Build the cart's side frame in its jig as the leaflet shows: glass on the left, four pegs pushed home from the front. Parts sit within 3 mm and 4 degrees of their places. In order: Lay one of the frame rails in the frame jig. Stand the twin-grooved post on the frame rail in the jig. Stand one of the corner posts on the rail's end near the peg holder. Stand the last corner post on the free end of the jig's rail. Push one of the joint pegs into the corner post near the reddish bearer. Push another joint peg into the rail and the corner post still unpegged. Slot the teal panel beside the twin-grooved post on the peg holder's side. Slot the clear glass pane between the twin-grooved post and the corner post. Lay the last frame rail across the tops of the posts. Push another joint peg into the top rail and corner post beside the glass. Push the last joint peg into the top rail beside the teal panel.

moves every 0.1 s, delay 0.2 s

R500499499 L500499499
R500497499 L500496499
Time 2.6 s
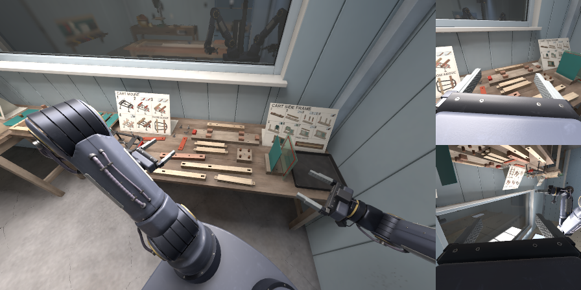C547 R578621316427509567433501426110e605550237 L438624365554507584584509446110e429546304

R500490499e500491500 L500490499e500491500
R500481498e500482500 L500482498e499483501
R500476498e499477499 L500476498e501477499
R500474499e498477498 L500473499e503476497
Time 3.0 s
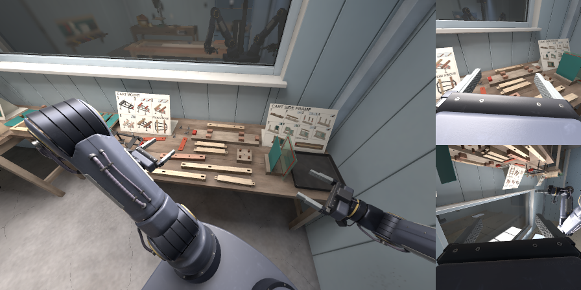C547 R578620316426509567433501426110e605551237 L438624365554507584584509446110e430547304

R500476499e499478499 L500476499e502478499
R500479499e501480501 L500479499e499480501
R499486499e504483504 L500485499e495484504
R499493499e503491503 Le495491504
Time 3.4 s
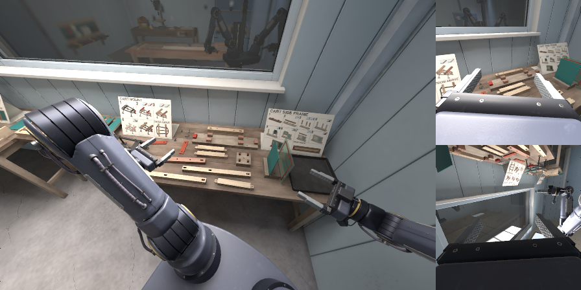C547 R578619316427509567433501426110e604550236 L438623365554507584584509446110e431546303

hold
hold
hold
hold
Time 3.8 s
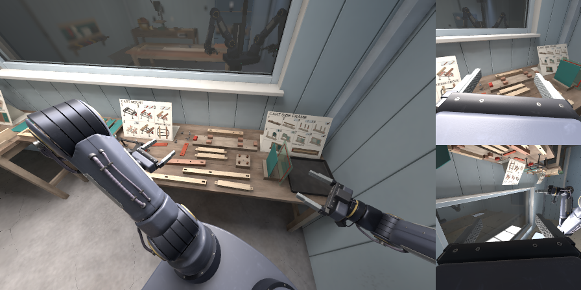C547 R578621316427509567433501426110e606550237 L438625365554507584584509446110e429546304

hold
B505504506
B514512516
B523520528
B531527537
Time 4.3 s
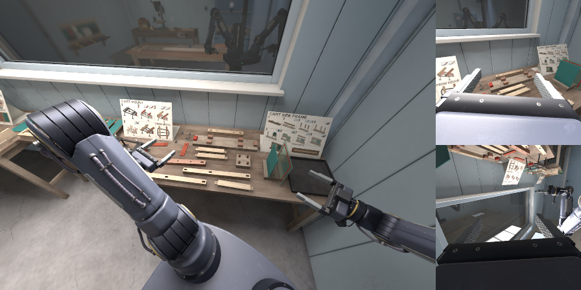C547 R578621316427509567433501426110e605550238 L438624365554507584584509446110e429546305

B538534546
B542538551
B545542556
B546542557
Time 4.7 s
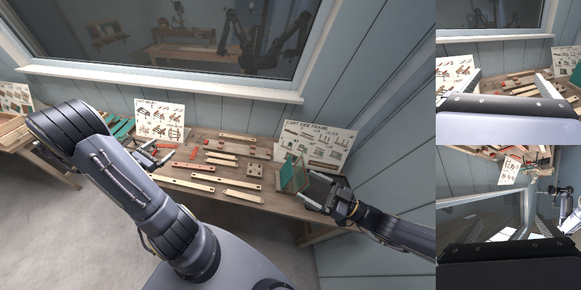C547 R578621316427509567433501426110e605550237 L438624365554507584584509446110e429546304

B546542557
R500499499 B543539553
B538535547
B533530540
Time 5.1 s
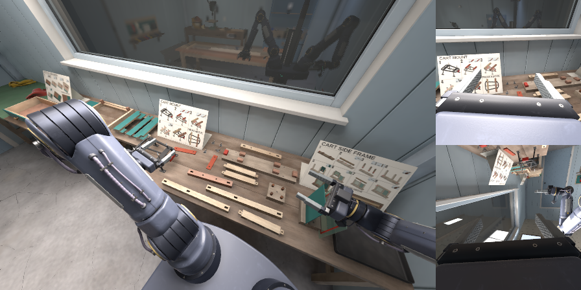C547 R578621316426509567433501426110e605550237 L438625365554507584584509446110e429546304

B525521529
B516513520
B506506509
hold
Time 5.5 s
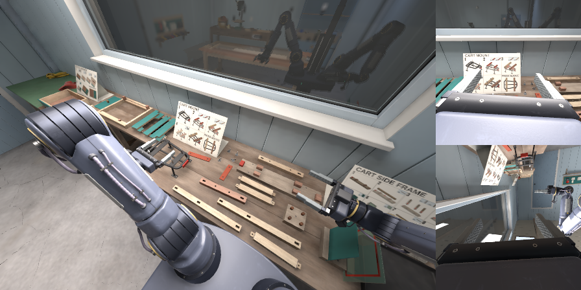C547 R578621315426509567433501426110e606549236 L438625364554507584584509446110e430546303

hold
hold
hold
R486493496490496497460
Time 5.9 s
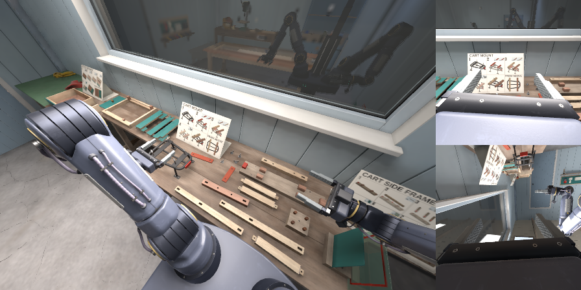C547 R578621315427509567433501426110e605549237 L438624365554507584584509446110e429546304

R473489490480493493460
R468499486477493490460
R471516483477493489500 L499499498
R476530481479493487460
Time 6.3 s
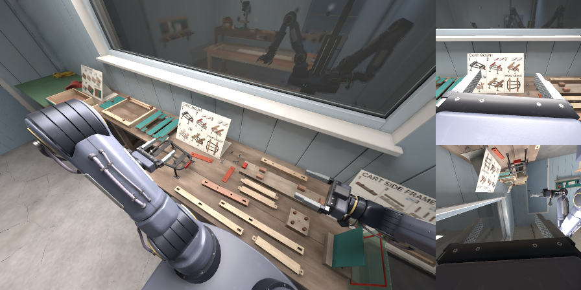C547 R573618314424522561437493423110e599544233 L438624365554507584584509446110e429546304

R479539478481493485460
R482544477484493483473
R484548476485493481500
R487549478489493479500
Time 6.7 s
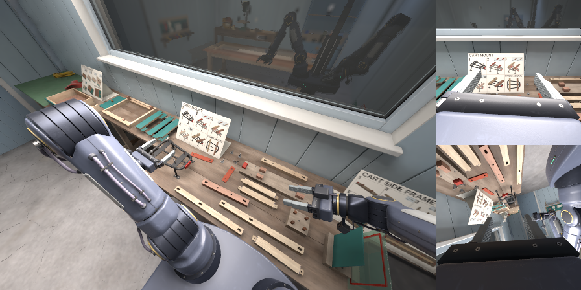C547 R561630306426553541442480421057e592540232 L438624365554507584584509446110e429546304

R490548482493493477500
R491549489499494476500
R491550498506495477500
R491552505509496482500
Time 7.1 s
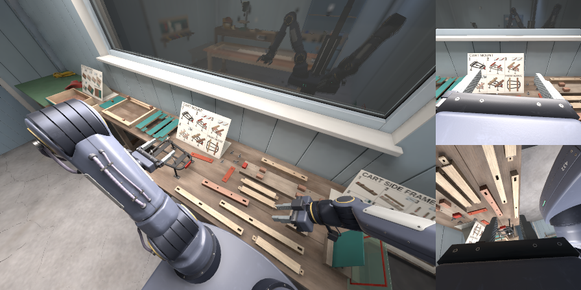C547 R555652297444579523444484419044e589540240 L438624365554507584584509446110e429546304

R491554508510497488500
R492554508510499493500e570578540
R492549508510500496500e561586532
R493529507e534558517
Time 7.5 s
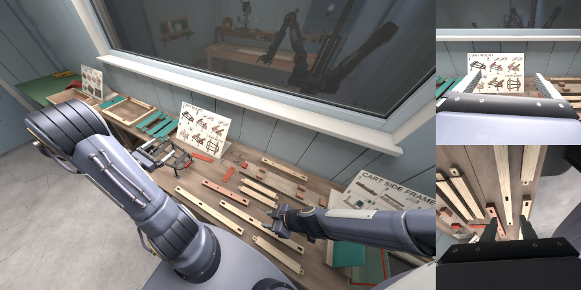C547 R551675299465589529449508415044e599553259 L438624365554507584584509446110e430546304

R497509502503501500500e511521504
Re503503499
hold
hold
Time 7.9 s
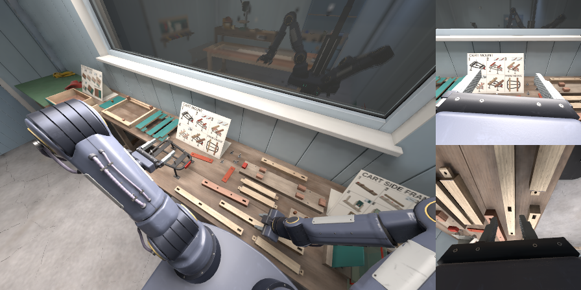C547 R548689301468587537449517416044e615577267 L438624365554507584584509446110e429546304

hold
R502515501494500504500
R504530503488500507500
R503534503489500507500
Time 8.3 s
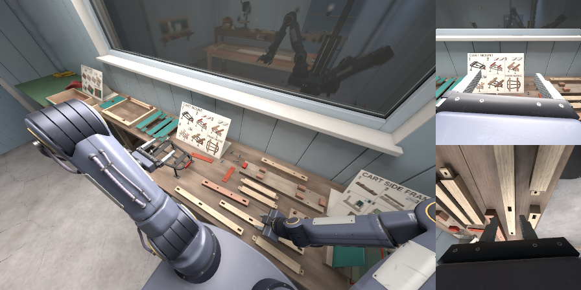C547 R548689301468587537449517416044e615577267 L438624365554507584584509446110e429546304

R502530501494500504500
R501529499
R500525498
R500514499500500500500
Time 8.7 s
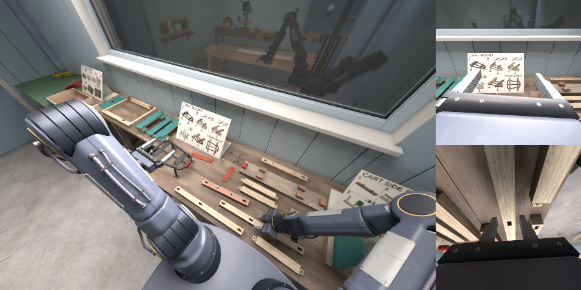C547 R549702303460588525448501415044e614586274 L438624365554507584584509446110e429546304

hold
hold
R500499499500500500460
R500500499500500500460
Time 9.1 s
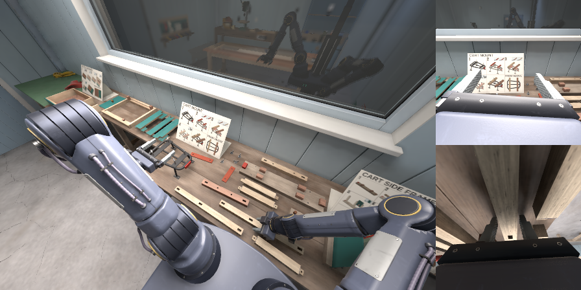C547 R549709303460588524448500415044e616594276 L438624365554507584584509446110e429546304

R501500499500500500460
R501499499500500500460
R500499499500500500470
R500499499
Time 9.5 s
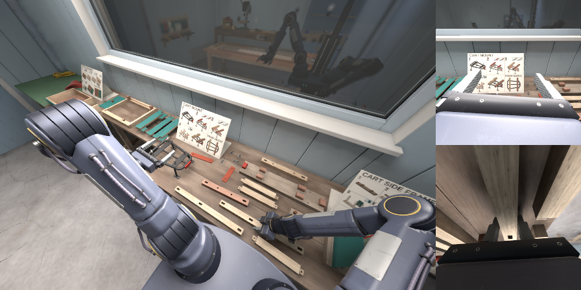C547 R549710303460588524448500414030e616594276 L438624365554507584584509446110e429546304

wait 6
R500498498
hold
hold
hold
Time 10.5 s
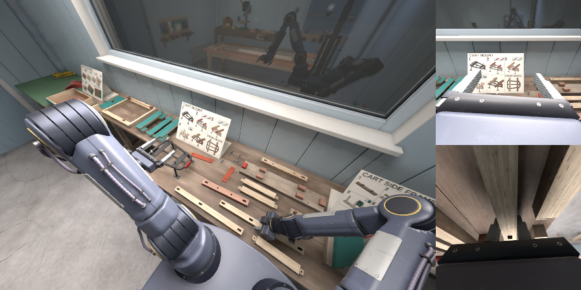C547 R549709302460588524448500414030e616593276 L438624365554507584584509446110e429546304

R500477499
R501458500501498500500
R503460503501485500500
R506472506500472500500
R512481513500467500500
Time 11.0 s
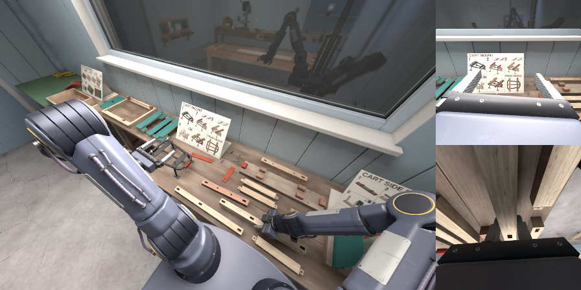C547 R550700303460588524449500414031e612582274 L438624365554507584584509446110e429546304

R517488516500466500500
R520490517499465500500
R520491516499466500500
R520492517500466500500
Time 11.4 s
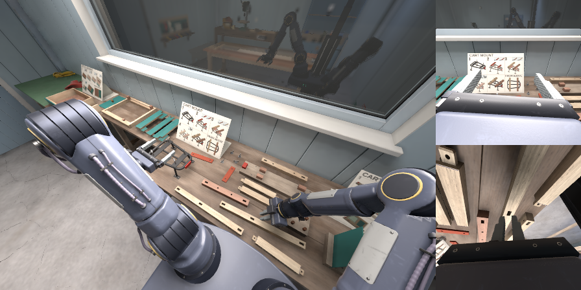C547 R554691308453588504493501400006e595567279 L438624365554507584584509446110e429546304

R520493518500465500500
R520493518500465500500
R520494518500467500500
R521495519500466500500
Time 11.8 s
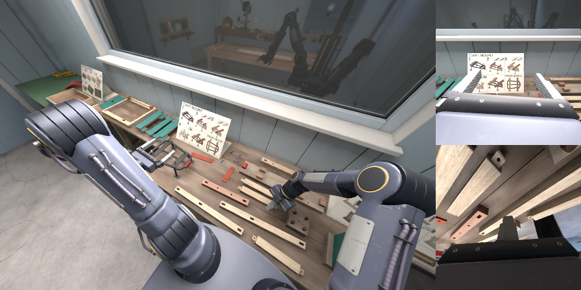C547 R563688316458588479544500410000e589570285 L438624365554507584584509446110e429546304

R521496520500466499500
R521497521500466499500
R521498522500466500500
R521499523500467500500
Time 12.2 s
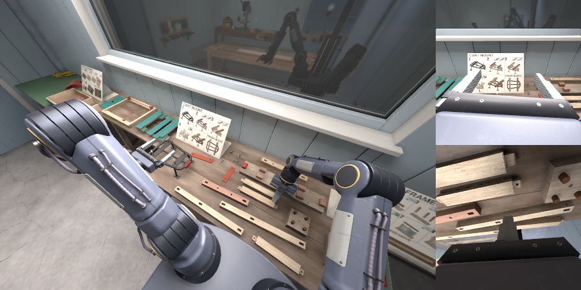C547 R572685325474588461583500444000e585579292 L438624365554507584584509446110e429546304

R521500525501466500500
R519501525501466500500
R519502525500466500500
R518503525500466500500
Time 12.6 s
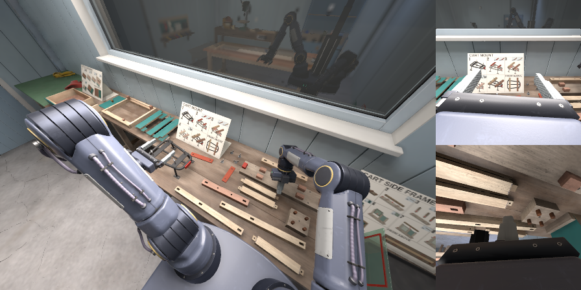C547 R582685336496588453600500492000e580589298 L438624365554507584584509446110e429546304

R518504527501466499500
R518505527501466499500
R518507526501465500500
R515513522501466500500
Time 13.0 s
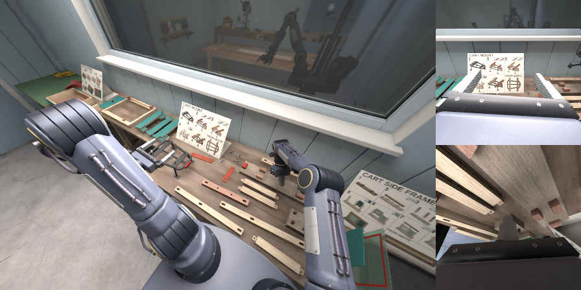C547 R590686348520588457591500543000e574599303 L438624365554507584584509446110e429546303

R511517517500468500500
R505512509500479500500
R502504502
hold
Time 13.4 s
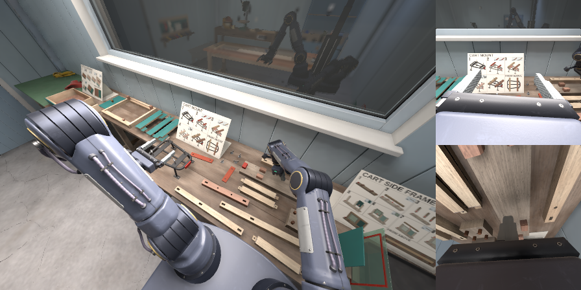C547 R596691358538588472559501581000e571604304 L438624365554507584584509446110e429546303

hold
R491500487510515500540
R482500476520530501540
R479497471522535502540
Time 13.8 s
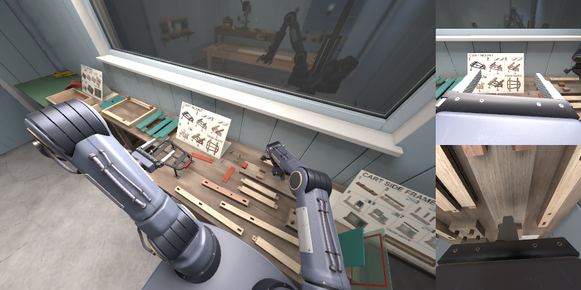C547 R597692358540588475553500585000e571603304 L438624365554507584584509446110e429546304

R477498470521537504539
R478498471518538505500
R478498471517539506500
R478498471515538507500
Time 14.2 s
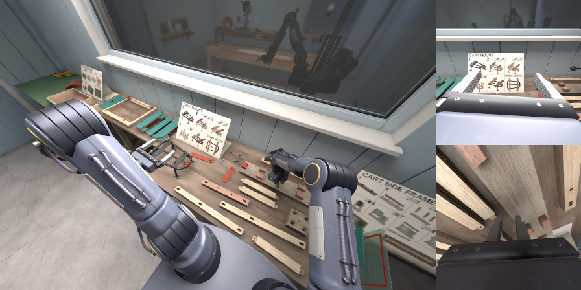C547 R588692348528595487587481546034e573583298 L438624365554507584584509446110e429546304

R478498470514539509500
R479498471512539510500
R479498471511539511500
R478497471509538512500
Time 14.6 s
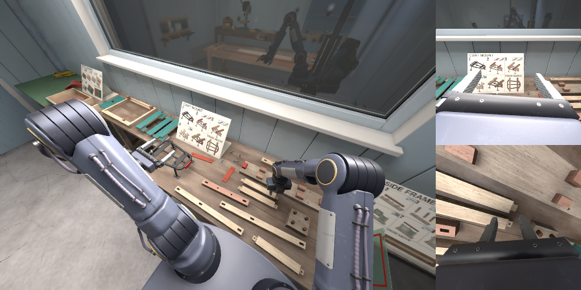C547 R578692335513599498598487486044e571569291 L438624365554507584584509446110e429546304

R479497471508538513500
R478498471507539514500
R479498472505538515500
R478497471503538518500
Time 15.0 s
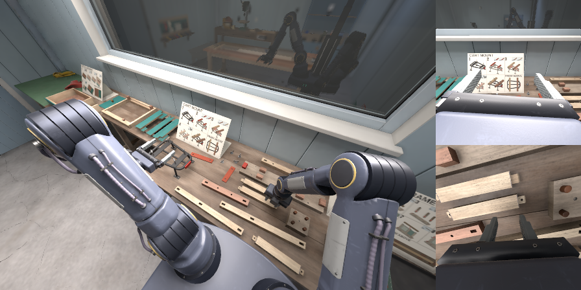C547 R569691323497599510573509432044e572561285 L438624365554507584584509446110e429546304

R478497471502537519500
R478497471501537519500
R479496473499536520500
R482496481498536522500
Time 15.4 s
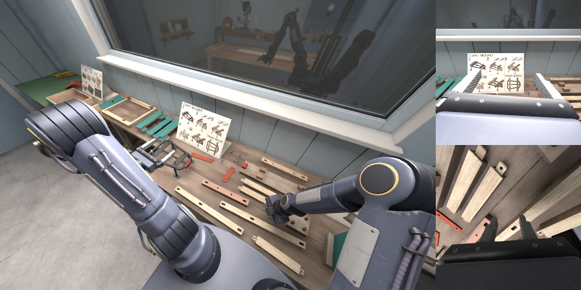C547 R559690311482596522519525405044e583559279 L438624365554507584584509446110e429546304

R487496492498532521500
R493498497498519513500
R497499498499506505500
R499499500
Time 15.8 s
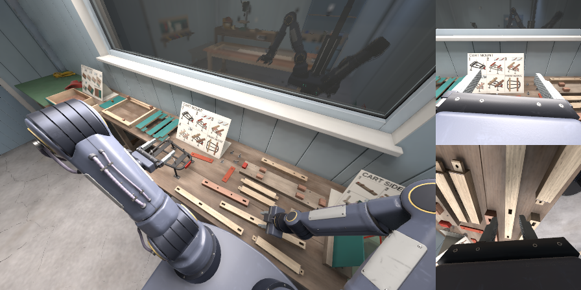C547 R551689303469589533461520410044e605568271 L438624365554507584584509446110e429546304

hold
R501503499499500501500
R502516500494500504500
R503530502490499507500
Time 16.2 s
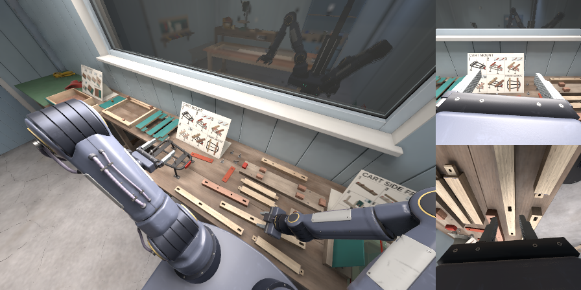C547 R550689303467588534455517412044e608570269 L438624365554507584584509446110e429546304

R502534503490499507500
R501531501494500504500
R501528499
R501526499
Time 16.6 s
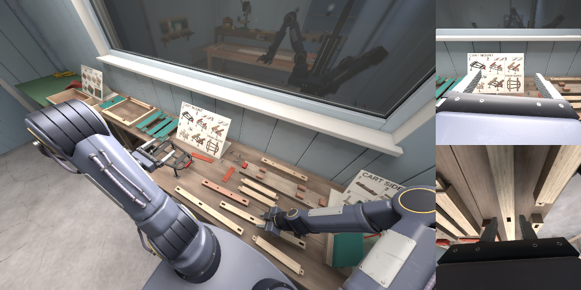C547 R551699304459588524455503411044e610579275 L438624365554507584584509446110e429546304

R500514499500500500500
R500504499
hold
R500499499500500500460
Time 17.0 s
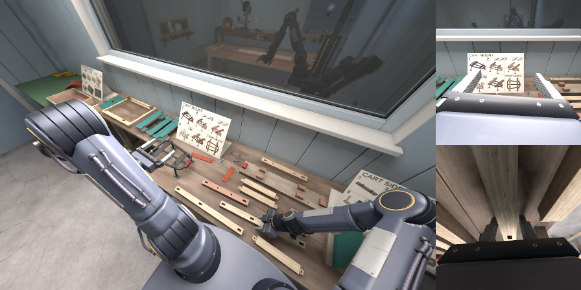C547 R551710304458588522454500411044e612590278 L438624365554507584584509446110e429546304

R500499499500500500460
R500499499500500500460
hold
R500499499501500500460
hold
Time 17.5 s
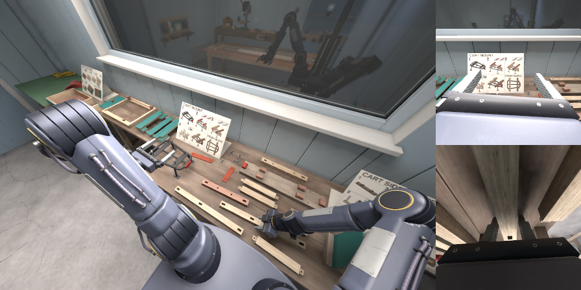C547 R551710304458588521454500411032e612590278 L438624365554507584584509446110e429546304

hold
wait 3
R500478499
R501458499500498501500
R503459501500486500500
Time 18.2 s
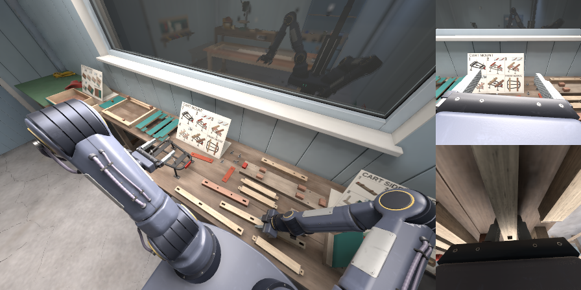C547 R551710304458588522454501411030e613590278 L438624365554507584584509446110e429546304

R506471505500473500500e477466498
R512481511500467500500e482483503
R518486515500466500500e488494506
R519489517500467499500e491502509
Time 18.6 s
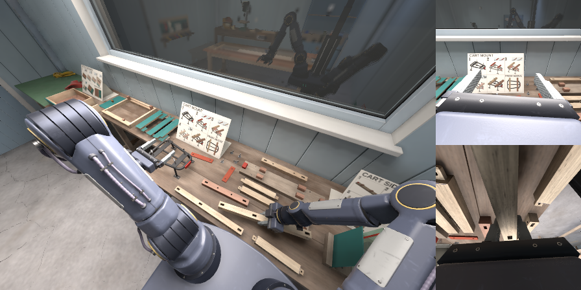C547 R553695306454588513474501403030e605573275 L438624365554507584584509446110e429546304

R519491516500468499500e492507512
R519491517500468500500e493511514
R520491518500467500500e493514515
R520492518500467499500
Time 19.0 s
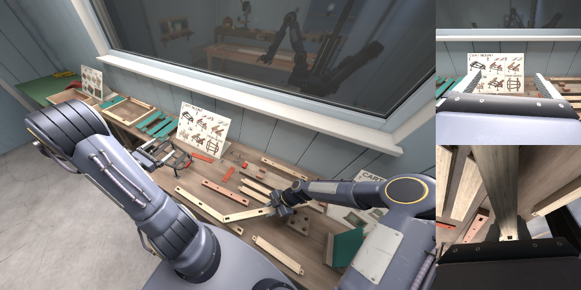C547 R560689313454588489525500403030e601572278 L438624365554507584584509446110e429546304

R519493519500467499500
R519495520500468500500
R520496520500468500500
R520497520501468500500
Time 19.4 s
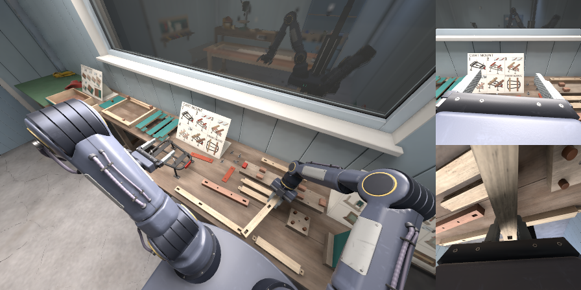C547 R569686321466588467570500428030e597579286 L438624365554507584584509446110e429546304

R519498522501467500500
R519499522500468500500
R519500524500467500500
R519501524501467499500
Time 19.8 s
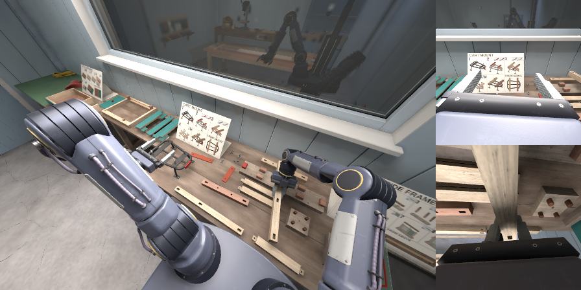C547 R578685331486588455596500470030e591588293 L438624365554507584584509446110e429546303

R518502525501467499500
R518502525501468500500
R518503525501468500500
R518504527501467500500
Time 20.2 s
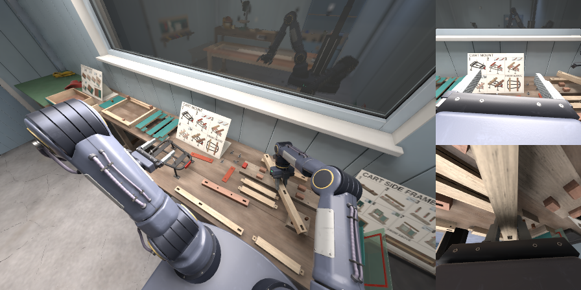C547 R586686342510588454598500521030e582597300 L438624365554507584584509446110e430546303

R517506526500467500500
R514512522501466500500
R511516516501469500500
R506511508501481500500
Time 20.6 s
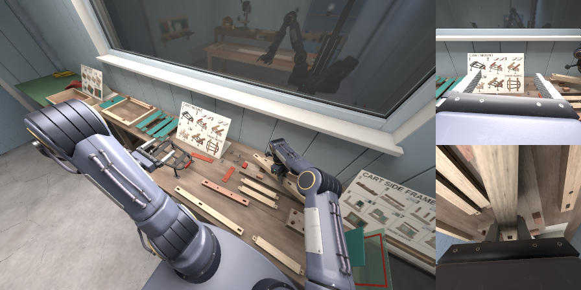C547 R594688354530588464576501565030e576604303 L438624365554507584584509446110e430546303

R502504502501493500500
hold
hold
R500504498500501500500
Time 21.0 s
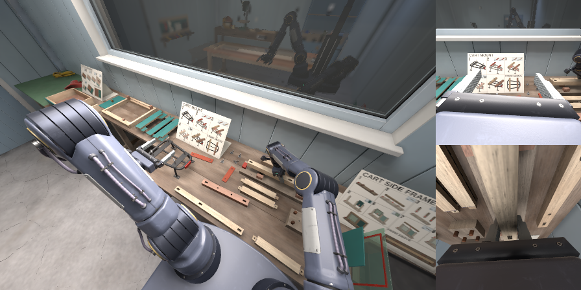C547 R597693358540588475553500585030e575604303 L438624364554507584584509446110e430546303

R499509498
R499513498500501500500
R500514499
R501515498
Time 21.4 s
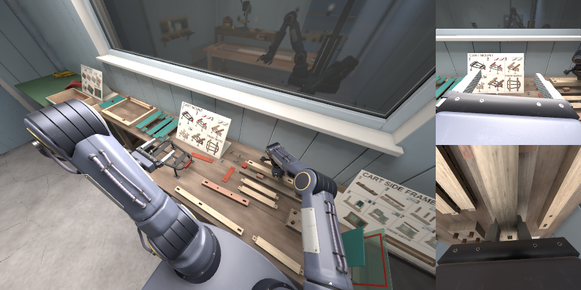C547 R596695358540588475553500585030e575606303 L438624365554507584584509446110e430546303

R501514498
R500508499
hold
hold
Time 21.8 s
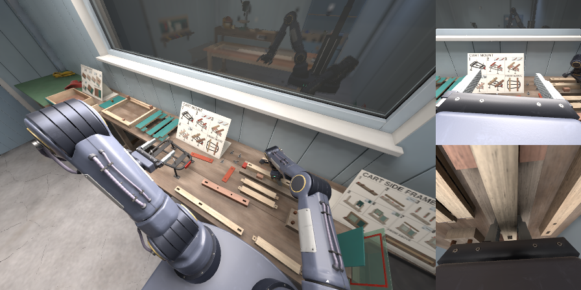C547 R596702358540588475553500584030e574612304 L438624365554507584584509446110e430546303

R500502499501500500516
hold
hold
hold
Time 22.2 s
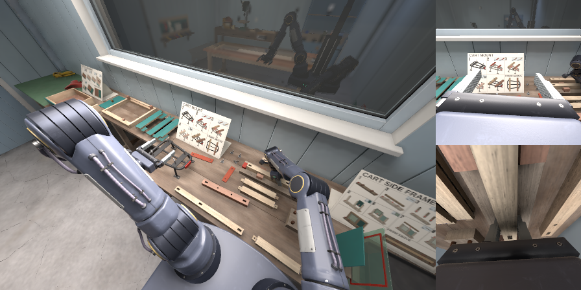C547 R597702358540588475554500584030e574612304 L438624365554507584584509446110e430546304

hold
hold
R500495499
R500479499
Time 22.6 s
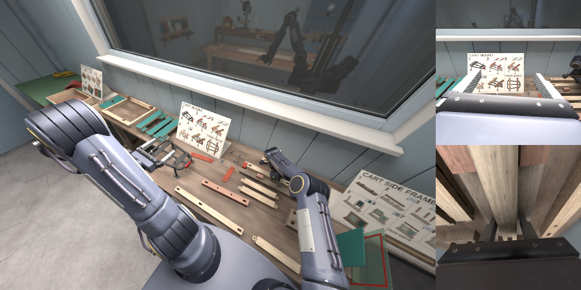C547 R597703358540588475554500584046e574613304 L438624365554507584584509446110e430546303

R500461498
R500453498
R500457498e506473494
R500473499
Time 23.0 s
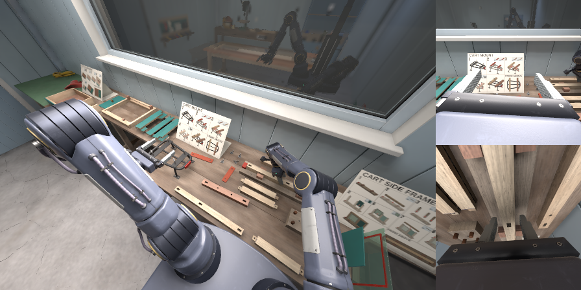C547 R597691358540588476553499585046e575605303 L438624365554507584584509446110e430546303

hold
R500499498
hold
R499500499501503500494
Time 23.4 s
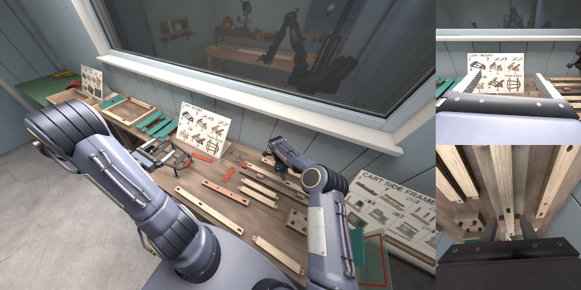C547 R596682358540588475554499584046e577597302 L438624365554507584584509446110e429546304

R494502498508515501500
R487504497516527503500
R485504497519533504504
R485504497518535505514
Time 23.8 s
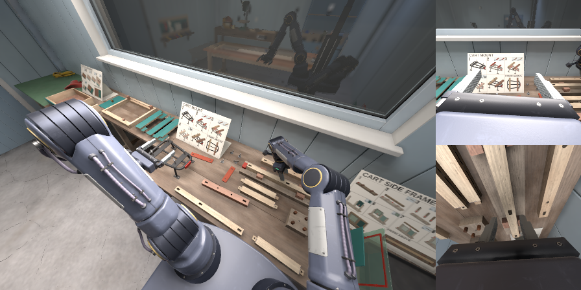C547 R594683358535591477566493575046e577596301 L438624365554507584584509446110e430546303

R484504498516536506500
R484504497515537507500
R484504497513537507486
R484504497512537508500
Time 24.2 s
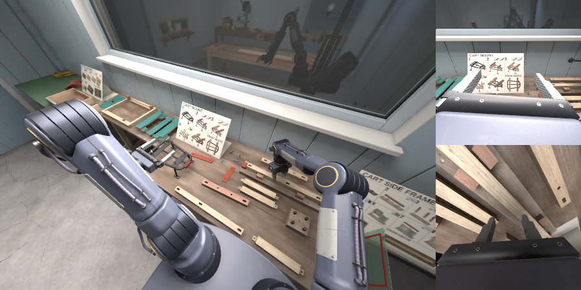C547 R587685357519597487595485528054e582589298 L438624365554507584584509446110e429546304

R484503498510537510500
R484503498509538511500
R484503497507537511500
R484502497505537512500
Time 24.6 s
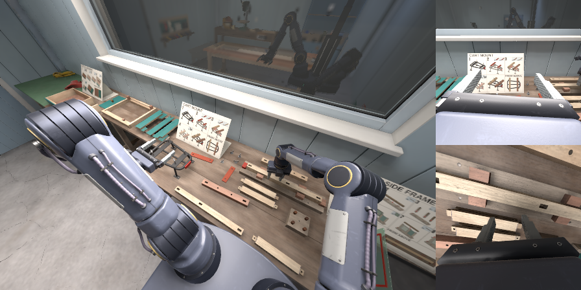C547 R580687357502600498596498470046e585584294 L438624365554507584584509446110e429546304

R484503497504537513500
R484503498502537515500
R484502497500536516500e513501494
R484502497499535516500e513501494
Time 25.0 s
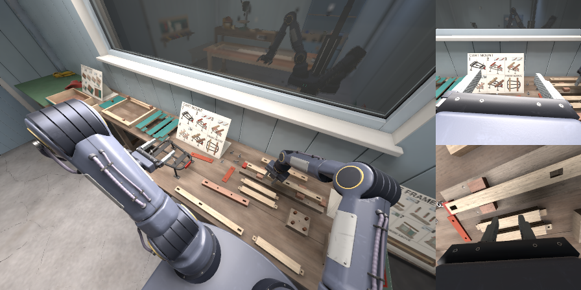C547 R573689356485598509563516424040e588580292 L438624365554507584584509446110e429546304

R485502497498535516500e512502495
R485502498497534517500e512504495
R485501498495533519500
R484501497493534520500
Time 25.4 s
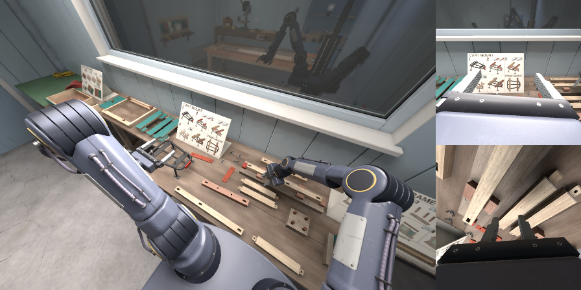C547 R566691356469593519510523403040e593581289 L438625365554507584584509446110e429546304

R484502497492532520500
R486502497491529520500
R492500498494518513500
hold
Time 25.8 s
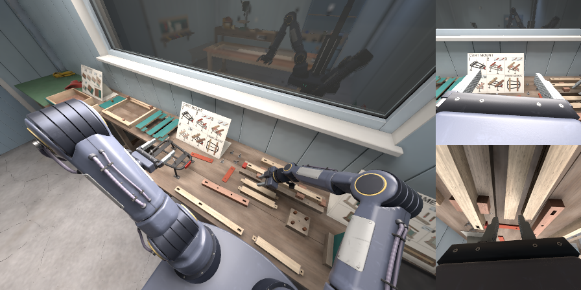C547 R559691355455584529456507410040e598583287 L438624365554507584584509446110e429546304

hold
R500500498
R499502499
R494515501
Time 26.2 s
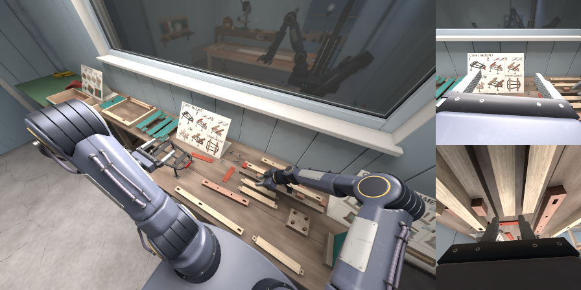C547 R558691355452582531447500415040e601585286 L438624365554507584584509446110e429546304

R490528504500499500500
R493529503
R497525500
R500523499
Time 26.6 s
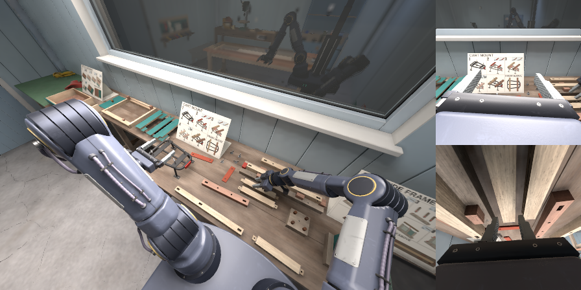C547 R555700356451582530448500415040e600591289 L438624365554507584584509446110e429546304

R501520499
R500513499
hold
hold
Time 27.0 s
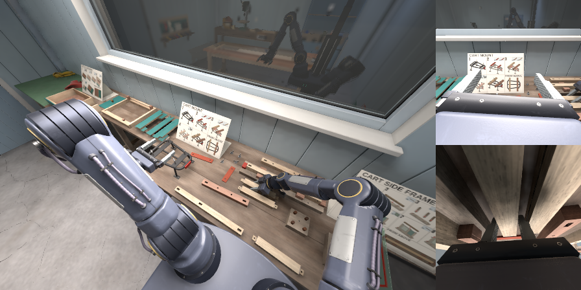C547 R554710356451582530448500415040e600600292 L438624365554507584584509446110e429546304

R501499498500500500460
hold
hold
R500499499
hold
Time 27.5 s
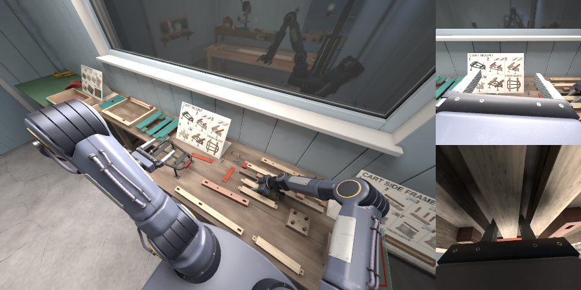C547 R554710356451582530448500415039e600601292 L438624365554507584584509446110e429546304

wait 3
R500477499
R501457499502499499500
R505454500509493490500 L500499498
R509464500517487481500
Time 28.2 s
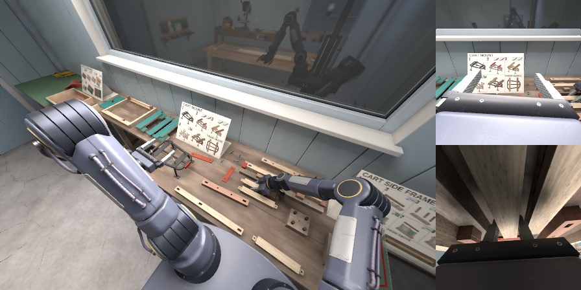C547 R554707356451582530448500415035e600598291 L438624365554507584584509446110e429546303

R518472501519484477500
R527476500519483474500
R532479499517483473500
R533479499515483472500
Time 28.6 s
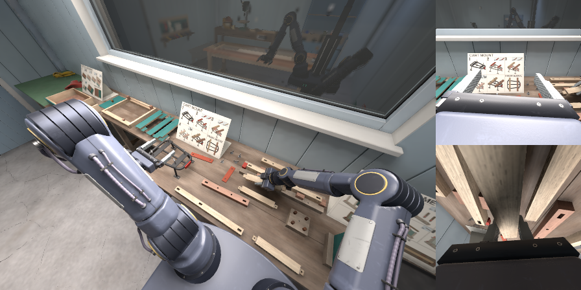C547 R559690357465585541466529411035e597580286 L438624365554507584584509446110e429546304

R534481499513484471500
R533482499511484471500
R534483499509485470500
R535482498507485468500
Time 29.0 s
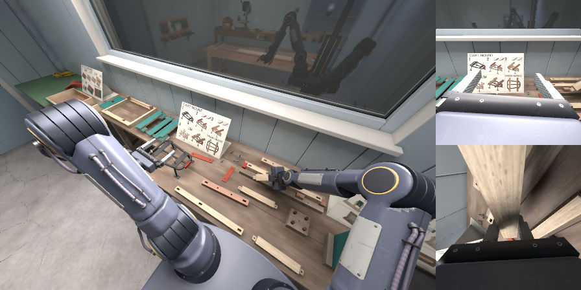C547 R573682357489583555508555417035e589567283 L438624365554507584584509446110e429546304

R534483498505486468500e448489508
R535483498504487468500e446497511
R536485497502487467500
R536488497500488466500
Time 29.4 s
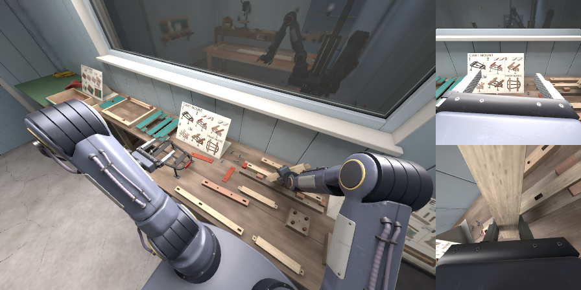C547 R588674357512576564552550430035e571560284 L438624365554507584584509446110e429546304

R528502497499490466500
R519513498498492467500
R510511499499495478500
hold
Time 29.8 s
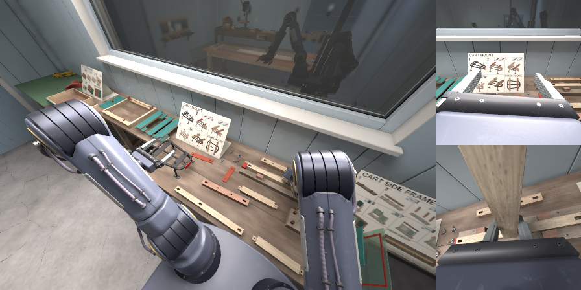C547 R602671356535564568581517444035e548567291 L438624365554507584584509446110e429546304

hold
hold
R500500499
hold
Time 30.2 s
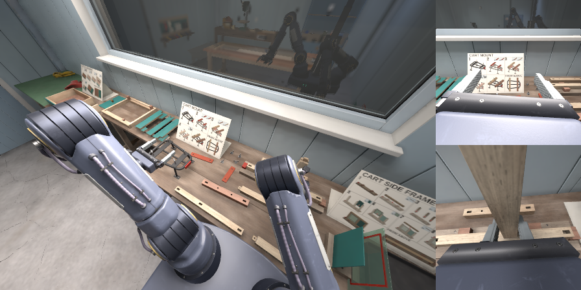C547 R604674356543557570585500447035e536578296 L438625365554507584584509446110e429546304

hold
R500500499
hold
hold
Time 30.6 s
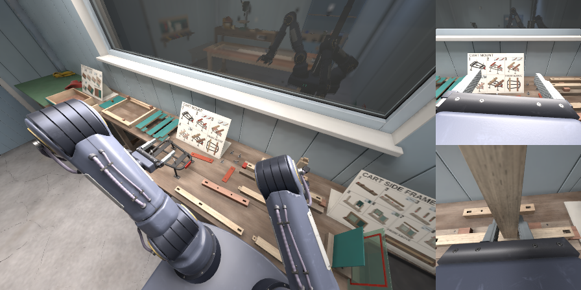C547 R604674356543557570585500447035e536578296 L438625365554507584584509446110e429546304

R500499499
hold
R500500499
R500503498
R500506498
R500508498
R500510498500500500500
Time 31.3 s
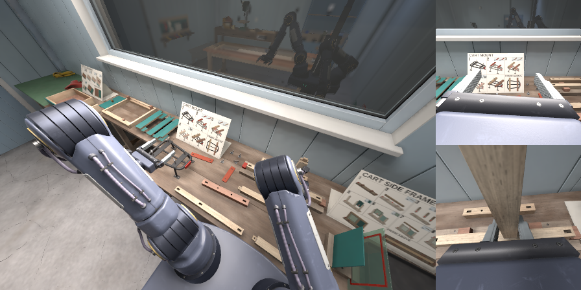C547 R604675356543557569585500447035e536578296 L438625365554507584584509446110e429546304

R500511498
R500509498
Re496505501
hold
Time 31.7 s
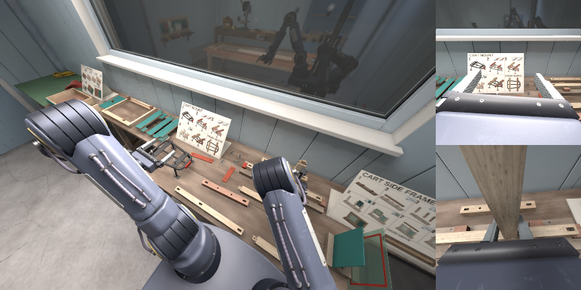C547 R604679356544557570585500447035e535583298 L438625365554507584584509446110e429546304

hold
hold
R500502498499500501514
R500502498499500501505
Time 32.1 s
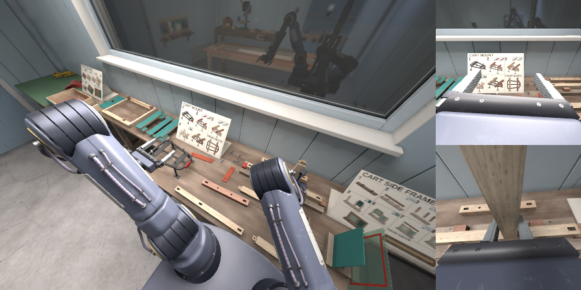C547 R604680356544557570585500447035e535584298 L438624365554507584584509446110e430546304

hold
R500502498
R497495494500500500500
R491486484
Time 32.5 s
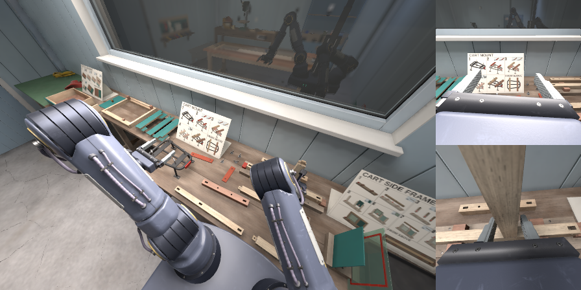C547 R604680356543558569585500447049e535584298 L438624365554507584584509446110e430546304

R486479477
R485478474
R489483480
R496492490
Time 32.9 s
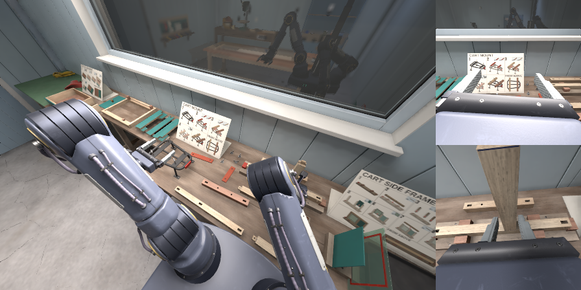C547 R600674349543558569585500447040e531578295 L438624365554507584584509446110e430546304

hold
R501500499
hold
R497502489494498496510
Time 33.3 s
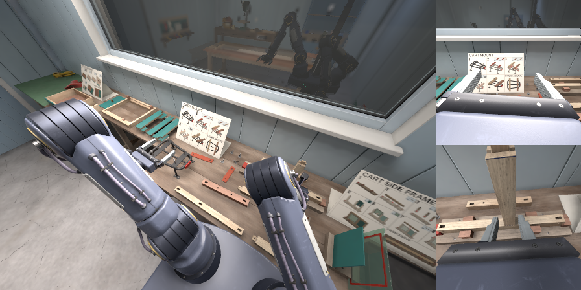C547 R598671345543558569585500447040e529574291 L438624365554507584584509446110e430546304

R492507472482494490500
R487511459474490486500
R486512455471488486500
R487512455471487488500
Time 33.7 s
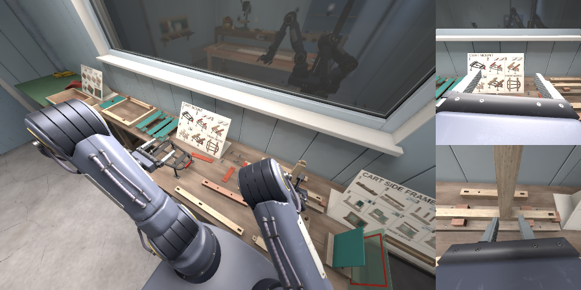C547 R595673338545565561587482454040e525573289 L438624365554507584584509446110e430546304

R487512455471486489500
R487512456471485491500
R486512454470484493500
R486511455471484495500
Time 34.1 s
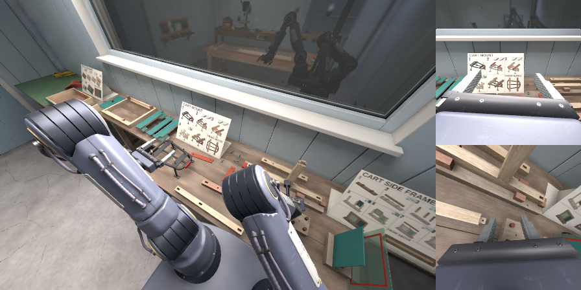C547 R589679318548579539587453487050e516571283 L438624365554507584584509446110e430546304

R486511455471483496500
R486511456471483498500
R486511456471483500500
R485511455471482503500
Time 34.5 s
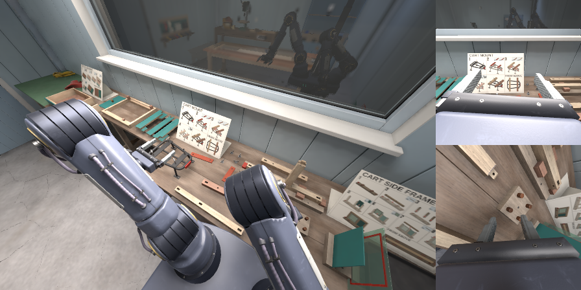C547 R583684299548587514581450532050e517566280 L438624365554507584584509446110e430546304

R485511454471482505500
R485510454472482506500e538495513
R485509456473483508500e538500515
R488507466479487507500e529504513
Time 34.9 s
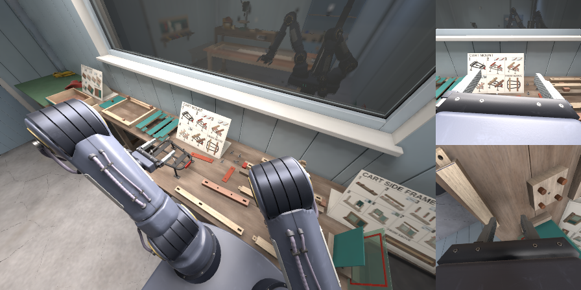C547 R576689279544589488568476570050e528561282 L438624365554507584584509446110e430546304

R494504483490494504500
hold
hold
hold
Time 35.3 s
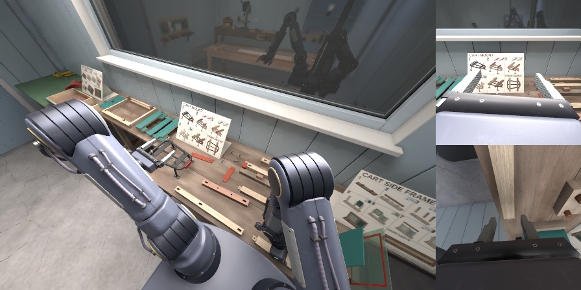C547 R572691268540587473556500583050e539562286 L438625365554507584584509446110e429546304

hold
hold
R501500498
hold
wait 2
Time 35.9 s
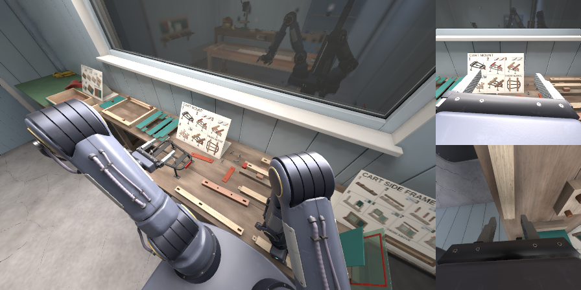C547 R572691268540588473557500582050e539563287 L438625365554507584584509446110e430546304

R506516496
R510531493
R508532494499499500500
R504526497
R501524498
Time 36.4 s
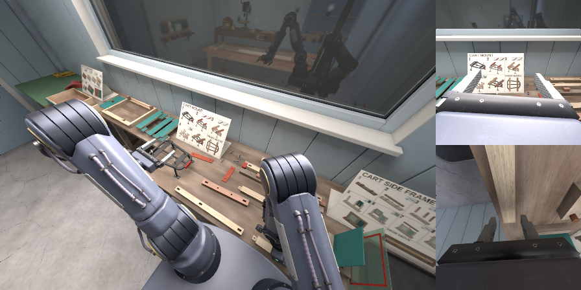C547 R574698267540587472557500582050e535571292 L438625365554507584584509446110e429546304

R500522499
R500513499
hold
hold
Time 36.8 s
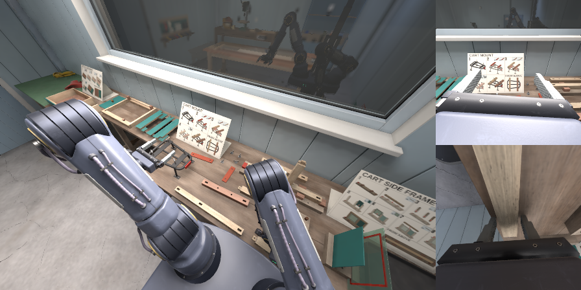C547 R575709266540587472556500583050e530585297 L438625365554507584584509446110e430546304

R500499499500500500460
R500500499500500500460
R501500499500500500460
hold
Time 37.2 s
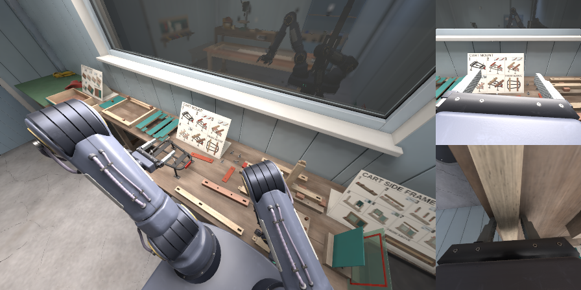C547 R575710266540587472556500583050e529586297 L438625365554507584584509446110e430546304

R500499499501500500460
R500500499501500500490
R500500499500500500490
R500500499500500500490
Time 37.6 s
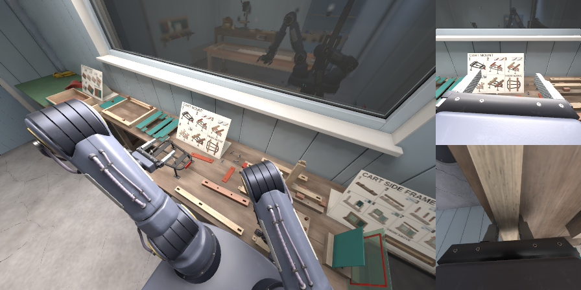C547 R575710266540587473556500583035e529586297 L438625365554507584584509446110e430546304

hold
hold
hold
hold
R500478499
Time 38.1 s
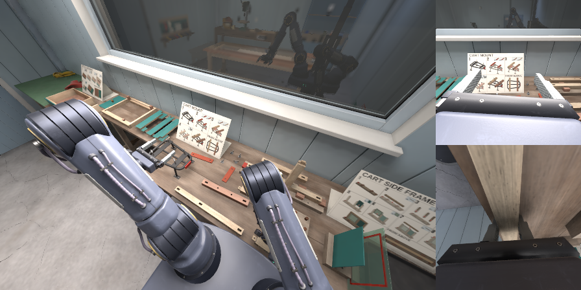C547 R575710266541587472556500583035e529586297 L438625365554507584584509446110e430546304

R502456501502502500500
R510452510512508496500
R520457519523514492500
R530466530529518491500
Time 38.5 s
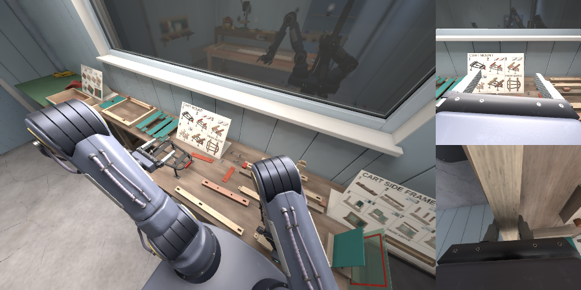C547 R576699267540588474558497581035e533575293 L438625365554507584584509446110e429546304

R538476538531518493500
R542482542530518495500
R543483544531518496500
R542485543531517499500
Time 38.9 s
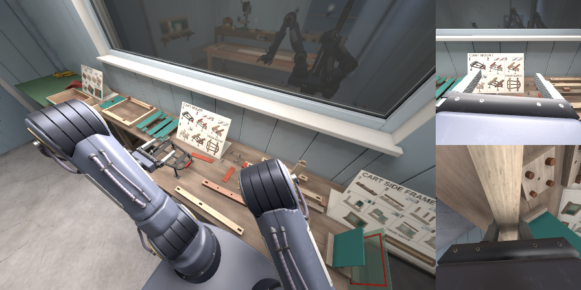C547 R590685281547588501574460553035e524566284 L438625365554507584584509446110e430546304

R542484543532516501500
R542484542532516503500
R542484543532515505500
R542483544533514507500e544500512
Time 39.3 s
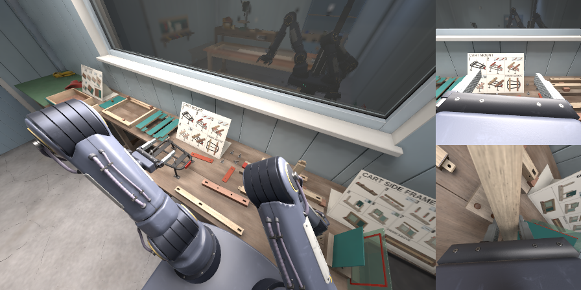C547 R608679300551582528583445510035e528570288 L438625365554507584584509446110e429546304

R542483544533513509500e549499508
R542484543532512511500e556497503
R541487542532511513500e561500501
R534501535532509515500e560515505
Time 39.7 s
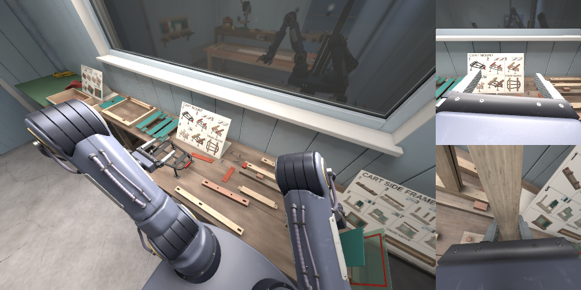C547 R626671319551568553586461468035e546569293 L438624365554507584584509446110e429546304

R526514526529507515500
R515514514519504510500
R504505504
hold
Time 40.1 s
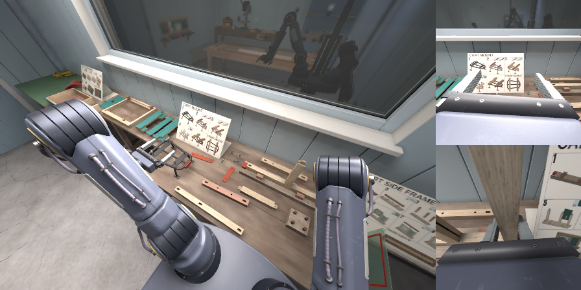C547 R639673333547550573585497447035e571575294 L438624365554507584584509446110e429546304

hold
hold
hold
R500503499
R500507500
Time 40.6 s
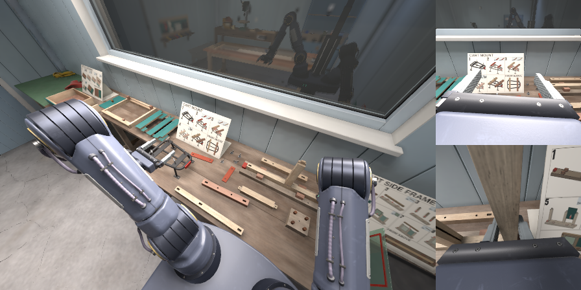C547 R639674334546549574585500447035e574577295 L438624365554507584584509446110e429546304

R500509500
R500510499
R500512498
R500512498
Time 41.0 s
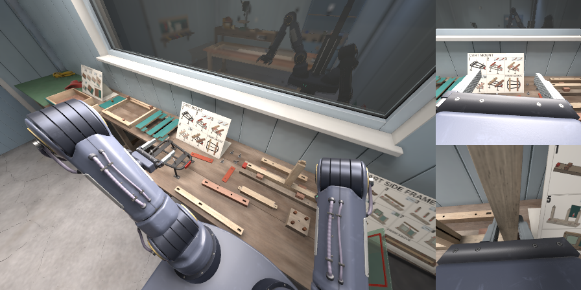C547 R639676334546549574585500447035e575579296 L438624365554507584584509446110e429546304

R500508499
hold
R500502499500500501500
hold
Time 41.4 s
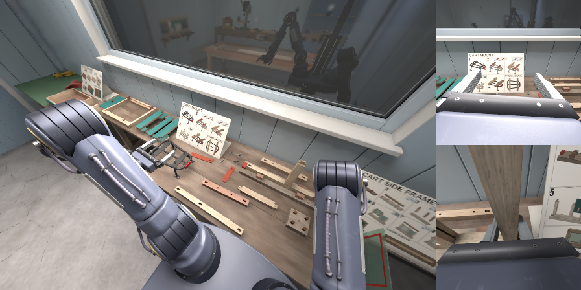C547 R639680334546549574585500447035e576583297 L438624365554507584584509446110e429546304

hold
R500502499500500501516
hold
hold
hold
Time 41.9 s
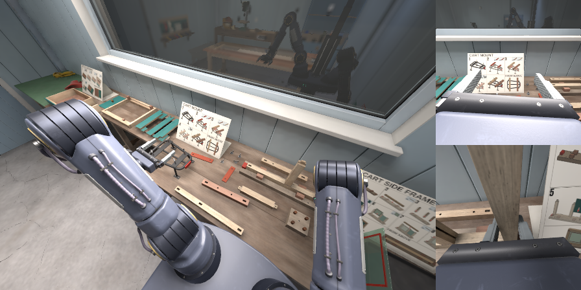C547 R639680334546549574585500447035e576583297 L438625365554507584584509446110e429546304

hold
hold
R499498496
R494492488
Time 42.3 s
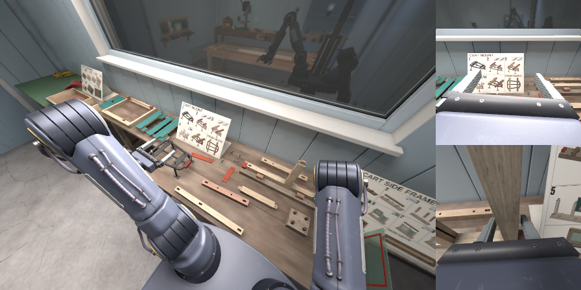C547 R639681334546549574585501447051e576583297 L438624365554507584584509446110e429546304

R488485479e491486496
R484481474
R485483475
R491490485
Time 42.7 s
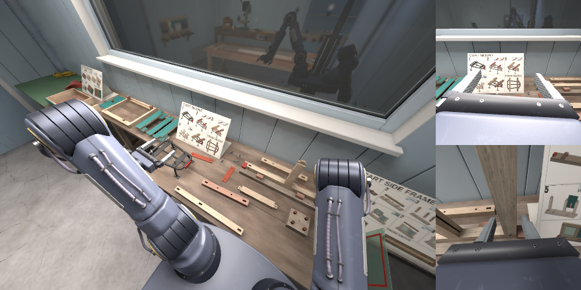C547 R635677328546549574585501447051e574580296 L438624365554507584584509446110e429546304

R498497494
hold
hold
R500499499 L523513502494509498460
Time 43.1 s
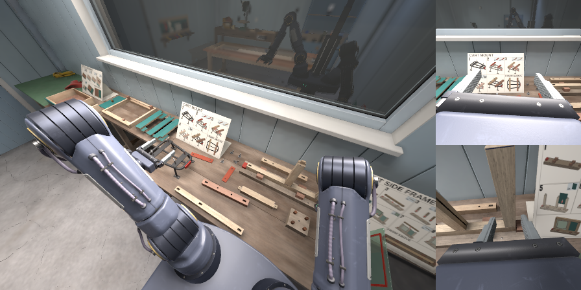C547 R632673323546549574585501447051e573575294 L438624365554507584584509446110e429546304

L545528505487519496460
L554534504484523497460
L553532499485522499500
L553531494485522501460
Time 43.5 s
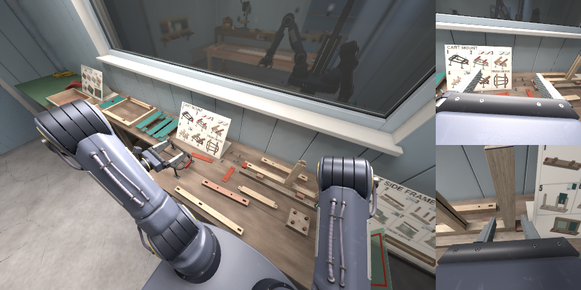C547 R632673323546549574585501447051e573575294 L451632367568515572572498431110e428548307

L552530491486522502460
L551531489487523504471
L551531486488523506500
L548530484490522508500
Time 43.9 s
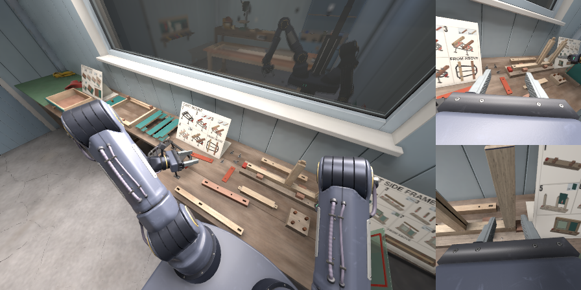C547 R632673323546549574585501447051e573575294 L474647364587528540545481413069e428554317

L548530482491523510500
L546530481493523512500
L547531480495523513500
L548532480498523514500
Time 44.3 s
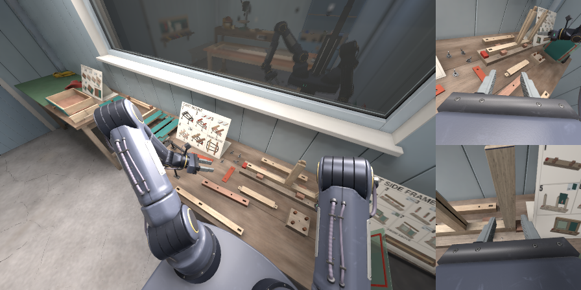C547 R632673323546549574585501447051e573575294 L495660358590543503517471406050e434561330

L547532481501522514500
L547530482505522514500
L549528483507521514500
L551525485510519512500
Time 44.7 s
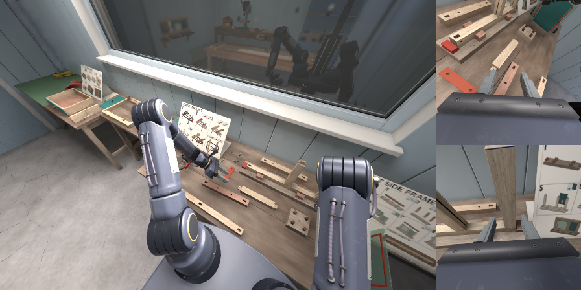C547 R632673323546549574585501447051e573575294 L516675350575560473489470405050e450566342

L552523485513518510500
L552519485514515507500
L554516484514514504500
L554512482514513501500
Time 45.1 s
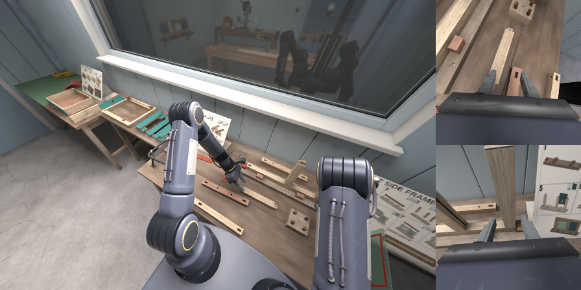C547 R632673323546549574585501447051e572575294 L539686343554577465466482408050e474570347

L550508482513511500500
L531504489508506500500
L510500496503502499500
hold
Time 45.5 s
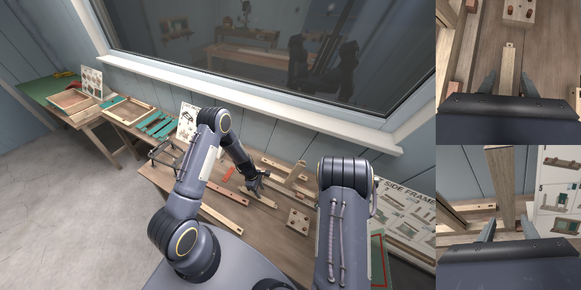C547 R632673323546549574585501447051e572575294 L561691336546584471449498414050e496573343

L498499500
hold
hold
L499499499
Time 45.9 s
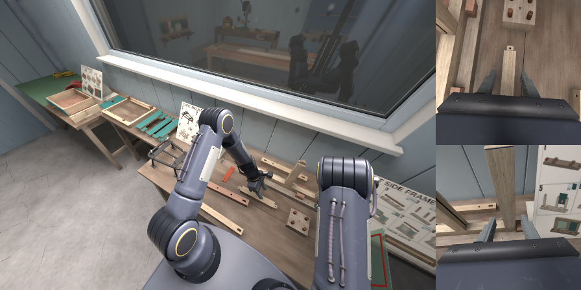C547 R632673323546549574585501447051e572575294 L562692336547584472449500414050e498573342

hold
L499499499
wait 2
L504514496
L508529493500500501500
L507531494
L503525497
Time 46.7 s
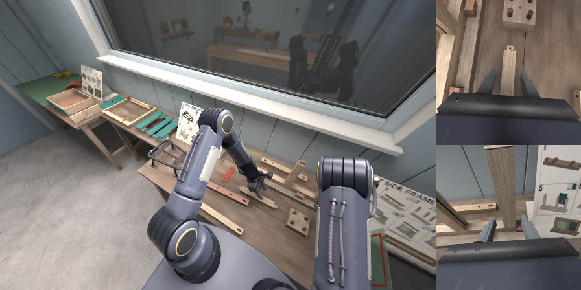C547 R632673323546549574585501447051e572575294 L563694335547584472449500414050e499575344

L499522498
L499520499
L500512500
hold
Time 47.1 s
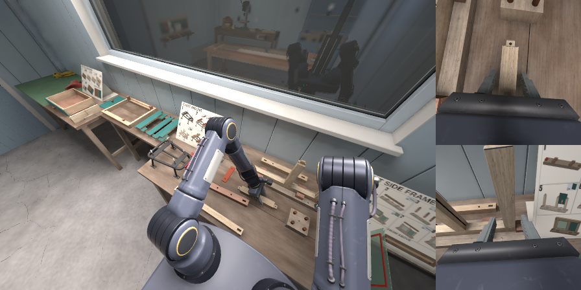C547 R632673323546549574585501447051e572575294 L564706334546584472449499414050e502587347

L499500499
L499499498500500500460
L499499499500500500460
L500499499500500500460
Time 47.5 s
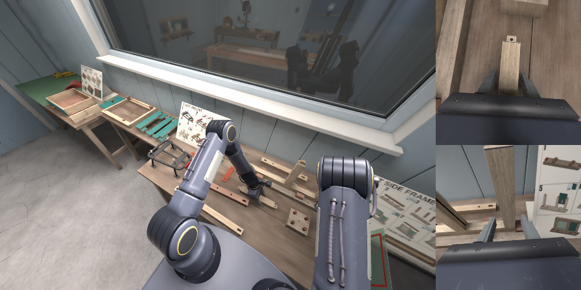C547 R632673323546549574585501447051e572575294 L564710334546584472449499414050e502590348

hold
L500499499500500500460
L499500500500500500490
L499500500500500500490
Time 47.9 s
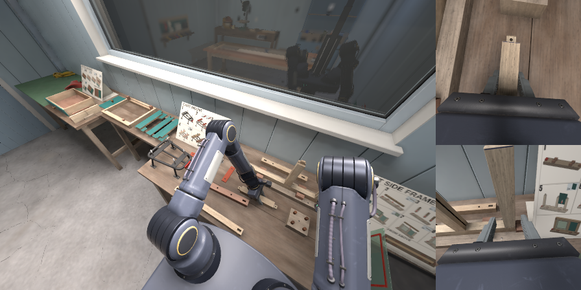C547 R632673323546549574585501447051e572575294 L564709334546584472449499414035e502590348

L499500500500500500490
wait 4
L500478499
L500458500503501499500
L499455504513507496500
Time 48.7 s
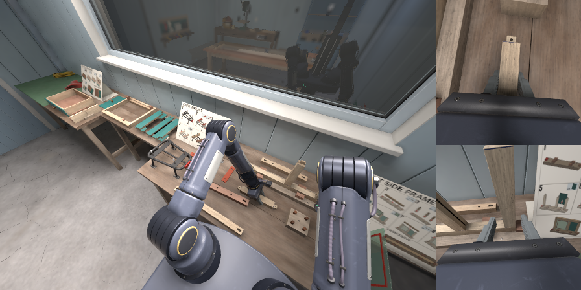C547 R632673323546549574585501447051e572575294 L564709334546584472449499414035e502590348

L498463510524514493500
L497471520529517493500
L494476529530518495500
L493478534532518497500
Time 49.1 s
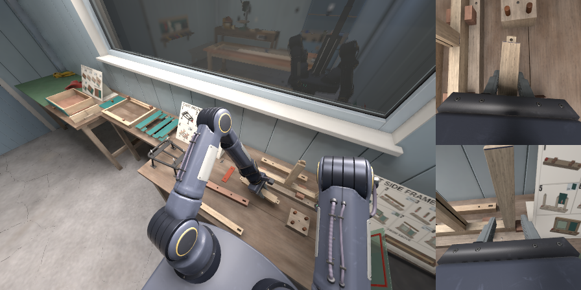C547 R632673323546549574585501447051e572575294 L564691337550586486438523425035e497574343

L493481534531517499500
L492481534532517501500
L492482534532517503500
L492482534532516505500
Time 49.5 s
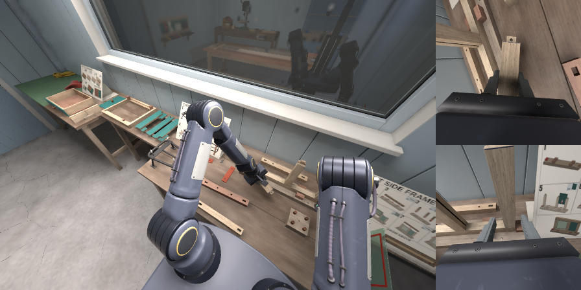C547 R632673323546549574585501447051e572575294 L561682352553584513424553463035e490566341

L491483534531515507500
L491483534531514510500
L491483535531513511500
L491484536531512513500
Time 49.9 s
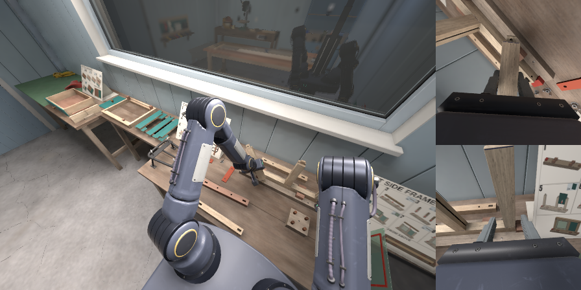C547 R632673323546549574585501447051e572575294 L557675368552576539416553510035e491561336

L490489535530512515500
L492502528530511516500
L494513519528509516500
L497511508518505511500
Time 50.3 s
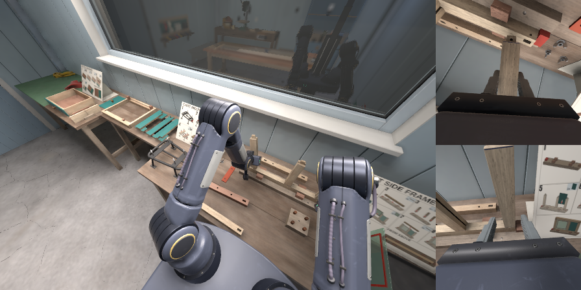C547 R632673323546549574585501447051e572575294 L553669384548563562413521545035e501559330

L499504502
hold
hold
hold
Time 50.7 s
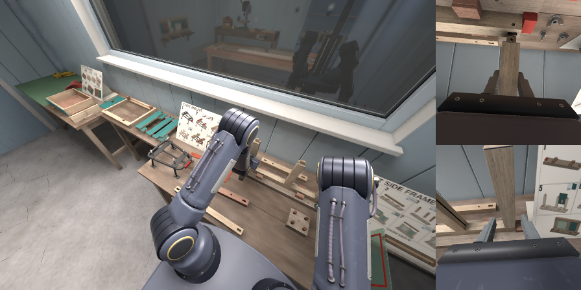C547 R632673323546549574585501447051e572575294 L553673387544554571415499553035e514566327

hold
L499503499
L498507500500500499500
L498509500
L499509499e507509502
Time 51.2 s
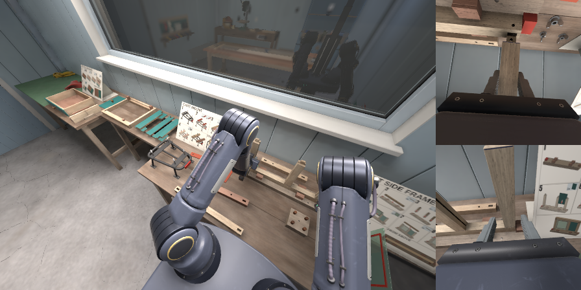C547 R632673323546549574585501447051e572575294 L552674387544555571415500553035e514567327

L500510499e509511502
L500511499
L499507499
L499503499
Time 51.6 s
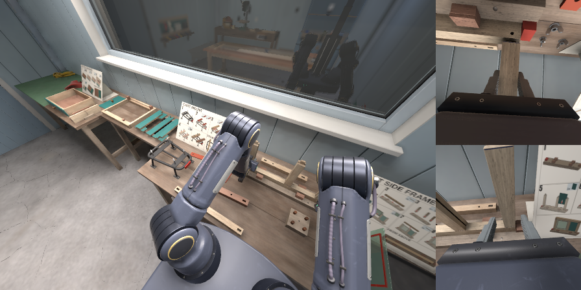C547 R632673323546549574585501447051e572575294 L552679387545554571415500553035e516571329

hold
hold
L499503499499500500516
hold
hold
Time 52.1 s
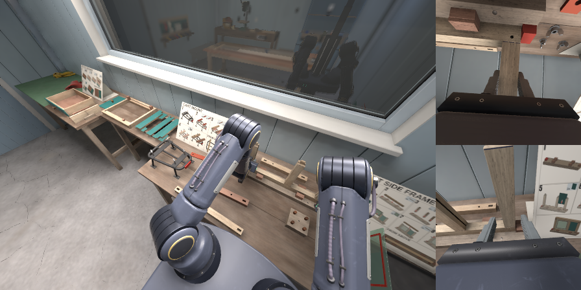C547 R632673323546549574585501447051e572575294 L552680388545554571415500553035e517572330

hold
hold
hold
L496494494
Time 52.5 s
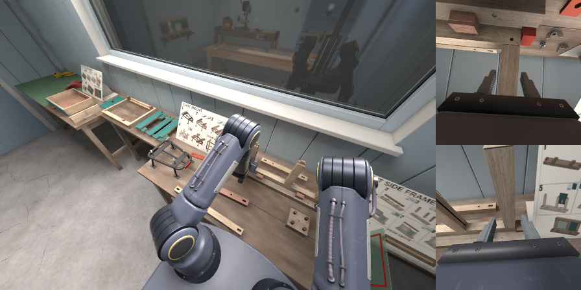C547 R632673323546549574585501447051e572575294 L552681387545554571415501553051e517573330

L490487484
L486481477
L484479474
L488485481
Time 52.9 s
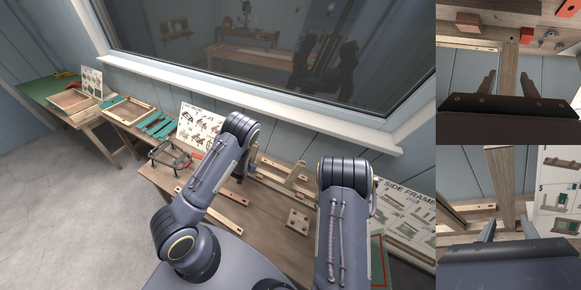C547 R632673323546549574585501447051e572575294 L549678383545554571415501553051e516570329

L494493492
hold
hold
hold
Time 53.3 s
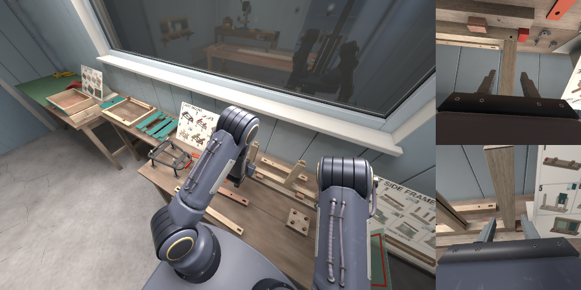C547 R632673323546549574585501447051e572575294 L546672377545554571415501553051e513563325

R482515485490500505480 L484479504495499504500
R464531471480500511500e486491498 L469458508490498508500
R456535466477500514500e486490497 L461449509487498510500
R460533468478500513500 L461451509486498510500
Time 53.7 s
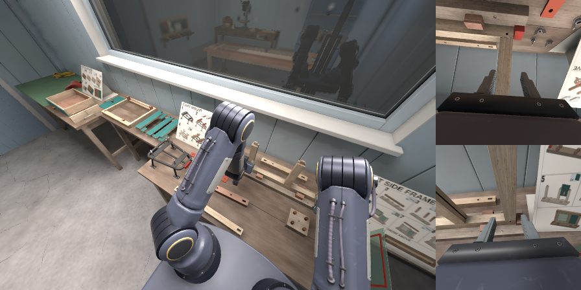C547 R626678319543559568585500447051e571574294 L541666378542560569415500552051e508559323

R476521479486500508500 L462450511486497510500
R492506493495500503500 L466455509488498509500
L480471505493499506500
L492489502497499503500
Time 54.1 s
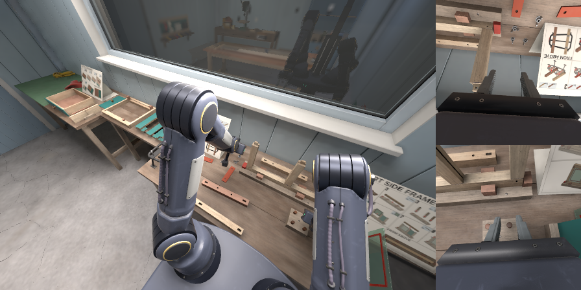C547 R614689308533579551585499447031e567571293 L525645383530577556413498550051e486539309

hold
hold
hold
hold
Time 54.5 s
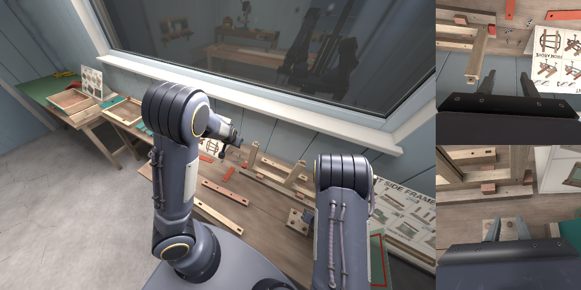C547 R614689309532580551585499447031e567570293 L521640384526581552413497549051e482537303

hold
R499499499
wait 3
R501513499
R501526499500500501500
R501528499
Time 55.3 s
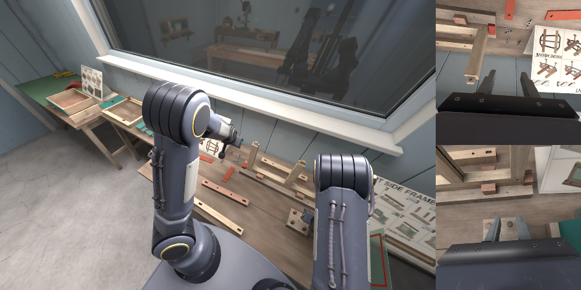C547 R614690309532580551585499447031e567570293 L521640384526581552413496549051e483537303

R500520498e502525511
R499511498
hold
hold
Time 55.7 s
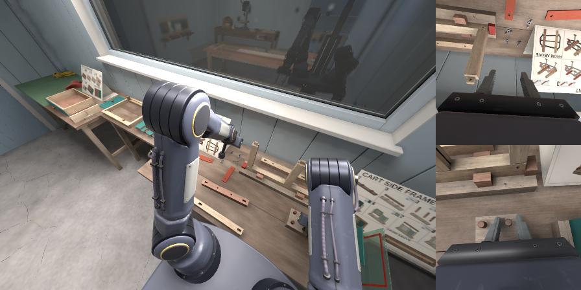C547 R614701308531580551585500447031e569581298 L521640384526581552413496549051e482537303

R500499499501500500469
hold
hold
hold
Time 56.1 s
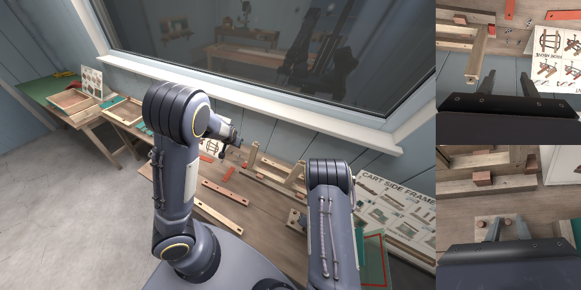C547 R614701308531580551585501447031e570583299 L521640384526581552413496549051e483537303

hold
hold
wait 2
R500479500
R500461502501502501500
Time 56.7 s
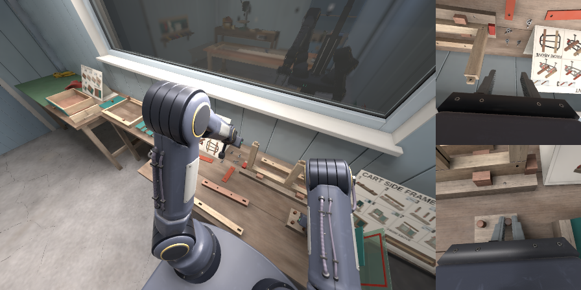C547 R614701308531580551585501447013e570583299 L521640384526581552413496549051e483537303

R497465511507514508500
R494481522513526515500e505475483
R483493529516532519500e498490493
R469502530517532521500e489500502
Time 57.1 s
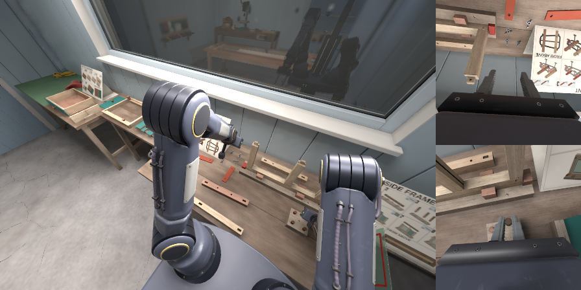C547 R613689312533579552576511436013e570570292 L521640384526581553413496549051e483537303

R461505529518532521500
R460506528518531521500
R461506527518530521500
R461506526517530521500
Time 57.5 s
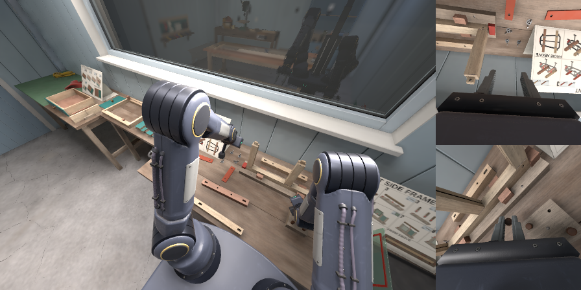C547 R600689325535575556529548417013e566568291 L521640384526581552413496549051e483537303

R461505526518529522500e487510508
R460506526519529523500e489512509
R460506527519529523500e493514509
R461505527518528522500
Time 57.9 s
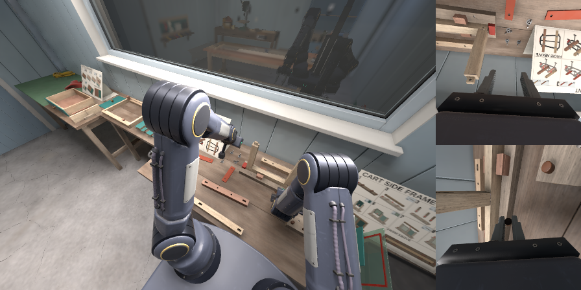C547 R583692337537571559473569433013e560572294 L521640384526581553413496549051e483537303

R461505527519528523500
R462505526519528524500
R463505526519527524500
R461506527520527525500
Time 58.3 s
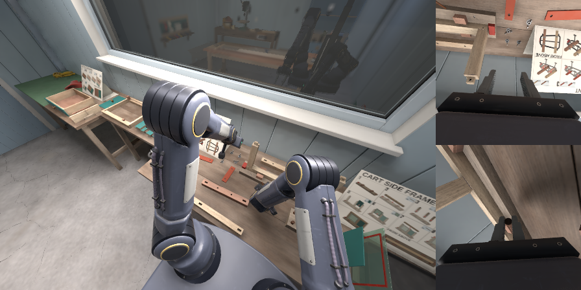C547 R566695349540568562429565475013e557579298 L521640384526581552413496549051e483537303

R462506527520526525500
R465505528520525525500e491528509
R475503532521525525500
R486502532519522523500
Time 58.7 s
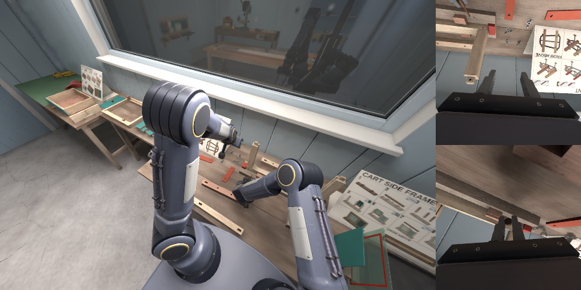C547 R549698362541564565409533525013e556590303 L521640384526581552413496549051e483537303

R495501520512513514500
R499500506505504505500
hold
hold
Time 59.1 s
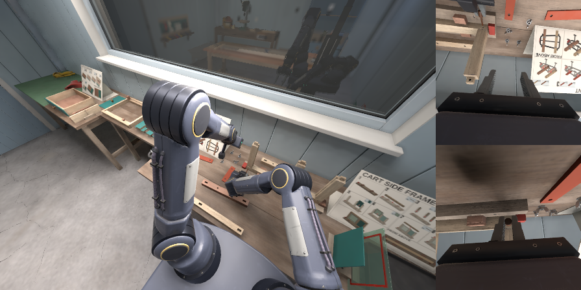C547 R543699373542560568415500553013e555600305 L521641384526581552413496549051e483537303

R501499499
hold
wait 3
R503498502500501500500
R506498506499501500500
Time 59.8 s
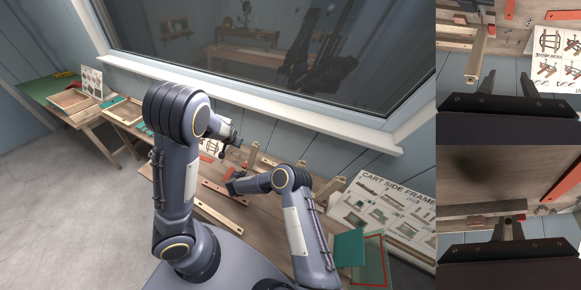C547 R544699373542560568415500553013e555600305 L521641384526581552413496549051e483537303

R506499508
R506499509
R509499513
R512498517
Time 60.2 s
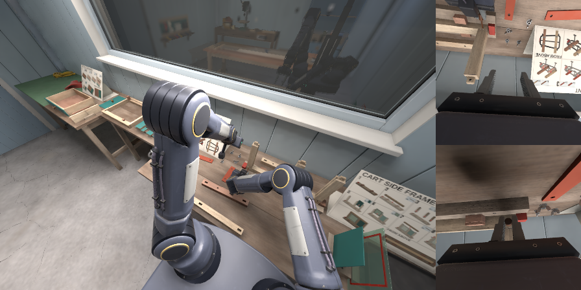C547 R545699375543561567416501554013e556601306 L521640384526581553413496549051e483537303

R515496522
R517495524
R514493521
hold
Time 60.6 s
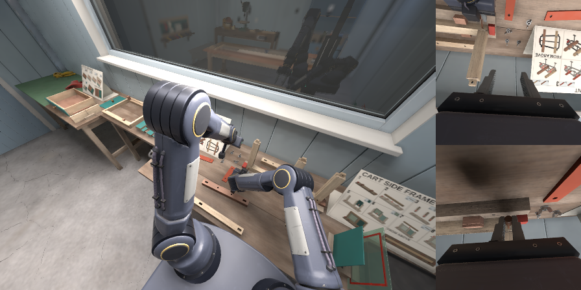C547 R547700379542563566415501553014e558602306 L522640384526581553413496549051e483537304

hold
hold
hold
hold
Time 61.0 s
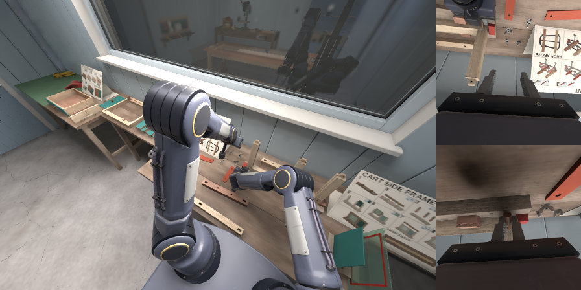C547 R548701380541563566415501553013e558603306 L521640384526581552413496549051e483537303

R505492504
R503492500504501498514
R502493500503501499510
hold
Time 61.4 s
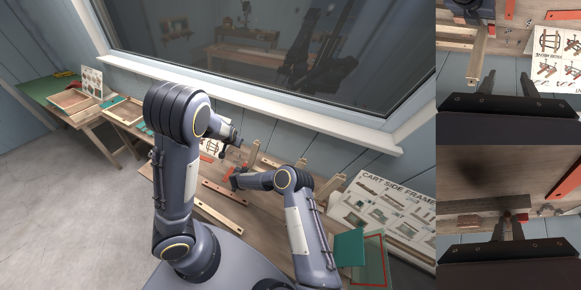C547 R548700380542562566415500553013e558603306 L521640384526581552413496549051e483537303

hold
R501499499
L500499498
R499499497
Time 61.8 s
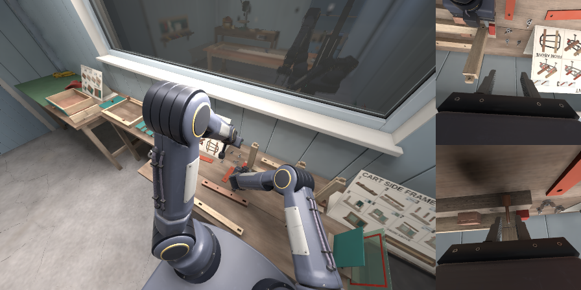C547 R548699380543561567416500554024e558602305 L521641384526581552413496549051e483537303

R494501489
R490502482
R492501486
hold
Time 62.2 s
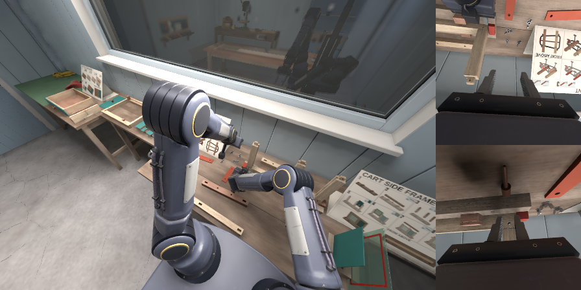C547 R547700377543561567416500554023e557602305 L521641384526581552413496549051e483537303

hold
R500500499500500500477
hold
hold
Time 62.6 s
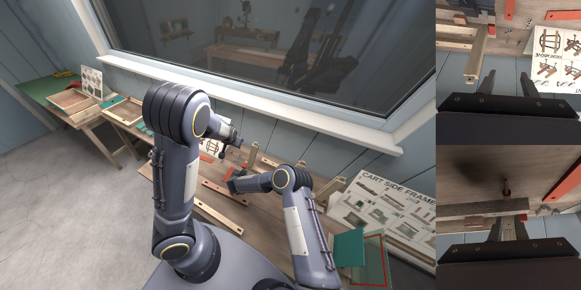C547 R545700375543561567416500554023e556601305 L521641384526581552413496549051e483537303

hold
hold
hold
R501499500
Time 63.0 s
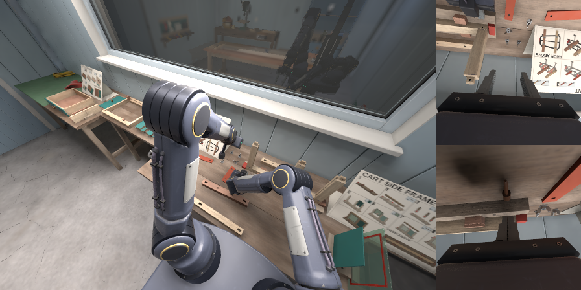C547 R545700375543561567416500554000e556602305 L521641384526581552413496549051e483537303

R503499502
R505499505
R506499507
R505499507
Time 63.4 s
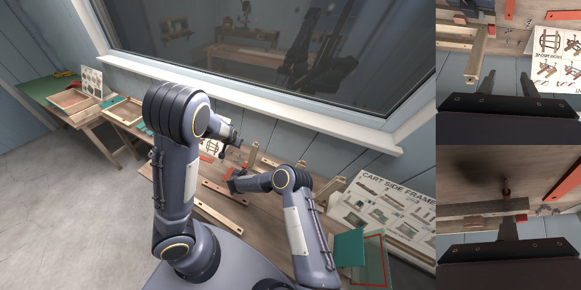C547 R546700376543561567416500554000e556602305 L521641384526581552413496549051e483537303

hold
R501499500
hold
hold
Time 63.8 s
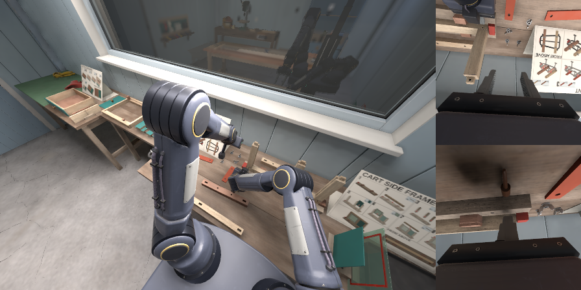C547 R547700378543561567416500554000e557603306 L521641384526581552413496549051e483537303

R499499497
R497498494500500500526
R492492487
R489488481e493486498
R492491486
R498496494
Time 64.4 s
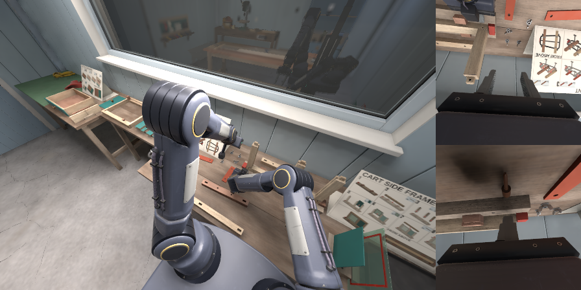C547 R546699376543561567416500554000e557601305 L521641384526581552413496549051e483537303

hold
R501499499
R500499499
hold
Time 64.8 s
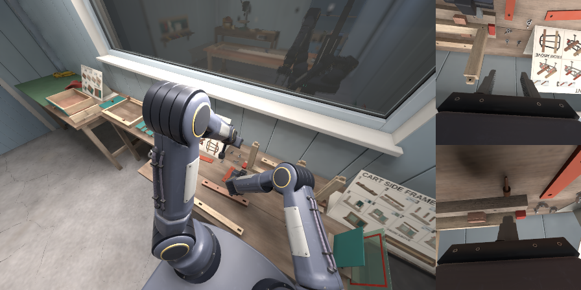C547 R544697372543561567416500554000e556598305 L521641384526581552413496549051e483537303

hold
R499503497495500503500
R498507496489501507500
R498508496486502509500
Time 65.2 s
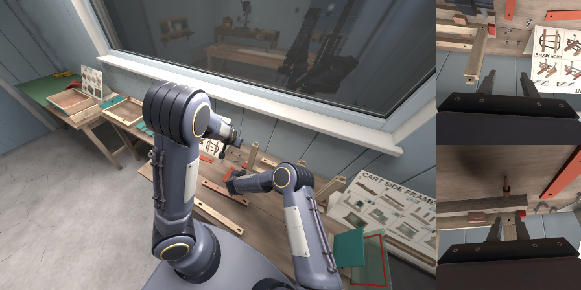C547 R544697373543561567416500554026e555598305 L521641384526581552413496549051e483537303

R497507495486502509500
R497507495487501510500
R497508495487501510500
R497510495487501509500
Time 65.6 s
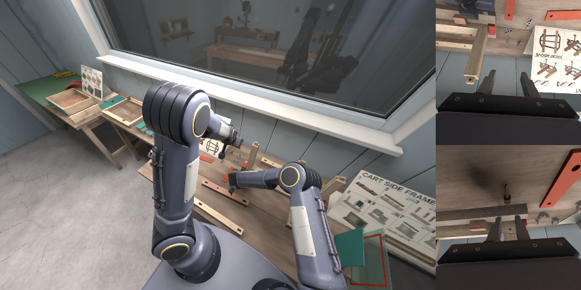C547 R543700371536577553417501556026e561598304 L521641384526581552413496549051e483537303

R497513495489501508500
R499517497494501504500
R500518498
R500512498500500500500
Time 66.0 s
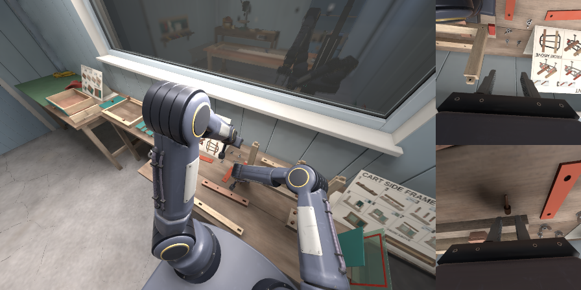C547 R541705369525589537418500557026e568602304 L521641384526581552413496549051e483537303

hold
hold
R500499499500500500474
hold
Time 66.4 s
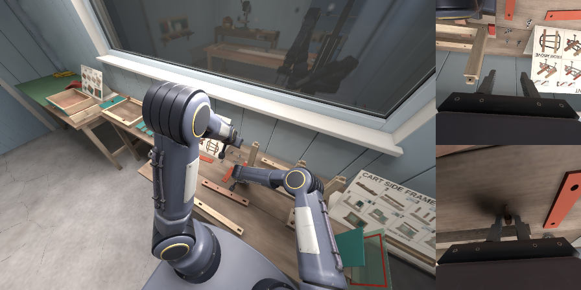C547 R541711369525590535418500557026e567606305 L521641384526581552413496549051e483537303

R500499499
hold
hold
hold
hold
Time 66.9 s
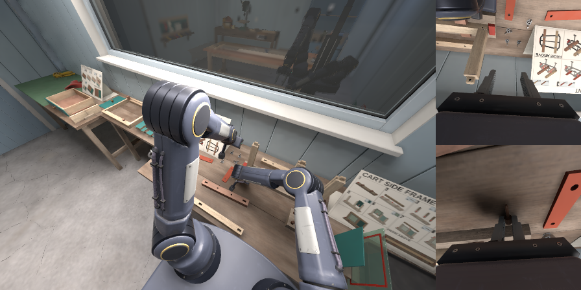C547 R541711369525590535418500557013e567606305 L521641384526581552413496549051e483537303

hold
R501494495500486500500
R502490491500472500500
R503492487500464501500
R502496485500460501500
R502497485500458500500
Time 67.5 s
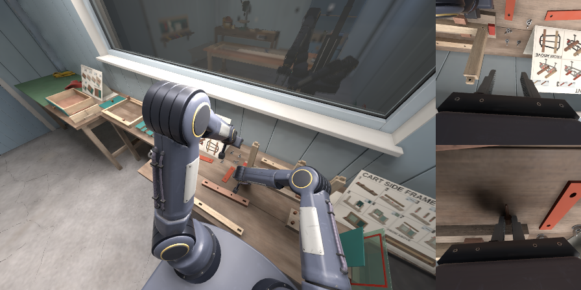C547 R541708368517590539408500539013e572602304 L521641384526581552413496549051e483537303

R502498485500460500500
R502499485500462500500
R501499487500466501500
R501500488500468500500e539524483
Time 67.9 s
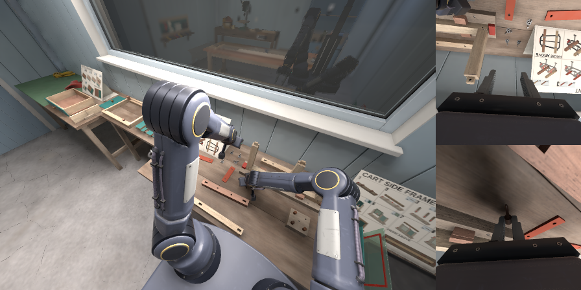C547 R542707362492591542402500480013e586598298 L521641384526581552413496549051e483537303

R501500488500467500500e542537480
R501501487500467500500e538545479
R502501486500464500500e528543481
R502502485500462500500e516536486
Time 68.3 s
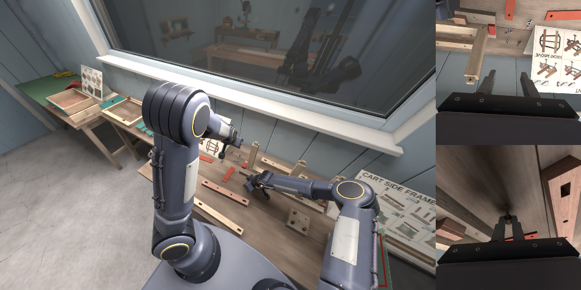C547 R543707356473591532424500436013e601607292 L521640384526581552413496549051e483537303

R501504487500466500500e505528494
R501507490500474500500
R501506494500486500500
R501503497501494500500
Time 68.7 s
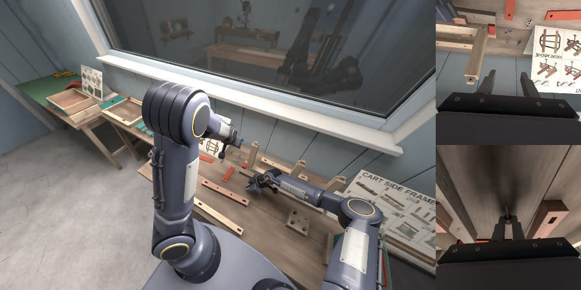C547 R543708351460591514467499406013e609622286 L521640384526581552413496549051e482537303

hold
hold
hold
hold
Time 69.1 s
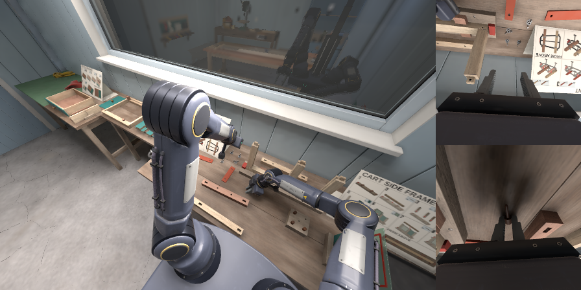C547 R544710349458590509480500402013e609626285 L521641384526581552413496549051e482537303

R500499499500500500515
hold
hold
hold
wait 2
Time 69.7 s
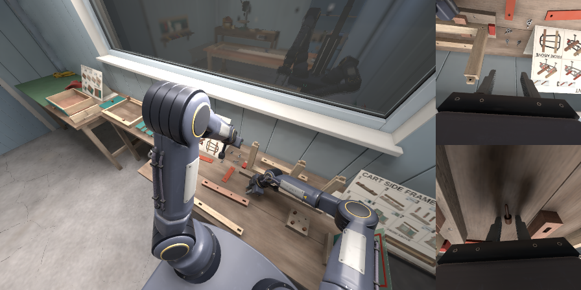C547 R544710349458590509480500402028e609626285 L521641384526581552413496549051e482537303

R499494499
R499475499
R500461499
R500473499
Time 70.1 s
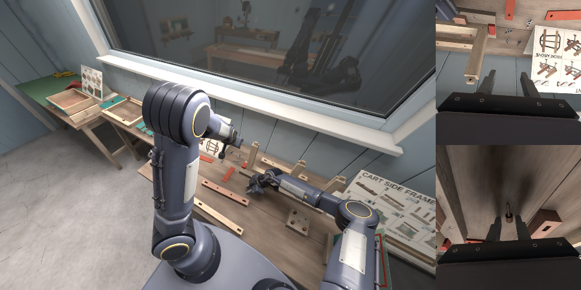C547 R544708349458590509480500402028e609625285 L521641384526581552413496549051e482537303

R500491499
hold
hold
R518497489508491492505 L509522486497514503472
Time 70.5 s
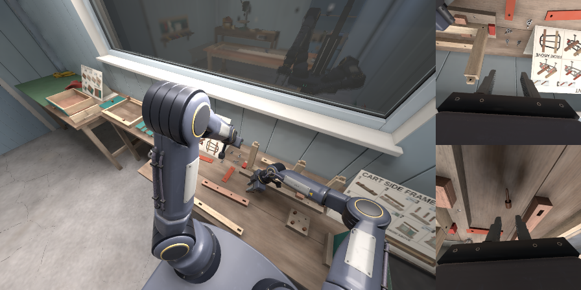C547 R544699349458590509480500402028e611618284 L521641384526581552413496549051e483537303

R537495478517482483500 L518546472495527506500
R544494474519479480500 L521552468495532506500
R545493473518477478497 L522554465495534505500
R543493474515477477500 L521552466495534502500
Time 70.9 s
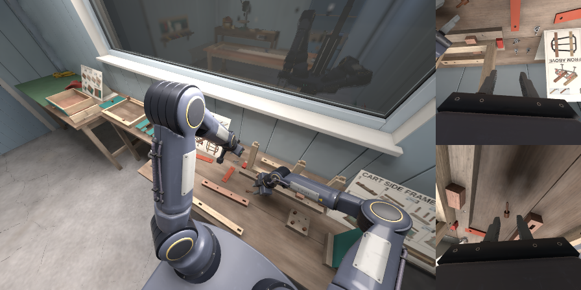C547 R554698344471594518498518402033e615612280 L526654376533585541429494570039e479540311

R543493474513478476500e510469477 L521552466496534500500
R544492474511478475507 L521552466497534499500
R545492474510478474500 L522552465498535497500
R545492473508479473500 L521553466498535495500
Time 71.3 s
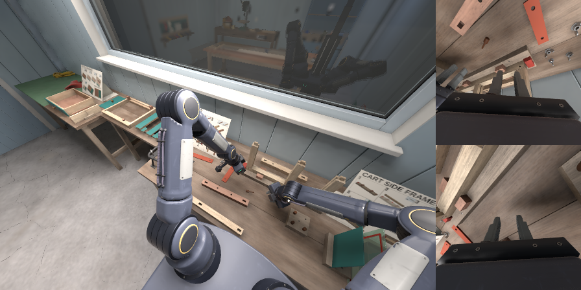C547 R573695332495594533540532414030e621596269 L535677362544588515471498596023e473555334

R544492474506480472500e506486480 L518547470499531494500
R545491474504480470500e506489481 L511530479499519495500
R541491475502482472500e504492484
R524494484501490483500 L500500498500501500500
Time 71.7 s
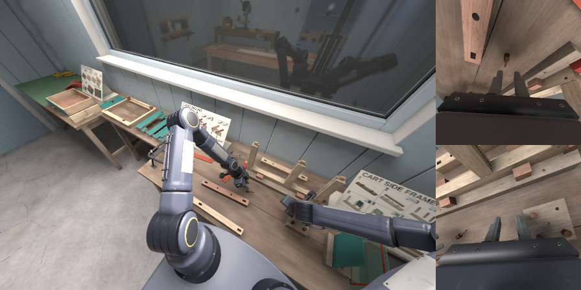C547 R593692321520586546575516436030e624586259 L544698349551585490519500598023e469581353

R508497495501497493500
R501499500
R499500500500500500500
hold
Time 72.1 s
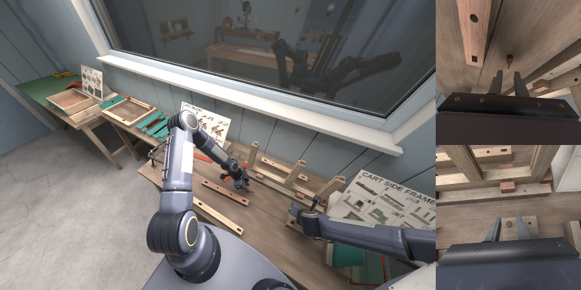C547 R602689316532580551585500447030e625584255 L544699349552585489521500598023e468586355

L500501499
L499512500
R500499500 L499523500
L499524500
L499520499
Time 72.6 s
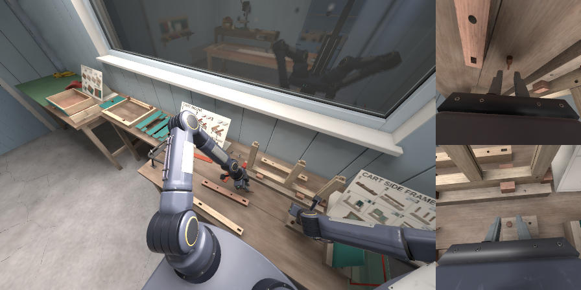C547 R602690316532580551585500447030e625584255 L544701349552585489521500598023e468588355

L499511499
hold
hold
L500499500501500500477
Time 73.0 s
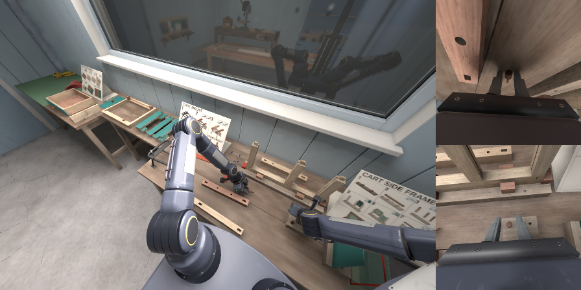C547 R602689316532580551585500447030e625584255 L544710349552585489521501598023e469595357

hold
hold
hold
hold
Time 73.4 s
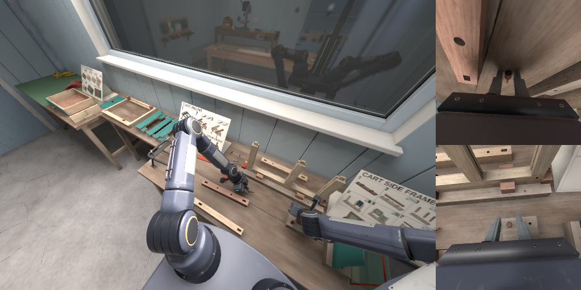C547 R602689316532580551585500447030e625584255 L544710349552585489521500598020e470595357

hold
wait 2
L499479499
L499461500500498500500
L499465504499487503500
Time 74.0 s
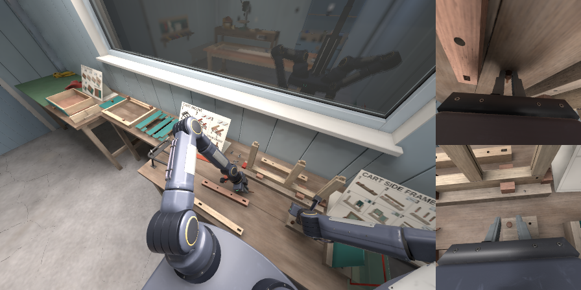C547 R602690316532580551585500447030e625584255 L544709349552585489521500598013e470595357

L499481509499475505500
L499493517500469505500
L498498522500467504500
L497501523501467503500
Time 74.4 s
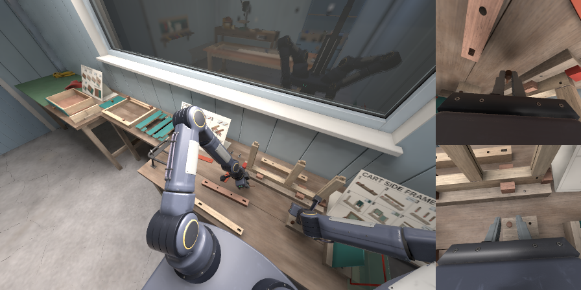C547 R602689316532580551585500447030e625584255 L544697352549587501496501600013e475579351

L497502523502468502500
L498502523502468500500
L499501523503468498500
L500501522504468496500e531504488
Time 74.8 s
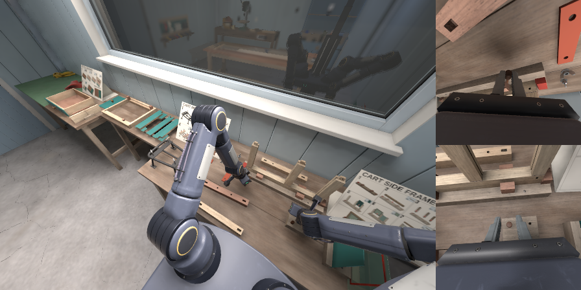C547 R602690316532580551585500447030e625584255 L543697362539589524449499586013e492572344

L501500520504470495500e527506489
L500500512503482497500e517504493
hold
R499499499
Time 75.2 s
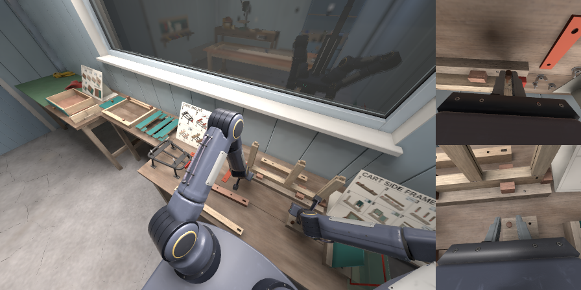C547 R602690316532580551585500447030e625584255 L543698372529585544416500555013e505572338

L499500499500500500500
hold
L500499500
L501499503
L501499506499500500500
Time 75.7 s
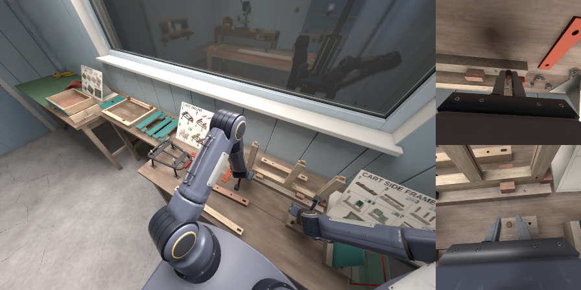C547 R602690316532580551585500447030e625584255 L543698372528585545415500553013e507573337

L501499504
hold
hold
hold
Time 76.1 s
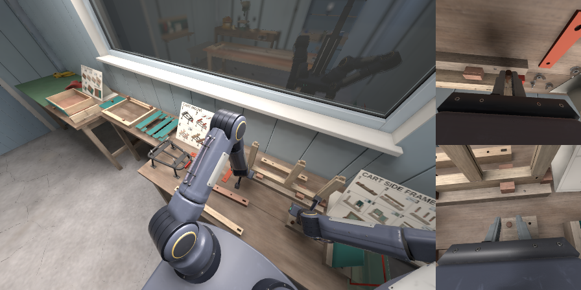C547 R602690316532580551585500447030e625584255 L544698374528585545415500553013e507573337

L501499503
L503499507501501500500
L505499510
L507499512
L508499513
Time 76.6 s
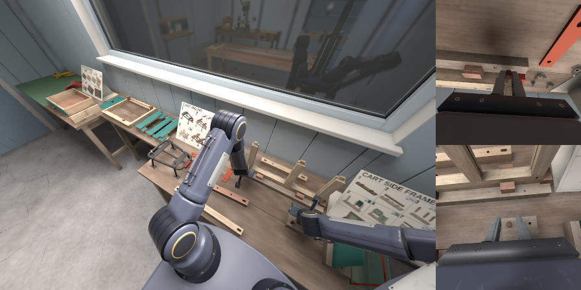C547 R602690316532580551585500447030e625584255 L545698375528585545415500553013e508573337

L507499512
L503499507
L501499502
hold
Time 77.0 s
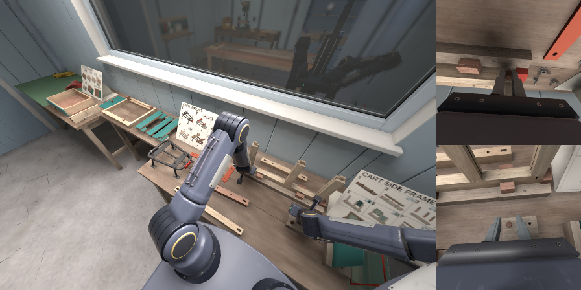C547 R602690316532580551585500447030e625584255 L548698381528585545415500553013e510575337

hold
L501499501501500499515
L501499501501500499510
hold
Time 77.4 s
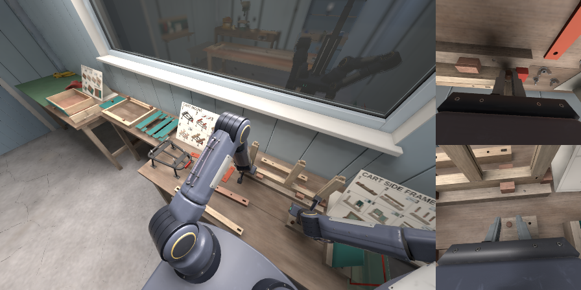C547 R602690316532580551585500447030e625584255 L548698381528585544415500553013e511575336

hold
hold
hold
L495492494
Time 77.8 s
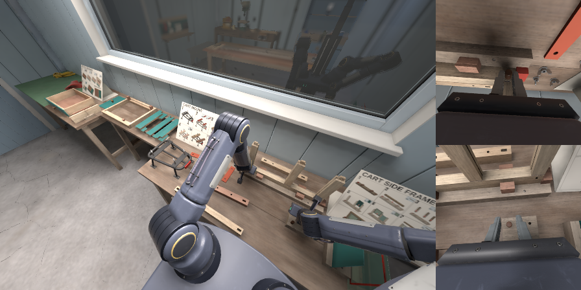C547 R602690316532580551585500447030e625584255 L548698381528585545415500553023e510575337

L487480481
L486479478
L492489488
hold
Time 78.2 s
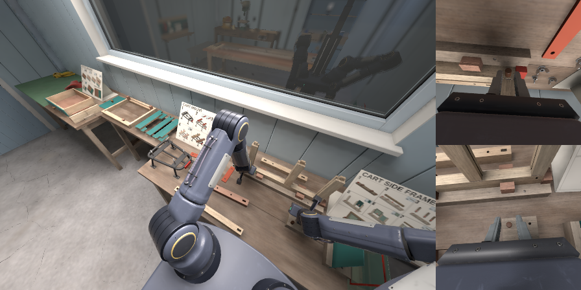C547 R602690316532580551585500447030e625584255 L546694377528585545415500553023e508570335

hold
hold
R499512499
R499525500
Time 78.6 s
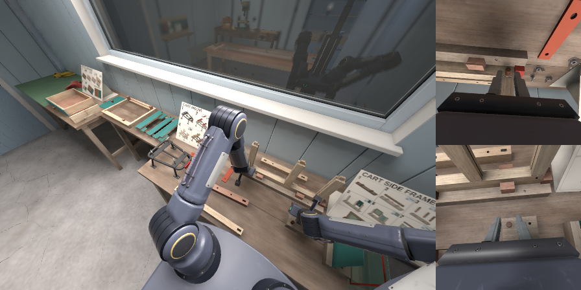C547 R602690316532580551585500447030e625584255 L544691375528585545415500553023e506567334

R499526500
R499521499
R499511499
R499503499
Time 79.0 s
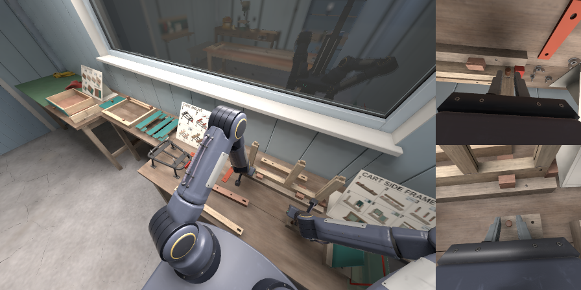C547 R602698316532580551585500447030e627592258 L544691375528585545415500553023e506567334

hold
R499499499500500500470
hold
hold
hold
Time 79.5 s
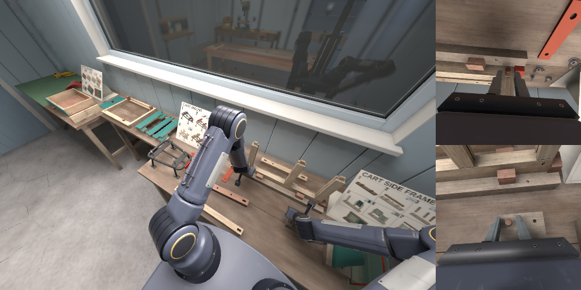C547 R602701316532580551585500447030e627595259 L544691375528585545415500553023e506567334

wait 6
R499500500
hold
hold
R499479500e497481494
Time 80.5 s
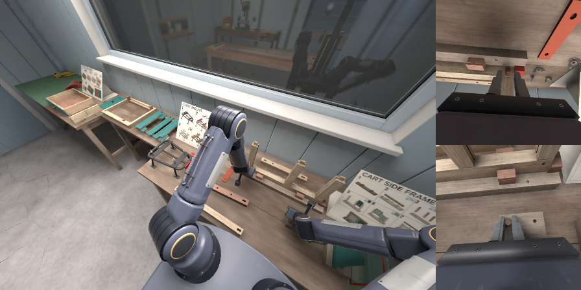C547 R602701316532580551585500447013e627595259 L544691375528585545415500553023e506567334

R499461500499497498500e492461490
R502465499496486490500e486459495
R505480498492474482500e484468502
R511490499490469477500e485476505
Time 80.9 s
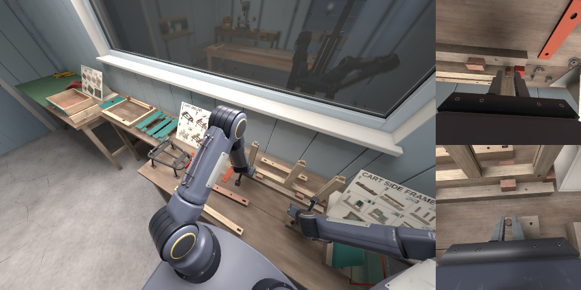C547 R602691316532580551587497451013e626587257 L544691375528585545415500553023e506568334

R515494498489469476500e487482505
R517497497489469475500
R517498497489469476500
R517498497489469475500
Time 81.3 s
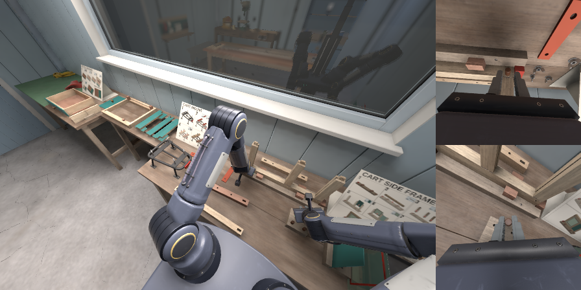C547 R607687315534577554592461497013e619575258 L544691375528585545415500553023e506567334

R517498498489470474500
R517499498489471474500
R517500498488470473500e493497508
R517502498488471473500
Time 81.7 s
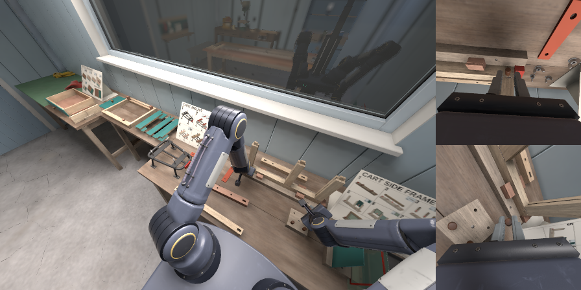C547 R615686315536573558561434544013e615571260 L544691375528585545415500553023e506567334

R516504499488472473500
R515506501487473473500
R513509502487472472500
R510511503487473472500e489514525
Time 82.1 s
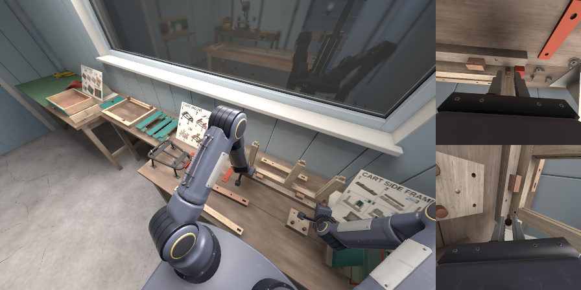C547 R623688314539568562506431572013e611571265 L544691375528585545415500553023e506567334

R507512504487474472500
R506514505487474471500
R504515506487475472500e466524542
R503515506486475471500e445532553
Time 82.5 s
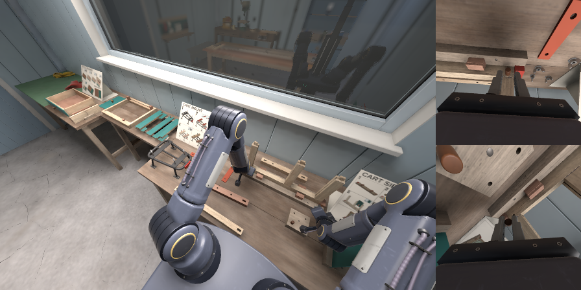C547 R627693316541564565450457575013e605576276 L544691375528585545415500553023e506568334

R502512506487477472500e436538550
R501506503492486483500e457528529
R501501500498496494500
hold
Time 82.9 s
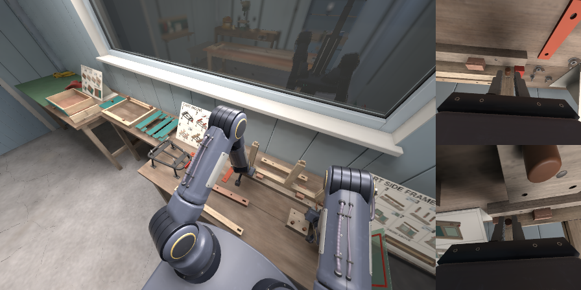C547 R629699319542561568416498554013e585589296 L544691375528585545415500553023e507567334

hold
R501501502e497502502
R503501505e495504503
R504500506500499500500e493504504
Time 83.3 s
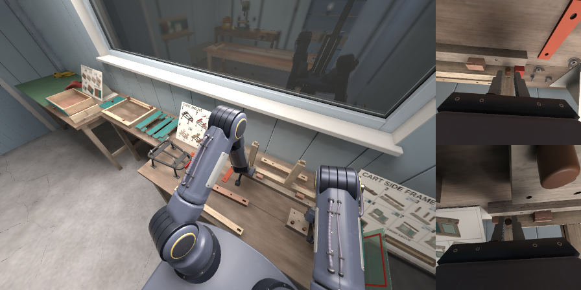C547 R629699319543560568415500553013e581592299 L544691375528585545415500553023e506567334

R503499505e494503503
R501499503e495502502
hold
hold
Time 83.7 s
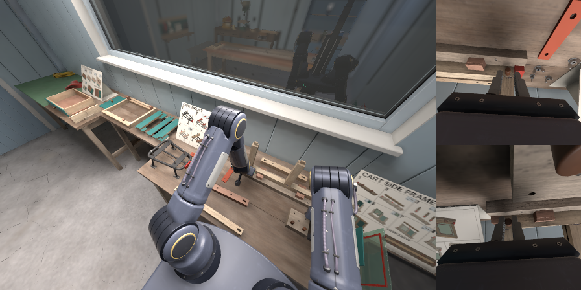C547 R631700321542560568415500553013e579594300 L544691375528585545415500553023e506567334

hold
R502500504
R505501507
R506501509
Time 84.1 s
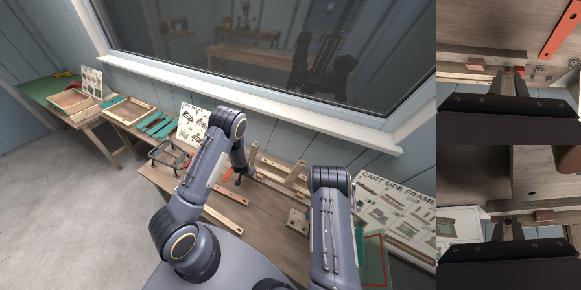C547 R631699322542560568415500553013e578594300 L544691375528585545415500553023e507567334

R506500509
R506500510
R507500510
R505500508
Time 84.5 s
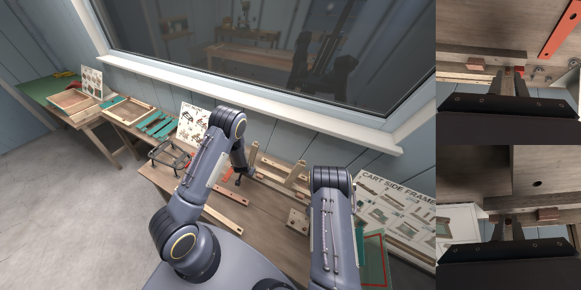C547 R633700326542560568415500553013e578594300 L544691375529585545415500553023e507567334

hold
hold
hold
R502500503500500500517
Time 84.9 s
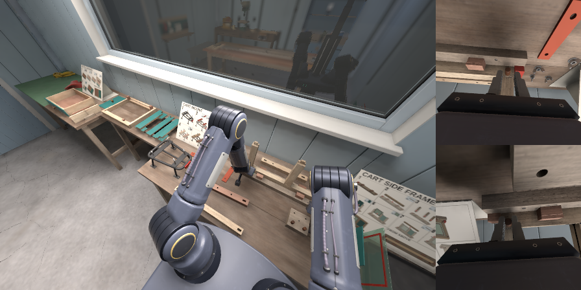C547 R635699327542560568415500553013e579593300 L544691375528585545415500553023e507567334

hold
hold
hold
R500501500
hold
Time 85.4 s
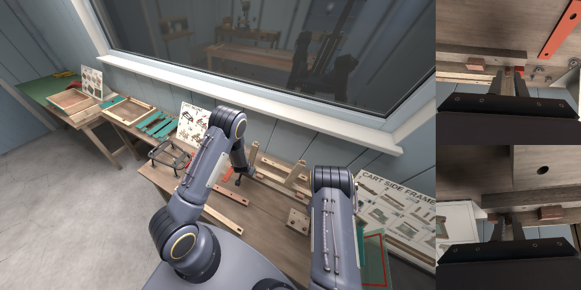C547 R635699328542561568415500553022e579593300 L544691375528585545415500553023e507567334

R499498497
R490491483
R482484470
R486488478
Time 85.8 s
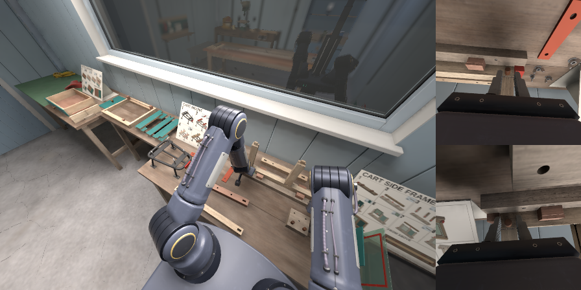C547 R635699328542561568415500553030e578593300 L544691375528585545415500553023e506567334

R494495492
hold
hold
R485489501497496510494
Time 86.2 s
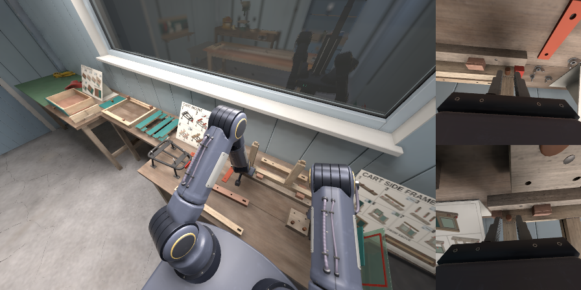C547 R630695320542561568415500553030e576589299 L544691375529585545415500553023e507567334

R470478501492492520500
R466471490487492522500
R469469479484493519504
R481474474485496511500
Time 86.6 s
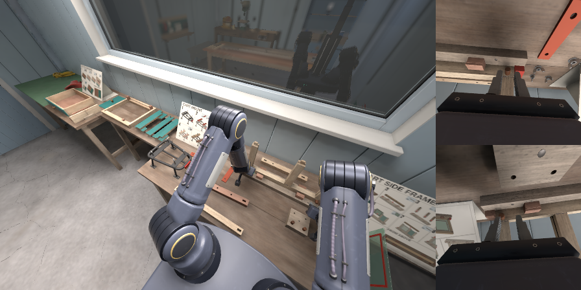C547 R623691320529569566413490548030e579578294 L544691375528585545415500553023e506567333

R492479474487499505500
R495482475488499504500e515470458
R496482475489499503500
R503478470488500499500e493477470
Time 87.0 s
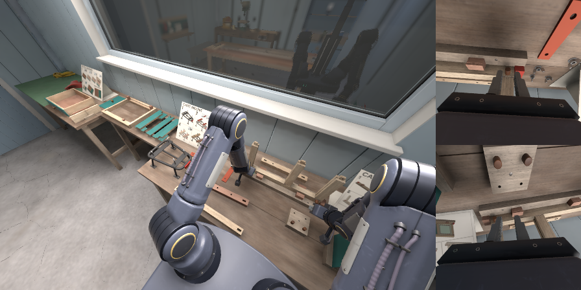C547 R615680311511585551413484546024e583556275 L544691375528585545415500553023e506567334

R508474462487502496500e466479487
R514469458487503493500
R522464457489503488500
R529460461494502484500
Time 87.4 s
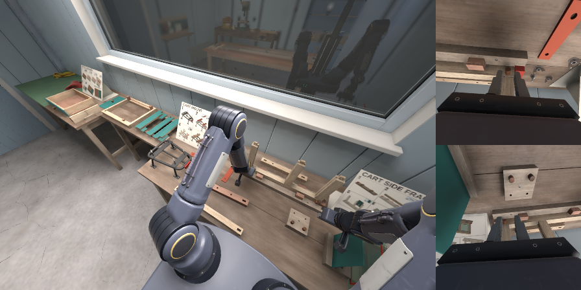C547 R616671298512593535413493549024e579545261 L544691375528585545415500553023e506567334

R534457470501501481500
R531462479504500482500
R516480489503500490500
R505494497
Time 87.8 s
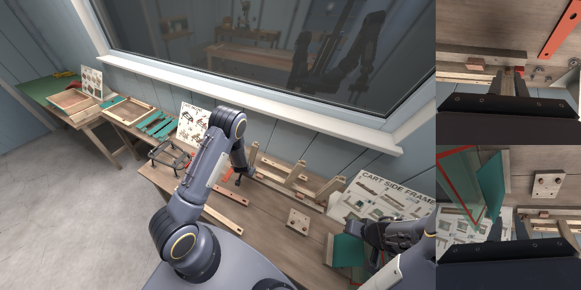C547 R628653282534590527416516551024e566536250 L544691375528585545415500553023e507567334

hold
hold
R501507497503500505500
R503514495507500510500
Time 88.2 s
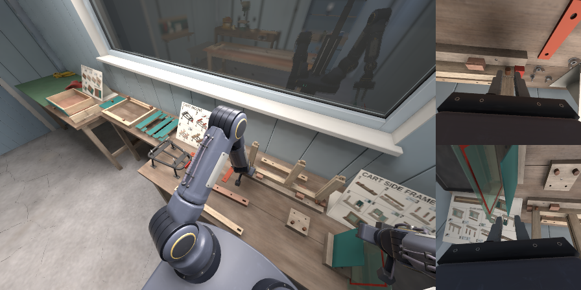C547 R633648279541586529417522552024e566534243 L544691375528585545415500553023e507568334

R505516495508500512500
R504516496508500512500
R502518497506500509500
R501521498
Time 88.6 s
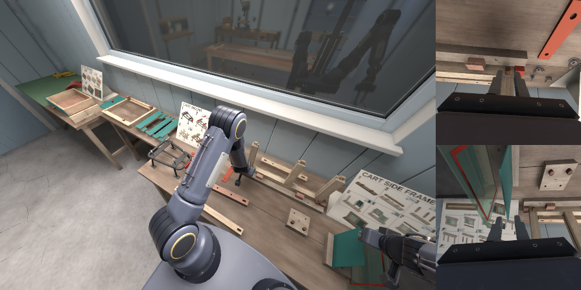C547 R634654278531588536415508553024e579536236 L544691375528585545415500553023e506567334

R500522499501500501500
R499521498
R499513498
hold
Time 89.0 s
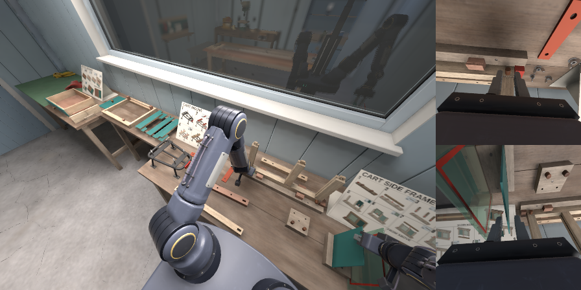C547 R635663278523588541415498553024e591541236 L544691375528585545415500553023e506567334

R498499500500500500500
R499499499500500500476
R499499499
hold
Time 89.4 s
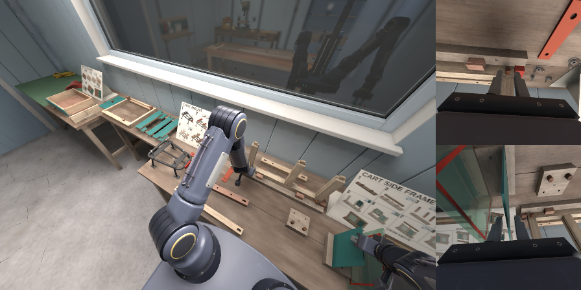C547 R635666277523588541415497553024e594543237 L544691375528585545415500553023e506567334

hold
hold
hold
hold
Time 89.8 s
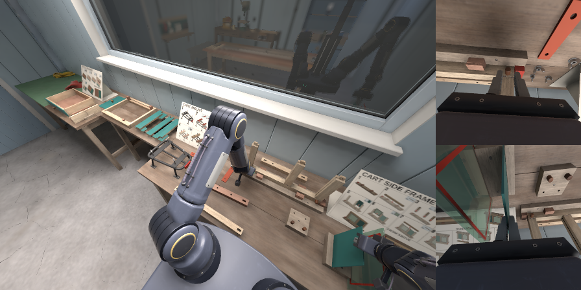C547 R635666277523588541415498553002e594543236 L544691375528585545415500553023e506567334

hold
R500483500e484491501
R500467500e468484497
R498459501e462482494
R497461504e464486494
R498460508e465488496
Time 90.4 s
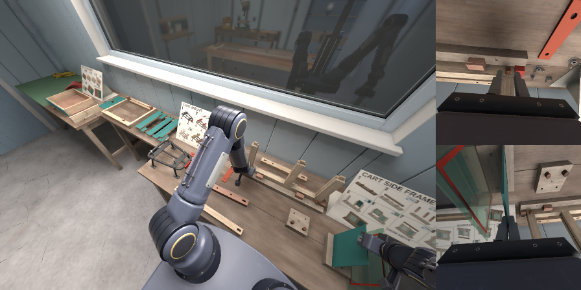C547 R635659277523588541415497553002e587539236 L544691375528585545415500553023e506568334

R495459518498492500500
R491459530494480500500
R488460539493472500500e477501529
R487464543494470500500e487504528
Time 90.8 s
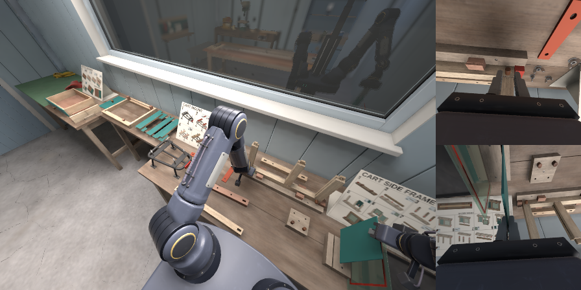C547 R634642282521589541413498549002e572534234 L544691375528585545415500553023e507568334

R486464545496469501500
R487465544497470501500
R488466544498471501500
R487465545499470502500
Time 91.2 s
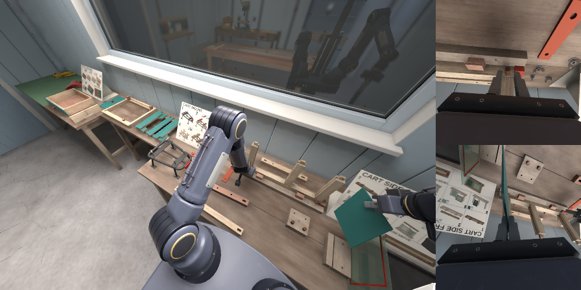C547 R629626300503593537400501507002e566535244 L544692375528585545415500553023e507568334

R487465545501470503500
R487464545502470503500
R487465544504471503500
R486466544505471503500
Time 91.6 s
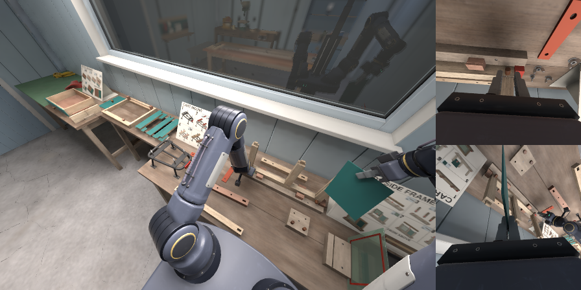C547 R624610320485593532407498463002e571539254 L544691375528585545415500553023e507568334

R487474542506471503500
R488486538507472504500
R491495525506480503500
R496499509503492502500
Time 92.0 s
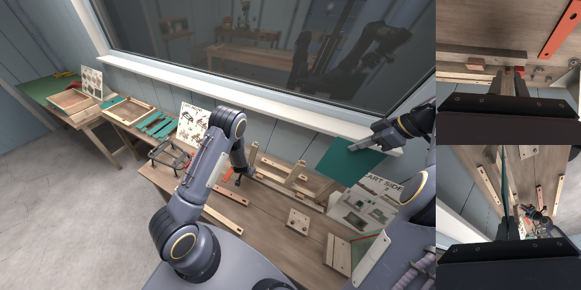C547 R618597339468591527433498426002e581550268 L544691375528585545415500553023e506567334

hold
hold
R499505500500500499500
R498511501499500498500
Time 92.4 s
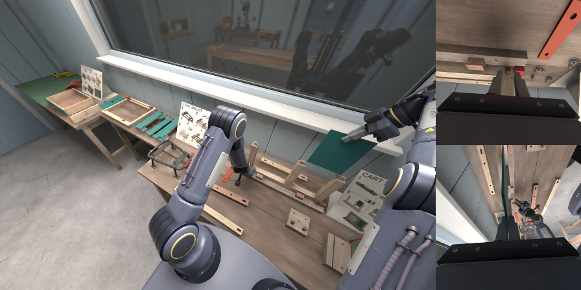C547 R616596346460588524447500415002e587558274 L544691375528585545415500553023e506567334

R497513501499500497500
R497512500499500497500
R498508499
R498506499
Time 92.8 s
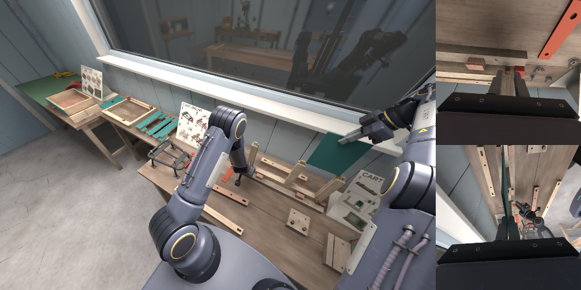C547 R615600346462589524448500415002e585557275 L544691375528585545415500553023e506567334

R498504499
R498503500
R499503499501500501500
R501505498
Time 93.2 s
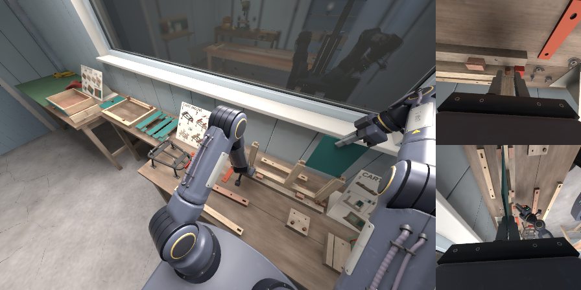C547 R615603346463590523448500415002e584557275 L544691375528585545415500553023e506567334

R502507497501500501500
R502507497501500501500
R501504498
hold
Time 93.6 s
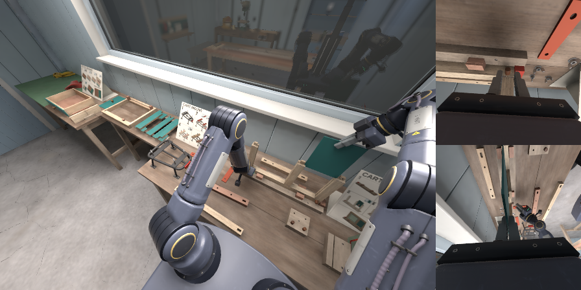C547 R616606346462589524448500415002e584557275 L544691375528585545415500553023e506567334

hold
hold
R500512498500500501500
R500526498
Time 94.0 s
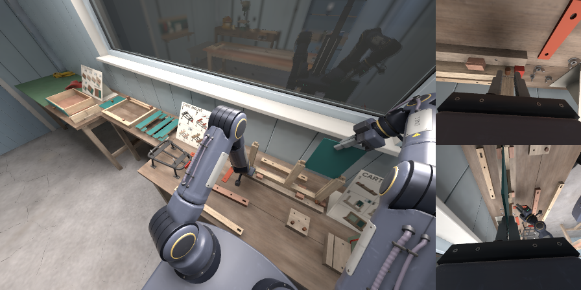C547 R616607346461589524447500415002e584557274 L544691375528585545415500553023e506567334

R500536499
R499540499501500500500
R499543498
R499544498
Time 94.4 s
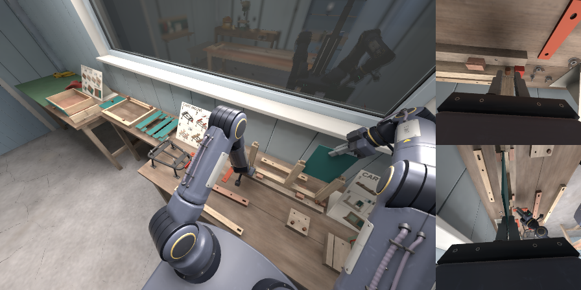C547 R616619346460588524448500415002e585558276 L544691375528585545415500553023e506567334

R500545499
R500544499
R499539499
R499533499
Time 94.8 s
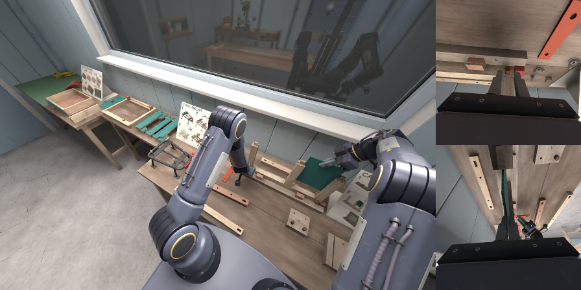C547 R616639346460588525448500415002e585561279 L544691375528585545415500553023e506567334

R500522499
R499515499
R499506499
hold
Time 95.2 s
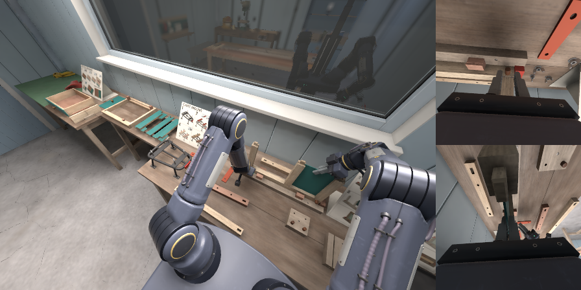C547 R616652346460588525447500415002e587566282 L544691375528585545415500553023e506567334

hold
hold
R500502499500500500520
hold
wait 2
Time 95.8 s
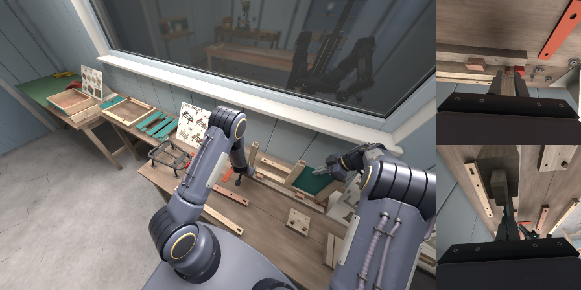C547 R616653346460588525447500415002e588567283 L544691375528585545415500553023e506568334

R499498499
hold
R499490499
R499477499
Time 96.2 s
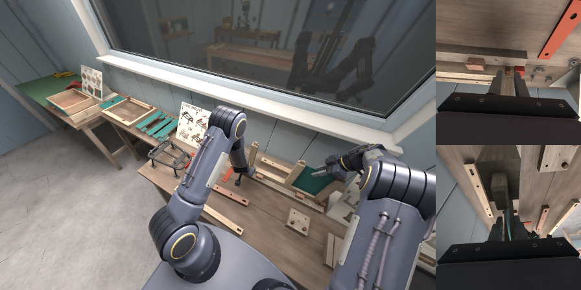C547 R616653346460588525447500415022e588567283 L544691375528585545415500553023e506567334

R499466499
R499463499
R499472499
R499487499
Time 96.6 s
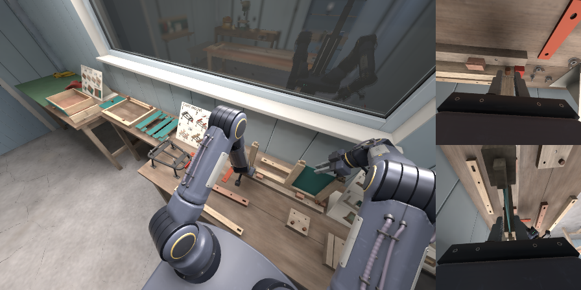C547 R616645346460588525447501415022e586564280 L544691375528585545415500553023e506567334

R500497499
hold
hold
R509503475496514496505e487485492
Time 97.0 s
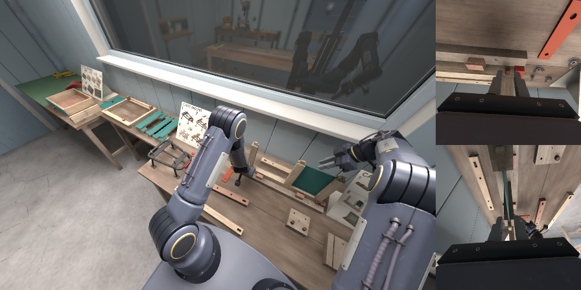C547 R616638346460588525447500415022e586561279 L544691375528585545415500553023e506567334

R519507451492528492500
R522507441493533490500
R523509440494534490500
R523508442496534491497
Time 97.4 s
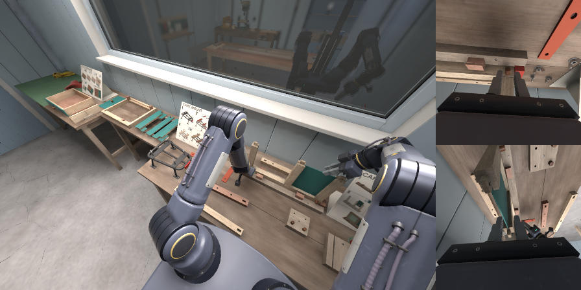C547 R620639336470592527431499427022e581555275 L544692374528585545415500553023e506567333

R524508442498535491500
R524508442501535491500
R524507441503535491500
R524507440505535491500
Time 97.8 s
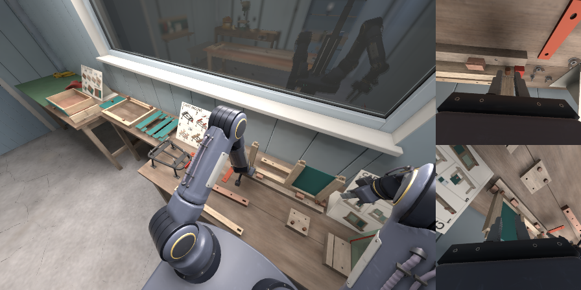C547 R631643310498595530405507471024e572544264 L544691375528585545415500553023e506568334

R523506442506533491500e500491480
R524506442508533491500e509491470
R522505446510530492500e519491456
R513503465507519495500e516494467
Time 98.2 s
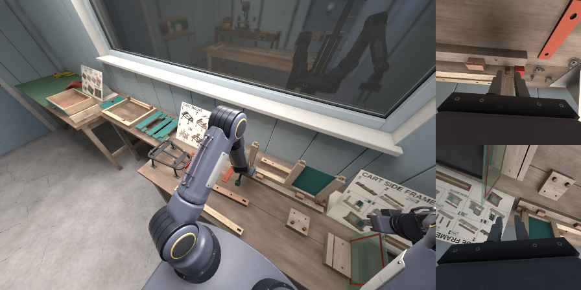C547 R641647285527591531405520523024e570539254 L544691375528585545415500553023e506568334

R504500487e506498490
R500499500499501499500e500500502
Re499501503
hold
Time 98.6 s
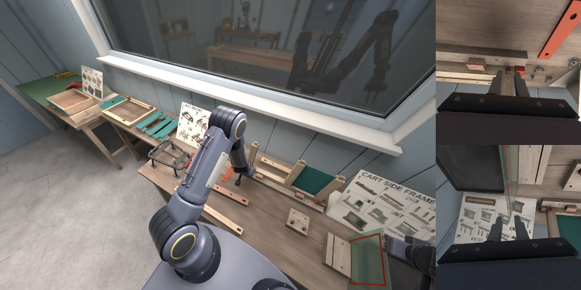C547 R647648270542586529418523552024e576536241 L544691375528585545415500553023e506568334

hold
R501507497504500505500
R503514495507500511500e525508498
R504516494509499513500e527511505
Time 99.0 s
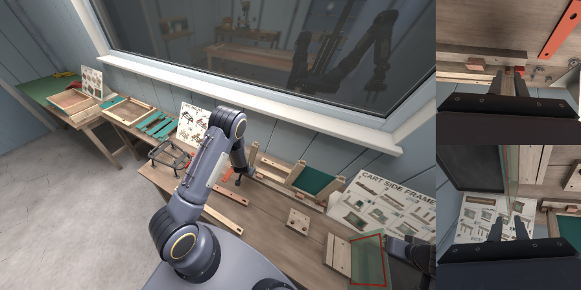C547 R647648270542586528418524552024e576536241 L544691375528585545415500553023e506568334

R503517496509499513500e528513508
R502519497506500509500
R500522498503500505500
R499523499502500502500
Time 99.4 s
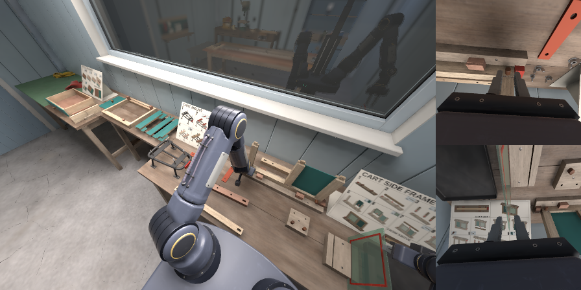C547 R649655268527588539415503553024e587540241 L544691375528585545415500553023e506568334

R499522499
R498513498
R498503499
hold
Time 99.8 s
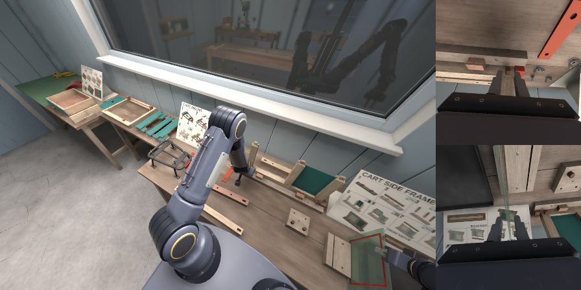C547 R650665268522588542415497553024e597546244 L544691375528585545415500553023e506567334

R499499500500500500476
hold
hold
hold
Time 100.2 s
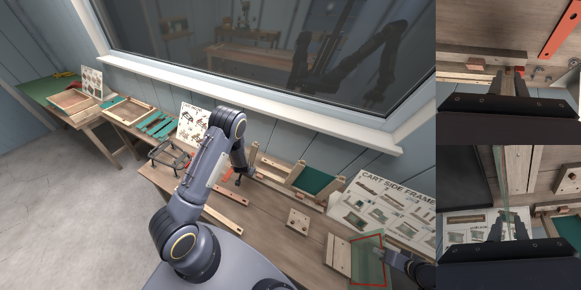C547 R650667268523588542415497553024e598547244 L544691375528585545415500553023e506567334

hold
hold
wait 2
R499477500
R498455501499498500500
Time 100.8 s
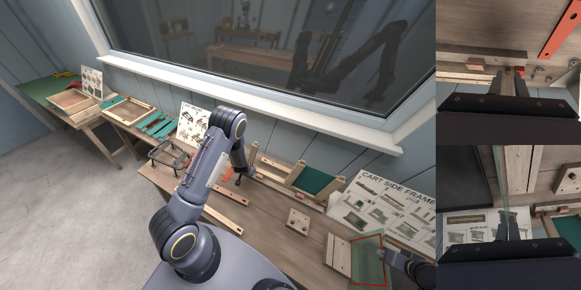C547 R650667268523588542415497553003e597547245 L544691375528585545415500553023e506567334

R493443506498492499500e460476486
R488444514497486499500e461481490
R479453527496482500500
R471463539496481500500
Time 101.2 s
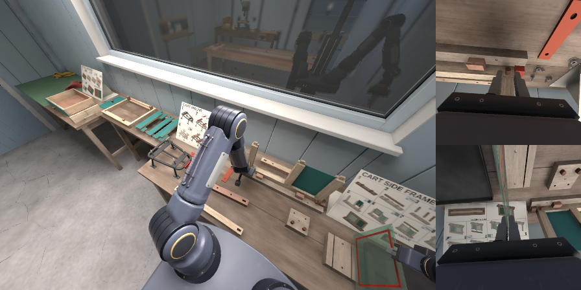C547 R648652269520589541412498548003e586539240 L544691375528585545415500553023e506568334

R466470545496481500500
R465473547497481500500
R465473547498481500500
R465474545498482500500
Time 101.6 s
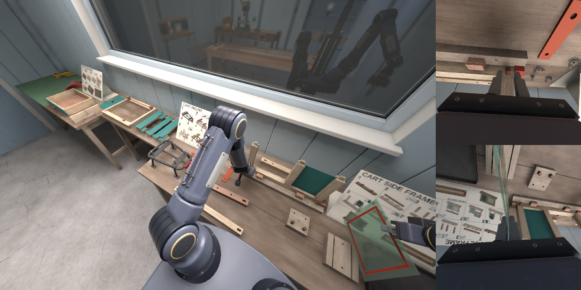C547 R637635284509592539403500522003e572535240 L544691375528585545415500553023e506568334

R464474547499481501500
R465476547499481501500
R465475548500481500500
R466475546501481500500
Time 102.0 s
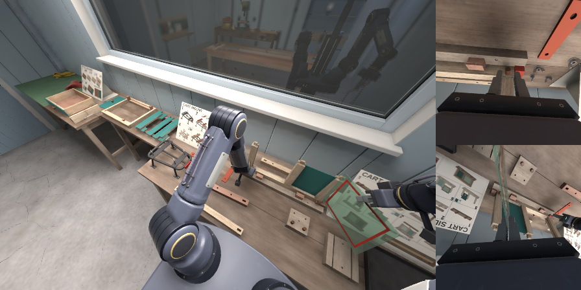C547 R622624305497593536400499494003e565535245 L544691375528585545415500553023e507568334

R465475547501481501500
R465475547501481502500
R466476546502482501500
R465475547503481501500
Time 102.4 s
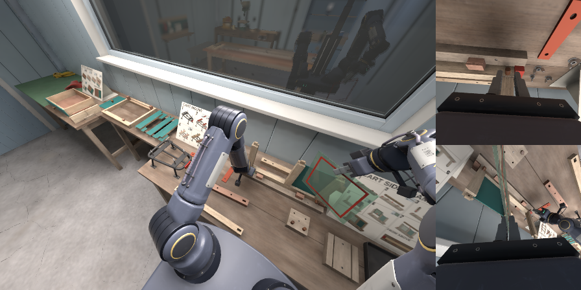C547 R607614326486593533406498465003e562537253 L544691375528585545415500553023e506568334

R465475546503481502500
R465475545503482502500
R466475545504482502500
R466477544504482502500
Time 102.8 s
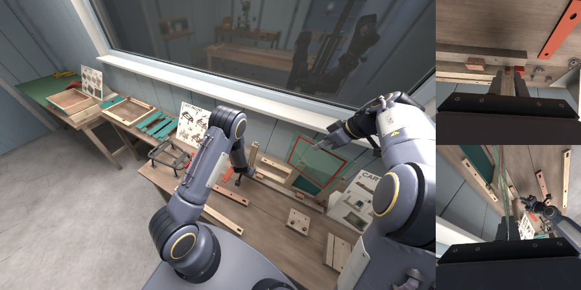C547 R592604347474592530420497440003e562543265 L544691375528585545415500553023e507567334

R469486541505482502500
R471496538505483503500
R482500523504489502500
hold
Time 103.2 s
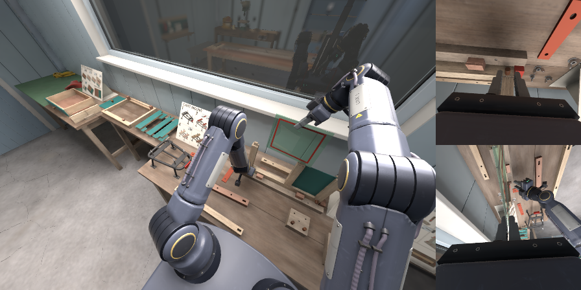C547 R578596366464590526440498420003e566555280 L544691375528585545415500553023e507567334

R499496498
hold
hold
hold
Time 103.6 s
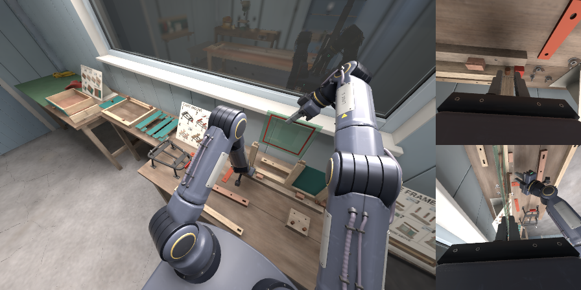C547 R573596372460588525448500415003e568563286 L544691374529585545415500553023e506567334

hold
R500499497
hold
hold
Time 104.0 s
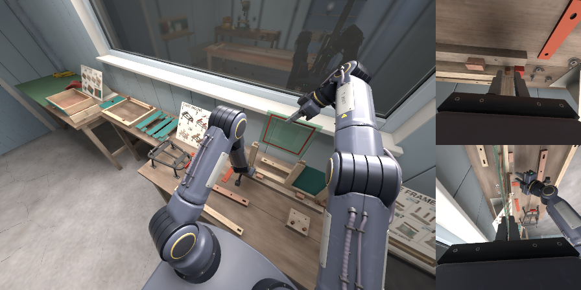C547 R573596372460588525447500415003e568563287 L544692375528585545415500553023e506567333

hold
R500504497500500501500
R502509496501500502500
R502511496
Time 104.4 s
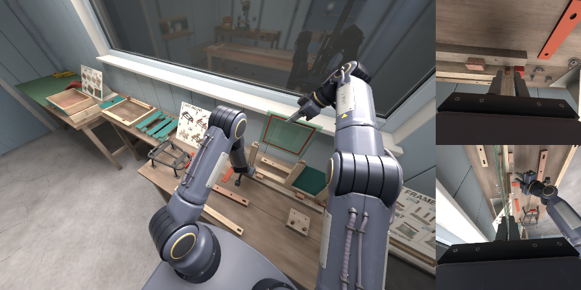C547 R573596372460588525447500415003e568562286 L544692375528585545415500553023e506567334

R501510497501500501500
R500508498
R500506498
R501503497
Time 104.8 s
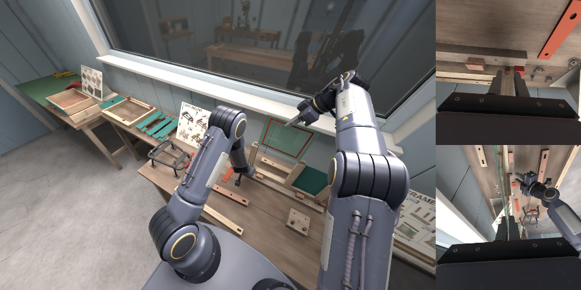C547 R574602371458587526447500415003e567560285 L544691375528585545415500553023e506567334

R502502497
R500503498
R498505499499500499500
R497506499
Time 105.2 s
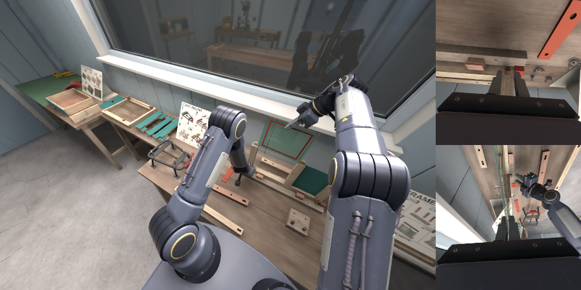C547 R574604371458587526447500415003e567560284 L544691375528585545415500553023e506567334

R498507499499500499500
R499504499
hold
hold
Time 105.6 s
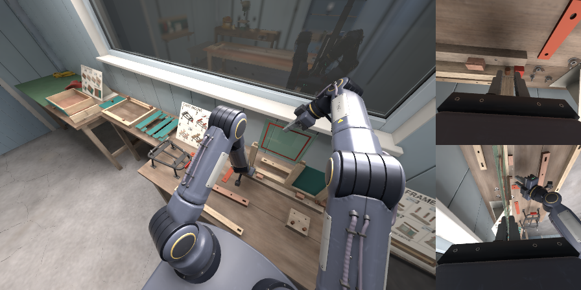C547 R574607372459588525447499415003e566560285 L544691375528585545415500553023e506567334

hold
R499511498
R499526498
R499535498
R500538499
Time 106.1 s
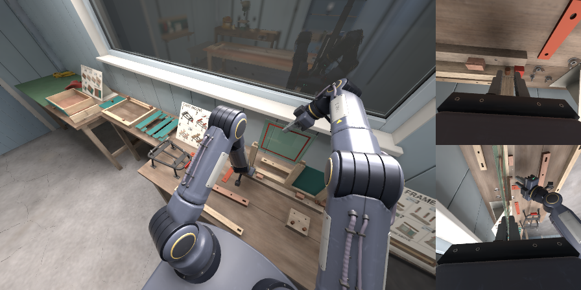C547 R574609372459588525447500415003e565560285 L544691375528585545415500553023e506567334

R499542499
R499544498
R500543497
R500544497
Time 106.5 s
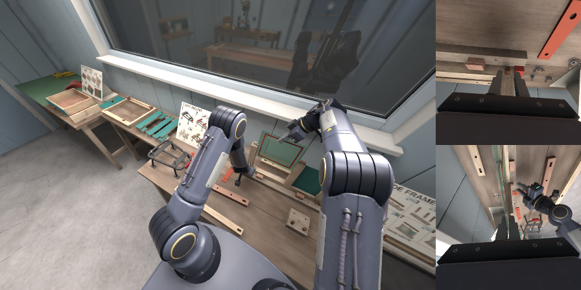C547 R573627372459588525447500415003e564562287 L544691375528585545415500553023e506567334

R500540498
R500531498
R499521498
R499513498
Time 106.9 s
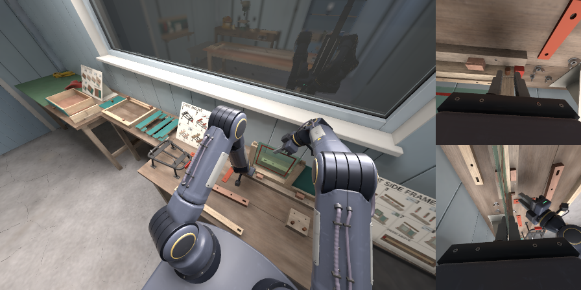C547 R573646372459588525447500415003e564567291 L544692374528585545415500553023e506567333

R499505498
R500501498499500500500
hold
hold
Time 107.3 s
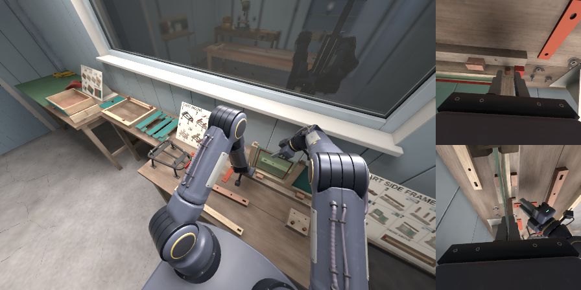C547 R573653372460588525447500415003e564570292 L544691374529585545415500553023e506567334

R500502498500500500519
hold
hold
hold
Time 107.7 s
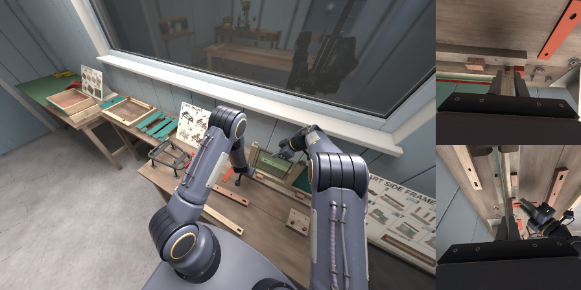C547 R573653372460588525447500415003e564570293 L544691375529585545415500553023e507568334

hold
hold
R500490499
R500476499
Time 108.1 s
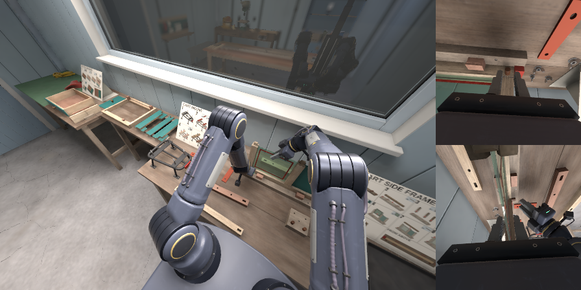C547 R573654372460588525447500415022e564570293 L544692375528585545415500553023e506568334

R500466499
R500463498
R499472498
R499486499
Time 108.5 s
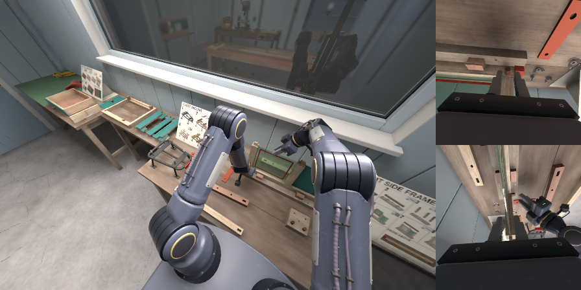C547 R574643372460588525447500415022e564567290 L544691375529585545415500553023e507567334

hold
hold
hold
R482497484493515505522 L487485501507513500521
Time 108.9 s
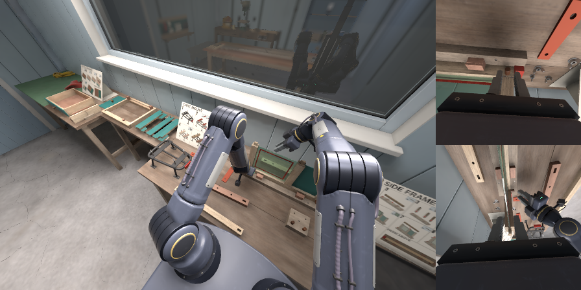C547 R573638372460588525447500415022e564565289 L544692375528585545415500553023e507567334

R465494469486531509500 L474469503514527499500
R455492463484537510500 L468461503518532498500
R458494464484536510500e463477475 L470463503520531498500
R460496464483536511500 L471463504523530499500
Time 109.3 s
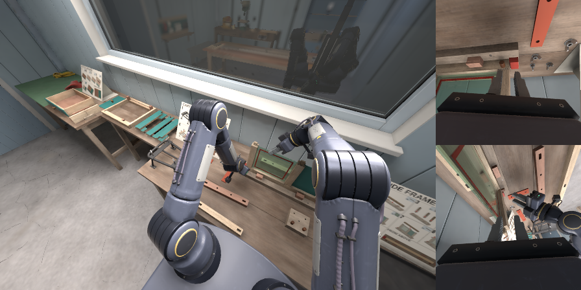C547 R564637363459588525426484435030e557558284 L537683376541578547431492572025e493564338

R459498464482536511500 L470462504525528499500
R459503465483536511500 L471462502526526498500
R460509465483536511500 L470463502527525499500
R462517466483536511500 L468464502529523499500
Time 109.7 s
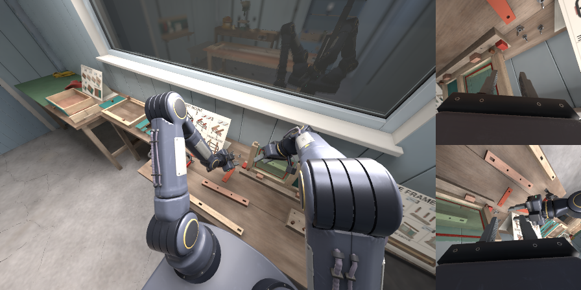C547 R546635349459588526409460490044e542548272 L524667378563561549467464587044e463559338

R464524469483536511500 L465467502530522498500
R468531473483535511500e471507494 L463472503530519498500
R470536474482536511500 L460476503532518498500
R472538476483536510500 L458482503533516497500
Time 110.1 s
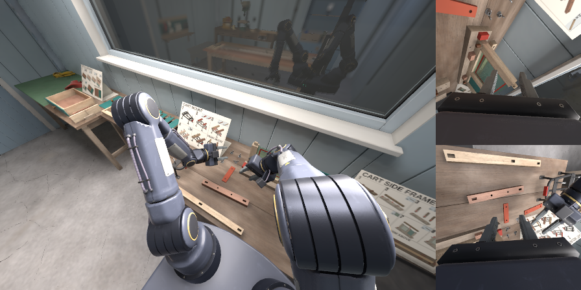C547 R529644335458587526428451548044e530545263 L510652379580538546494429570044e446557332

R473540477483536511500 L456488503534514497500
R474541477483536511500 L454493503535511496500
R474540478483535511500e480517509 L455498503535509495500
R473541477483535511500e480520510 L453501503536507494500
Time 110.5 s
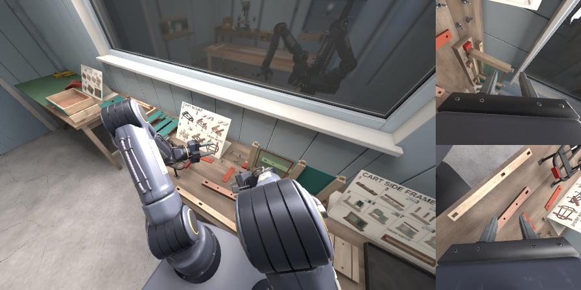C547 R517662325458587526474461588044e519551263 L491646381591514539503404528044e436562332

R473540477483536511500e482521510 L453502503536505494500
R473540477483536511500e484522511 L454503502536503493500
R475538478484533511500e485523512 L457503501534501493500e469547500
R486523486491520507500 L474501500521500495500e478530496
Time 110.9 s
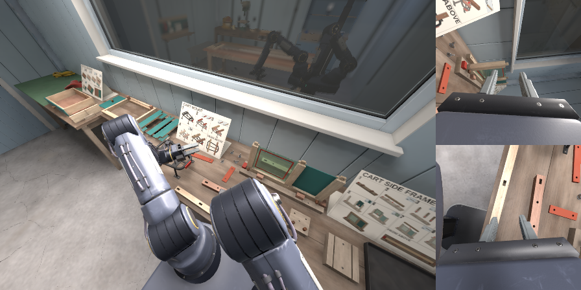C547 R505680316458587526531486594044e511559267 L471646382595487530495403475044e425578337

L492499499
hold
R501499500500500500500
hold
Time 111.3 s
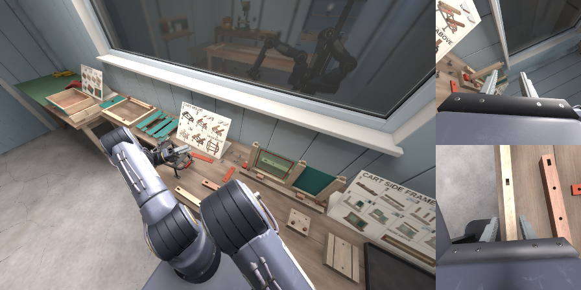C547 R500689311458587527554500584044e507566271 L462647383594475524489413451044e417590337

R499499499
L500499499
hold
hold
L501498499
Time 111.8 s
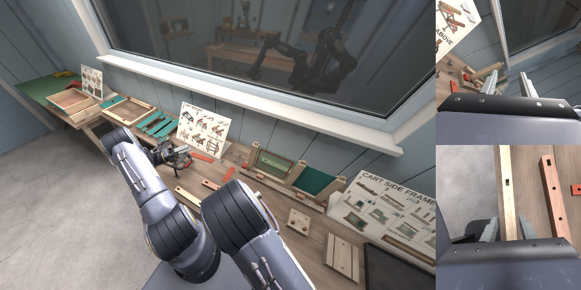C547 R500688311458587527554500584044e507565271 L462647383594475525490413452044e417591337

hold
L501498499501500500500
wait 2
R489514508
R478529516
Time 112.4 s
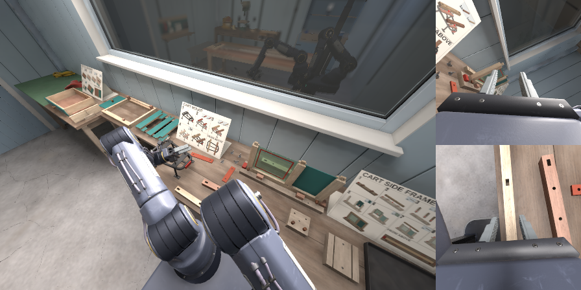C547 R500688311458587527554500584044e507565271 L462647383594475525489413451044e417590337

R480534514e485534514
R488531508e487533511
R494530503e488531509
R499526500e491527507 L501499498
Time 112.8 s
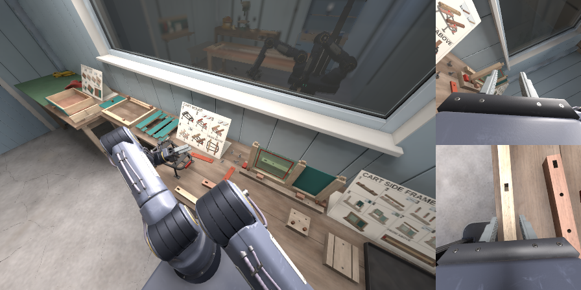C547 R493698317458587526554500584044e503575275 L462647383594475525489413451044e417591336

R500516499
hold
hold
R501500498500500500460
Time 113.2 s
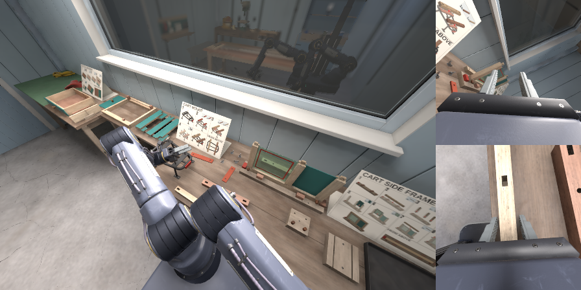C547 R491709318458587527554500584044e499586278 L462647383594475525490413451044e417590336

R501500499500500500460
R501499499500500500460
R500499499
R500499499500500500470
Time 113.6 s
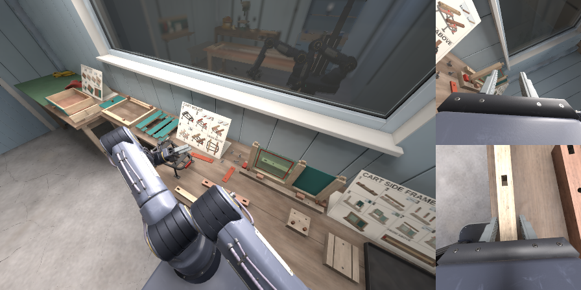C547 R492709318458587527554500584037e499586278 L462647383594475525489413451044e417590337

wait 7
R501499499
hold
hold
R501477499
R501457499501501502500e512461488
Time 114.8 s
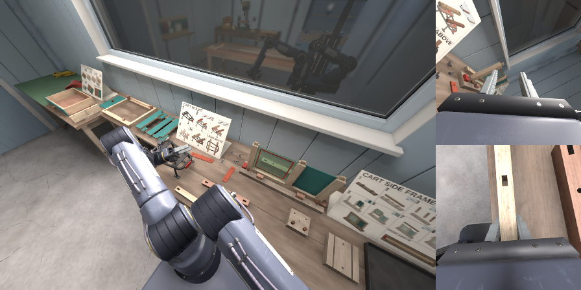C547 R492709318458587526553500584030e499586279 L462647383594475525489413451044e417590337

R506452502503507510500e517465493
R513461505503513519500e523480506 L500499498
R521467508503515523500
R526471510502515524500
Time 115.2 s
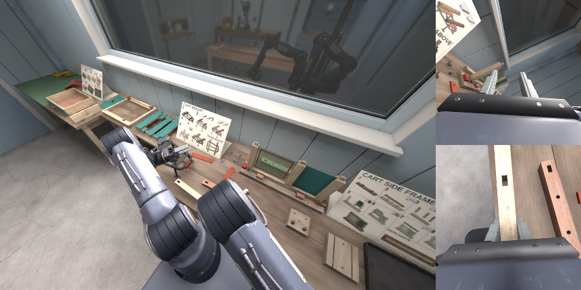C547 R494694319452581532560504580030e504574276 L462647383594475524489414451044e417591337

R529472510501514525500
R530472510501513526500e550504529 L504499496
R529473509500511526500e550507525 L523499484
R529473508499510527500e554509522 L543499472
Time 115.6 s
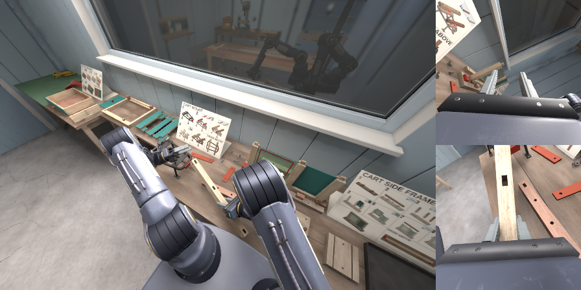C547 R505681323434559547570527566030e522571286 L462647383594475525490413451044e417590336

R531472508499509527500e555510517 L553499466
R531471508499507528500e554512514 L554499465
R530472508499505528500e552513510 L553499465
R531472507499504528500e550515506 L554499465
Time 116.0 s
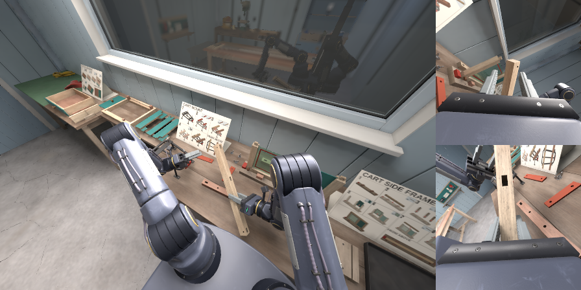C547 R518669327424531557563555555030e544574295 L480647371593475525489414451044e419586337

R532472507498503528500e549515502 L554499465
R532472508498501529500e559514496 L553499465
R532472508499500529500e568515488 L553500465
R532473507499499527500e566516482 L555500465
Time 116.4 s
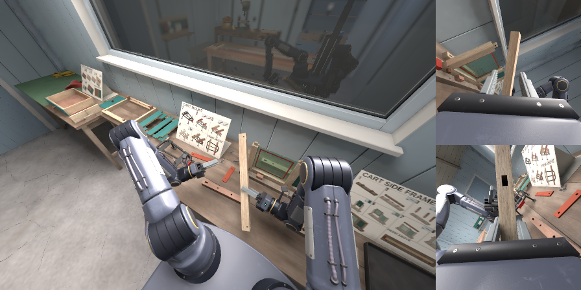C547 R531658331421499561537579550030e566580298 L503647357593474525489414451044e424587341

R520482503500499516500e539510487 L553499466
L549499468
L530500479
R499500499501500500500 L510500492
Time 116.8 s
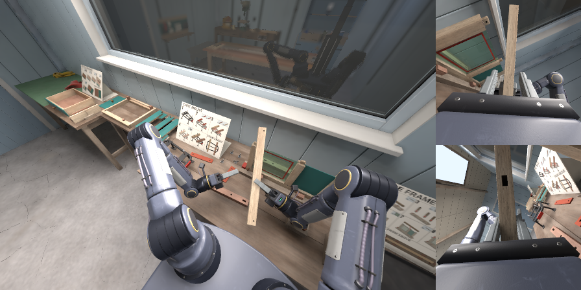C547 R542649334424475560510587549030e590585292 L526647342593474525489414451044e431596348

hold
hold
hold
hold
hold
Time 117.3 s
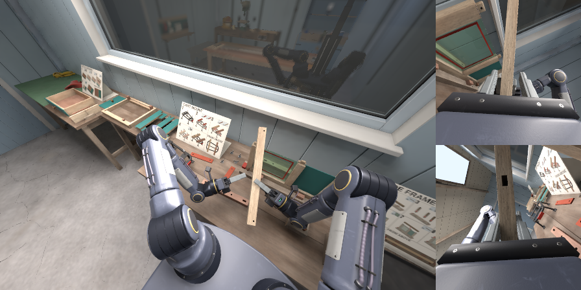C547 R542649334424475560510587549030e591586292 L531647339594475525489413451044e435601352

L499500499
hold
L500500499
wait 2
L514495502
L527491505
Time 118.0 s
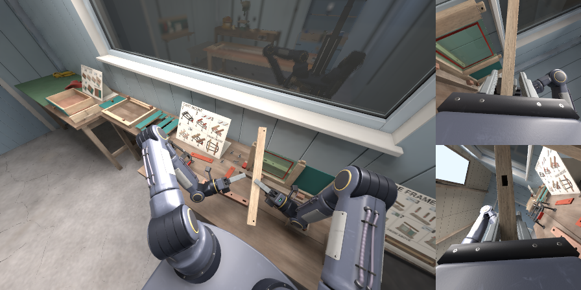C547 R542649334424475560510587549030e591586292 L531647339594475525489413451044e435601352

L529492505
L524493505
L521493504
L519494504
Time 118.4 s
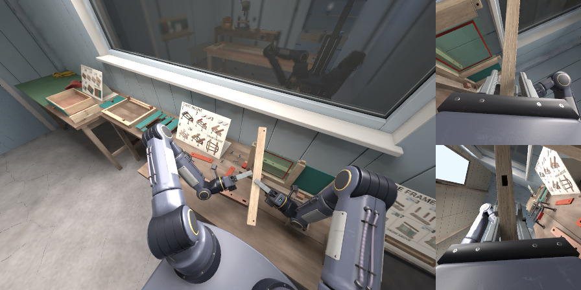C547 R542649334424475560510587549030e591586292 L540645341594475524489414451044e441601354

L511496501
L504498499
hold
L500499499500500500460
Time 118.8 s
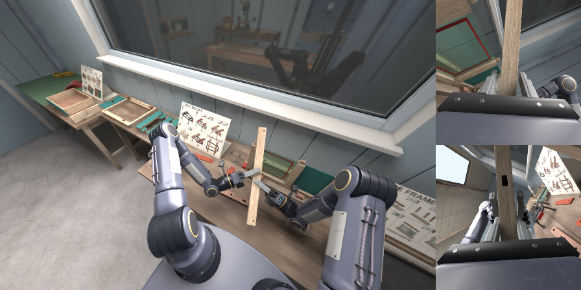C547 R541649334424475560510587549030e591586292 L547643343594475524489413451044e446601355

L499499499500500500460
L499499499500500500460
hold
hold
L501500498500500500466
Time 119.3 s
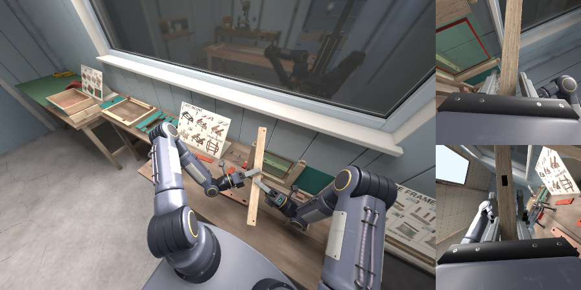C547 R541649334424475560510587549030e591586292 L547642343594475525489413451044e446600355

hold
R500498499
L500499499
hold
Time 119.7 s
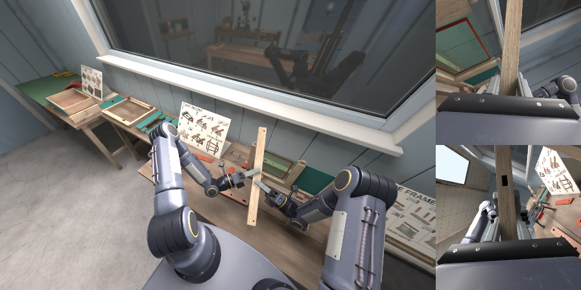C547 R542649333424475560511587549030e591586292 L548643343594475525489413451030e446600355

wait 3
R500499499500500500515
hold
hold
L500499498
hold
hold
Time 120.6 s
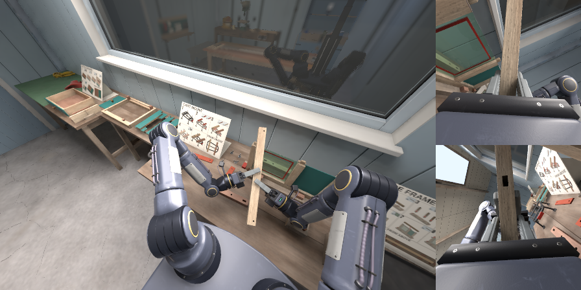C547 R542649334424475560510587549045e591585292 L548643343594475525490413451030e446600355

R506502493e510504496
R518505484e524507489
R527507478e533510483
R529509476e534511481
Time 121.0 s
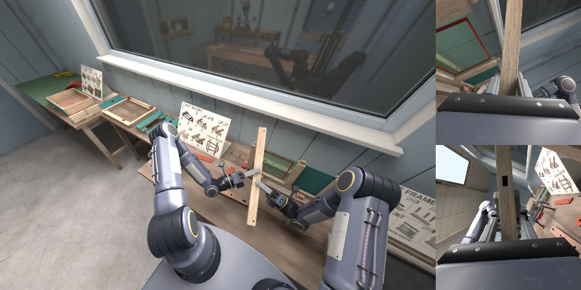C547 R544650332424475560511587549045e593586291 L548643343594475525490413451030e446600355

R530502478502503495500e524497480 L506498499504501505500
R534490483505510485500 L514497500511502514500
R536482485506515478500 L520495500515503520500
R537480486506515476500 L522494499516505521500
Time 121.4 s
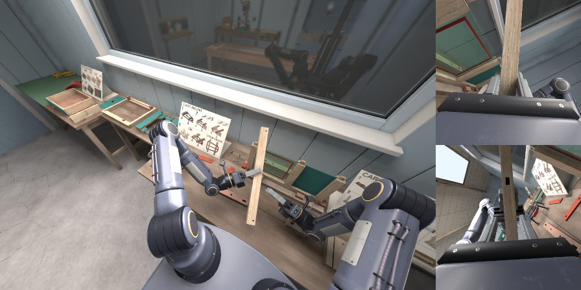C547 R557651323425479563518585550045e605587283 L549643343595480522494415447030e447598355

R537480486506514475500 L522494500517506521500
R538480486505513474500 L521495501517507520500
R538479486504512473500e485456464 L521495500517508519500
R537480486503511473500e481459464 L520495500516509519500
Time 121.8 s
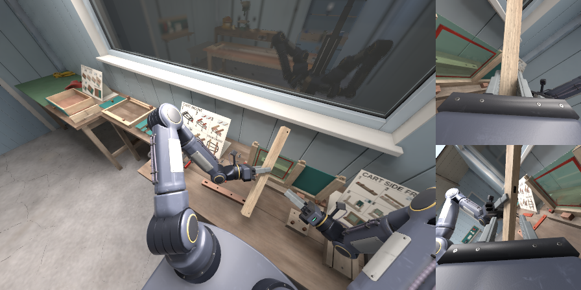C547 R573643317437499578558566548045e606568269 L559641344599507512514433427030e455576349

R538479485502510472500e479462460 L520494500516511519500
R539479484501508472500 L519494500516513518500
R537481485499507473500 L518495500515513516500
R535482487499506474500 L517495502514513514500e519485487
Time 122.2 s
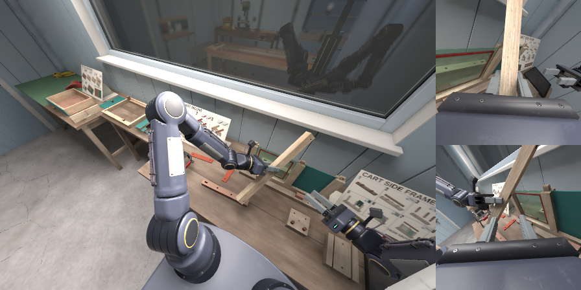C547 R590634311454518587586534539045e598550252 L568639344594533501516458411030e462561340

R530484488498504477500 L516494502513513513500e533478478
R517491492499502487500 L517494501513515514500e542476471
R505497497500501496500 L517494500513517515500
L517494501512519515500
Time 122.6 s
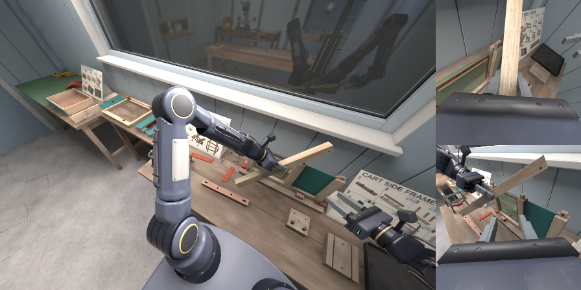C547 R605627305470534589595501531045e589540235 L576638345584554492503480402030e471553333

L517494500511520515500
L517494500511520514500
L516494500510521513500e543507484
L515493501508522512500e546512484
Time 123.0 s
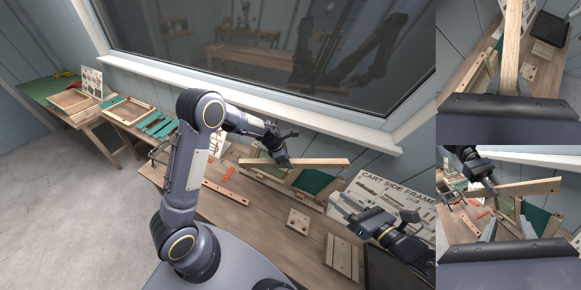C547 R605627305471534589595500531045e588539233 L584635346564574481476496403030e490548322

L515493500507520511500e542515488
L509496500504512506500e525511494
Le508504499
L497498500
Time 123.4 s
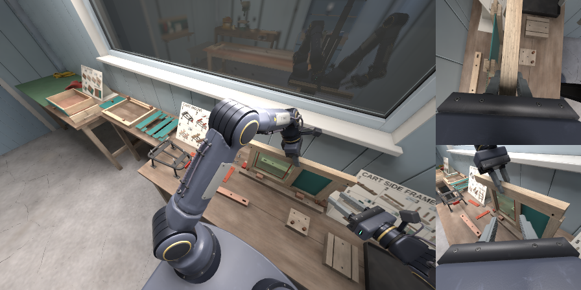C547 R605627305471534589595500531045e588539233 L591633346543587474448500415030e508552315

hold
hold
hold
R498499500
R497499501 L498498500
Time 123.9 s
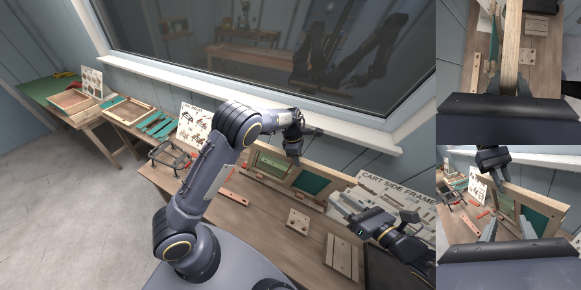C547 R605627305471534589595500531045e588539233 L591633346543587474447500415030e510553315

hold
hold
hold
L508501516500499501500e517515503
L517503530e532529506
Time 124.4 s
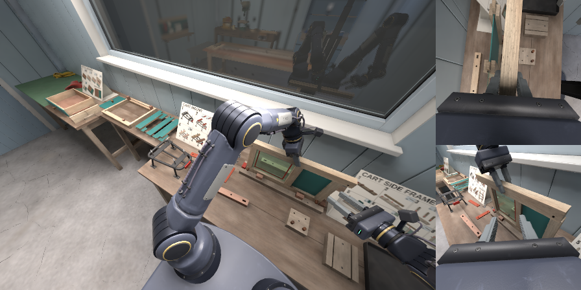C547 R604627306471534589595500531045e588539233 L591633346543587474447500415030e510553315

L517507527
L510509516
L503505506
L499500501
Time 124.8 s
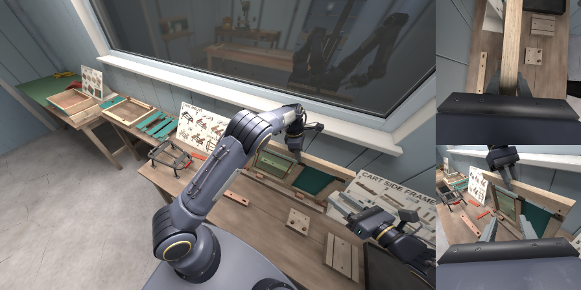C547 R604627306471534589595500531045e588539233 L596635355541587473448499415030e519562317

hold
hold
L498502500
L498506500501500500500
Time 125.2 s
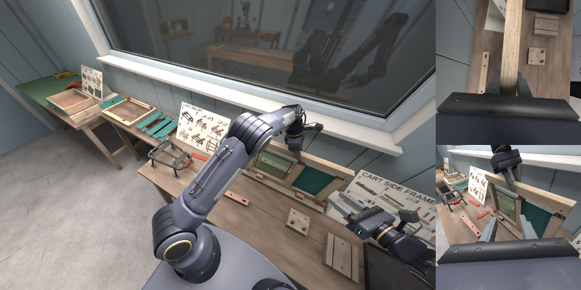C547 R604627306471534589595500531045e588539233 L598637357542587474448499414030e520564318

L499509500
L499509500
L499510500
L499510499
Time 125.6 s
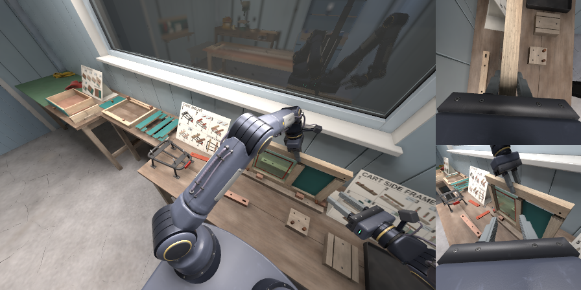C547 R604627306471534589595500531045e588539233 L598639357542587475448500415030e520565319

L498506499
hold
hold
R495524500490507501485
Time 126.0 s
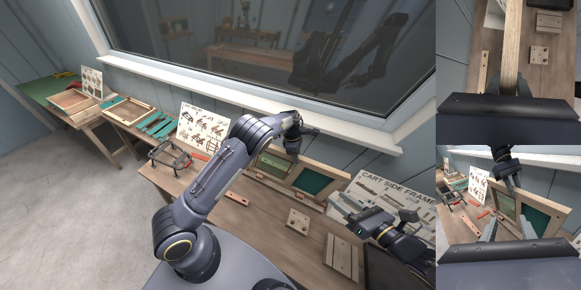C547 R604627306471534589595500531045e588539233 L598643357542587474448500415030e521566320

R491549501481515503500
R489558501478519503500
R490556499479520502500e494508538
R489557497479521502500e490512550
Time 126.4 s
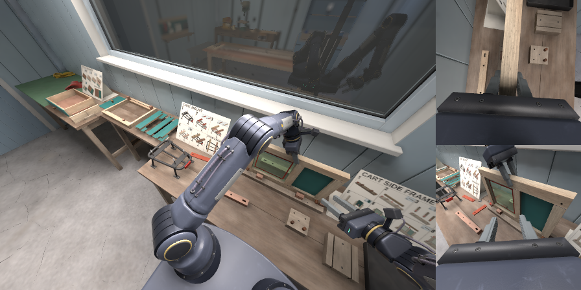C547 R603638306479546586598506520045e588539237 L598643358542587474448500415030e521566320

R489557497480522502500e484518559
R490556497481523501500e474525567
R490556497482523499500e461532571
R490555497483524498500e450540569
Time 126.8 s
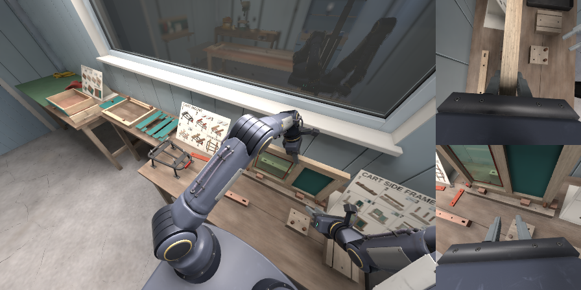C547 R599663306502570571598511486030e584545258 L598643357542587474448500415030e521566320

R491550496486523497500e446542557
R495529497492515498500e464527531
R498509499e487509509
Re499500501
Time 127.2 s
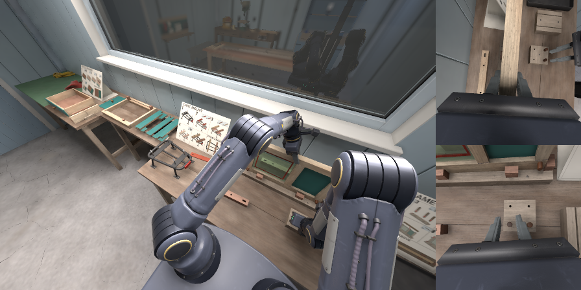C547 R595687304524585547587502451030e565561286 L598643357542587474448500415030e521566319

hold
hold
hold
R500512500
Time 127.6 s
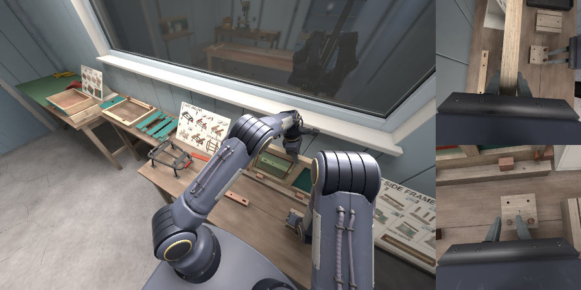C547 R594690304527586543585500447030e561564289 L598643357542587474448500415030e521566319

R501524500
R501526499
R500521499
R499511499
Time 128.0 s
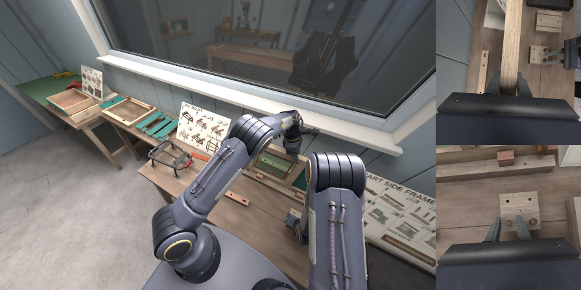C547 R595697304527586543585500447030e562569293 L598643357542587474448500415030e521566319

R499503499
hold
R499499500499500499470
hold
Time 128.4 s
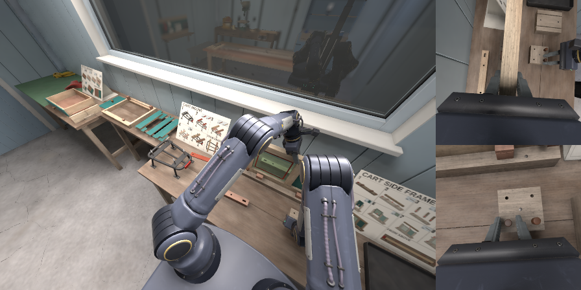C547 R595701304527586544585500447030e563576297 L598643357542587474448500415030e521566319

R500499499500500500500
hold
hold
hold
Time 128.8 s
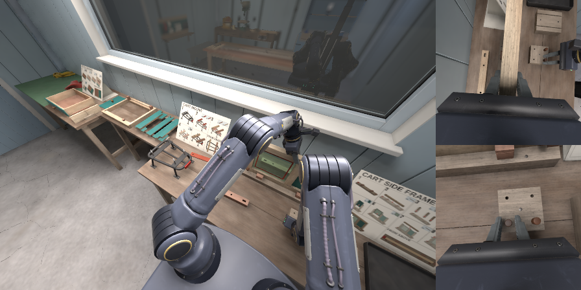C547 R595701304527586543585499447018e563576296 L598643357542587474448500415030e521566319

hold
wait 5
R500479499
R499460501501503501500
R493460506508514508500 L499500499501500500500
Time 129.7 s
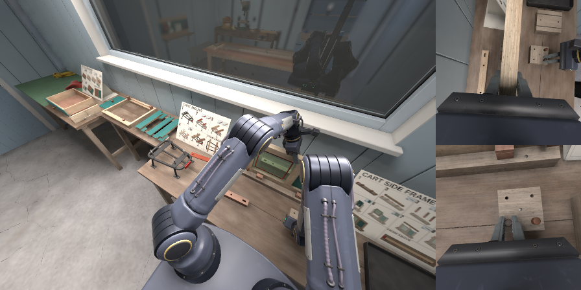C547 R595701304527586543585500447013e563576296 L598643357542587474448500415030e521566319

R486470514515526515500e508470475
R482477521518531518500e506480481
R478480525518531520500e507485485
R477481526518530522500e508489487
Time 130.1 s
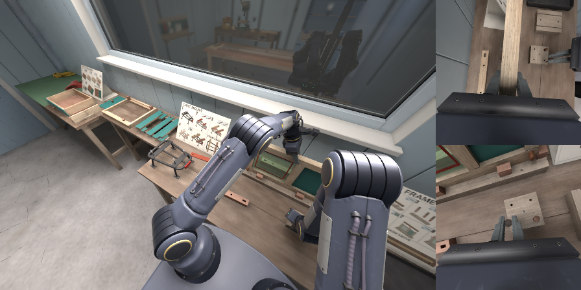C547 R592686307527584547571516432013e564559285 L598643357542587474448500415030e521566320

R477482526518529522500
R477482525518529523500
R476482526518529525500
R477482526518528526500
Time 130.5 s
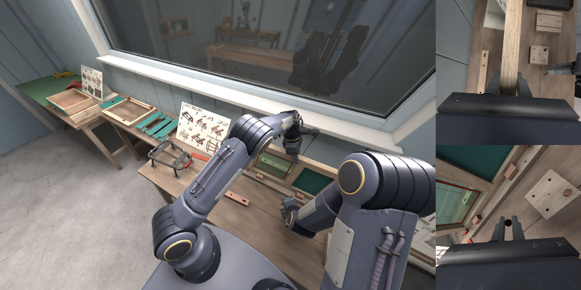C547 R583678318525578557524552418013e567554279 L598643357542587474448500415030e521566319

R477483525517526526500
R476482526517526527500
R476482526517525528500
R477482526517524528500e509506503
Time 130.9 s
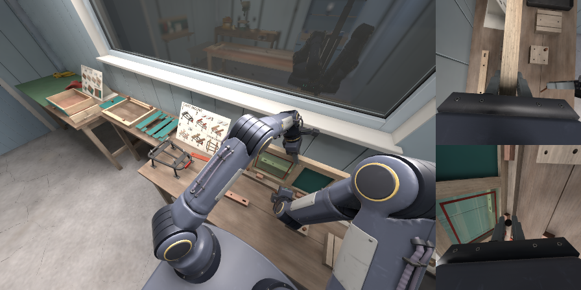C547 R573670330523571567467570437013e572553276 L598643357542587474448500415030e521566319

R477482525517523529500
R475481526517523531500
R476481526517522532500
R476482525516521533500
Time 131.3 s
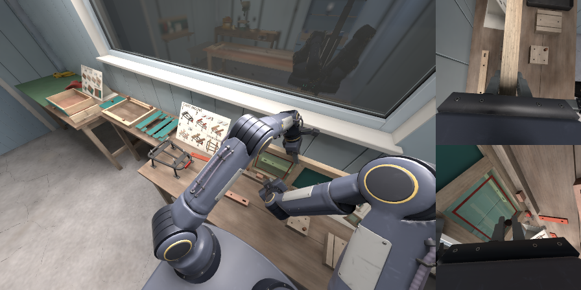C547 R563662341521562575422557475013e576555277 L598643357542587474448500415030e521566319

R477482525515520532500
R477482525515519533500
R477482525515518534500e507517512
R478482526515516534500e507519513
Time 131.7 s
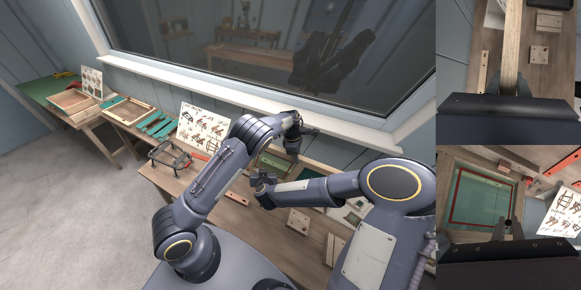C547 R552654353519553583402513514013e581560281 L598643357542587474448500415030e521566319

R480483527515516535500e511525514
R488486529514514536500e527541514
R496489529513513534500e538556513
R502493518509508521500e528542507
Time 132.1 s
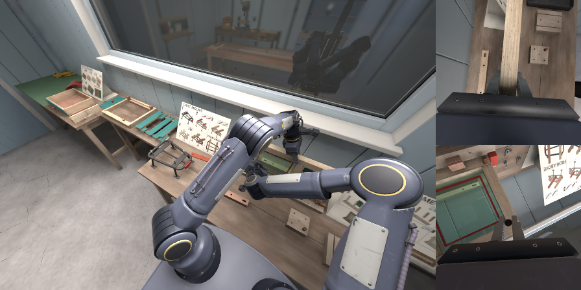C547 R543647365517543589417458536013e584569286 L598643357542587474448500415030e521566319

R501497506504503508500
hold
hold
hold
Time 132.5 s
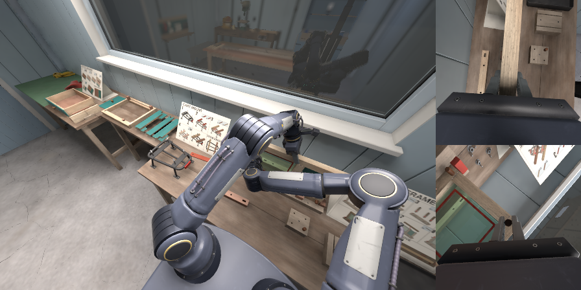C547 R542644373515537592441429538013e595585289 L598643357542587474448500415030e521566319

hold
hold
R499500498
hold
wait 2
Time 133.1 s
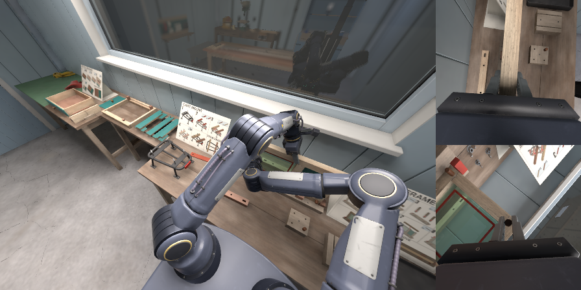C547 R542644373515537592440429538013e595585289 L598643357542587474448500415030e521566319

R501499503501499499500e503505500
R503500506e505510501
R504500507e508511500
R503499506e505511501
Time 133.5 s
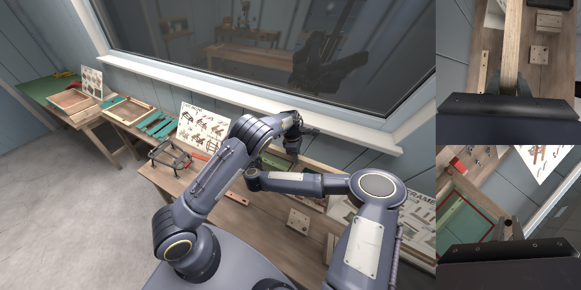C547 R543644374515536592439430537013e595585289 L598643357542587474448500415030e521566319

hold
hold
hold
R502500503e503506500
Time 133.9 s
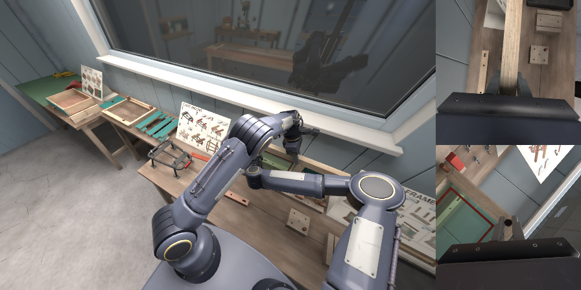C547 R544644376515536592440430537013e597589290 L598643357542587474448500415030e521566319

R504500507e505509500
R505499509e506511500
R505499509e506511500
R506500509
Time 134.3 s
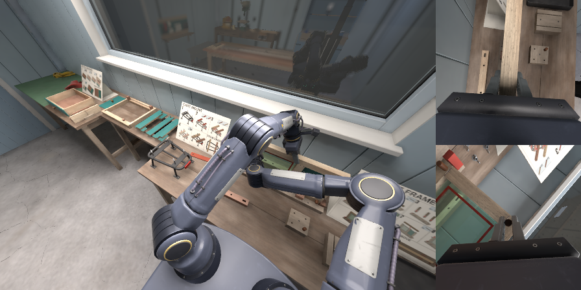C547 R545644378515536592439429537013e598591290 L598643357542587474447500415030e521566319

R505500508
R503499505
hold
R500500500
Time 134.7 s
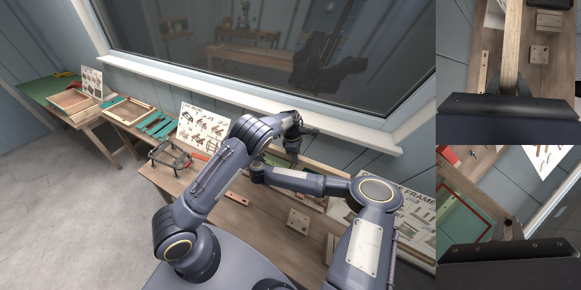C547 R548644382514536592439429537013e600594289 L598643357542587474447500415030e521566319

hold
R500500500500500500517
hold
hold
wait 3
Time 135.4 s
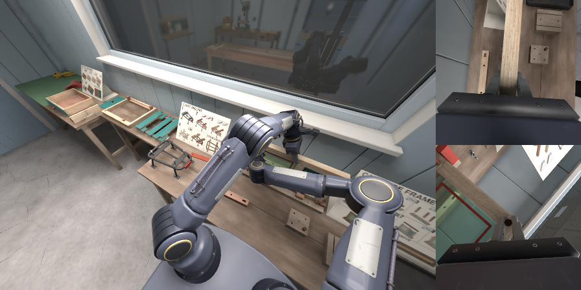C547 R548644382515536592440429537014e600594289 L598643357542587474447500415030e521566319

R499498496
R494494480
R489490466
R491492473
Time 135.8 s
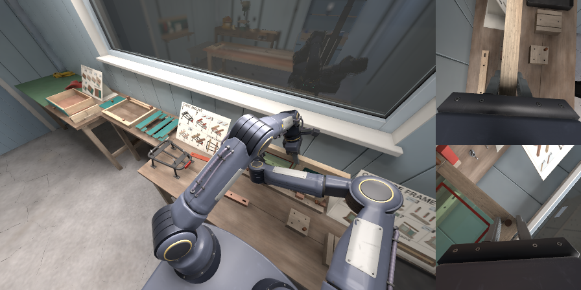C547 R548644382515536592440429537030e600594289 L598643357542587474448500415030e521566319

hold
hold
hold
R499499498
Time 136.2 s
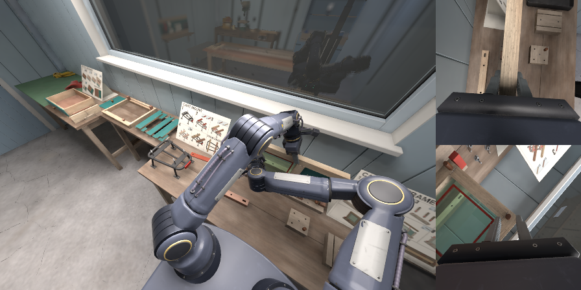C547 R545642373515536592440429537030e601591288 L598643357542587474448500415030e521566319

hold
R504503493497497492500
R513510483492490477500
R519515475489484466500
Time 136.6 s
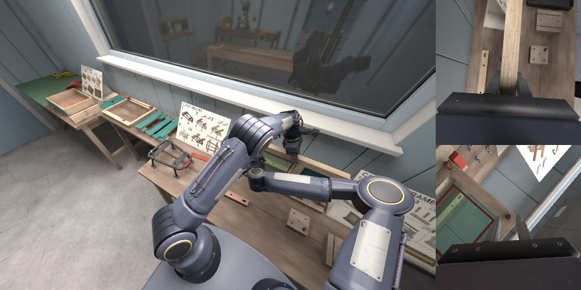C547 R545642372515536592440429537030e601591288 L598643357542587474448500415030e521566319

R521517473488482464500
R521517473488482464500
R521516473488481465500
R521516473488480466500
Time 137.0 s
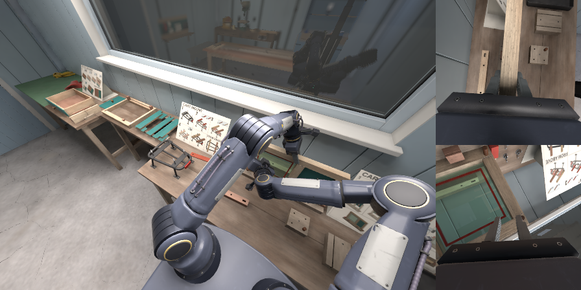C547 R552648363513543589410468529030e603580281 L598643357542587474448500415030e521566319

R521517474488479466500
R520517474489478467500
R520516473489477468500
R521516473489476468500e491481488
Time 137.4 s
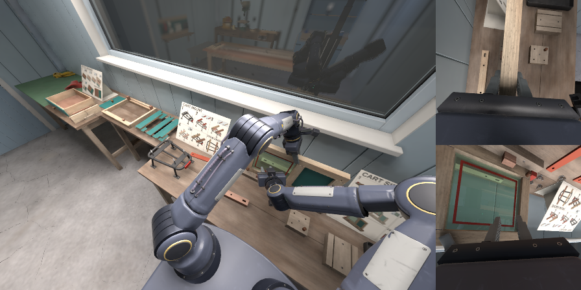C547 R562655352512552585402522500030e601568274 L598643357542587474448500415030e521566319

R521516473489475468500
R520516474490475469500
R521516473490474469500
R521516473490473470500
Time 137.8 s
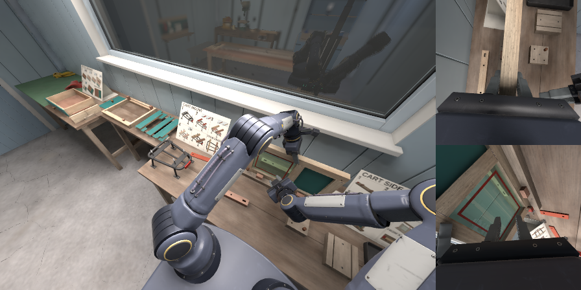C547 R571663340509561579431561461030e598560269 L598643357542587474448500415030e521566319

R521516473490473471500
R520517473490472472500
R520516473490470472500
R521516473491470473500
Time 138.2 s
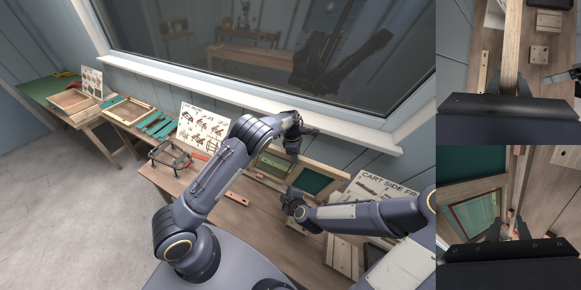C547 R580670329507568573485573433030e597557266 L598643357542587474448500415030e521566319

R521516473491469474500
R521516473491469475500
R521516473491468475500e500503504
R521516473491467476500e500504505
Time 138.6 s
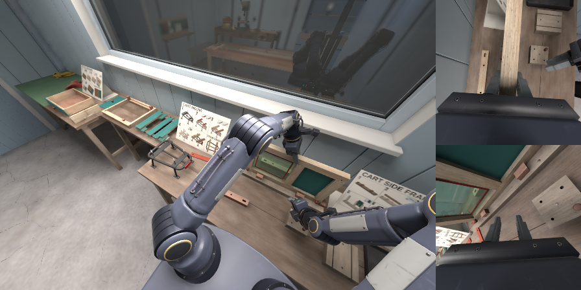C547 R590677317505576565546556431030e597557265 L598643357542587474448500415030e521566319

R520516474492467477500
R520516473493466478500
R520516473493466479500
R516512478494473483500
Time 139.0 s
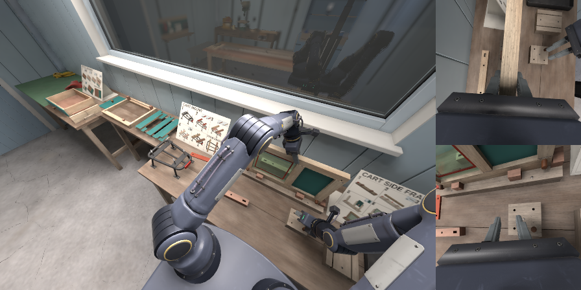C547 R599685305503582557589524461030e598558266 L598643357542587474448500415030e521566319

R507505490497488492500
hold
hold
hold
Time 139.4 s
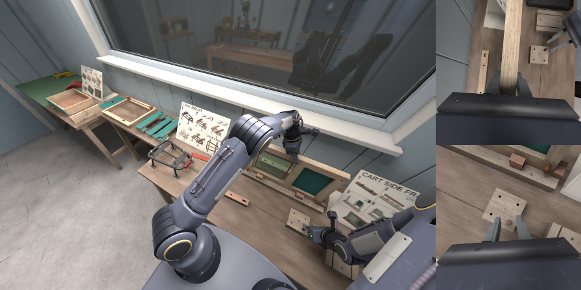C547 R606690297502586551600500497030e600561268 L598643357542587474448500415030e521566319

R499499500500500500500
R499506500
R498519500
R498525500
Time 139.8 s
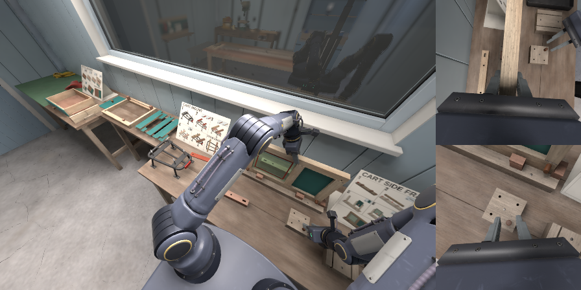C547 R606690297502586551600500497030e600561268 L598643357542587474448500415030e521566319

R499523500e503525520
R499516500
R499506500
hold
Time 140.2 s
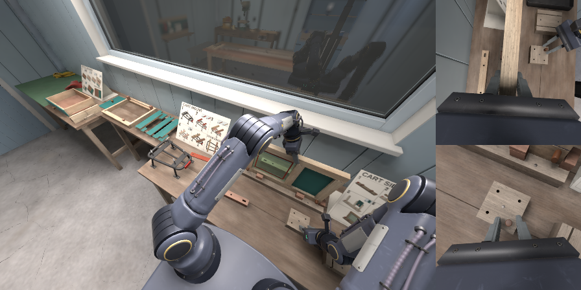C547 R605700297502586551600500497030e602571276 L598643357542587474448500415030e521566319

R499499499499500500500
R499500499499500500470
hold
hold
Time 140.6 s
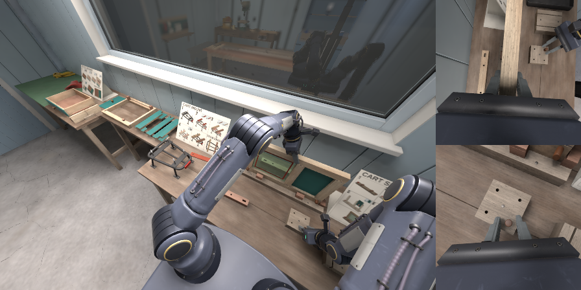C547 R606701297502586551600500497030e602573277 L598643357542587474448500415030e521566319

hold
hold
hold
hold
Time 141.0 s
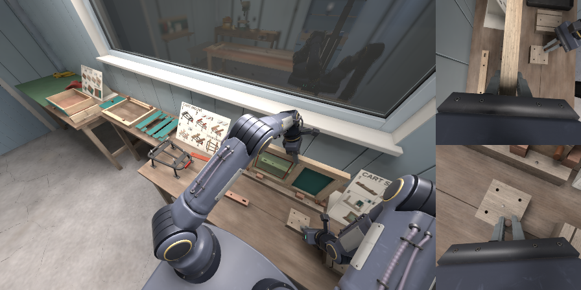C547 R605701297502586550600500497013e602573277 L598643357542587474448500415030e521566319

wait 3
R499498500
hold
R499499500
hold
hold
R499479500
R500460500501498499500
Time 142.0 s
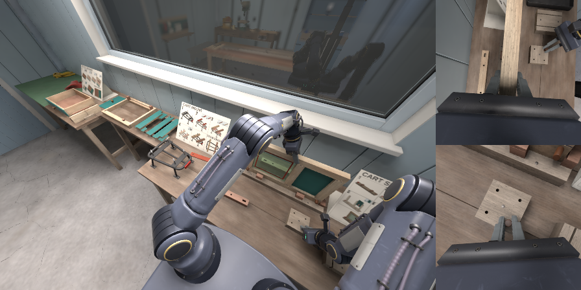C547 R605701297502586550600500497013e602572277 L598643357542587474448500415030e521566319

R502459503504488491500
R506466506508477482500
R508470510510472478500
R511470511510472476500e486488498
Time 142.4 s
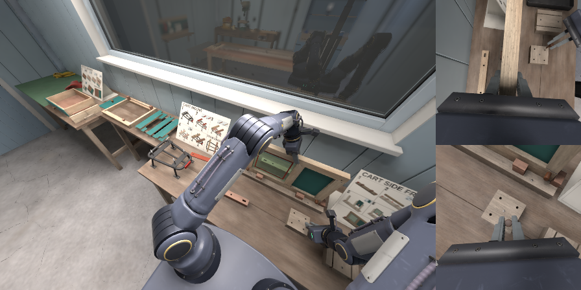C547 R606686298503584554599491509013e598560269 L598643357542587474448500415030e521566320

R512471511509474475500
R512470511509474473500
R512471511508475473500
R512471511508477472500
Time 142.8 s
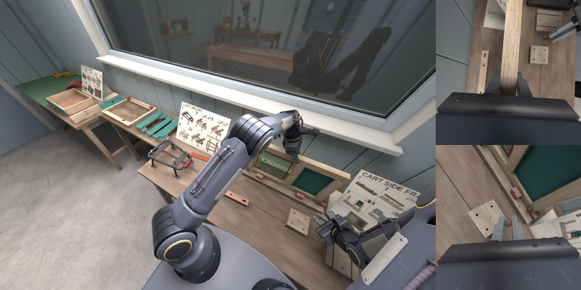C547 R612674303507574567577453543013e592554266 L598643357542587474448500415030e521566319

R512471512508478471500
R512472512508479470500
R513471512508480469500e492497503
R513471512507482469500
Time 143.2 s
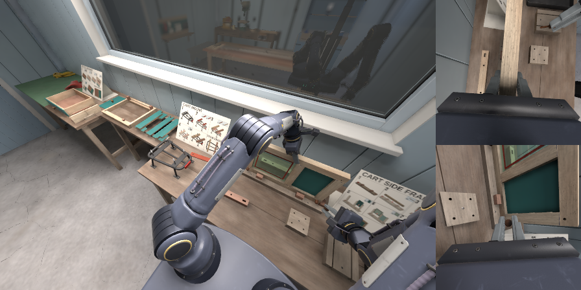C547 R617661308510561578531423556013e588551264 L598643357542587474448500415030e521566319

R512472513507483467500
R513474514507484467500
R515479518506485466500
R514485519505487467500
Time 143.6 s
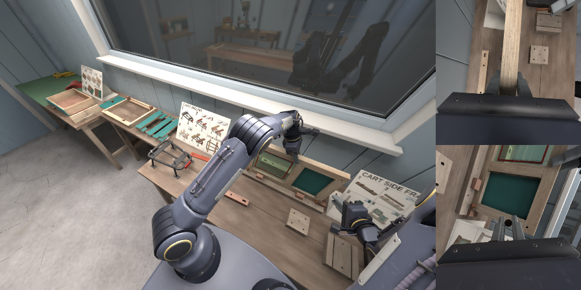C547 R623649314514547587477416549013e585549265 L598643357542587474448500415030e521566319

R508492512504492479500
R502497504
hold
hold
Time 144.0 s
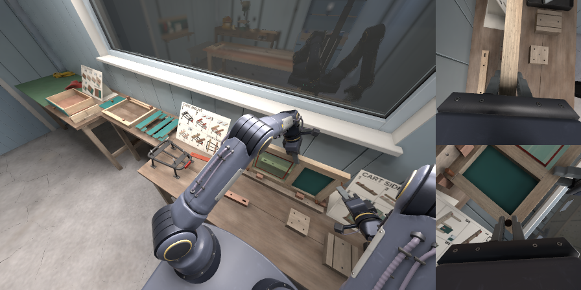C547 R628644320515536592440429537013e584552270 L598643357542587474448500415030e521566319

R501501502
R503501505
R503501506
R503500506
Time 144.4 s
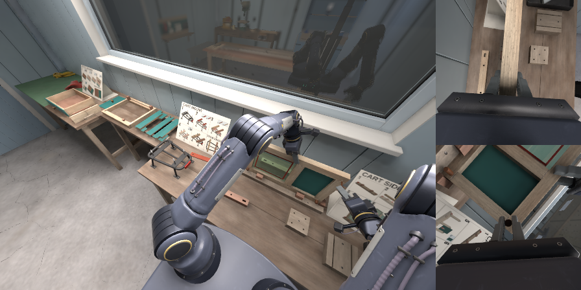C547 R629644321515536592440429537013e585553270 L598643357542587474448500415030e521566319

hold
hold
hold
R500499500
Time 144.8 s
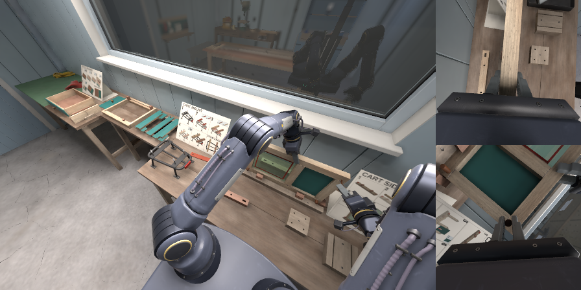C547 R630644323515536592440429537013e585554271 L598643358543587475448500414030e521566319

R500498500
R501498502
R501499503
hold
R500499500
Re497502504
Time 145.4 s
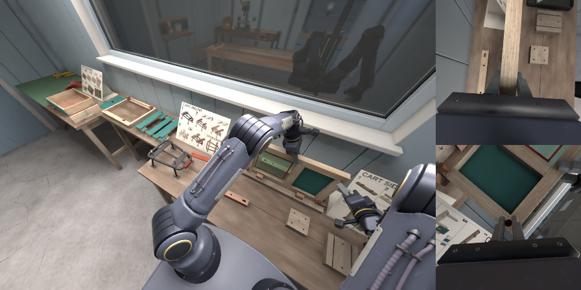C547 R631644324515536592440429537013e585554271 L598643357542587474448500415030e521566319

hold
hold
R502499504
R505499509
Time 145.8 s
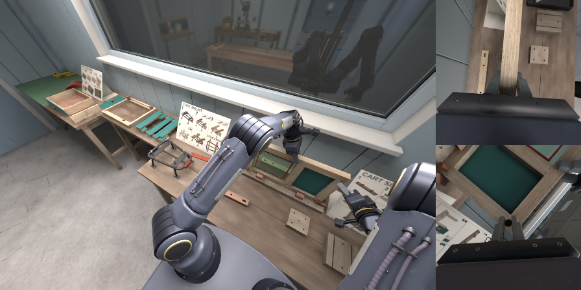C547 R631644324515536592440429537013e584554272 L598643357542587474448500415030e521566319

R506499512
R506499511
R503499506
hold
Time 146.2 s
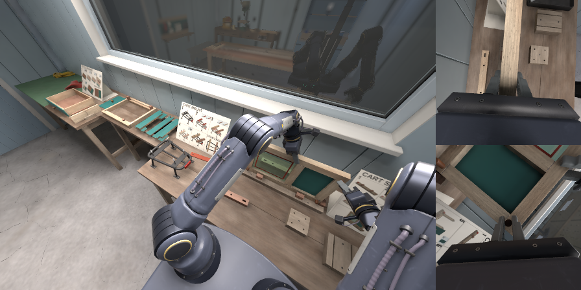C547 R633644327515536592440429537013e584555273 L598643357542587474448500415030e521566319

R499499500
hold
R499499500500500500517
hold
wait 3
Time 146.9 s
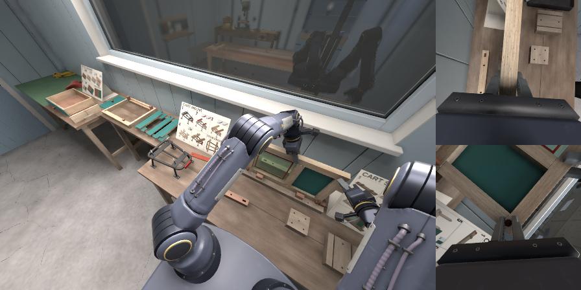C547 R634644329515536592440429537013e584556274 L598643357543587474448500415030e521566319

hold
R498499496
R493494480
R489490466
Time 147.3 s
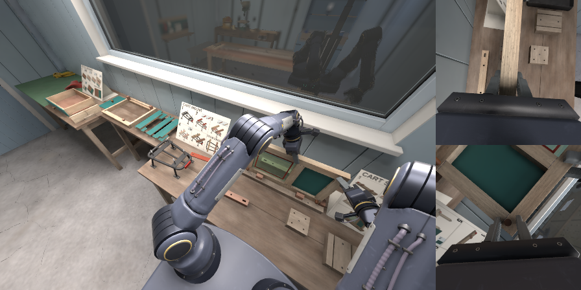C547 R634644329515536592440429537030e584556274 L598643357542587474448500415030e521566319

R492492475
R496497490
hold
hold
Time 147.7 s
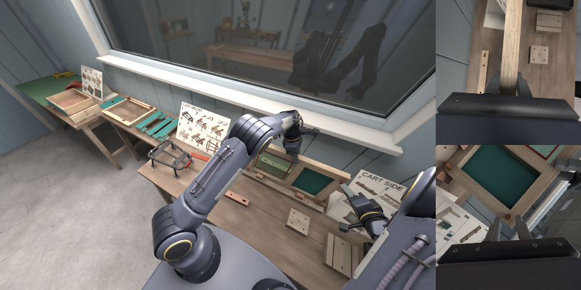C547 R631641319515536592440429537030e585551268 L598643357542587474448500415030e521566320

L499501499500500500518
hold
hold
hold
hold
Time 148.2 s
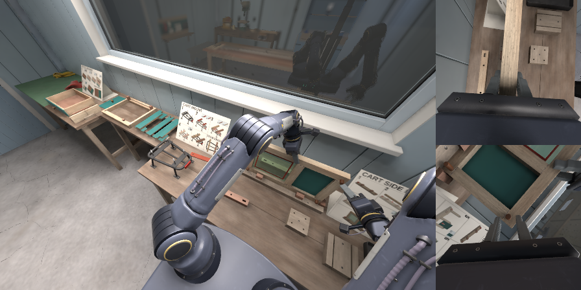C547 R631641319515536592440429537030e585551268 L598643357542587474448500415030e521566319

hold
R498499497 L499495499
R492499487 L499477500
R485499476 L497458499
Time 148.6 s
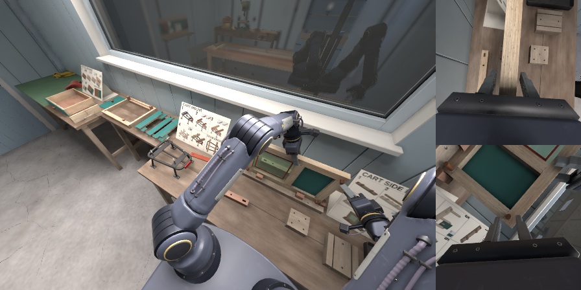C547 R631641319515536592440429537030e584551268 L598644357542587474448500415048e521566319

R481498471e499493492 L490451497
R482499472 L484452496
R488499484 L480454495
L481458495
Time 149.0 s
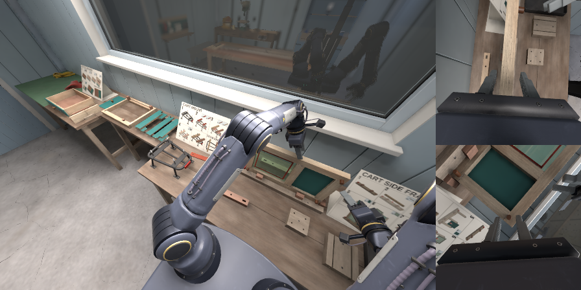C547 R626641310515536592440429538030e584549265 L596629357542587474448500415048e518561317

L487473497
L495491499
R499500499
hold
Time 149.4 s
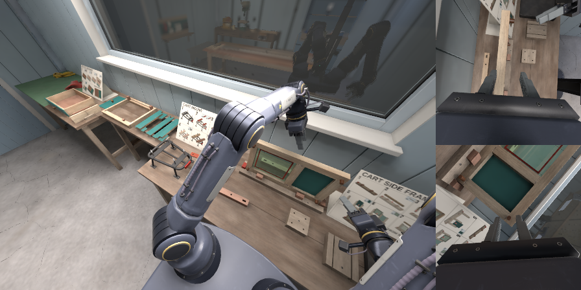C547 R623641307515536592440429537030e585548263 L589612355542587474448500415048e511553313

hold
hold
hold
hold
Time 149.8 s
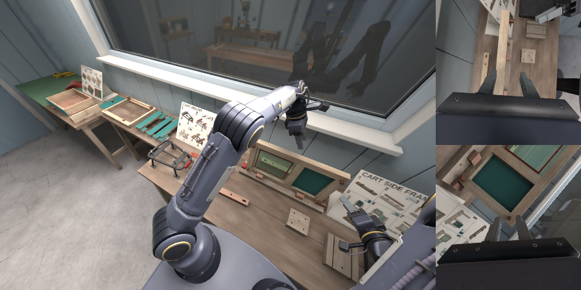C547 R623641306515536592440429537030e585548263 L589612355542587474448500415048e511553313

hold
hold
hold
hold
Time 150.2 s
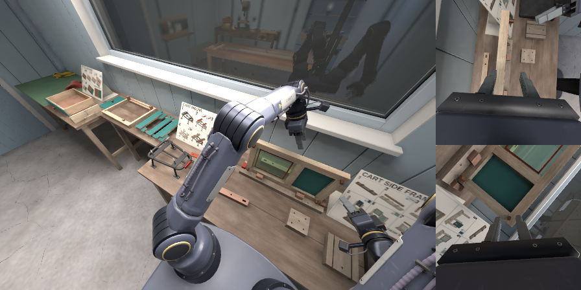C547 R623641306515536592440429537030e585548263 L589612355542587474448500415048e511553313

hold
hold
hold
hold
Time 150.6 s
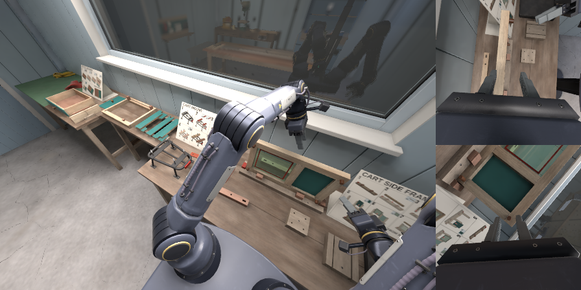C547 R623641306515536592440429537030e585548263 L589612355542587474448500415048e511553313

done
